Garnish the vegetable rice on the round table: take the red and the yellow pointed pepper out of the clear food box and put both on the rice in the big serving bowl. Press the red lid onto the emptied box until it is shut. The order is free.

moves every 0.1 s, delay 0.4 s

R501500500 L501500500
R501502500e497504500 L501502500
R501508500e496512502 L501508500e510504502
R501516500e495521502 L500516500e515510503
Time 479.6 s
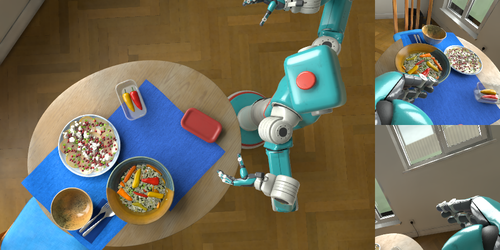C587 R546689343425524438435489575063t510492581i514569582m503570583r492570580l481569568e625710373 L527689232452547575569467565063t510508581i514431582m503430583r492430580l481431568e575714203

R500523500e493529503 L501522500e515516505
R499527501e488538503 L501527500e513522505
R499526501499500499500e489536503 L501525499e509521505
R499524502e494528502 L501521499e507518504
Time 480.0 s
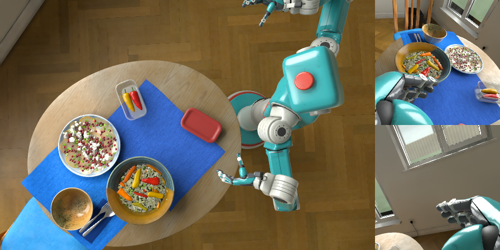C587 R546692343425524438435489575063t510492581i514569582m503570583r492570580l481569568e624712373 L527692232452547575569467565063t510508581i514431582m503430583r492430580l481431568e577715203

R498524502499500499500e496524502 L501520499e505518504
R497525502499500498500e496524502 L501521500e504519504
R498522502e497521502 L501519500e504517504
R498521501500500499500e496521502 L502517499e502517503
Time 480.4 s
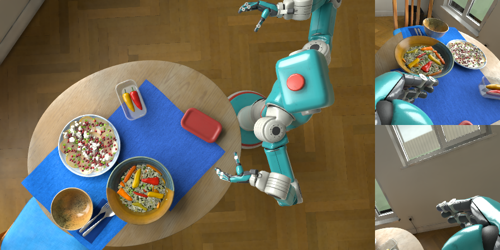C587 R545703344425524438435491575063t510492581i514569582m503570583r492570580l481569568e620726374 L527702232453547575569467565063t510508581i514431582m503430583r492430580l481431568e583723205

R498518501499500499500e494520502 L502514499e499516503
R499510501e494513502 L502508499e498510501
R501502500
hold
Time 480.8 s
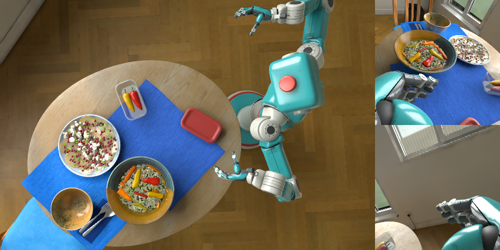C587 R544713345426525438435493575063t510492581i514569582m503570583r492570580l481569568e619735375 L527711232452547575569467565063t510508581i514431582m503430583r492430580l481431568e585731207

L501500499
hold
hold
Lm500502500
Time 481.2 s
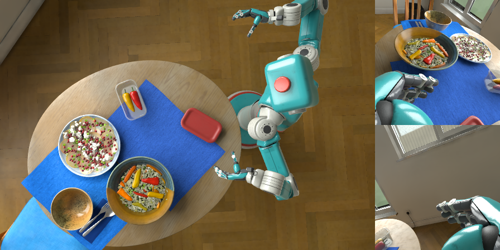C587 R543717345426525438435494575063t510492581i514569582m503570583r492570580l481569568e617741376 L527714232452547575569467565063t510508581i514431582m503430583r492430580l481431568e585736208

Li499500500m500513498r500509501l500502501
Li497500500m500531489r500526496l501516504
Li496500500m501537473r501540479l504537496
Lm502527470r502534467l505540477
Lm501512477r502518468l503526470
Lr501504481l501507476
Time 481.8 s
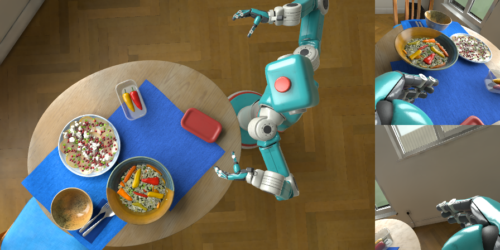C587 R543717345426525438435494575063t510492581i514569582m503570583r492570580l481569568e617741376 L527714232452547575569467565063t510508581i514431582m503434583r492431581l481432568e585736208

Lr500500493l500500491
Lt500497501i500502501m500500499l500500496
L490501503497501501500t500486501i500512501e488498496
L475504509493502502500e471496492
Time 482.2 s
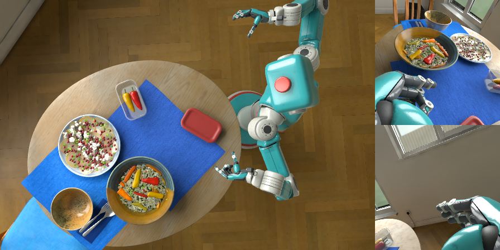C587 R543717345426525438435494575063t510492581i514569582m503570583r492570580l481569568e617741376 L527714232452547575569467565047t510508581i510431582m504471553r493473551l486475551e585736208

L459507516488503502500t500489500i500511500e457493490
L448509522485504503500t500492499i500510499e453486493
L443511527483505504500t500492500i500511500e453481498
L443513529482505504500t500491500i500505500e451479504
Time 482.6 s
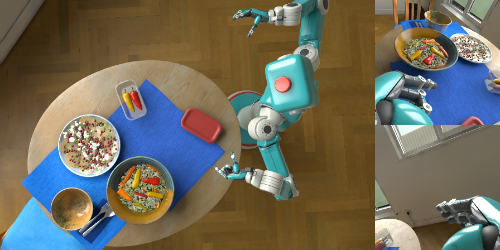C587 R543717345426525438435494575063t510492581i514569582m503570583r492570580l481569568e617741376 L526714233453548574569468565042t510504582i510434583m504472549r493473544l486474540e583736207

L445515531482505504500t500498500i500505500e448482510
L446517533482506505500t500497500e441493517
L447519535482506505500t500495499i501508499r500500499
L449520537482505505500t500499500i500501500
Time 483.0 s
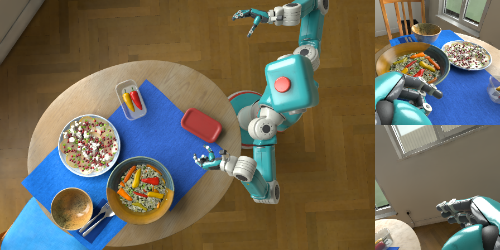C587 R543717345426525438435494575063t510492581i514569582m503570583r492570580l481569568e617741376 L505718241455560565574485565020t510490582i510449583m504471549r493473544l486475540e564730204

L451523538482504504500t500499500
L453524540482504504500
L456525542482504504500
L458525543482505504500r500500501
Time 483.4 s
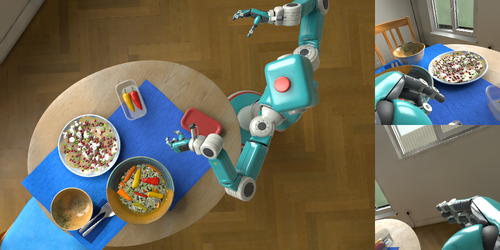C587 R543717345426525438435494575063t510492581i514569582m503570583r492570580l481569568e618741376 L481726255456574551580506560013t510485582i510454583m504472549r493473544l486475540e540728211

L462524540483505504500
L468522535485504504500e486503544
L476517528489503503500
L482512520492502502500
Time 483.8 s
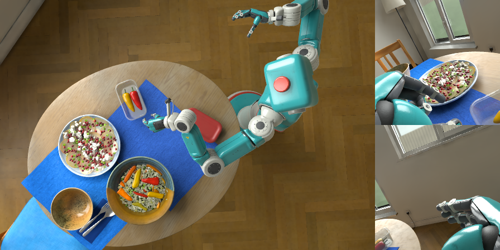C587 R543717345426525438435494575063t510492581i514569582m503570583r492570580l481569568e618741376 L460737271455583534583525550012t510484582i510454583m504471549r493473543l486475540e518740231

L490507511495501502500
hold
hold
hold
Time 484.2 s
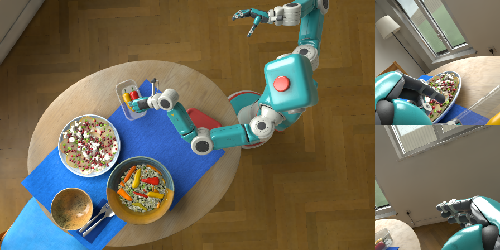C587 R543717345426525438435494575063t510492581i514569582m503570583r492570580l481569568e618741376 L446746286453586518584538538012t510484582i510454583m504471549r493473544l486475540e511743249

hold
hold
hold
L502499498
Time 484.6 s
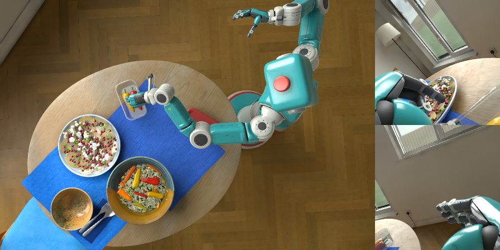C587 R543717345426525438435494575063t510492581i514569582m503570583r492570580l481569568e618741376 L443748289452586515584541535012t510484582i510454583m504471549r493473544l486475540e511743253

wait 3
Lt499507500i504505500
Lt497517500i504508501
Lt497518500
Li501507499
Li500504499
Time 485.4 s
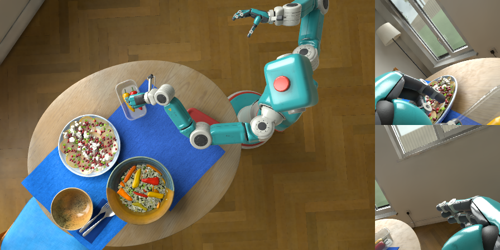C587 R543717345426525438435494575063t510492581i514569582m503570583r492570580l481569568e618741376 L443748289452586515584541536012t510484582i510454583m504471549r493473544l486475540e511743253

hold
hold
hold
hold
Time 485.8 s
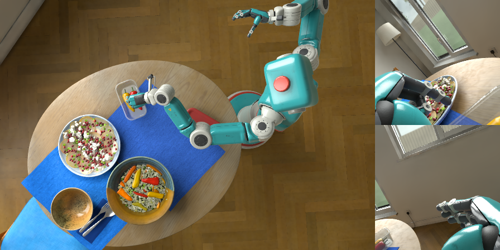C587 R543717345426525438435494575063t510492581i514569582m503570583r492570580l481569568e618741376 L443748289452586515584541536025t507502582i514462584m504471549r493473544l486475540e511743253

L497507498502500495500
L493514496504501489500
L490518495505501486500
L490520495506501486500
L493523496505500488500
L497524498504500490500
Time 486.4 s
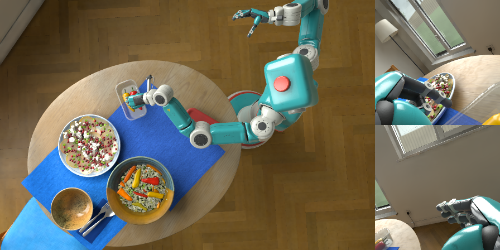C587 R543717345426525438435494575063t510492581i514569582m503570583r492570580l481569568e618741376 L442750289456588517586536536026t507503582i514464583m504471549r493473544l486475540e511743253

L501523499503500492500
L504521500503500494500
L505517500502500496500
L504513499
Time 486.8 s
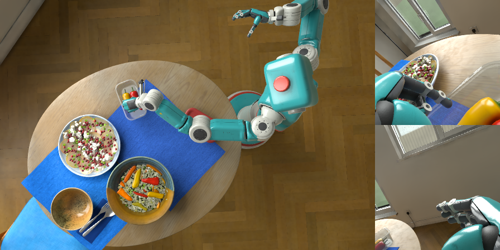C587 R543717345426525438435494575063t510492581i514569582m503570583r492570580l481569568e618741376 L438760287474593524591516537026t507503582i514464583m504471549r493473544l486475540e510741259

L503510499
L503510499
L502510499t500499499i500497501
L502509499t500498499i500494502
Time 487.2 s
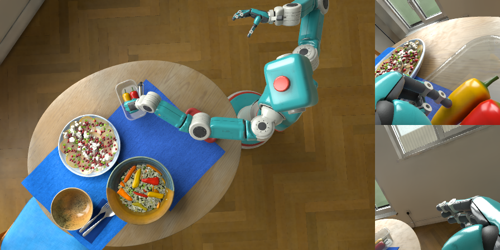C587 R543717345426525438435494575063t510492581i514569582m503570583r492570580l481569568e618741376 L438768288482594528592507538026t507503582i514464583m504471549r493473544l486475540e511743261

Lt501497499i500490503
L502503499t500499500i500486504
Lt499504500i501483504
Lt498510498
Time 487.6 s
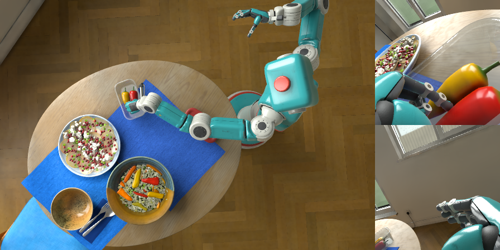C587 R543717345426525438435494575063t510492581i514569582m503570583r492570580l481569568e618741376 L439772288482594528592507538022t507502583i514468581m504471549r493473544l486475540e511745261

R500500499 Lt497515496i501487503
Lt497517494i501491501
Lt499510498i500495501
L502503500t502492501i498505498m500500499r500500499l501500499
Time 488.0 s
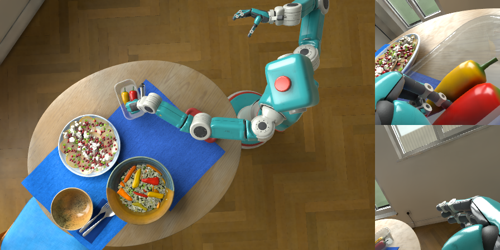C587 R543717345426525438435494575063t510492581i514569582m503570583r492570580l481569568e618741376 L439773288482594528592507538021t508499583i514465583m504471549r493473544l486475540e511745261

L502504500t502483501i499508497m500500498r500500498l501500498
Lt503478500i501512494
Lt502480500i502513493m500500498r500500498
Lm500500498r500500498l500500498
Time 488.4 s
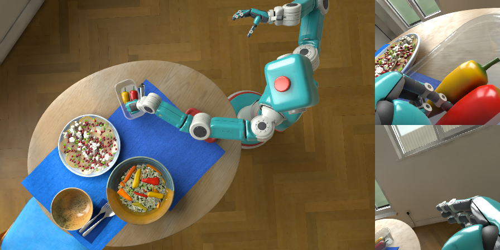C587 R543717345426525438435494575063t510492581i514569582m503570583r492570580l481569568e618741376 L439773287482594528592507538023t508502582i514469581m504471549r493473544l486475540e511745261

hold
hold
Lt502482500m500500498r500500498l500500498
L502500498
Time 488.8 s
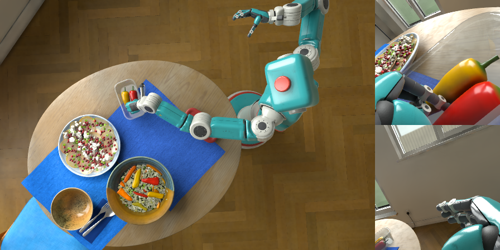C587 R543717345426525438435494575063t510492581i514569582m503570583r492570580l481569568e618741376 L439773288482594528592507538020t508499583i512468582m504471546r493473541l486474537e511746262

L502495498
L502488499t501482500m500500498r500500498l500499499
L502479499499500503500
L504472499498500505500
L505467500497500507500
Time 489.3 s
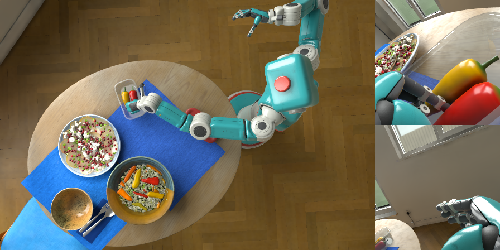C587 R543717345426525438435494575063t510492581i514569582m503570583r492570580l481569568e618741376 L439773288482594528592507538020t508499583i511468582m504471544r494474539l486474535e511746261

L507462497497500509500
L511455488496499511500e499489480
L512458473495497512500e501491471
L510476453496495508500
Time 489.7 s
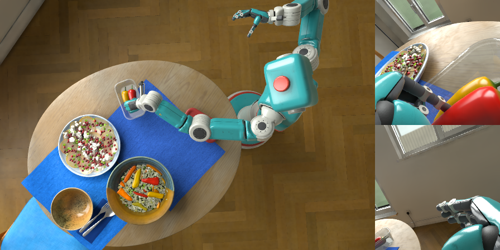C587 R543717345426525438435494575063t510492581i514569582m503570583r492570580l481569568e618741376 L439764288477594526592512537019t506499583i511468582m504471543r494474538l486473534e511744260

L507491438497494505500
L505498433498494504500
L505499432498494503500
L506499433498494503500
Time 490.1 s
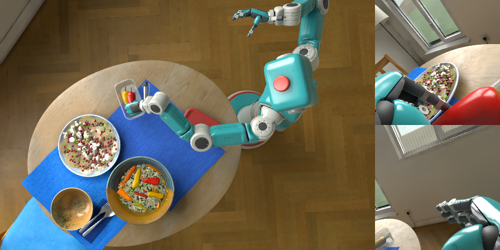C587 R543717345426525438435494575063t510492581i514569582m503570583r492570580l481569568e618741376 L442748282464591520588527538019t506499583i511468582m504471543r494474537l486473534e511740250

L506499433498494503500
L505499433498494504500
L505499433498494504500
L506498434497494503500
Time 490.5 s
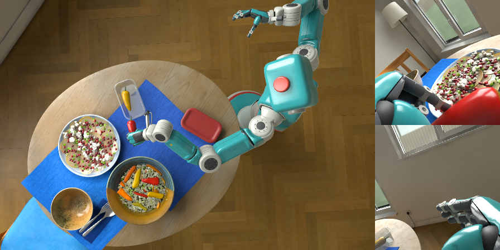C587 R543717345426525438435494575063t510492581i514569582m503570583r492570580l481569568e618741376 L444746251456589512582534545019t506499583i511468582m504471543r494474537l486473534e517740232

L506499435497494503500
L505501439498494503500
L505506446499495503500
L504514459499496502500
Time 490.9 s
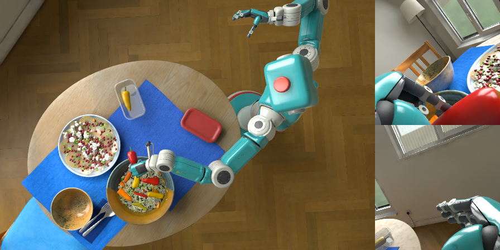C587 R543717345426525438435494575063t510492581i514569582m503570583r492570580l481569568e618741376 L446746222451587506576540551019t506499583i511468582m504471543r494474537l486473534e527736219

L504522471499497501500
L503528482
L503528489499499501500
L502524493
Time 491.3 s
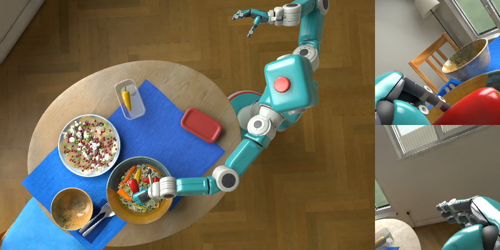C587 R543717345426525438435494575063t510492581i514569582m503570583r492570580l481569568e618741376 L447748197447585500570544556019t506499583i511468582m504471543r494474537l486473534e532733215

L502517497500500500500
L502509499
L502502500t504483500i503514492m500499499r500499500l500499500
hold
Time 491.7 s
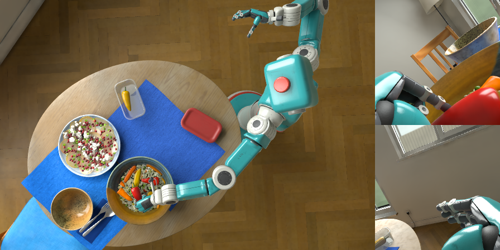C587 R543717345426525438435494575063t510492581i514569582m503570583r492570580l481569568e618741376 L448759190446584497568546557019t506499583i511468582m504471543r494474537l486473534e531735216

hold
hold
hold
L502498502
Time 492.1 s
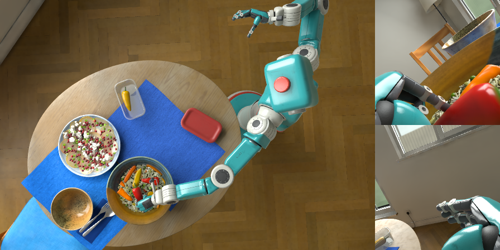C587 R543717345426525438435494575063t510492581i514569582m503570583r492570580l481569568e618741376 L448763189446584498568546557020t507499583i511468582m504471542r494473537l486473534e530737217

hold
L503499501
hold
hold
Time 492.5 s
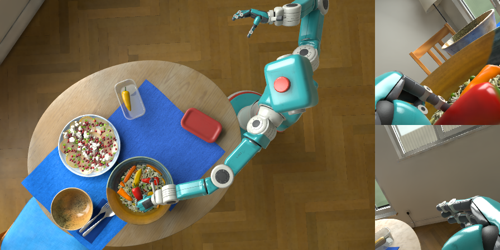C587 R543717345426525438435494575063t510492581i514569582m503570583r492570580l481569568e618741376 L448763189446584498568546557020t508499583i511469582m504470542r494473538l486473534e530737217

hold
hold
hold
hold
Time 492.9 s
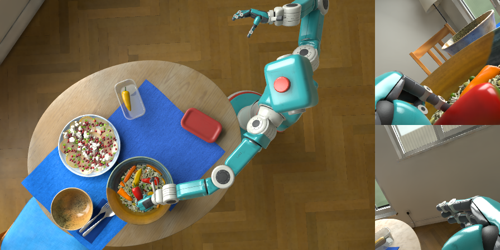C587 R543717345426525438435494575063t510492581i514569582m503570583r492570580l481569568e618741376 L448763189446584497568546557020t508499583i511469582m504470542r494473538l486473534e530736216

hold
hold
hold
hold
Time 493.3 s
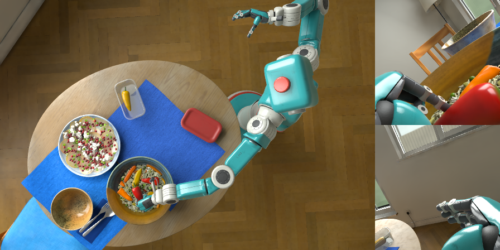C587 R543717345426525438435494575063t510492581i514569582m503570583r492570580l481569568e618741376 L448763189446584497568546557020t508499583i511469582m504470542r494473538l486473534e530736216

hold
hold
hold
hold
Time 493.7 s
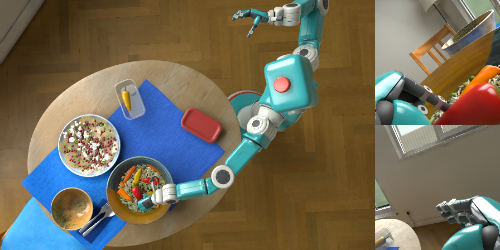C587 R543717345426525438435494575063t510492581i514569582m503570583r492570580l481569568e618741376 L448763189446584497568546557020t508499583i511469582m504470542r494473538l486473534e530736216

hold
hold
hold
hold
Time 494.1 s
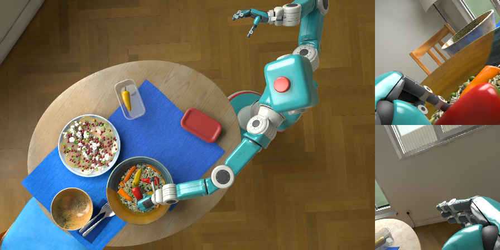C587 R543717345426525438435494575063t510492581i514569582m503570583r492570580l481569568e618741376 L448763189446584497568546557020t508499583i511469582m504470542r494473538l486473534e530736216

hold
hold
hold
hold
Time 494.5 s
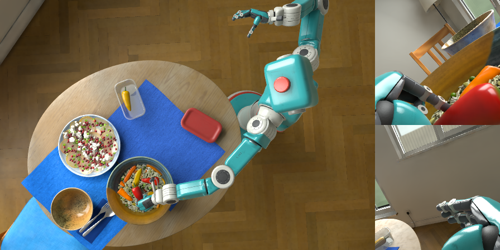C587 R543717345426525438435494575063t510492581i514569582m503570583r492570580l481569568e618741376 L448763189446584497568546557020t508499583i511469582m504470542r494473538l486473534e530736216

hold
hold
hold
hold
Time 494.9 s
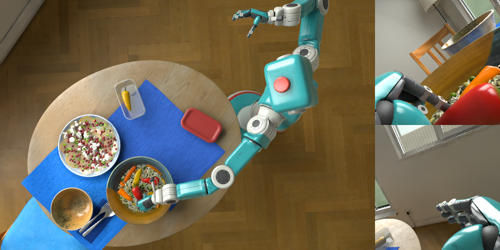C587 R543717345426525438435494575063t510492581i514569582m503570583r492570580l481569568e618741376 L448763189446584497568546557020t508499583i511469582m504470542r494473538l486473534e530736216

hold
hold
hold
hold
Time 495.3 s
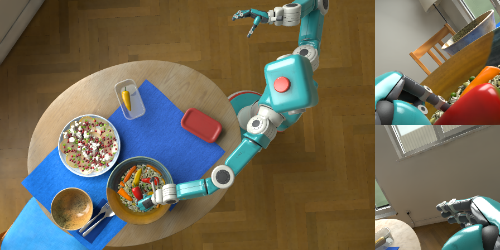C587 R543717345426525438435494575063t510492581i514569582m503570583r492570580l481569568e618741376 L448763189446584497568546557020t508499583i511469582m504470542r494473538l486473534e530736216

hold
hold
hold
hold
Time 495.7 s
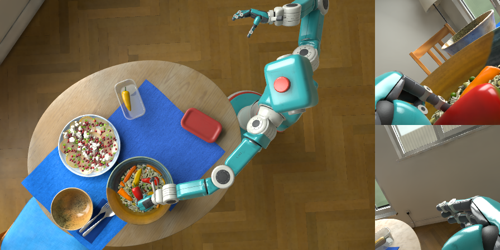C587 R543717345426525438435494575063t510492581i514569582m503570583r492570580l481569568e618741376 L448763189446584497568546557020t508499583i511469582m504470542r494473538l486473534e530736216

hold
hold
hold
hold
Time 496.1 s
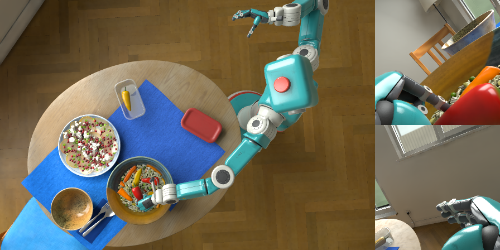C587 R543717345426525438435494575063t510492581i514569582m503570583r492570580l481569568e618741376 L448763189446584497568546557020t508499583i511469582m504470542r494473538l486473534e530736216

hold
hold
hold
hold
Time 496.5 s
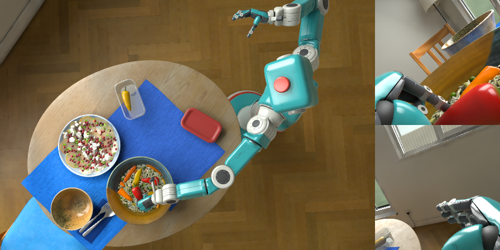C587 R543717345426525438435494575063t510492581i514569582m503570583r492570580l481569568e618741376 L448763189446584497568546557020t508499583i511469582m504470542r494473538l486473534e530736216

hold
hold
hold
hold
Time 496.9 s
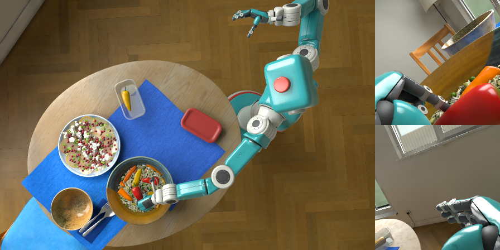C587 R543717345426525438435494575063t510492581i514569582m503570583r492570580l481569568e618741376 L448763189446584497568546557020t508499583i511469582m504470542r494473538l486473534e530736216

hold
hold
hold
hold
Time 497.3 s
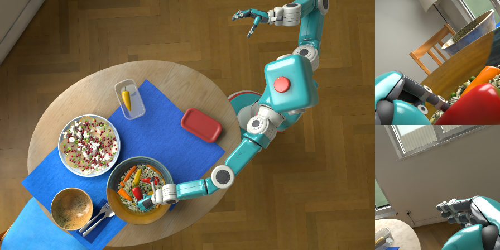C587 R543717345426525438435494575063t510492581i514569582m503570583r492570580l481569568e618741376 L448763189446584497568546557020t508499583i511469582m504470542r494473538l486473534e530736216

hold
hold
hold
hold
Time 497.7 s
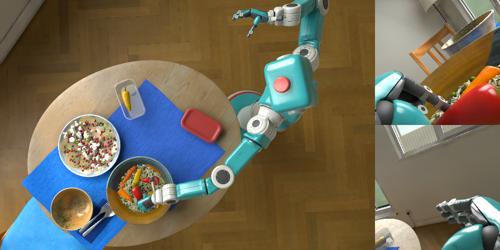C587 R543717345426525438435494575063t510492581i514569582m503570583r492570580l481569568e618741376 L448763189446584497568546557020t508499583i511469582m504470542r494473538l486473534e530736216

hold
hold
hold
hold
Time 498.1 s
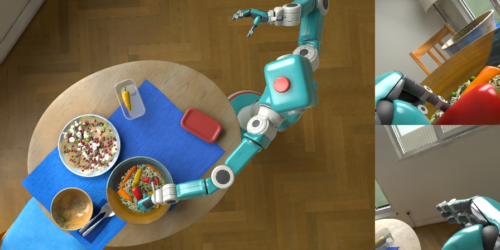C587 R543717345426525438435494575063t510492581i514569582m503570583r492570580l481569568e618741376 L448763189446584497568546557020t508499583i511469582m504470542r494473538l486473534e530736216

hold
hold
hold
hold
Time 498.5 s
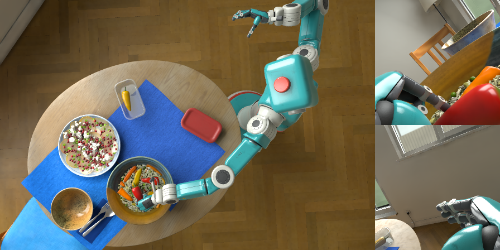C587 R543717345426525438435494575063t510492581i514569582m503570583r492570580l481569568e618741376 L448763189446584497568546557020t508499583i511469582m504470542r494473538l486473534e530736216

hold
hold
hold
hold
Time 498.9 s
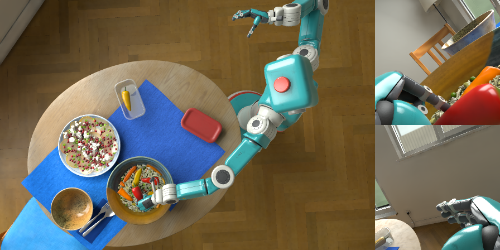C587 R543717345426525438435494575063t510492581i514569582m503570583r492570580l481569568e618741376 L448763189446584497568546557020t508499583i511469582m504470542r494473538l486473534e530736216

hold
Lt502484500i502513493
Lt501493501i501506498
Lt500501500i500499500
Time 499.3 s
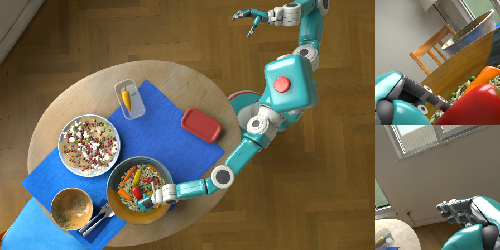C587 R543717345426525438435494575063t510492581i514569582m503570583r492570580l481569568e618741376 L448763189446584497568546557020t508499583i511469582m504470542r494473538l486473534e530736216

Lt500503500i499498500
Lt500503499i499496499
Lt500502500
Li499495500
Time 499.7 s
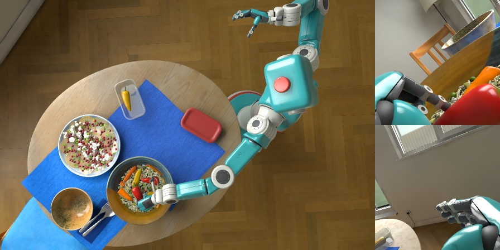C587 R543717345426525438435494575063t510492581i514569582m503570583r492570580l481569568e618741376 L448763189446584497568546557021t508500583i512467582m504470542r494473538l486473534e530736216

Lt501501500i499483501m500500502r500501503l500501502
Lt502498500i499482501m500501505r500501502
Lt502496500i500485501m500501503l501502503
Lt501494500m500501505r500500503l501501503
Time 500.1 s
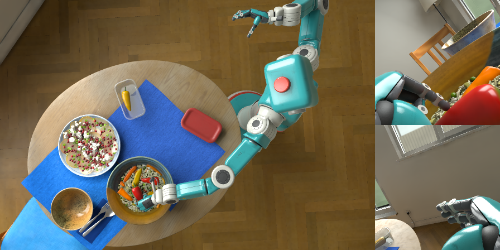C587 R543717345426525438435494575063t510492581i514569582m503570583r492570580l481569568e618741376 L448763189446584497568546557026t508503582i511464581m504470542r494473538l486473534e530736216

L502498501i500497500m500500503r500499503
Ll500500502
Lr500500501
L501498500t500499500
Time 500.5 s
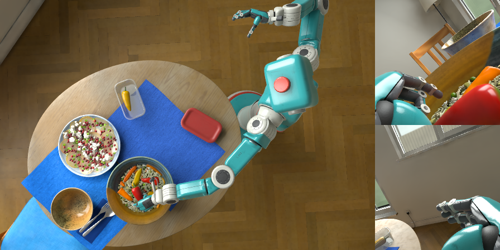C587 R543717345426525438435494575063t510492581i514569582m503570583r492570580l481569568e618741376 L448763189446584497568546557032t509501582i510446583m504471545r494474540l486474536e530736216

L502487500t500496500r500500501
L502473501r500500501
L501463512500501500500m500500501
L500459527500502500500t500499500
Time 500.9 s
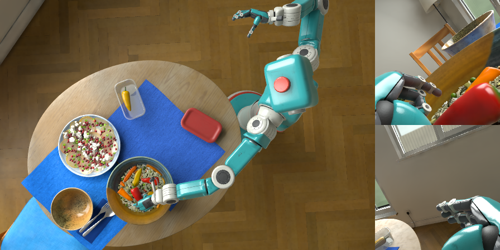C587 R543717345426525438435494575063t510492581i514569582m503570583r492570580l481569568e618741376 L448762189446584497569546557030t509498582i510445583m504471548r494473543l486474539e530736216

L500470543499503500500
L499487555499505500500
L498498561500506500500
L498502563500505500500
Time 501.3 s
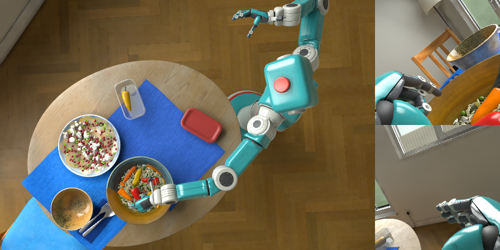C587 R543717345426525438435494575063t510492581i514569582m503570583r492570580l481569568e618741376 L448753191446584498569545557026t510494582i510444583m504471548r494473543l486474539e531734216

L498502564500505500500
L498502564500506500500e480514518
L498502563500506499500
L498501563500505499500
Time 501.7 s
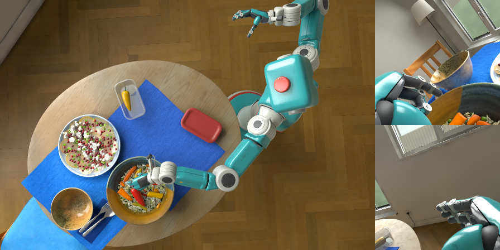C587 R543717345426525438435494575063t510492581i514569582m503570583r492570580l481569568e618741376 L446746216447585501573545551026t510494582i510444583m504471549r494473544l486474539e531733215

L498502563500505500500
L498502563500506500500
L498503562500506499500
L498502561500505500500
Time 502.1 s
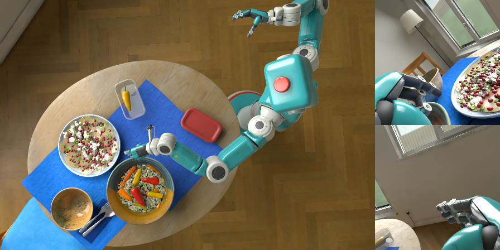C587 R543717345426525438435494575063t510492581i514569582m503570583r492570580l481569568e618741376 L444747244448585505577545545026t510494582i510444583m504471549r494473544l486474539e524738222

L498502556500505500500
L499502548500504500500
L499501537500503500500
L500500527500503500500
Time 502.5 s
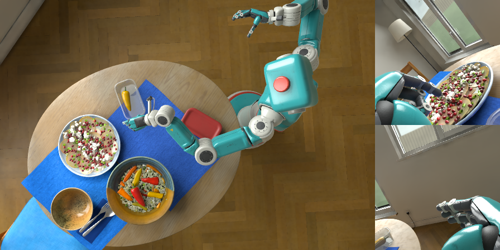C587 R543717345426525438435494575063t510492581i514569582m503570583r492570580l481569568e618741376 L443749271449586508581544539026t510494582i510444583m504471549r494473544l486474539e515743238

L501500515
L501500505
hold
hold
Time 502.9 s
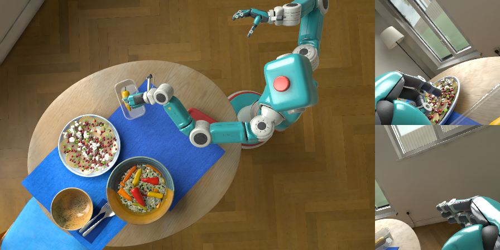C587 R543717345426525438435494575063t510492581i514569582m503570583r492570580l481569568e618741376 L441749290450586511583544534026t510494582i510444583m504471549r494473544l486474539e511744254

hold
hold
hold
L501500497
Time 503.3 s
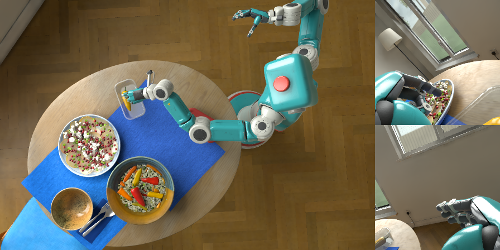C587 R543717345426525438435494575063t510492581i514569582m503570583r492570580l481569568e618741376 L441749293450586512583544533026t510494582i510444583m504471549r494473544l486474539e511744258

hold
hold
hold
hold
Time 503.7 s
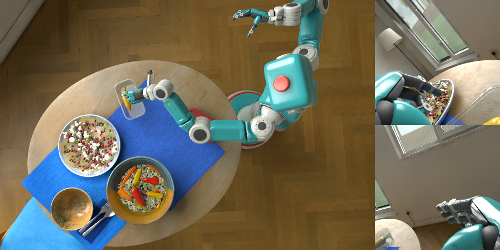C587 R543717345426525438435494575063t510492581i514569582m503570583r492570580l481569568e618741376 L441749293450586512583544533026t510494582i510444583m504471549r494473544l486474539e511744258

hold
hold
hold
hold
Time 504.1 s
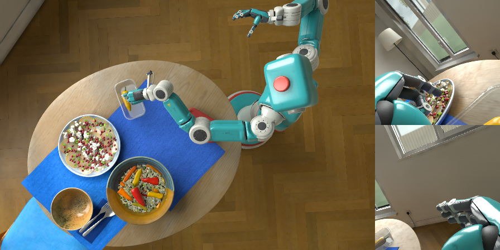C587 R543717345426525438435494575063t510492581i514569582m503570583r492570580l481569568e618741376 L441750292450586512583544533026t510494582i510444583m504471549r494473544l486474539e511744257

hold
hold
hold
hold
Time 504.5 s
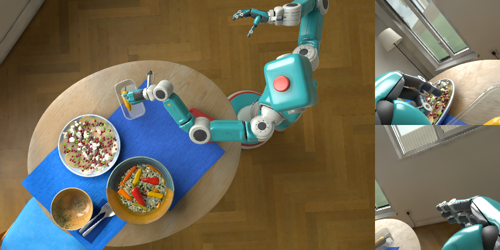C587 R543717345426525438435494575063t510492581i514569582m503570583r492570580l481569568e618741376 L441750292450586512583544533026t510494582i510444583m504471549r494473544l486474539e511744257

hold
hold
hold
hold
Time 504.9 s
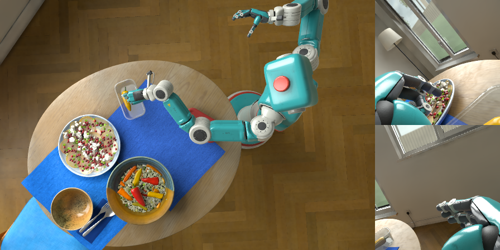C587 R543717345426525438435494575063t510492581i514569582m503570583r492570580l481569568e618741376 L441750292450586512583544533026t510494582i510444583m504471549r494473544l486474539e511744257

hold
hold
hold
hold
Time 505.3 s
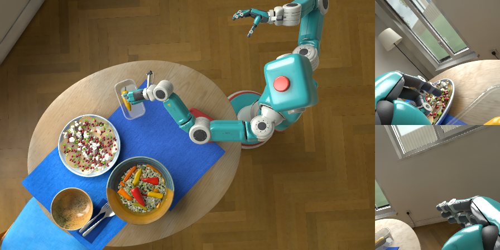C587 R543717345426525438435494575063t510492581i514569582m503570583r492570580l481569568e618741376 L441750292450586512583544533026t510494582i510444583m504471549r494473544l486474539e511744257

hold
hold
hold
hold
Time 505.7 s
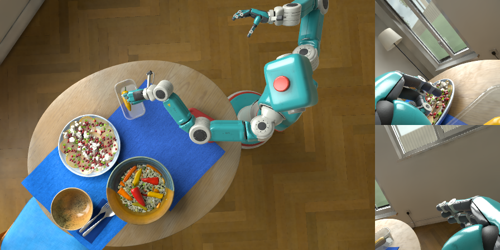C587 R543717345426525438435494575063t510492581i514569582m503570583r492570580l481569568e618741376 L441750292450586512583544533026t510494582i510444583m504471549r494473544l486474539e511744257

hold
hold
hold
hold
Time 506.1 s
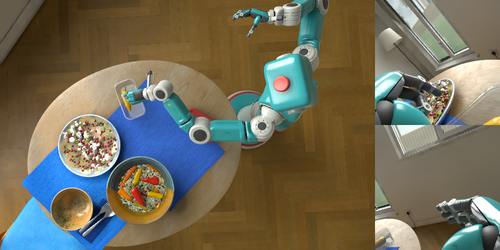C587 R543717345426525438435494575063t510492581i514569582m503570583r492570580l481569568e618741376 L441750292450586512583544533026t510494582i510444583m504471549r494473544l486474539e511744257

hold
hold
hold
hold
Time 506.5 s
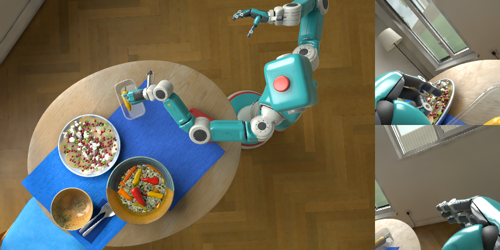C587 R543717345426525438435494575063t510492581i514569582m503570583r492570580l481569568e618741376 L441750292450586512583544533026t510494582i510444583m504471549r494473544l486474539e511744257

hold
hold
hold
hold
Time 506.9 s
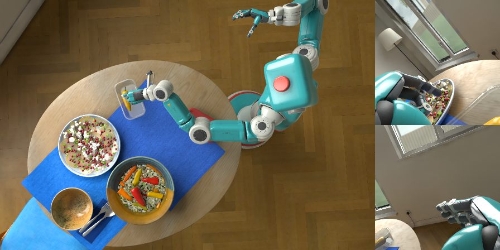C587 R543717345426525438435494575063t510492581i514569582m503570583r492570580l481569568e618741376 L441750292450586512583544533026t510494582i510444583m504471549r494473544l486474539e511744257

hold
hold
hold
hold
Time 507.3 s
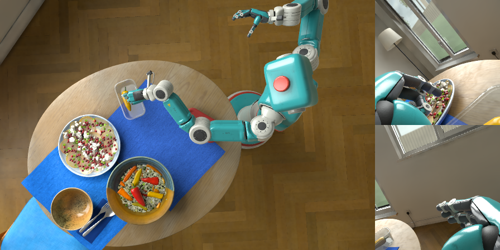C587 R543717345426525438435494575063t510492581i514569582m503570583r492570580l481569568e618741376 L441750292450586512583544533026t510494582i510444583m504471549r494473544l486474539e511744257

hold
hold
hold
hold
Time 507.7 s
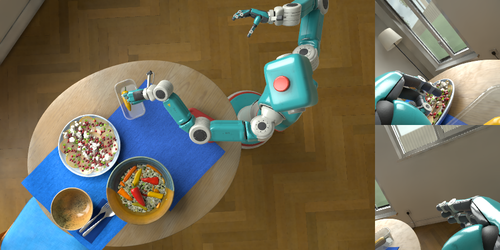C587 R543717345426525438435494575063t510492581i514569582m503570583r492570580l481569568e618741376 L441750292450586512583544533026t510494582i510444583m504471549r494473544l486474539e511744257

hold
hold
L499506498502500496500
L495513498503500491500
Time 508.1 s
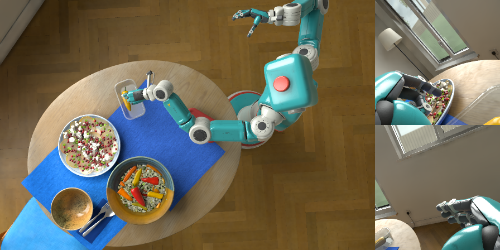C587 R543717345426525438435494575063t510492581i514569582m503570583r492570580l481569568e618741376 L441750292450586512583544533026t510494582i510444583m504471549r494473544l486474539e511744257

L493517497504500489500
L493519497505500489500
L495521497504500491500
L496522497502500495500
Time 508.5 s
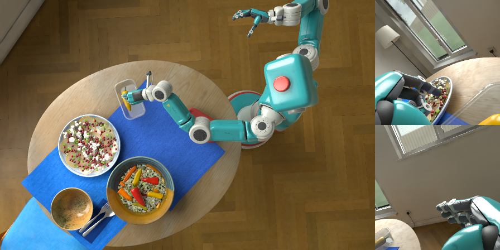C587 R543717345426525438435494575063t510492581i514569582m503570583r492570580l481569568e618741376 L441751292452587513584542534026t510494582i510444583m504471549r494473544l486474539e511744258

L498521497
L499519498500500499500
L499515498
L500512498
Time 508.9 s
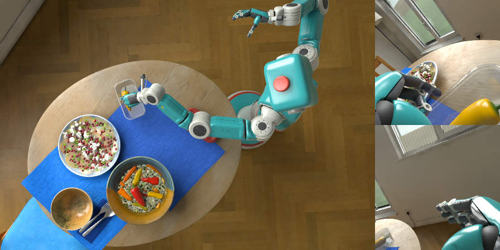C587 R543717345426525438435494575063t510492581i514569582m503570583r492570580l481569568e618741376 L437761291467593518590525536026t510494582i510444583m504471549r494473544l486474539e511743262

L502509499
L503508499i500499500
L502507499
L502507499
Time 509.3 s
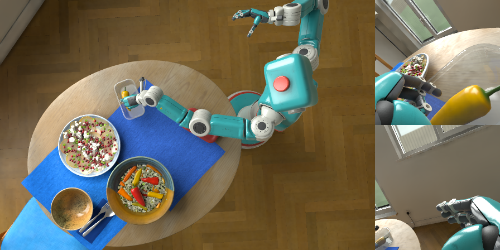C587 R543717345426525438435494575063t510492581i514569582m503570583r492570580l481569568e618741376 L436768291468593518590524536026t510494582i510445583m504471549r494473544l486474539e511745265

L503505498
hold
hold
hold
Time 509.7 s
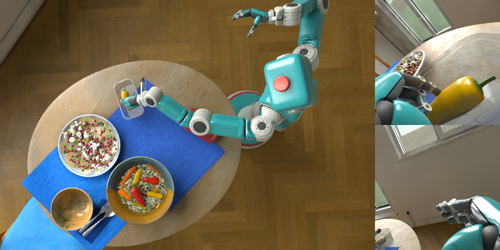C587 R543717345426525438435494575063t510492581i514569582m503570583r492570580l481569568e618741376 L436772291468593518590524536026t510494582i510444583m504471549r494473544l486474539e511746265

L502499499
hold
hold
Lt501497500i500504500
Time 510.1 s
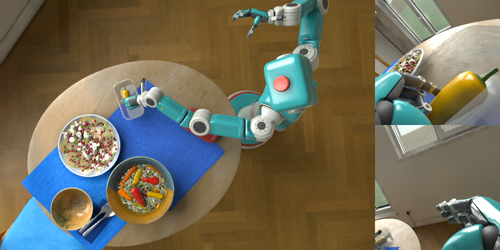C587 R543717345426525438435494575063t510492581i514569582m503570583r492570580l481569568e618741376 L436773291468593518590524536026t510494582i510444583m504471549r494473544l486474539e512747265

Li500505500
Lt500496500i500505500
Lt500496500i500505500
Lt500496500i500505500
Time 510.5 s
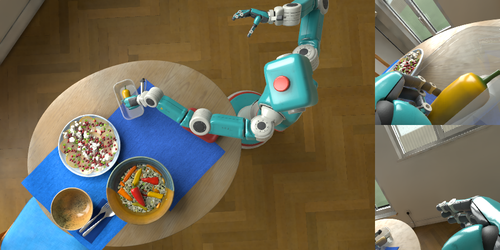C587 R543717345426525438435494575063t510492581i514569582m503570583r492570580l481569568e618741376 L435773291468593518590524536026t510494582i510445583m504471549r494473544l486474539e512747266

Lt500496500i500505500
Lt500495500i500505500
Lt500497500i500501500
Lt501493498i501507498
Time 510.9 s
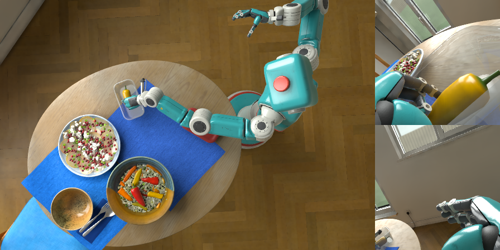C587 R543717345426525438435494575063t510492581i514569582m503570583r492570580l481569568e618741376 L435773291468593518590524536019t510489582i510451583m504471549r494473544l486474539e512747266

Lt501487497i502514496m500500498r500500498l500500499
Lt501482494i502519493l501500498
Li502518494m500500498
Lt501481495i503518494m500500498r500500498
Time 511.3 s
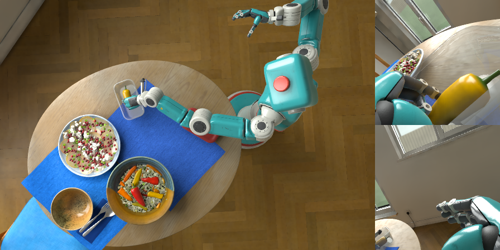C587 R543717345426525438435494575063t510492581i514569582m503570583r492570580l481569568e618741376 L435773291468593518590524536016t510487583i510452583m504471549r494473544l486474539e512747265

Lt501482495m500500498l500500498
Lm500500498r500500498
hold
Lm500500498r500500498l500500499
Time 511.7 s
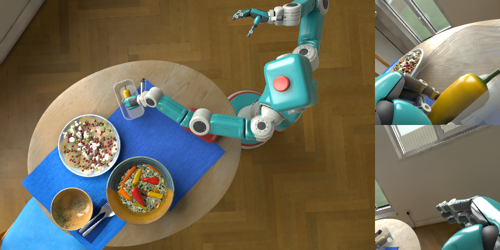C587 R543717345426525438435494575063t510492581i514569582m503570583r492570580l481569568e618741376 L435773291468593518590524536013t510485582i510455582m504471547r494473542l487474537e512747265

hold
hold
L504499499t503482495m500500498r500499499l500499499
hold
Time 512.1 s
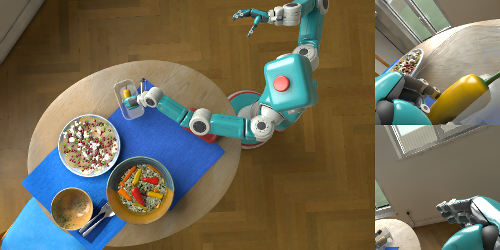C587 R543717345426525438435494575063t510492581i514569582m503570583r492570580l481569568e618741376 L435773291468593518590524536013t510485582i511455583m504471545r494473540l486474536e512747265

hold
hold
hold
L503498499
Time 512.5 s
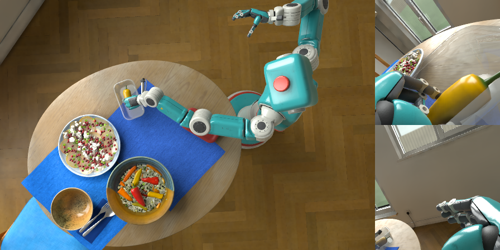C587 R543717345426525438435494575063t510492581i514569582m503570583r492570580l481569568e618741376 L436773291468593518590524536013t510485582i511455583m504471543r494473538l486474535e512747265

hold
hold
hold
hold
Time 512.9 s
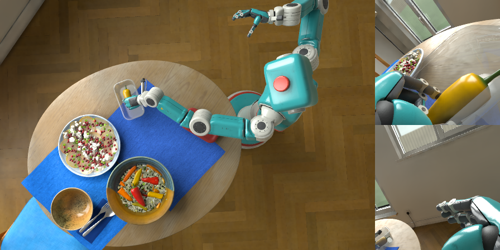C587 R543717345426525438435494575063t510492581i514569582m503570583r492570580l481569568e618741376 L436773291468593518590524536013t511485582i511455583m504471542r494473538l486473534e512747265

hold
hold
hold
hold
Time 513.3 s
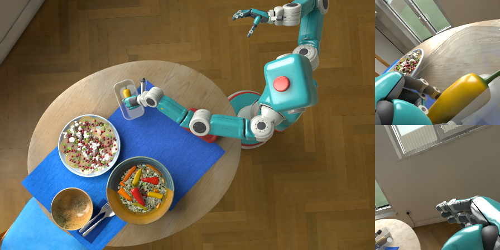C587 R543717345426525438435494575063t510492581i514569582m503570583r492570580l481569568e618741376 L436773291468593518590524536013t511485582i511455583m504471542r494473538l486473534e512747265

hold
hold
hold
hold
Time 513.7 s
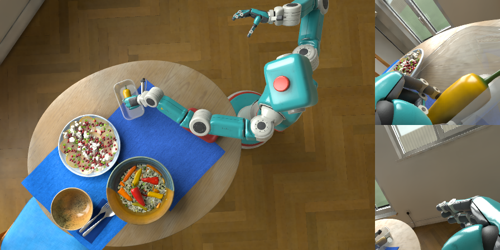C587 R543717345426525438435494575063t510492581i514569582m503570583r492570580l481569568e618741376 L436773291468593518590524536013t511485582i511455583m504471542r494473538l486473534e512747265

hold
hold
hold
hold
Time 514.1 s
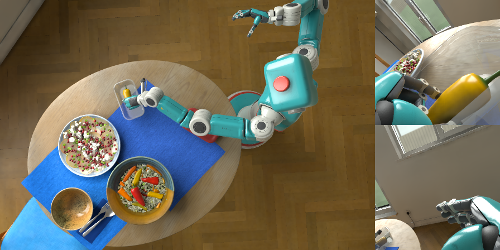C587 R543717345426525438435494575063t510492581i514569582m503570583r492570580l481569568e618741376 L436773291468593518590524536013t511485582i511455583m504471542r494473538l486473534e512747265

hold
hold
hold
hold
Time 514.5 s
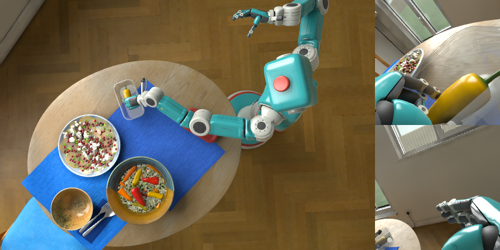C587 R543717345426525438435494575063t510492581i514569582m503570583r492570580l481569568e618741376 L436773291468593518590524536013t511485582i511455583m504471542r494473538l486473534e512747265

hold
hold
hold
hold
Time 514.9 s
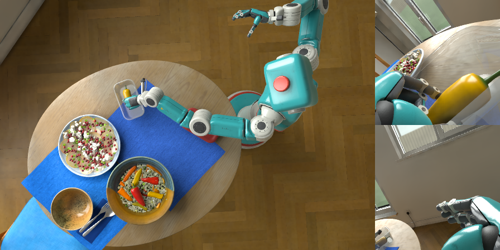C587 R543717345426525438435494575063t510492581i514569582m503570583r492570580l481569568e618741376 L436773291468593518590524536013t511485582i511455583m504471542r494473538l486473534e512747265

hold
hold
hold
hold
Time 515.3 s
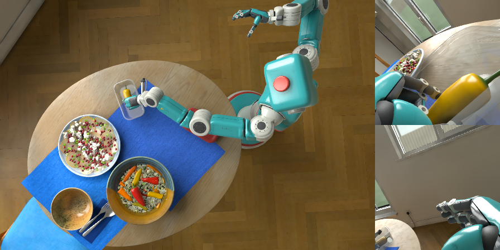C587 R543717345426525438435494575063t510492581i514569582m503570583r492570580l481569568e618741376 L436773291468593518590524536013t511485582i511455583m504471542r494473538l486473534e512747265

hold
hold
hold
hold
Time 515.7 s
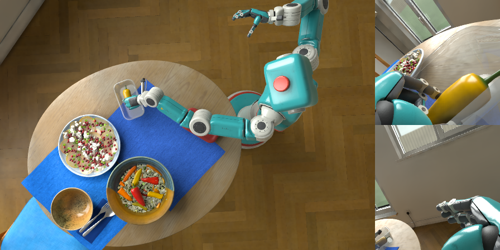C587 R543717345426525438435494575063t510492581i514569582m503570583r492570580l481569568e618741376 L436773291468593518590524536013t511485582i511455583m504471542r494473538l486473534e512747265

hold
hold
hold
hold
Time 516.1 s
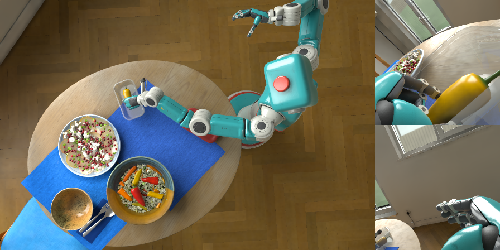C587 R543717345426525438435494575063t510492581i514569582m503570583r492570580l481569568e618741376 L436773291468593518590524536013t511485582i511455583m504471542r494473538l486473534e512747265

hold
hold
hold
hold
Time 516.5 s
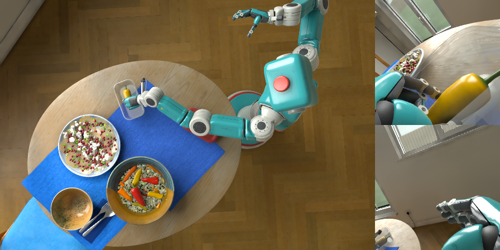C587 R543717345426525438435494575063t510492581i514569582m503570583r492570580l481569568e618741376 L436773291468593518590524536013t511485582i511455583m504471542r494473538l486473534e512747265

hold
hold
hold
hold
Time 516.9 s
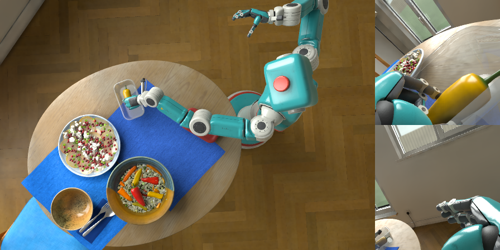C587 R543717345426525438435494575063t510492581i514569582m503570583r492570580l481569568e618741376 L436773291468593518590524536013t511485582i511455583m504471542r494473538l486473534e512747265

hold
hold
hold
hold
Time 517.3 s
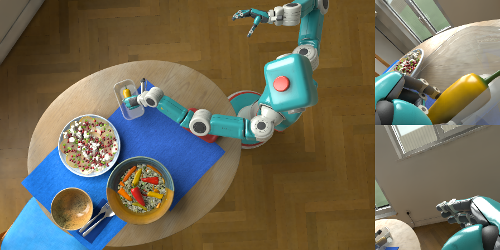C587 R543717345426525438435494575063t510492581i514569582m503570583r492570580l481569568e618741376 L436773291468593518590524536013t511485582i511455583m504471542r494473538l486473534e512747265

hold
hold
hold
hold
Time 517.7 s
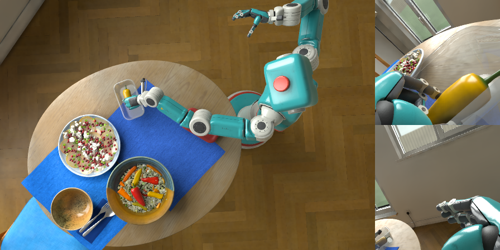C587 R543717345426525438435494575063t510492581i514569582m503570583r492570580l481569568e618741376 L436773291468593518590524536013t511485582i511455583m504471542r494473538l486473534e512747265

hold
hold
hold
hold
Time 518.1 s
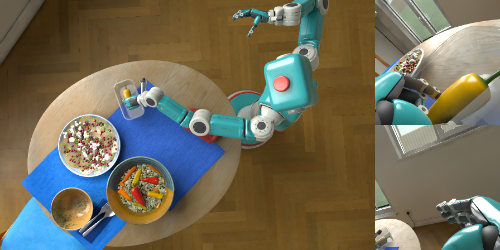C587 R543717345426525438435494575063t510492581i514569582m503570583r492570580l481569568e618741376 L436773291468593518590524536013t511485582i511455583m504471542r494473538l486473534e512747265

hold
hold
hold
L503494499
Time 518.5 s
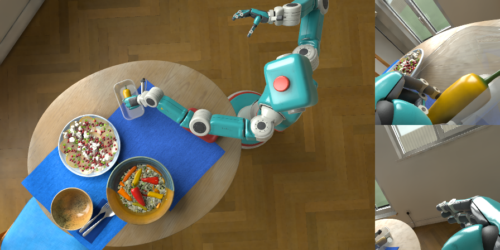C587 R543717345426525438435494575063t510492581i514569582m503570583r492570580l481569568e618741376 L436773291468593518590524536013t511485582i511455583m504471542r494473538l486473534e512747265

L503488499
L503483498500500502500
L503479499499500504500
L504473499498500506500e498491495
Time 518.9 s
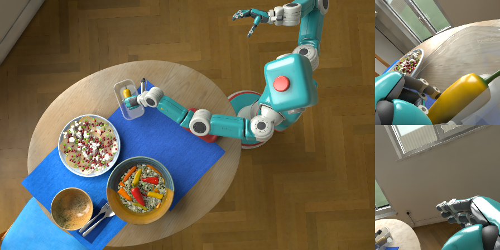C587 R543717345426525438435494575063t510492581i514569582m503570583r492570580l481569568e618741376 L436773291468593518590524536013t511485582i511455583m504471542r494473538l486473534e512747265

L506468499497500507500
L509459496496500509500
L513455489496500511500
L515466469497500508500
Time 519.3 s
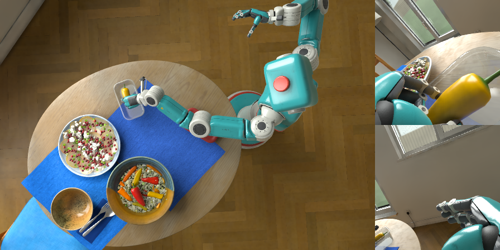C587 R543717345426525438435494575063t510492581i514569582m503570583r492570580l481569568e618741376 L436766291466592518590527536013t511485582i511455583m504471542r494473538l486473534e511746263

L514483449499500504500
L513494439
L513498437500500500500
L513498437
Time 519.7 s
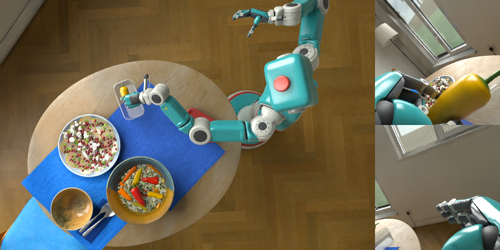C587 R543717345426525438435494575063t510492581i514569582m503570583r492570580l481569568e618740376 L439750289454588513585540534012t511485582i511455583m504471542r494473538l486473534e510742257

L513498437
L513499437500500499500
L513499438
L513498438
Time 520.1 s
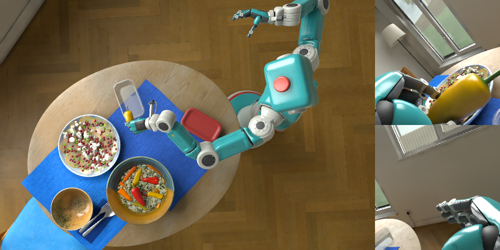C587 R543717345426525438435494575063t510492581i514569582m503570583r492570580l481569568e618740376 L445745262451586512584543533012t511485582i511455583m504471542r494473538l486473534e516743235

L513498439e527480481
L512503446500499499500
L510509455
L508517468
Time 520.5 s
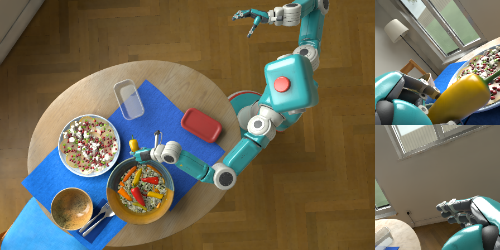C587 R543717345426525438435494575063t510492581i514569582m503570583r492570580l481569568e618741376 L449745239451587512584543533012t511485582i511455583m504471542r494473538l486473534e529734217

L506523478
L505527486
L504529491
L503525496
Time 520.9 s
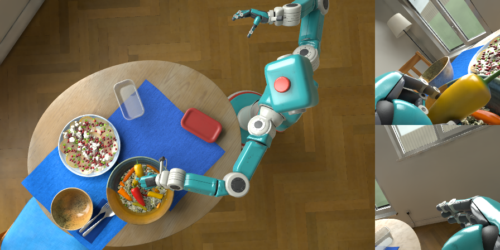C587 R543717345426525438435494575063t510492581i514569582m503570583r492570580l481569568e618741376 L454748214452587512584542534012t511485582i511455583m504471542r494473538l486473534e539727211

L502518498
L501509499
hold
hold
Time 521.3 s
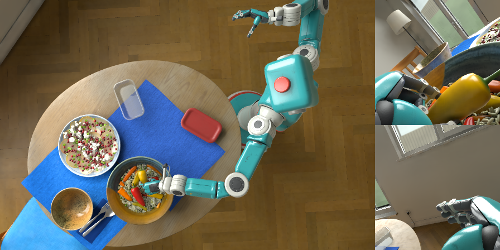C587 R543717345426525438435494575063t510492581i514569582m503570583r492570580l481569568e618741376 L456760208452587512584542534012t511485582i511455583m504471542r494473538l486473534e541727210

hold
hold
hold
L500499502
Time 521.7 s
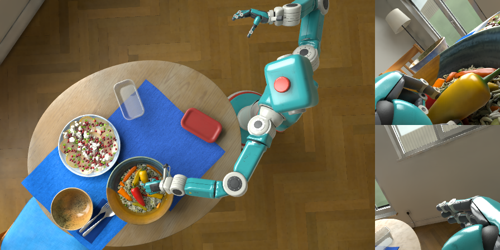C587 R543717345426525438435494575063t510492581i514569582m503570583r492570580l481569568e618741376 L455764207452587512584542534012t511485582i511455583m504471542r494473538l486473534e540729210

hold
hold
hold
hold
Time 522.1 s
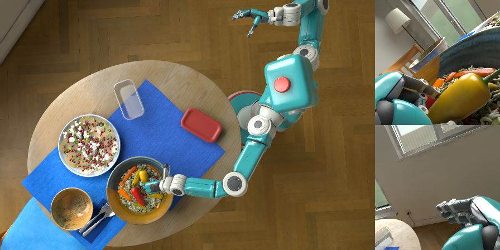C587 R543717345426525438435494575063t510492581i514569582m503570583r492570580l481569568e618741376 L455764208452587512584542534012t511485582i511455583m504471542r494473538l486473534e540729210

hold
hold
hold
hold
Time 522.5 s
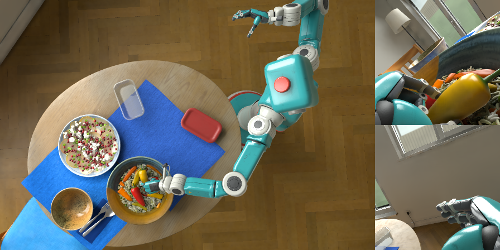C587 R543717345426525438435494575063t510492581i514569582m503570583r492570580l481569568e618741376 L455764208452587512584542534012t511485582i511455583m504471542r494473538l486473534e539729210

hold
hold
hold
hold
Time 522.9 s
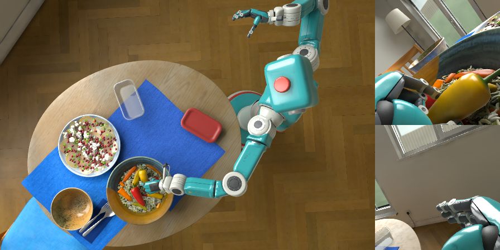C587 R543717345426525438435494575063t510492581i514569582m503570583r492570580l481569568e618741376 L455764208452587512584542534012t511485582i511455583m504471542r494473538l486473534e539729210

hold
hold
hold
hold
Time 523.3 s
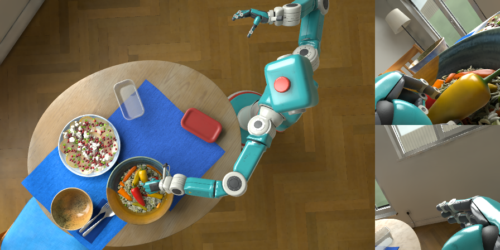C587 R543717345426525438435494575063t510492581i514569582m503570583r492570580l481569568e618741376 L455764208452587512584542534012t511485582i511455583m504471542r494473538l486473534e539729210

hold
hold
hold
hold
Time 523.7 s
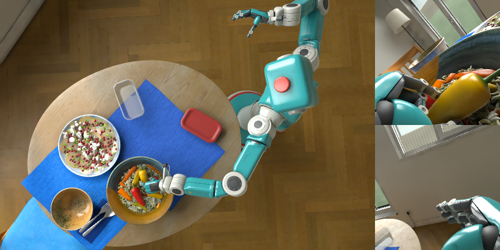C587 R543717345426525438435494575063t510492581i514569582m503570583r492570580l481569568e618741376 L455764208452587512584542534012t511485582i511455583m504471542r494473538l486473534e539729210

Lt501491498i500509497
Lt499500500i500501500
Lt500502500i500498500
Lt500504500i501496500
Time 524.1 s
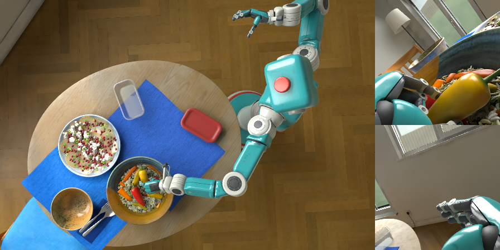C587 R543717345426525438435494575063t510492581i514569582m503570583r492570580l481569568e618741376 L455764208452587512584542534012t511485582i511455583m504471542r494473538l486473534e539729210

Lt500509500i501491500m500500502r500500501l500500501
Li500491500m500500504r500502502l500501502
Lt499505500i499494500r500501504l500501503
Lt499501500m500500504
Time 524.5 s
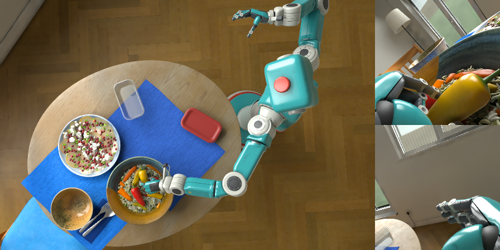C587 R543717345426525438435494575063t510492581i514569582m503570583r492570580l481569568e618741376 L455764208452587512584542534016t511488582i510453583m504471542r494473538l486473534e539729210

Lm500500503r499500503l500500503
Lt500499500m500500503
hold
L502498500r500500501
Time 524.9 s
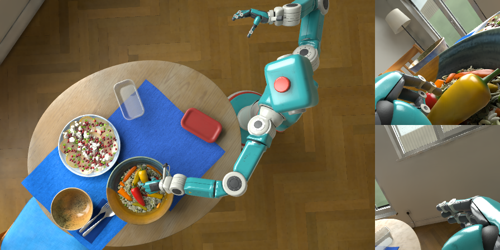C587 R543717345426525438435494575063t510492581i514569582m503570583r492570580l481569568e618741376 L455764208452587512584542534028t510495582i510444583m504471546r494474541l486474536e539729210

L502490501
L502477502
L503471502
L503472502
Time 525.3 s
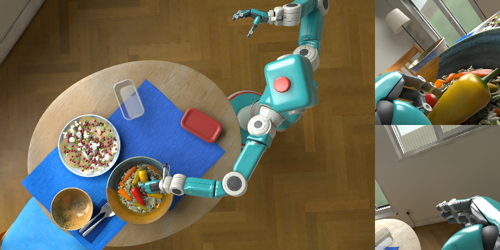C587 R543717345426525438435494575063t510492581i514569582m503570583r492570580l481569568e618741376 L455764208452587512584542534027t510494582i510444583m504471549r493474543l486474539e539729210

L502480502
hold
hold
hold
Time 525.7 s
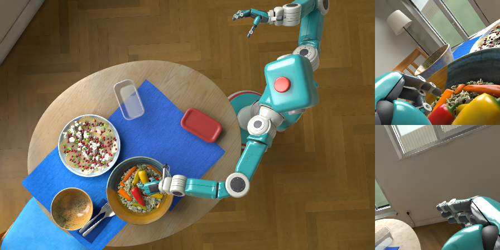C587 R543717345426525438435494575063t510492581i514569582m503570583r492570580l481569568e618741376 L456755208452587512584542534027t510494582i510444583m504471549r493474543l486474539e541727210

hold
hold
hold
hold
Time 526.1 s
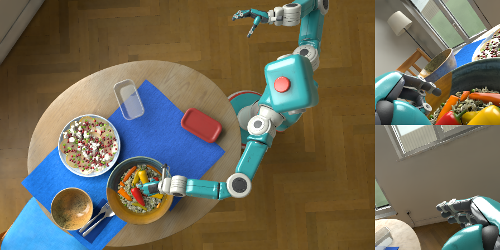C587 R543717345426525438435494575063t510492581i514569582m503570583r492570580l481569568e618741376 L456751209452587512584542534027t510494582i510444583m504471549r493474543l486474539e541726210

Lt500501500i500499500m500500502
Lt500504501i502495501m499498512
Lt500509500i504490500m499485527
Lt500511499i504488499m500471530
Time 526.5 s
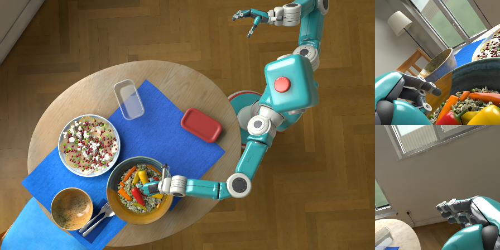C587 R543717345426525438435494575063t510492581i514569582m503570583r492570580l481569568e618741376 L456751209452587512584542534027t510494582i510444583m504471549r493474543l486474539e541726210

Lt500509498i504492499m501464522
Lm501473508
Lm501483501
hold
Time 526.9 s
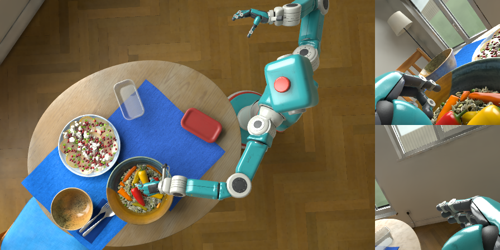C587 R543717345426525438435494575063t510492581i514569582m503570583r492570580l481569568e618741376 L456751209452587512584542534039t510500583i513437583m503466568r493474543l486474539e541726210

hold
hold
hold
L501498501500501501500
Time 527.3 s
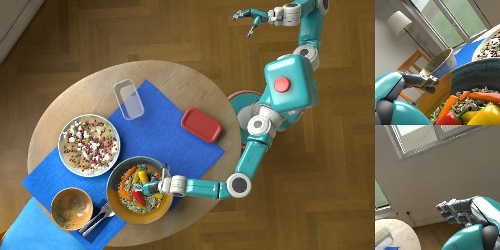C587 R543717345426525438435494575063t510492581i514569582m503570583r492570580l481569568e618741376 L456751209452587512584542534063t510507581i516431582m504432583r493474543l486474539e541726210

L500496502499502503500
L497493504498504508500
L495490508496508513500
L494486514495512516500
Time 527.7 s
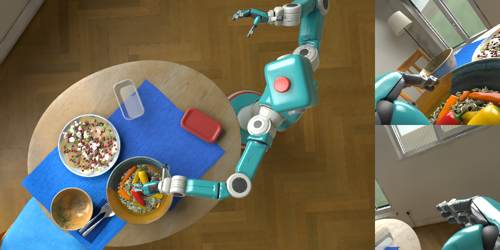C587 R543717345426525438435494575063t510492581i514569582m503570583r492570580l481569568e618741376 L456751209452587512584542534063t510507581i516431582m505430583r493474543l486474539e541726210

L496484520494517520500
L499483528493522522500
L506484537493528523500
L514488545493534522500e499506500
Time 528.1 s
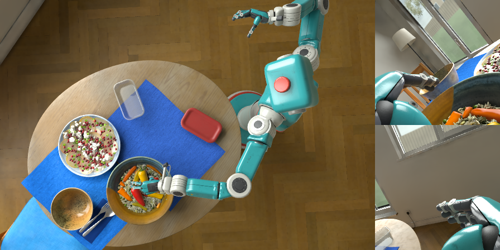C587 R543717345426525438435494575063t510492581i514569582m503570583r492570580l481569568e618741376 L453748211442580513580554524063t510507581i516431582m505430583r493474543l486474539e542726210

L525494550493539520500e498507500
L537502552493544516500e498507500
L547510548493547512500e498508500
L555516542492548507500e498508500
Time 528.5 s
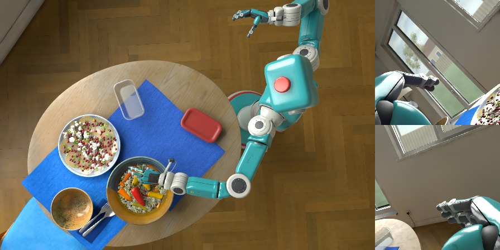C587 R543717345426525438435494575063t510492581i514569582m503570583r492570580l481569568e618741376 L453741225426561530561579492063t510507581i516431582m505430583r493474543l486474539e542728209

L561521532491548502500e496504501
L562523521491547499500e497505501
L559523510491543496500e497506501
L553521501491538494500e497505501
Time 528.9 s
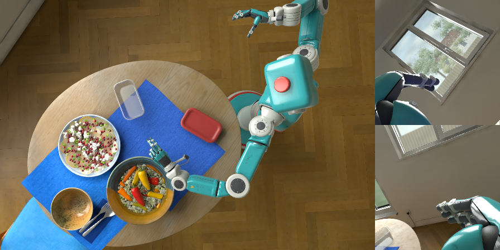C587 R543717345426525438435494575063t510492581i514569582m503570583r492570580l481569568e617741376 L469743247446551567524586454063t510507581i516431582m505430583r493474543l486474539e542731209

L545517496491532494500e497503501
L535512493492526495500e497503501
L525508493494519495500e497503501
L515505495496511497500
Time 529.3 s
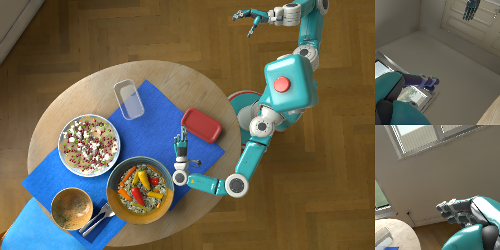C587 R543717345426525438435494575063t510492581i514569582m503570583r492570580l481569568e617741376 L496752255497561579490578439063t510507581i516431582m505430583r493474543l486474539e542733209

hold
hold
L501499500500500500500
hold
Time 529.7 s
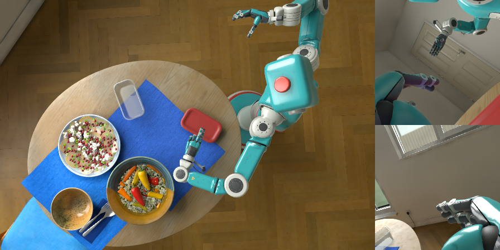C587 R543717345426525438435494575063t510492581i514569582m503570583r492570580l481569568e618741376 L510758252527568568474574437063t510507581i516431582m505430583r493474543l486474539e542734209

hold
hold
hold
hold
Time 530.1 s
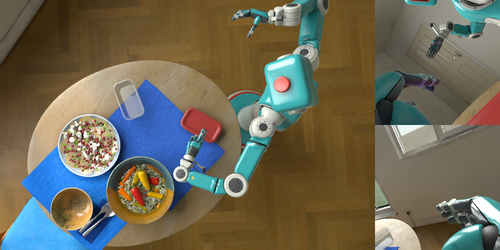C587 R543717345426525438435494575063t510492581i514569582m503570583r492570580l481569568e618741376 L510758252529568567473573437063t510507581i516431582m505430583r493474543l486474539e542734209

hold
hold
hold
hold
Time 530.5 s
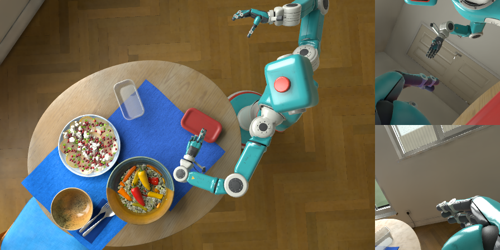C587 R543717345426525438435494575063t510492581i514569582m503570583r492570580l481569568e618741376 L510758252529568567473573437063t510507581i516431582m505430583r493474543l486474539e542734209

hold
hold
hold
hold
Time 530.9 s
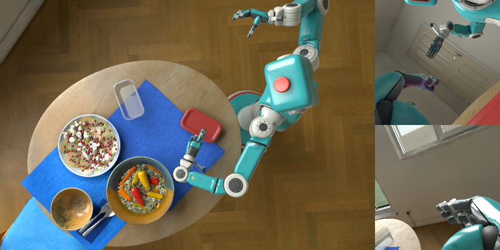C587 R543717345426525438435494575063t510492581i514569582m503570583r492570580l481569568e618741376 L510758252529568567473573437063t510507581i516431582m505430583r493474543l486474539e542734209

hold
hold
hold
hold
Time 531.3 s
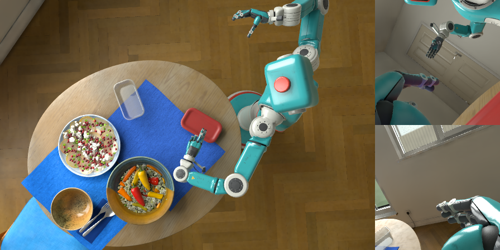C587 R543717345426525438435494575063t510492581i514569582m503570583r492570580l481569568e618741376 L510758252528568567473573437063t510507581i516431582m505430583r493474543l486474539e542734209

hold
hold
hold
hold
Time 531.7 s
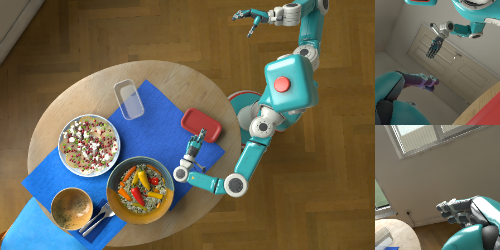C587 R543717345426525438435494575063t510492581i514569582m503570583r492570580l481569568e618741376 L510758252528568567473573437063t510507581i516431582m505430583r493474543l486474539e542734209

hold
hold
hold
hold
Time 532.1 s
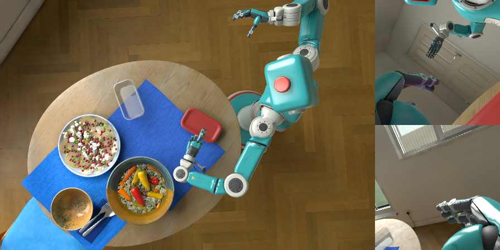C587 R543717345426525438435494575063t510492581i514569582m503570583r492570580l481569568e618741376 L510758252528568567473573437063t510507581i516431582m505430583r493474543l486474539e542734209

hold
hold
hold
hold
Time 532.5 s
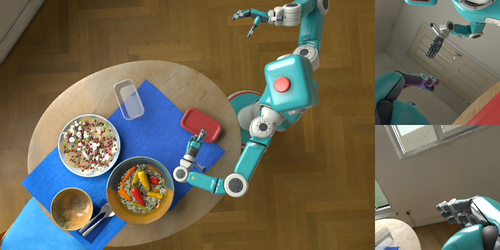C587 R543717345426525438435494575063t510492581i514569582m503570583r492570580l481569568e618741376 L510758252528568567473573437063t510507581i516431582m505430583r493474543l486474539e542734209

hold
hold
hold
hold
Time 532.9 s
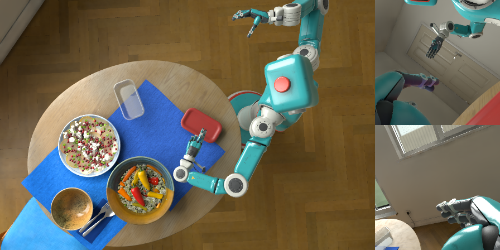C587 R543717345426525438435494575063t510492581i514569582m503570583r492570580l481569568e618741376 L510758252528568567473573437063t510507581i516431582m505430583r493474543l486474539e542734209

hold
hold
hold
hold
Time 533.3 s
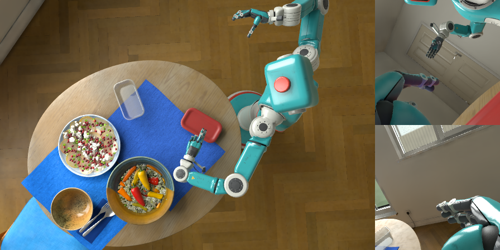C587 R543717345426525438435494575063t510492581i514569582m503570583r492570580l481569568e618741376 L510758252528568567473573437063t510507581i516431582m505430583r493474543l486474539e542734209

hold
hold
hold
hold
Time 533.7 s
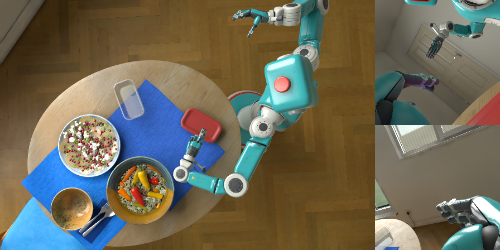C587 R543717345426525438435494575063t510492581i514569582m503570583r492570580l481569568e618741376 L510758252528568567473573437063t510507581i516431582m505430583r493474543l486474539e542734209

hold
hold
hold
hold
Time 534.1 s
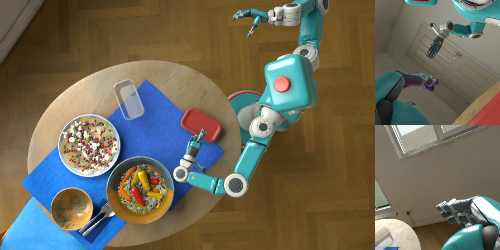C587 R543717345426525438435494575063t510492581i514569582m503570583r492570580l481569568e618741376 L510758252528568567473573437063t510507581i516431582m505430583r493474543l486474539e542734209

hold
hold
hold
hold
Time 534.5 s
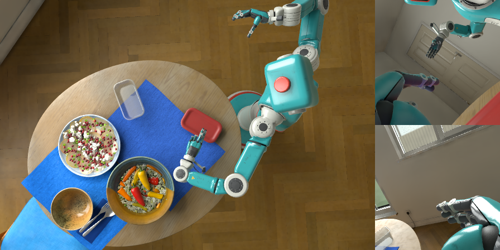C587 R543717345426525438435494575063t510492581i514569582m503570583r492570580l481569568e618741376 L510758252528568567473573437063t510507581i516431582m505430583r493474543l486474539e542734209

hold
hold
hold
hold
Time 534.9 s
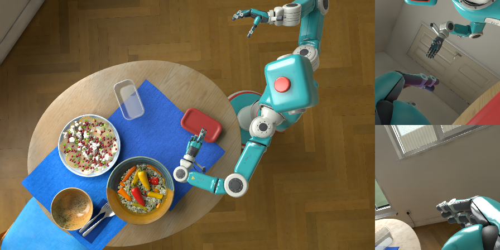C587 R543717345426525438435494575063t510492581i514569582m503570583r492570580l481569568e618741376 L510758252528568567473573437063t510507581i516431582m505430583r493474543l486474539e542734209

hold
hold
hold
hold
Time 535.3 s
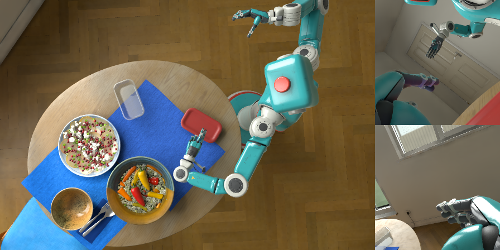C587 R543717345426525438435494575063t510492581i514569582m503570583r492570580l481569568e618741376 L510758252528568567473573437063t510507581i516431582m505430583r493474543l486474539e542734209

hold
hold
hold
hold
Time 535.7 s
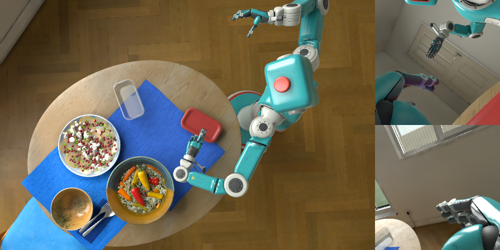C587 R543717345426525438435494575063t510492581i514569582m503570583r492570580l481569568e618741376 L510758252528568567473573437063t510507581i516431582m505430583r493474543l486474539e542734209

hold
hold
hold
hold
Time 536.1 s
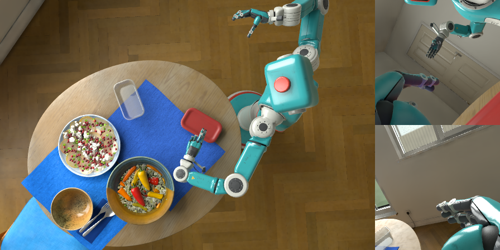C587 R543717345426525438435494575063t510492581i514569582m503570583r492570580l481569568e618741376 L510758252528568567473573437063t510507581i516431582m505430583r493474543l486474539e542734209

hold
hold
hold
hold
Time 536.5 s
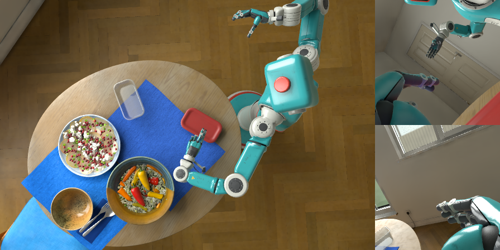C587 R543717345426525438435494575063t510492581i514569582m503570583r492570580l481569568e618741376 L510758252528568567473573437063t510507581i516431582m505430583r493474543l486474539e542734209

hold
hold
hold
hold
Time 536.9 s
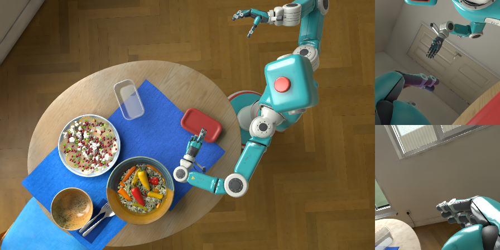C587 R543717345426525438435494575063t510492581i514569582m503570583r492570580l481569568e618741376 L510758252528568567473573437063t510507581i516431582m505430583r493474543l486474539e542734209

hold
hold
hold
hold
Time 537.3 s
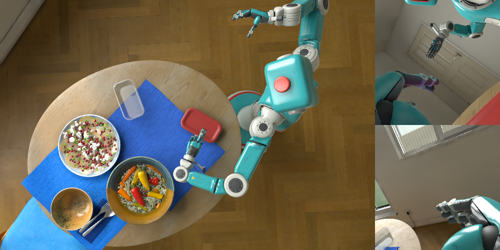C587 R543717345426525438435494575063t510492581i514569582m503570583r492570580l481569568e618741376 L510758252528568567473573437063t510507581i516431582m505430583r493474543l486474539e542734209

hold
hold
hold
hold
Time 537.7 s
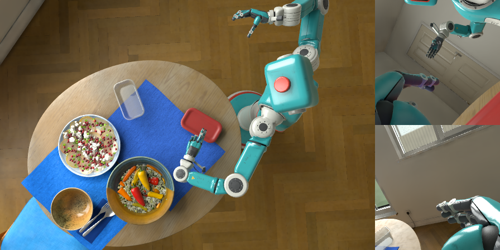C587 R543717345426525438435494575063t510492581i514569582m503570583r492570580l481569568e618741376 L510758252528568567473573437063t510507581i516431582m505430583r493474543l486474539e542734209

hold
hold
hold
hold
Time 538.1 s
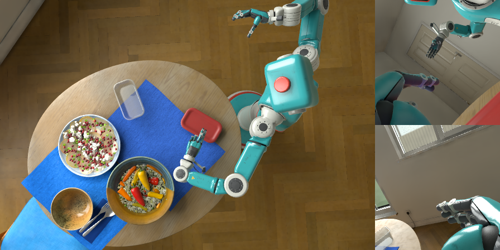C587 R543717345426525438435494575063t510492581i514569582m503570583r492570580l481569568e618741376 L510758252528568567473573437063t510507581i516431582m505430583r493474543l486474539e542734209

hold
hold
hold
hold
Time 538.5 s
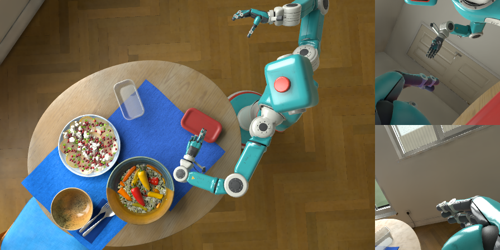C587 R543717345426525438435494575063t510492581i514569582m503570583r492570580l481569568e618741376 L510758252528568567473573437063t510507581i516431582m505430583r493474543l486474539e542734209

hold
hold
hold
L502504500t500489501i500507501m500509500
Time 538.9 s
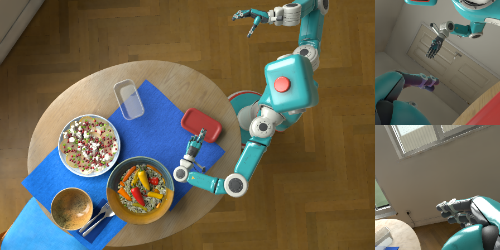C587 R543717345426525438435494575063t510492581i514569582m503570583r492570580l481569568e618741376 L510758252528568567473573437063t510507581i516431582m505430583r493474543l486474539e542734209

L502508500t500484501i500511500m500512500
L502510501500501500500t500485501i500512500m500512500
L501511501t500488500i500510499m500512500
L501511500t500494500i500510500m500511500
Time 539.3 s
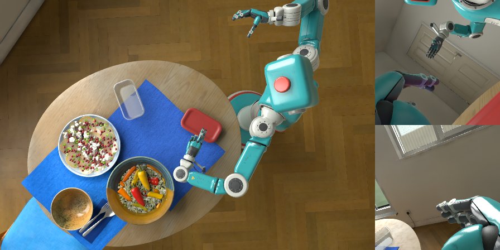C587 R543717345426525438435494575063t510492581i514569582m503570583r492570580l481569568e618741376 L510758252528568567473573437063t510507581i516431582m505430583r493474543l486474539e542734209

L502510500t500495500i500505500m500505500
L502510500i500505500m500504500
L502510500t500495499i500501500m500502499
L502509501t500501500m500501500
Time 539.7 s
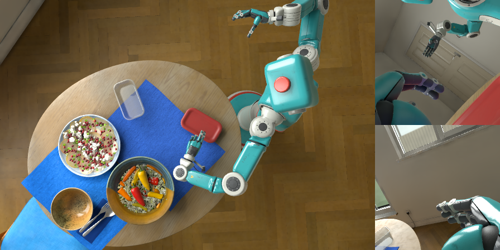C587 R543717345426525438435494575063t510492581i514569582m503570583r492570580l481569568e618741376 L510763252529568567473573438035t510490582i516445583m505445583r493474543l486474539e540735210

L501508501t500493499i500503500m499504499
L501507500t500501500i500501500m500501500
L501507500
L501507500
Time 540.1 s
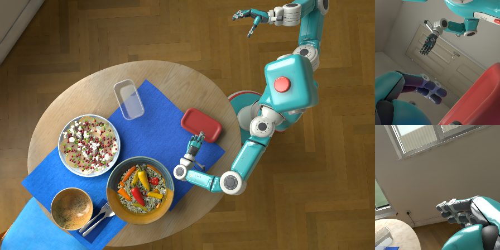C587 R543717345426525438435494575063t510492581i514569582m503570583r492570580l481569568e618741376 L511768252529568567473573437025t510485582i516451583m505451582r493474543l486474539e539735210

L501507500
L502506500
L502505500
L501503500
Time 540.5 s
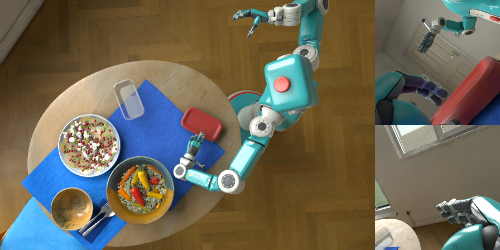C587 R543717345426525438435494575063t510492581i514569582m503570583r492570580l481569568e618741376 L511771252529568567473573437022t510484582i516452583m504453582r493474543l486474539e538736211

hold
hold
hold
Lt500502500
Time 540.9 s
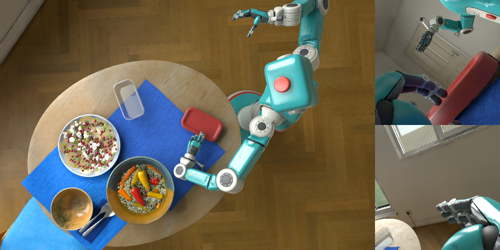C587 R543717345426525438435494575063t510492581i514569582m503570583r492570580l481569568e618741376 L511774252529568567473573437024t510486582i516452583m505452582r493474543l486474539e536737212

Lt500502501
hold
hold
hold
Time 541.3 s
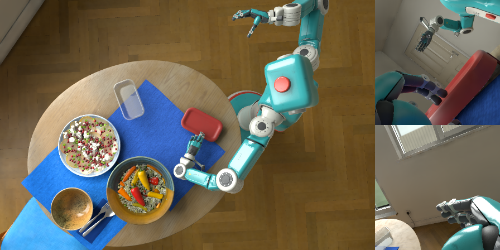C587 R543717345426525438435494575063t510492581i514569582m503570583r492570580l481569568e618741376 L511774252529568567473573437024t510485582i516452583m505452582r493474543l486474539e536737212

hold
Lt499503500
hold
hold
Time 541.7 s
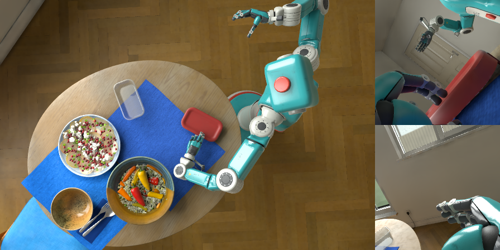C587 R543717345426525438435494575063t510492581i514569582m503570583r492570580l481569568e618741376 L511774252529568567473573437024t510486582i516452583m505452582r493474543l486474539e536737212

hold
Lt499503500
hold
hold
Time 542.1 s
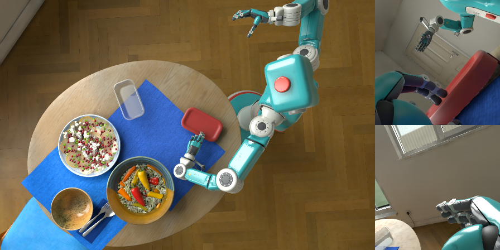C587 R543717345426525438435494575063t510492581i514569582m503570583r492570580l481569568e618741376 L511774252529568567473573437024t510486582i516452583m505452582r493474543l486474539e536737212

hold
Lt499504500
hold
hold
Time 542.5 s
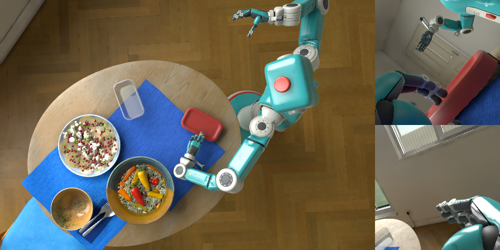C587 R543717345426525438435494575063t510492581i514569582m503570583r492570580l481569568e618741376 L511774252529568567473573437024t510486582i516452583m505452582r493474543l486474539e536737212

L501499501
hold
L502499502t499503501
hold
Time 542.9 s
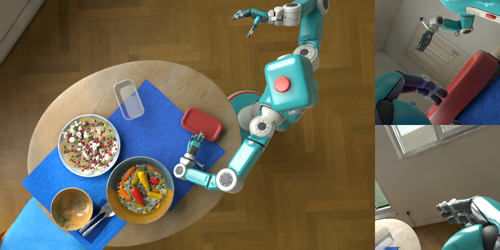C587 R543717345426525438435494575063t510492581i514569582m503570583r492570580l481569568e618741376 L511774252529568567473573437024t510486582i516452583m505452582r493474543l486474539e536737212

L502500502
L502501501
L502502501
Lt500503500
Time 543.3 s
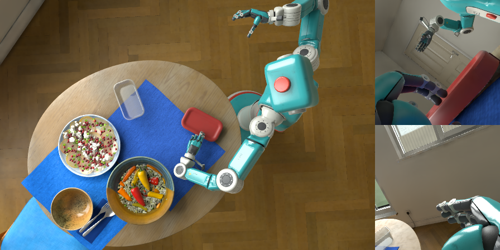C587 R543717345426525438435494575063t510492581i514569582m503570583r492570580l481569568e618741376 L511774252529568567473573437025t510487582i516452583m505452582r493474543l486474539e536737212

hold
Lt501505500
hold
hold
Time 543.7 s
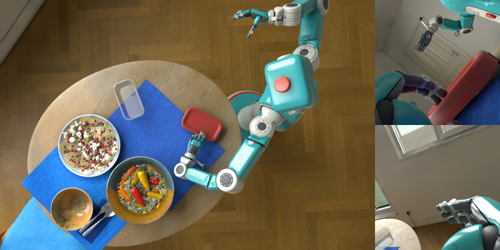C587 R543717345426525438435494575063t510492581i514569582m503570583r492570580l481569568e618741376 L511774253529568567473573437023t509485582i516452583m505452582r493474543l486474539e536737212

hold
Lt501498501i500505500m500504500
Lt501497500
Lt501496500i500505500m500504500
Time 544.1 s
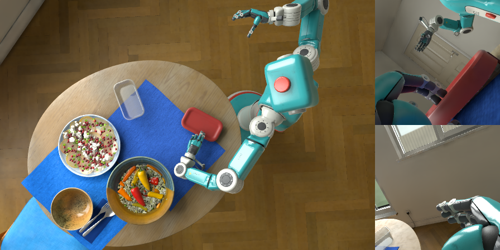C587 R543717345426525438435494575063t510492581i514569582m503570583r492570580l481569568e618741376 L511774253529568567473573437024t509485582i516452583m505452582r493474543l486474539e536737212

Lt500495500i500505500m500499500
Lt500497500i500502500m500501500
Lt501491498i499505499m499505499r500499499
L501499500t501490497i499506498m499507498r500500498l500500498
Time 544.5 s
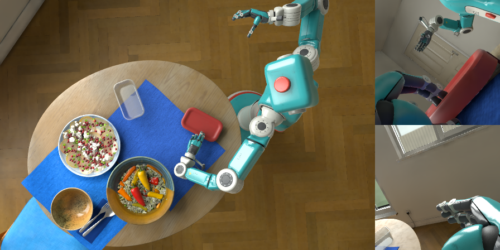C587 R543717345426525438435494575063t510492581i514569582m503570583r492570580l481569568e618741376 L511774253529568567473573437019t510484582i516455583m505454582r493474543l486474539e536737212

hold
Lr500500498
Lt501491498i499505499l501499499
Lt501490497i499506498m500506498r500500498l501499499
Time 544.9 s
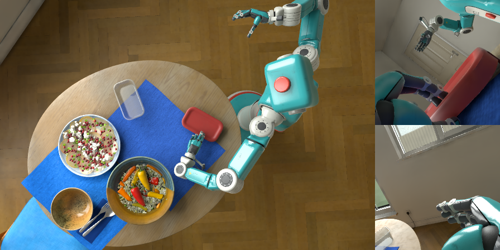C587 R543717345426525438435494575063t510492581i514569582m503570583r492570580l481569568e618741376 L511774253529568567473573437017t510482582i516456583m504455583r493474543l486474539e536737212

Lr500500498l501500498
hold
hold
hold
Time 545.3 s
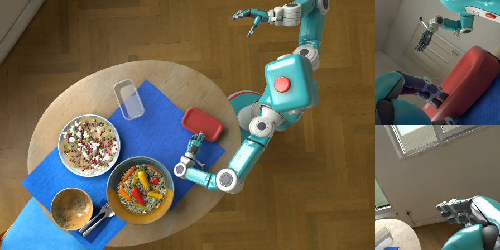C587 R543717345426525438435494575063t510492581i514569582m503570583r492570580l481569568e618741376 L511774253529568567473573437013t510480582i515458583m504456582r493473541l486474537e536737212

hold
hold
hold
hold
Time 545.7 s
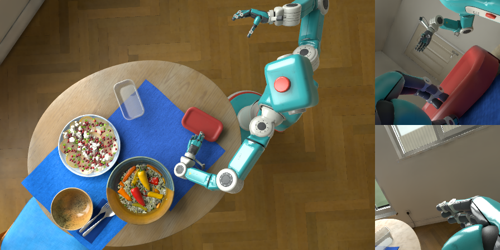C587 R543717345426525438435494575063t510492581i514569582m503570583r492570580l481569568e618741376 L511774253529568567473573437012t510480582i515458582m504457582r494474539l486474535e536737212

hold
hold
hold
hold
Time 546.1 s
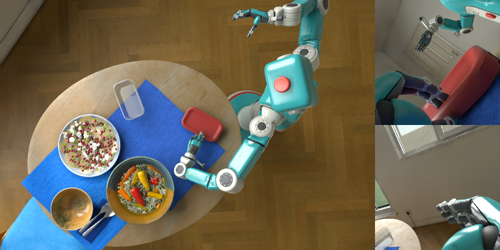C587 R543717345426525438435494575063t510492581i514569582m503570583r492570580l481569568e618741376 L511774253529568567473573437012t510480582i515458582m504457582r494474539l486474535e536737212

hold
hold
hold
hold
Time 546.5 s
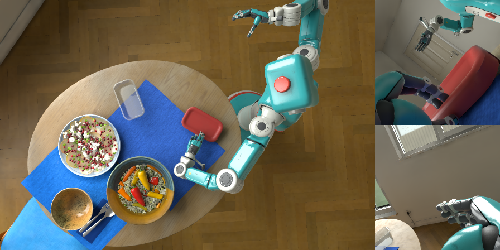C587 R543717345426525438435494575063t510492581i514569582m503570583r492570580l481569568e618741376 L511774253529568567473573437012t510480582i515458582m504457582r494474539l486474535e536737212

hold
L501495500
L501491500
L501489500t501488496r500499499l500499500
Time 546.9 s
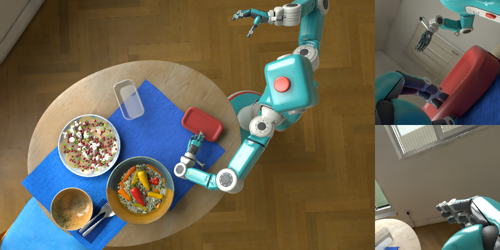C587 R543717345426525438435494575063t510492581i514569582m503570583r492570580l481569568e618741376 L511774253529568567473573437012t510480582i515458582m504457582r494474539l486474535e536737212

L501488501498500501500t502487495i500506498m500506497l500499499
L501484501495500503500
L500481502491500504500
L500480502490500505500
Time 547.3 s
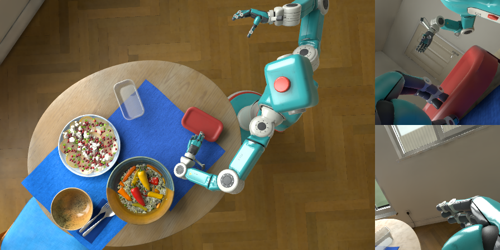C587 R543717345426525438435494575063t510492581i514569582m503570583r492570580l481569568e618741376 L511772253529568567473573437012t510480582i515458582m504457582r494474539l486474535e537736211

L500482502490500505500
L500488501494500503500
hold
hold
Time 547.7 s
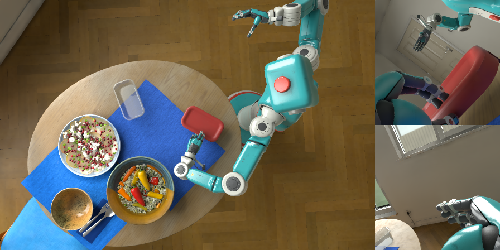C587 R543717345426525438435494575063t510492581i514569582m503570583r492570580l481569568e618741376 L511765253526576560470566431012t510479581i516458582m504457582r494473538l486473534e540734210

hold
hold
hold
hold
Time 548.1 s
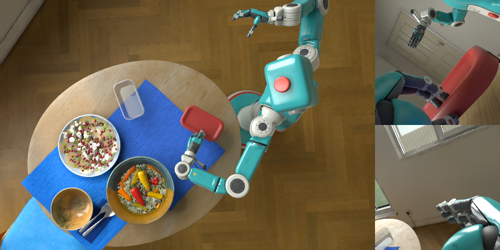C587 R543717345426525438435494575063t510492581i514569582m503570583r492570580l481569568e618741376 L510762253523581554468559426012t510479581i516458582m504457582r494473538l486473534e542733209

hold
hold
hold
hold
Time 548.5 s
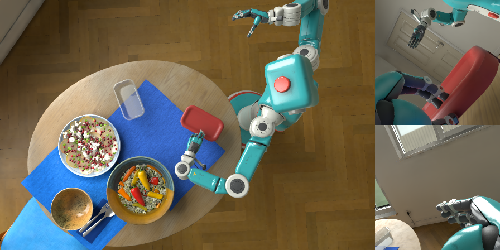C587 R543717345426525438435494575063t510492581i514569582m503570583r492570580l481569568e618741376 L510762253523580555468559426012t510479581i516458582m504457582r494473538l486473534e542733209

hold
hold
hold
hold
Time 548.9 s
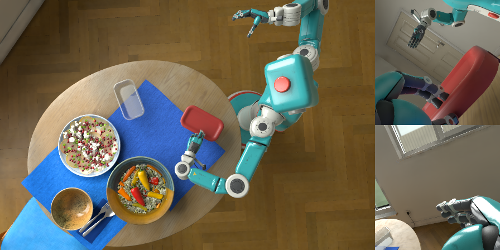C587 R543717345426525438435494575063t510492581i514569582m503570583r492570580l481569568e618741376 L510762253523580555468559426012t510479581i516458582m504457582r494473538l486473534e542733209

hold
hold
hold
hold
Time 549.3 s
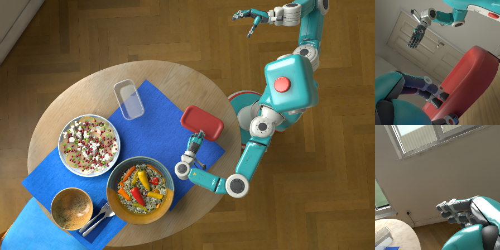C587 R543717345426525438435494575063t510492581i514569582m503570583r492570580l481569568e618741376 L510762253523580555468559426012t510479581i516458582m504457582r494473538l486473534e542733209

hold
hold
hold
hold
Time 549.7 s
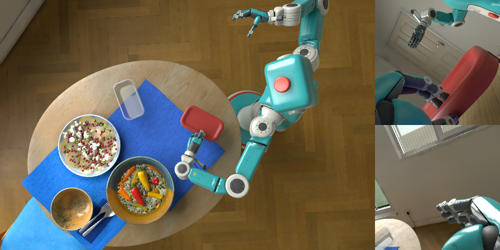C587 R543717345426525438435494575063t510492581i514569582m503570583r492570580l481569568e618741376 L510762253523580555468559426012t510479581i516458582m504457582r494473538l486473534e542733209

hold
hold
hold
hold
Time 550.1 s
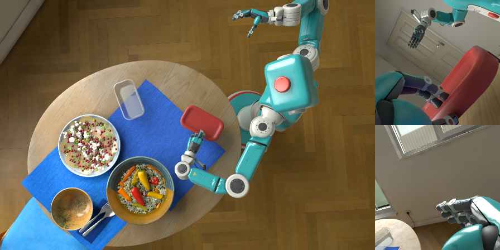C587 R543717345426525438435494575063t510492581i514569582m503570583r492570580l481569568e618741376 L510762253523580555468559426012t510479581i516458582m504457582r494473538l486473534e542733209

hold
hold
hold
hold
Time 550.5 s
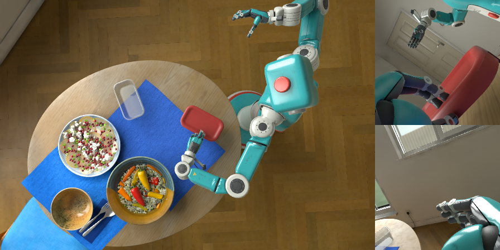C587 R543717345426525438435494575063t510492581i514569582m503570583r492570580l481569568e618741376 L510762253523580555468559426012t510479581i516458582m504457582r494473538l486473534e542733209

hold
hold
hold
hold
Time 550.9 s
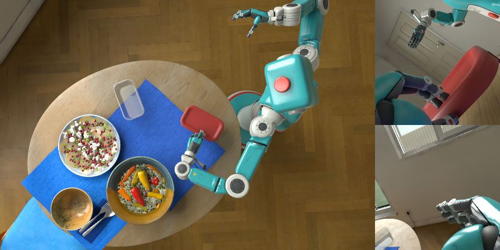C587 R543717345426525438435494575063t510492581i514569582m503570583r492570580l481569568e618741376 L510762253523580555468559426012t510479581i516458582m504457582r494473538l486473534e542733209

hold
hold
hold
hold
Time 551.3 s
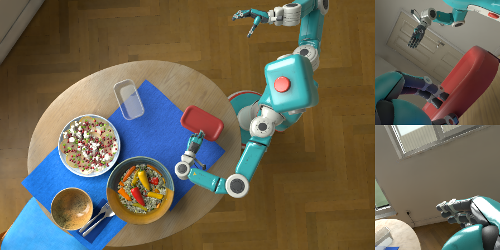C587 R543717345426525438435494575063t510492581i514569582m503570583r492570580l481569568e618741376 L510762253523580555468559426012t510479581i516458582m504457582r494473538l486473534e542733209

hold
hold
hold
hold
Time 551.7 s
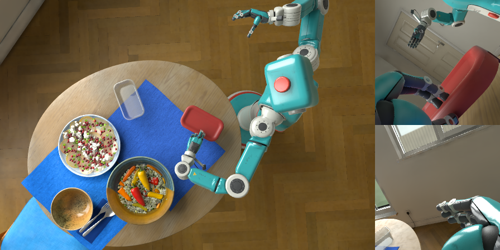C587 R543717345426525438435494575063t510492581i514569582m503570583r492570580l481569568e618741376 L510762253523580555468559426012t510479581i516458582m504457582r494473538l486473534e542733209

hold
hold
hold
hold
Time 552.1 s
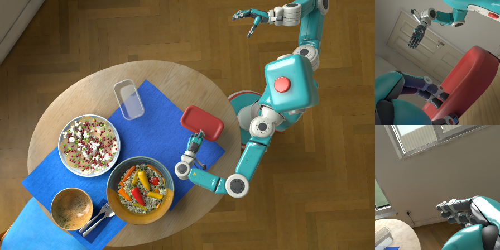C587 R543717345426525438435494575063t510492581i514569582m503570583r492570580l481569568e618741376 L510762253523580555468559426012t510479581i516458582m504457582r494473538l486473534e542733209

hold
hold
hold
Lt502488496i498507498m499507498r500499499l500499499
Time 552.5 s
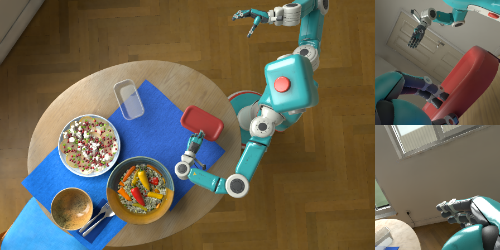C587 R543717345426525438435494575063t510492581i514569582m503570583r492570580l481569568e618741376 L510762253523580555468559426012t510479581i516458582m504457582r494473538l486473534e542733209

hold
hold
hold
hold
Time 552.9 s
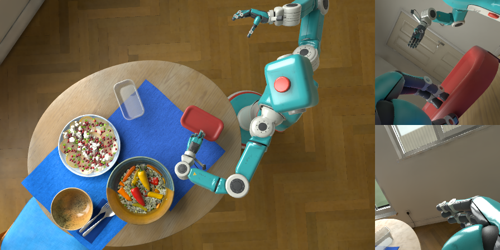C587 R543717345426525438435494575063t510492581i514569582m503570583r492570580l481569568e618741376 L510762253523580555468559426012t510479581i516458582m504457582r494473538l486473534e542733209

hold
hold
Lt499488496m500505498
hold
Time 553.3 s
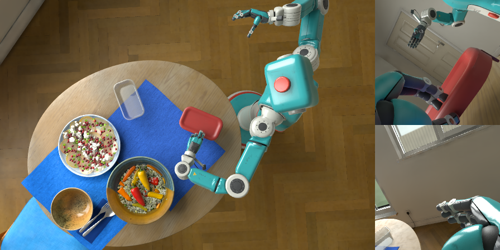C587 R543717345426525438435494575063t510492581i514569582m503570583r492570580l481569568e618741376 L510762253523580555468559426011t511479581i515458583m503458582r494472537l486472533e542733209

hold
hold
hold
hold
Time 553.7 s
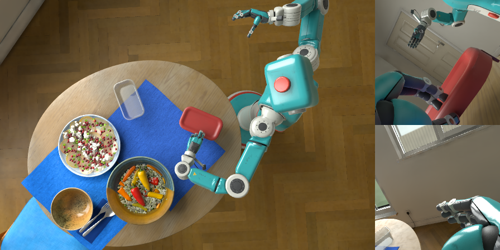C587 R543717345426525438435494575063t510492581i514569582m503570583r492570580l481569568e618741376 L510762253523580555468559426011t511479581i515458583m503458582r494472537l486472533e542733209

hold
hold
hold
hold
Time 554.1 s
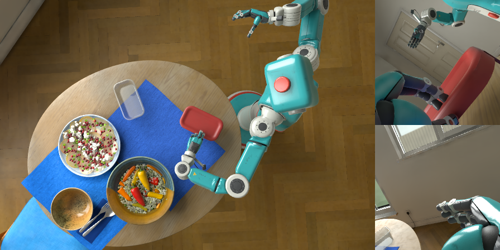C587 R543717345426525438435494575063t510492581i514569582m503570583r492570580l481569568e618741376 L510762253523580555468559426011t510479581i515458583m503458582r494472537l486472533e542733209

hold
hold
hold
hold
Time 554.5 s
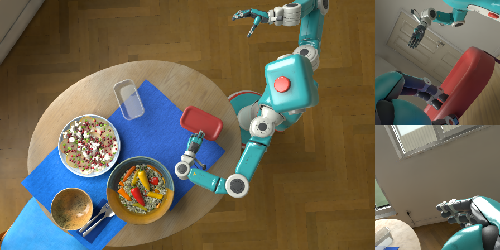C587 R543717345426525438435494575063t510492581i514569582m503570583r492570580l481569568e618741376 L510762253523580555468559426011t510479581i515458583m503458582r494472537l486472533e542733209

hold
hold
hold
hold
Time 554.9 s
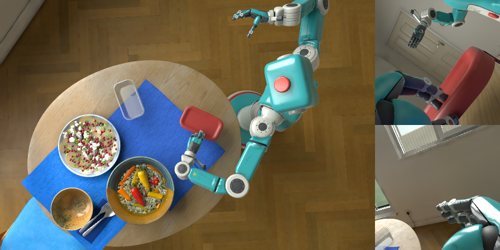C587 R543717345426525438435494575063t510492581i514569582m503570583r492570580l481569568e618741376 L510762253523580555468559426011t510479581i515458583m503458582r494472537l486472533e542733209

hold
hold
hold
Lt499488496i500507498
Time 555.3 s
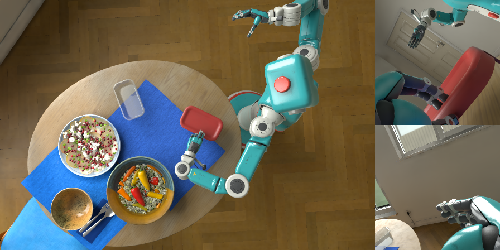C587 R543717345426525438435494575063t510492581i514569582m503570583r492570580l481569568e618741376 L510762253523580555468559426011t510479581i515458583m503458582r494472537l486472533e542733209

hold
hold
hold
hold
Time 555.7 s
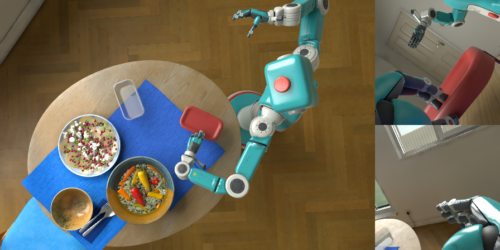C587 R543717345426525438435494575063t510492581i514569582m503570583r492570580l481569568e618741376 L510762253523580555468559426011t510479581i515458583m503458582r494472537l486472533e542733209

hold
Lt503488496i499505498m500506497
hold
hold
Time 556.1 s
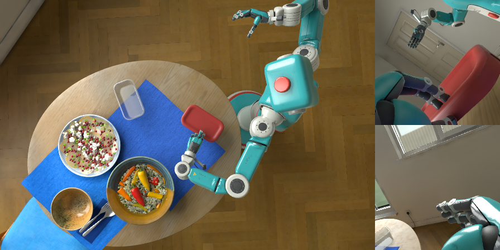C587 R543717345426525438435494575063t510492581i514569582m503570583r492570580l481569568e618741376 L510762253523580555468559426011t508479581i516459583m503457583r494472537l486472533e542733209

hold
hold
hold
hold
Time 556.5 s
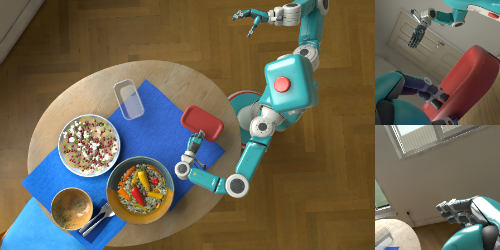C587 R543717345426525438435494575063t510492581i514569582m503570583r492570580l481569568e618741376 L510762253523580555468559426011t509479581i516459582m504458582r494472537l486472533e542733209

hold
hold
hold
hold
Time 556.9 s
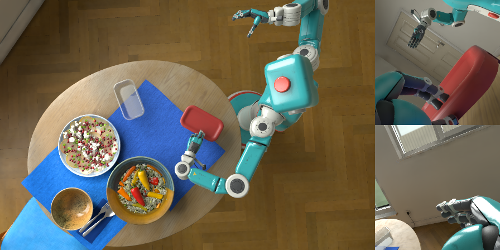C587 R543717345426525438435494575063t510492581i514569582m503570583r492570580l481569568e618741376 L510762253523580555468559426011t509479582i515459582m504458582r494472537l486472533e542733209

hold
hold
hold
hold
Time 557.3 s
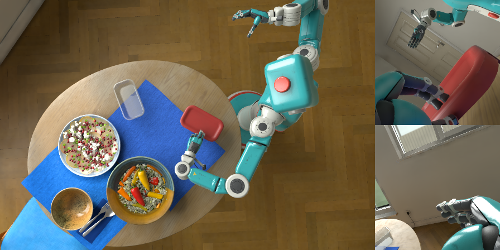C587 R543717345426525438435494575063t510492581i514569582m503570583r492570580l481569568e618741376 L510762253523580555468559426011t509479582i515459582m504458582r494472537l486472533e542733209

hold
hold
hold
hold
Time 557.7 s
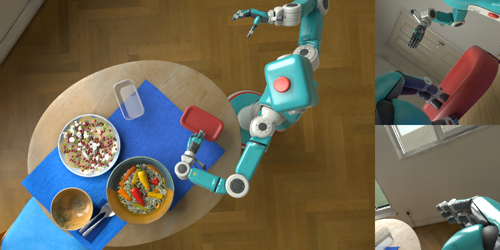C587 R543717345426525438435494575063t510492581i514569582m503570583r492570580l481569568e618741376 L510762253523580555468559426011t509479582i515459582m504458582r494472537l486472533e542733209

hold
hold
hold
hold
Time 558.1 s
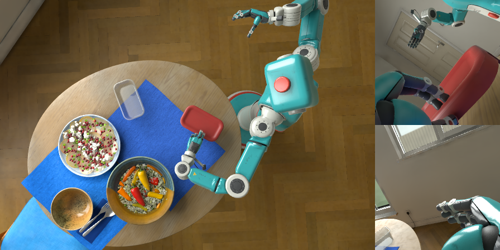C587 R543717345426525438435494575063t510492581i514569582m503570583r492570580l481569568e618741376 L510762253523580555468559426011t509479582i515459582m504458582r494472537l486472533e542733209

hold
hold
Lt503487496i499506498
hold
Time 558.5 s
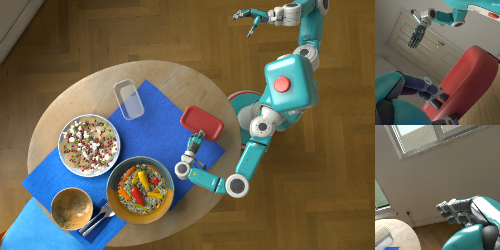C587 R543717345426525438435494575063t510492581i514569582m503570583r492570580l481569568e618741376 L510762253523580555468559426011t509479582i515459582m504458582r494472537l486472533e542733209

hold
hold
hold
hold
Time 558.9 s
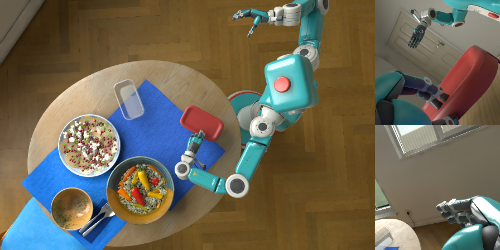C587 R543717345426525438435494575063t510492581i514569582m503570583r492570580l481569568e618741376 L510762253523580555468559426011t509479582i515459582m504458582r494472537l486472533e542733209

Lt500488496i499507498
hold
L500498501500498501500
L495493504501492500500
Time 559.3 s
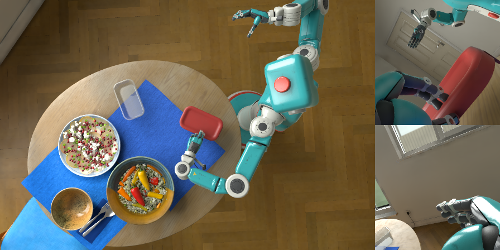C587 R543717345426525438435494575063t510492581i514569582m503570583r492570580l481569568e618741376 L510762253523580555468559426011t511479582i515458583m504458582r494472537l486472533e542733209

L489488506502486500500e504502498
L483485509503479499500e507503497
L480484512504474499500
L479486514505473500500
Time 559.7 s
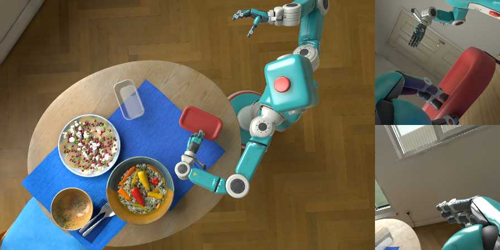C587 R543717345426525438435494575063t510492581i514569582m503570583r492570580l481569568e618741376 L510761253522581555468559426011t510479582i515458583m504458582r494472537l486472533e542733209

L479488515505473501500
L480491515505472501500
L480492517505472501500
L479494518505472502500
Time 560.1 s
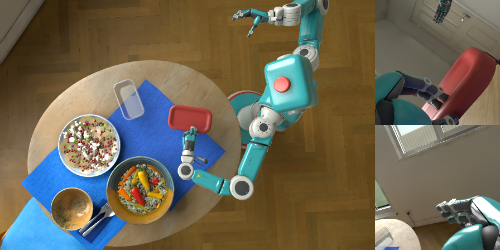C587 R543717345426525438435494575063t510492581i514569582m503570583r492570580l481569568e617741376 L503756257507578562491563423011t510479582i515458583m504458582r494472537l486472533e546733207

L479495519504472502500
L479496520503472502500
L478496521501472502500
L477496522501472502500
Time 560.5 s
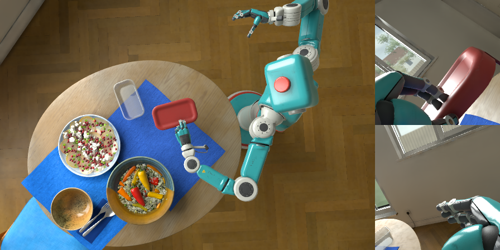C587 R543717345426525438435494575063t510492581i514569582m503570583r492570580l481569568e617741376 L491751265476573564524569432011t510479582i515458583m504458582r494472537l486472533e549733206

L477497523501472501500
L477499523500472499500
L477500523498472498500
L476500522498472497500
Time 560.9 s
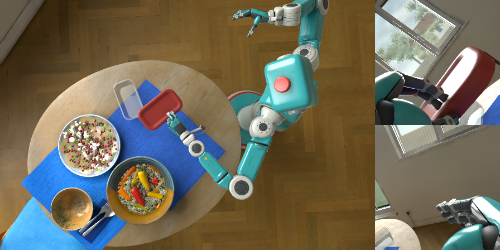C587 R543717345426525438435494575063t510492581i514569582m503570583r492570580l481569568e617741376 L480750273450570551548571449011t510479582i515459583m504458582r494472537l486472533e545732208

L476500522498472497500
L475501523499472496500
L475502523499472495500
L476503521500472495500t500488496m500504499
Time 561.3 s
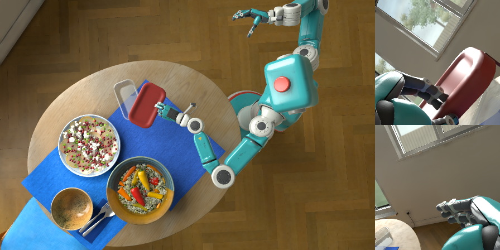C587 R543717345426525438435494575063t510492581i514569582m503570583r492570580l481569568e618741376 L469750282435572527566570472011t510479582i515459583m504458582r494472537l486472533e530736217

L476504520500473495500
L478505518500474496500
L481506516500476497500
L486506512500480498500
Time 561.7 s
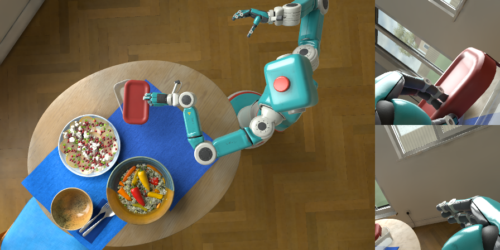C587 R543717345426525438435494575063t510492581i514569582m503570583r492570580l481569568e618741376 L458751290436577499577564501011t510479582i515459583m504458582r494472537l486472533e515742237

L491504508500486499500m500506498
L496502503500493500500
hold
hold
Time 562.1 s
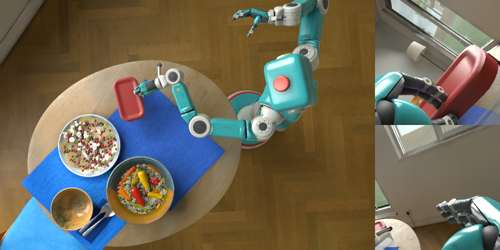C587 R543717345426525438435494575063t510492581i514569582m503570583r492570580l481569568e618741376 L450754296444580479575560527011t509478582i515459583m504457583r494472537l486472533e510743262

hold
hold
hold
L502500497
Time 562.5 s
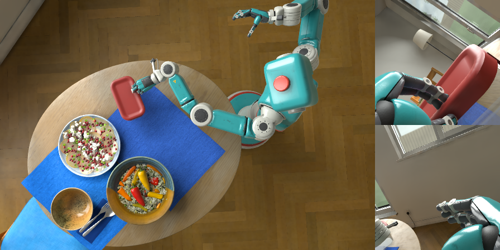C587 R543717345426525438435494575063t510492581i514569582m503570583r492570580l481569568e618741376 L447755298448581472572559537010t509479582i515459583m504458583r494472537l486472533e512742272

Lt502489496m500506497
hold
hold
hold
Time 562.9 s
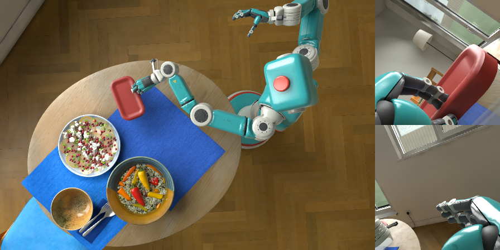C587 R543717345426525438435494575063t510492581i514569582m503570583r492570580l481569568e618741376 L447755298448581472572559537011t509479582i515459583m504458583r494472537l486472533e512742272

hold
hold
hold
hold
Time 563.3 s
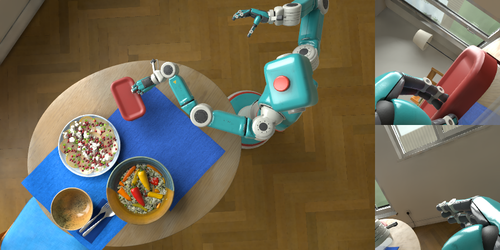C587 R543717345426525438435494575063t510492581i514569582m503570583r492570580l481569568e618741376 L447755298448581472572559537011t509479582i515459583m504458582r494472537l486472533e512742271

hold
hold
hold
hold
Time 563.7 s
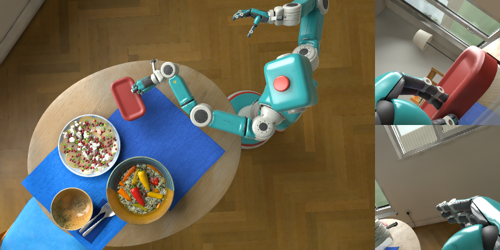C587 R543717345426525438435494575063t510492581i514569582m503570583r492570580l481569568e618741376 L447755298448581472572559537011t509479582i515459583m504458582r494472537l486472533e512742271

hold
hold
hold
hold
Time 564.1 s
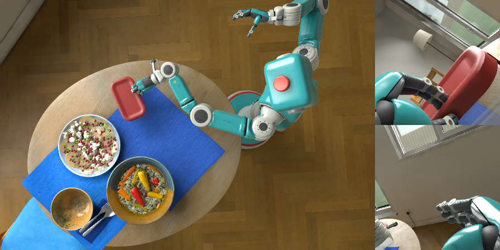C587 R543717345426525438435494575063t510492581i514569582m503570583r492570580l481569568e618741376 L447755298448581472572559537011t509479582i515459583m504458582r494472537l486472533e512742271

hold
hold
hold
hold
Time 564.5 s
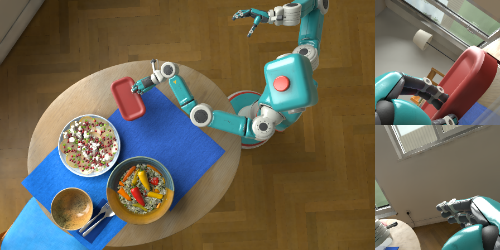C587 R543717345426525438435494575063t510492581i514569582m503570583r492570580l481569568e618741376 L447755298448581472572559537011t509479582i515459583m504458582r494472537l486472533e512742271

Lt502488496
hold
hold
L501499498501501499500
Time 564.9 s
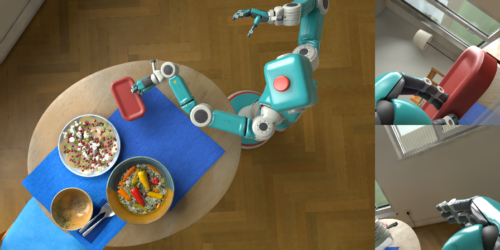C587 R543717345426525438435494575063t510492581i514569582m503570583r492570580l481569568e618741376 L447755298448581472572559537011t509479582i515459583m504458582r494472537l486472533e512742271

L502500496505503498500
L502501493509505497500
L502503493508504499500
L502504496506502500500
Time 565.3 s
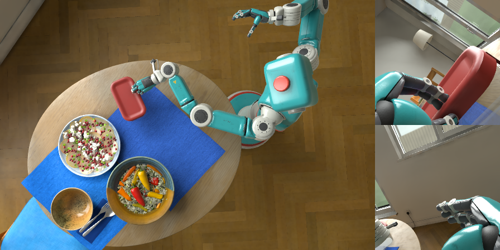C587 R543717345426525438435494575063t510492581i514569582m503570583r492570580l481569568e618741376 L447755298448581472572559537011t510479582i515459583m504458582r494472537l486472533e512742271

L501503500
L500501502
L500500503
L501501503499500501500
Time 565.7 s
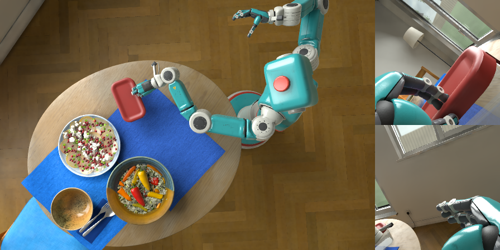C587 R543717345426525438435494575063t510492581i514569582m503570583r492570580l481569568e618741376 L447756297449584483575553538011t510479582i515459583m504458582r494472537l486472533e511743266

L502502501497500501500
L502504501494500502500
L503505501494500503500
L503505500495500504500
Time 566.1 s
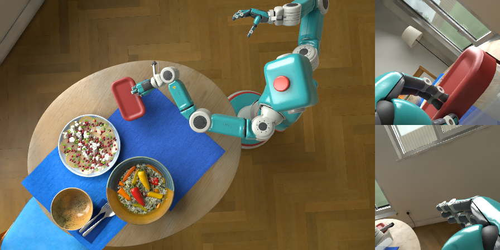C587 R543717345426525438435494575063t510492581i514569582m503570583r492570580l481569568e618741376 L447757298449585485576553539011t510479582i515459583m504458582r494472537l486472533e511743267

L502505499496500504500
L501504498
L499501497
L498500497
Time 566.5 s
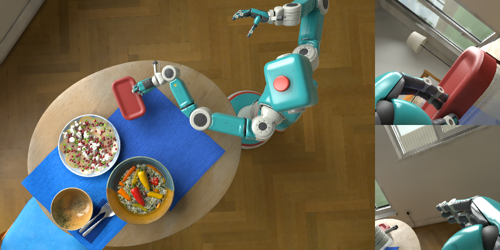C587 R543717345426525438435494575063t510492581i514569582m503570583r492570580l481569568e618741376 L447759299446581478574558535011t510479582i515459583m504458582r494472537l486472533e512744268

L498499498
L499499498501500498500
L500500498502500495500i500506498m499505499
L500500498503500494500
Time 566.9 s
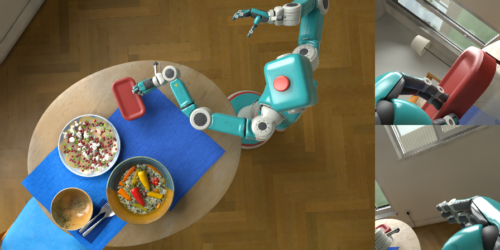C587 R543717345426525438435494575063t510492581i514569582m503570583r492570580l481569568e618741376 L447761298444579476572561533011t510479582i515459583m504458582r494472537l486472533e512746269

L501500498502500495500
L501500499501500497500
L501500499
hold
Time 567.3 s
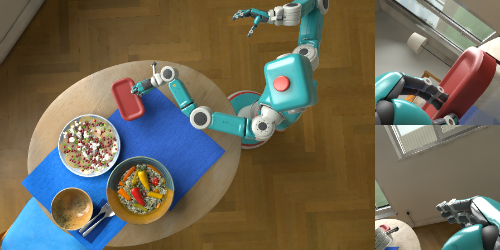C587 R543717345426525438435494575063t510492581i514569582m503570583r492570580l481569568e618741376 L446761298448582477575557534011t510479582i515459583m504458582r494472537l486472533e512745269

hold
hold
hold
hold
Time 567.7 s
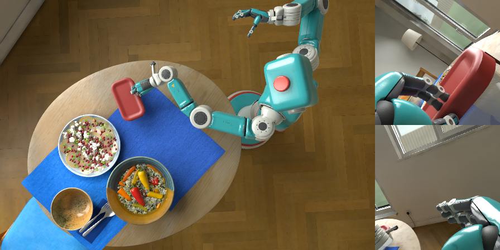C587 R543717345426525438435494575063t510492581i514569582m503570583r492570580l481569568e618741376 L446761298451584479577554535011t510479582i516459583m503458583r494472537l486472533e512744270

hold
hold
hold
hold
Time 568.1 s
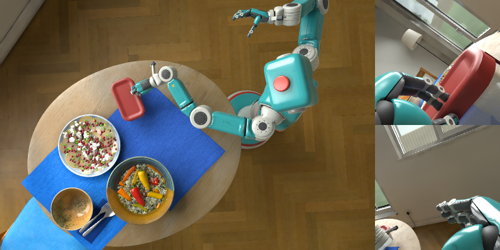C587 R543717345426525438435494575063t510492581i514569582m503570583r492570580l481569568e618741376 L446761298451584479577554535011t510479582i516459583m503458583r494472537l486472533e512744270

hold
hold
hold
hold
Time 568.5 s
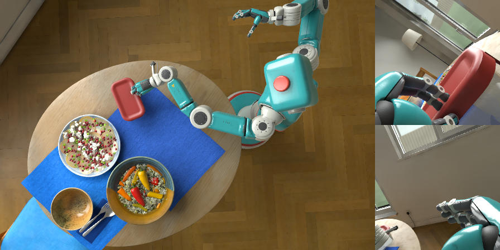C587 R543717345426525438435494575063t510492581i514569582m503570583r492570580l481569568e618741376 L446761298451584479577554535011t510479582i516459583m503458583r494472537l486472533e512744270

hold
Lt500488496m501505498
hold
hold
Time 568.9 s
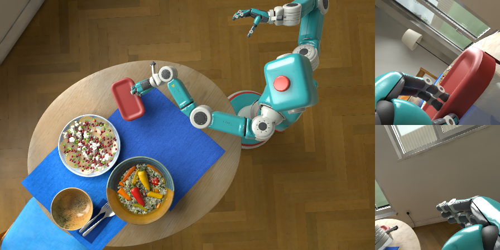C587 R543717345426525438435494575063t510492581i514569582m503570583r492570580l481569568e618741376 L446761298451584479577554535011t510479582i516459583m503458583r494472537l486472533e512744270

hold
hold
hold
hold
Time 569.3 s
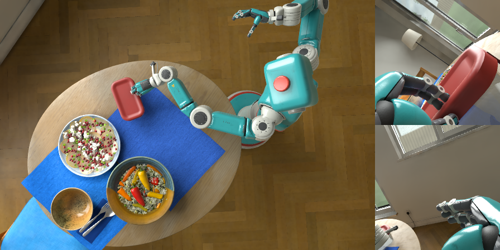C587 R543717345426525438435494575063t510492581i514569582m503570583r492570580l481569568e618741376 L446761298451584479577554535011t510479582i516459583m504458583r494472537l486472533e512744270

hold
Lt500493498i499503499m500503499
L502499498t500499500i500501500m500501500
Lt500502500i500498500m500498500
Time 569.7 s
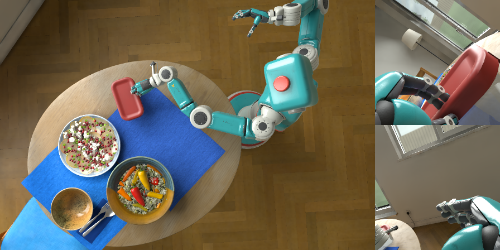C587 R543717345426525438435494575063t510492581i514569582m503570583r492570580l481569568e618741376 L446761298451584479577554535011t510479582i516459583m504458583r494472537l486472533e512744270

Lt500502500i500497500m500497500
Li500498500
Lm500499500
hold
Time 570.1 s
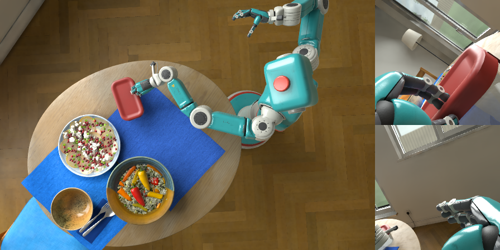C587 R543717345426525438435494575063t510492581i514569582m503570583r492570580l481569568e618741376 L446761298451584479577554535012t510480582i516458583m504457583r494472537l486472533e512744270

hold
L502495499
L502487499
L500482497501501499500
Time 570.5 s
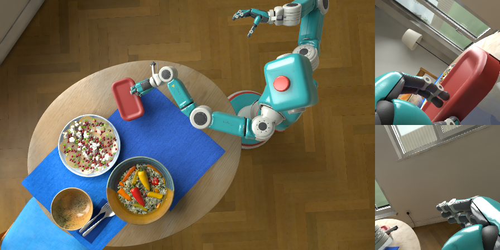C587 R543717345426525438435494575063t510492581i514569582m503570583r492570580l481569568e618741376 L446761298451584479577554535016t509482582i516456583m504455583r494472537l486472533e512744270

L496482493502503497500t500501500r500501503l500500501
L492487488504506495500i500499500r500501502l500501503
L487495483507509492500r500502503l501502503
L486500482508510492500r500501503l500501504
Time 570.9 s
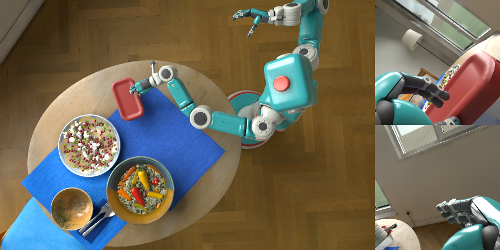C587 R543717345426525438435494575063t510492581i514569582m503570583r492570580l481569568e618741376 L446758298451585479577553535016t509482582i516456583m504455583r494472537l486472533e512743270

L487501483507509493500r500500503l500500501
L491500488505507495500l500500501
L497500493r500500502l500501502
L501500498501501499500l500500501
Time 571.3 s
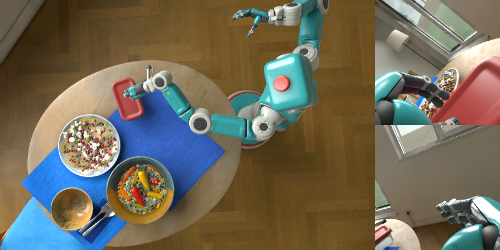C587 R543717345426525438435494575063t510492581i514569582m503570583r492570580l481569568e618741376 L441754293457590490585543531017t509482582i516455583m504455583r494474540l486474536e511740266

Ll500500501
Ll500500501
hold
hold
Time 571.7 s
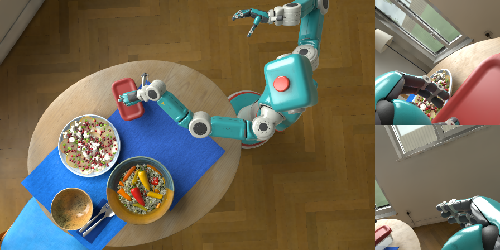C587 R543717345426525438435494575063t510492581i514569582m503570583r492570580l481569568e618741376 L438755289462593499589537526018t509483582i516455583m504455583r494474543l486474538e510739262

hold
hold
hold
hold
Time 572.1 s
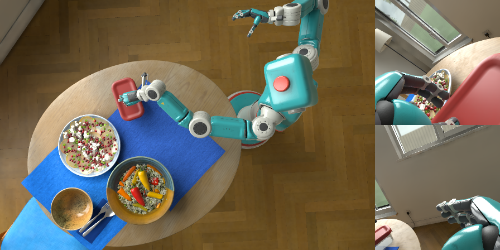C587 R543717345426525438435494575063t510492581i514569582m503570583r492570580l481569568e618741376 L438755290463593499590536526018t509483582i516455583m504455583r494474544l486474539e510739263

hold
hold
hold
hold
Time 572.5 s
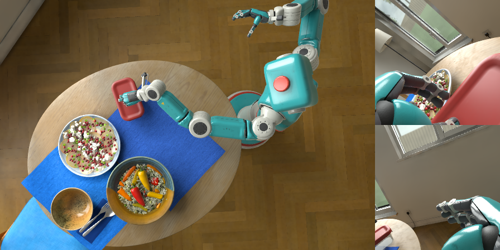C587 R543717345426525438435494575063t510492581i514569582m503570583r492570580l481569568e618741376 L438755290463593499590536526018t509483582i516455583m504455583r494474544l486474539e510739263

hold
hold
hold
hold
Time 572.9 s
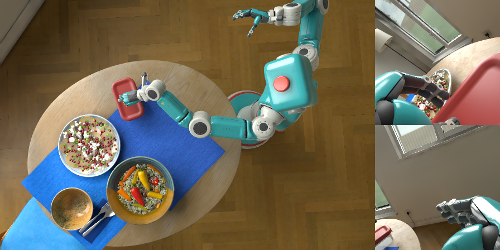C587 R543717345426525438435494575063t510492581i514569582m503570583r492570580l481569568e618741376 L438755290463593499590536526018t509483582i516455583m504455583r494474544l486474539e510739263

hold
hold
hold
hold
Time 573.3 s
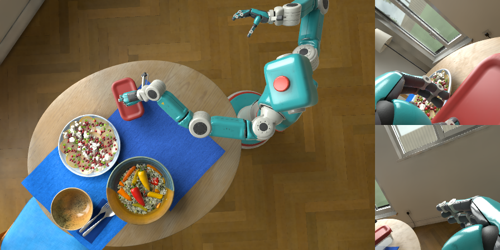C587 R543717345426525438435494575063t510492581i514569582m503570583r492570580l481569568e618741376 L438755290463593499590536526018t509483582i516455583m504455583r494474544l486474539e510739263

hold
hold
hold
hold
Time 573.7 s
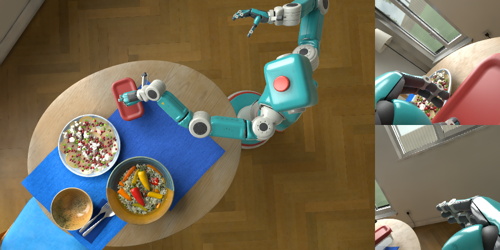C587 R543717345426525438435494575063t510492581i514569582m503570583r492570580l481569568e618741376 L438755290463593499590536526018t509483582i516455583m504455583r494474544l486474539e510739263

hold
hold
hold
hold
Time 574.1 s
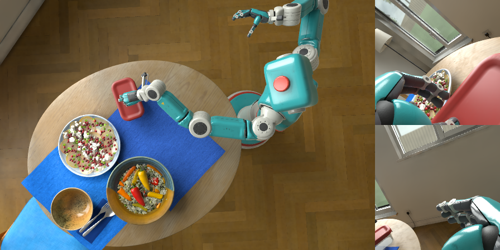C587 R543717345426525438435494575063t510492581i514569582m503570583r492570580l481569568e618741376 L438755290463593499590536526018t509483582i516455583m504455583r494474544l486474539e510739263

hold
hold
hold
hold
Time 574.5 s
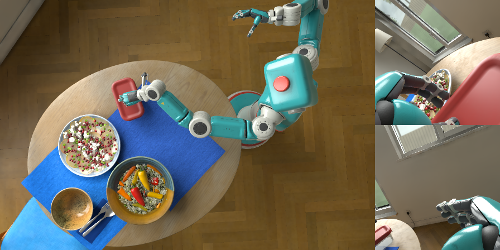C587 R543717345426525438435494575063t510492581i514569582m503570583r492570580l481569568e618741376 L438755290463593499590536526018t509483582i516455583m504455583r494474544l486474539e510739263

hold
hold
hold
hold
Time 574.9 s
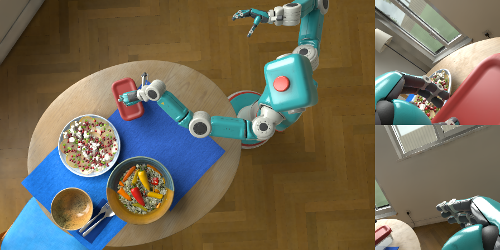C587 R543717345426525438435494575063t510492581i514569582m503570583r492570580l481569568e618741376 L438755290463593499590536526018t509483582i516455583m504455583r494474544l486474539e510739263

hold
hold
Lt501496500i500506500m500505500
L502502499
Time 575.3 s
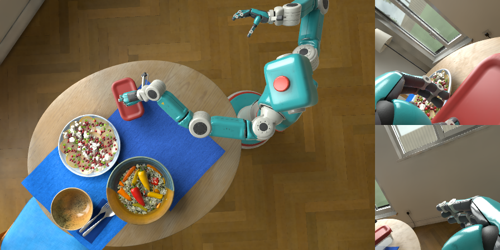C587 R543717345426525438435494575063t510492581i514569582m503570583r492570580l481569568e618741376 L438755290463593499590536526018t509483582i516455583m504455583r494474544l486474539e510739263

L501504500i500506500m500506500
L501505500t500496501i499506500m500506500
L502505500i500506500m500506500
L502505499t500496500i500506499m500506499
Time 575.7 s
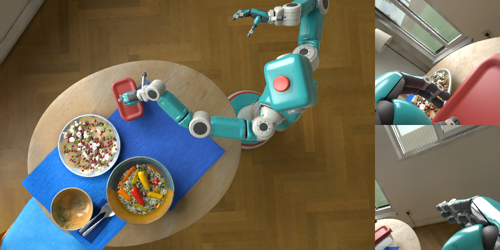C587 R543717345426525438435494575063t510492581i514569582m503570583r492570580l481569568e618741376 L438755290463593499590536526014t510481582i516458583m504457583r494474544l486474539e510739263

L502505499t500493499m500505499
L502505499i499503499m500502499
L502505499t501489496i498504498m499504498r500500499l500500499
L502505499t502484493i497508497m499507496r500500498l501500498
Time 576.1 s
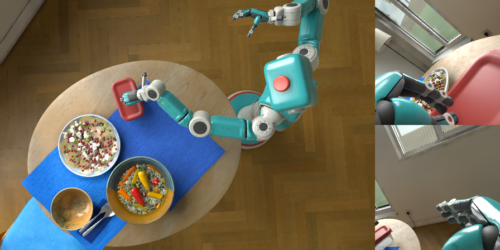C587 R543717345426525438435494575063t510492581i514569582m503570583r492570580l481569568e618741376 L437757290463593499590536526003t510477583i516465583m504464583r494474544l486474539e510740263

L502505499t501490496i498506498m499505498
L502505499t501496498i500503499m500502499r500500498l501500498
L502506499t500496498i500505498r500500498
L501508499t501490496i498508497m499505498
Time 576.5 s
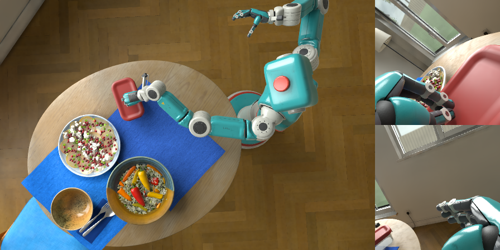C587 R543717345426525438435494575063t510492581i514569582m503570583r492570580l481569568e618741376 L437759290463593499589536526000t510473582i516467582m504467582r494474543l486474539e510741263

L501509498t502486493i497509496m499508496r500500498l500500498
L501510498
L500513498r500500498
L500514498
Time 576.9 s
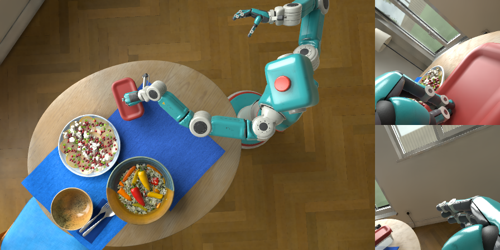C587 R543717345426525438435494575063t510492581i514569582m503570583r492570580l481569568e618741376 L437761290462593499589537526000t510469581i516468583m504468582r494474541l487474537e510742263

L500500498500500499500l500499499
L499500498r499499499
hold
hold
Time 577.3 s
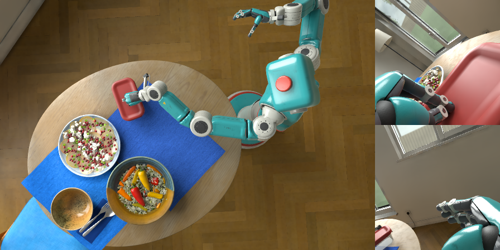C587 R544717345426525438435494575063t510492581i514569582m503570583r492570580l481569568e617741376 L438761291462592499589537526000t509467580i515469582m504466581r494474539l486474535e511742264

Lr500499499
Ll500499499
hold
Lt502495498i499504498m500504499r500499499
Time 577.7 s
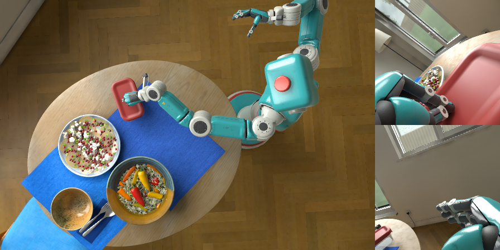C587 R543717345426525438435494575063t510492581i514569582m503570583r492570580l481569568e617741376 L437761290462593499589537526000t509468580i514469582m503468581r493473538l486473534e511742264

L501500498t500501500i501500500m500501501
L504488498t500508502i503492502m500493503r500500501l500500501
L508474497500502500500t499525503i504476503m501476504r500501502l501502502
L516466494498508502500t499536500i503466500m500468502r500501505l501502505
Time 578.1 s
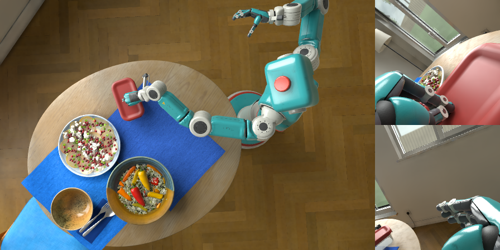C587 R543717345426525438435494575063t510492581i514569582m503570583r492570580l481569568e618741376 L437761290462593499589537526000t509468580i514469582m503468581r493472537l486472533e511742263

L525467492496514503500t500533498i501471498m500470499r500501504
L529473492495516503500t501520497i499481496m500481497
L530479492495517503500i497492498r500500501l500500502
L529482492494518503500t501502500m500497499r500500501
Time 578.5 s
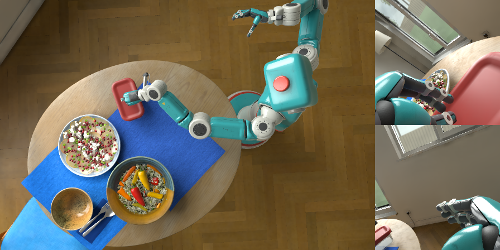C587 R543717345426525438435494575063t510492581i514569582m503570583r492570580l481569568e618741376 L439754290462593499590537523017t509482583i518455585m504455585r494473538l486473535e510740262

L528482492494518503500r500500501
L527482493495517503500r500500501
L525484493496515503500r500500501
L520487495496512503500r500500501
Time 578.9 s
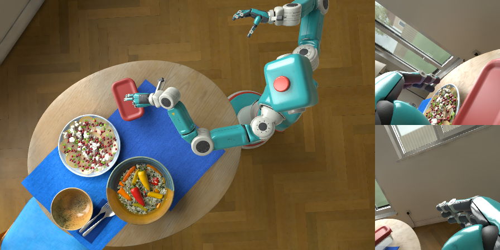C587 R543717345426525438435494575063t510492581i514569582m503570583r492570580l481569568e618741376 L451743287458591502591542498063t509508581i517430582m504430583r494473542l486474539e511740247

L515490496497509502500
L509494498499505501500
L504498499500502500500
hold
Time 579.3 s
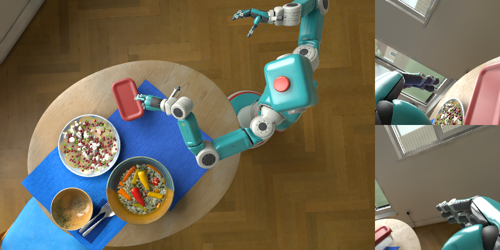C587 R543717345426525438435494575063t510492581i514569582m503570583r492570580l481569568e618741376 L461736284454589506585545474063t510508581i516430582m504430583r494473543l486474539e515738236

hold
hold
hold
L501499500
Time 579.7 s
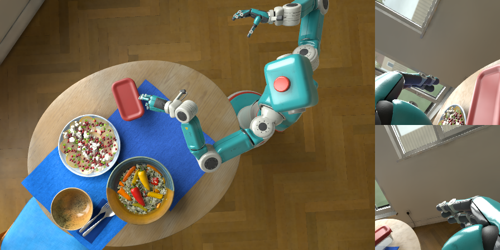C587 R543717345426525438435494575063t510492581i514569582m503570583r492570580l481569568e618741376 L464734284454588507583546467063t510508581i516430582m504430583r494473543l486474539e517737232

hold
L501499500
hold
hold
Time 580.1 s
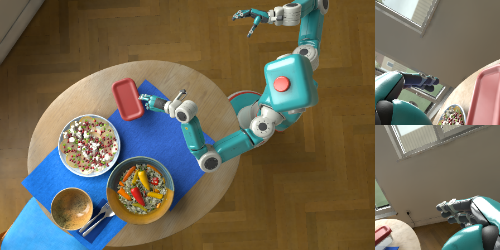C587 R543717345426525438435494575063t510492581i514569582m503570583r492570580l481569568e618741376 L464734284454588507583546467063t510508581i516430582m504430583r494473543l486474539e517737232

hold
hold
hold
hold
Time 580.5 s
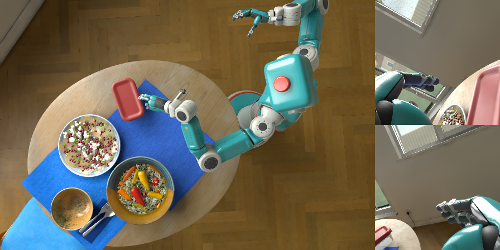C587 R543717345426525438435494575063t510492581i514569582m503570583r492570580l481569568e618741376 L464734284454588507583546467063t510508581i516430582m504430583r494473543l486474539e517737233

hold
hold
hold
hold
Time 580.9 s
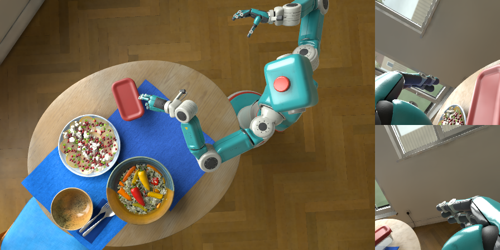C587 R543717345426525438435494575063t510492581i514569582m503570583r492570580l481569568e618741376 L464734284454588507583546467063t510508581i516430582m504430583r494473543l486474539e517737233

hold
hold
hold
hold
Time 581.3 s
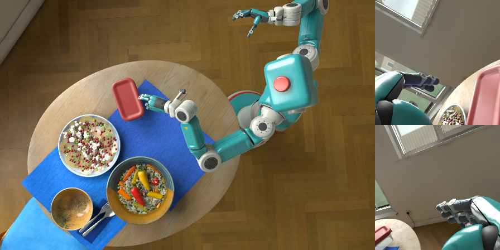C587 R543717345426525438435494575063t510492581i514569582m503570583r492570580l481569568e618741376 L464734284454588507583546467063t510508581i516430582m504430583r494473543l486474539e517737233

hold
hold
hold
hold
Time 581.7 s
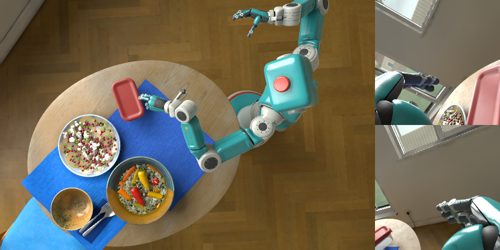C587 R543717345426525438435494575063t510492581i514569582m503570583r492570580l481569568e618741376 L464734284454588507583546467063t510508581i516430582m504430583r494473543l486474539e517737233

hold
hold
hold
hold
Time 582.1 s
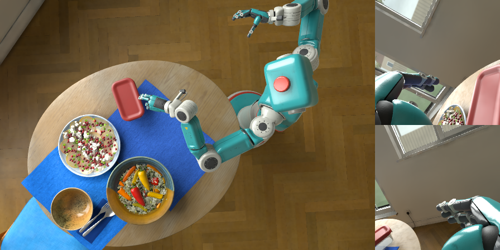C587 R543717345426525438435494575063t510492581i514569582m503570583r492570580l481569568e618741376 L464734284454588507583546467063t510508581i516430582m504430583r494473543l486474539e517737233

hold
hold
hold
hold
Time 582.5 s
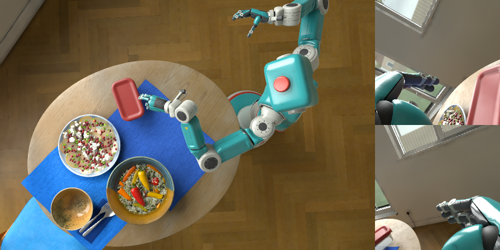C587 R543717345426525438435494575063t510492581i514569582m503570583r492570580l481569568e618741376 L464734284454588507583546467063t510508581i516430582m504430583r494473543l486474539e517737233

hold
hold
hold
hold
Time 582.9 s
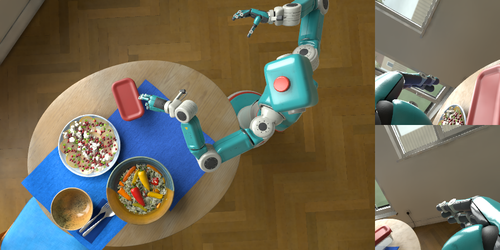C587 R543717345426525438435494575063t510492581i514569582m503570583r492570580l481569568e618741376 L464734284454588507583546467063t510508581i516430582m504430583r494473543l486474539e517737233

hold
hold
hold
hold
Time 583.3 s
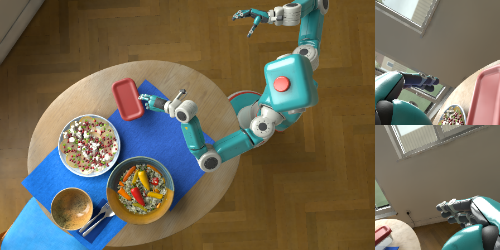C587 R543717345426525438435494575063t510492581i514569582m503570583r492570580l481569568e618741376 L464734284454588507583546467063t510508581i516430582m504430583r494473543l486474539e517737233

hold
hold
hold
hold
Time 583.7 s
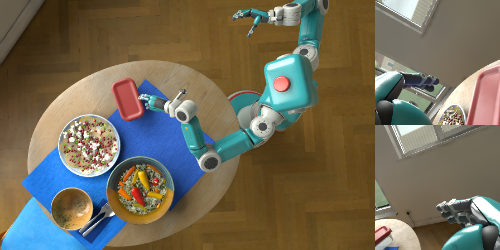C587 R543717345426525438435494575063t510492581i514569582m503570583r492570580l481569568e618741376 L464734284454588507583546467063t510508581i516430582m504430583r494473543l486474539e517737233

done
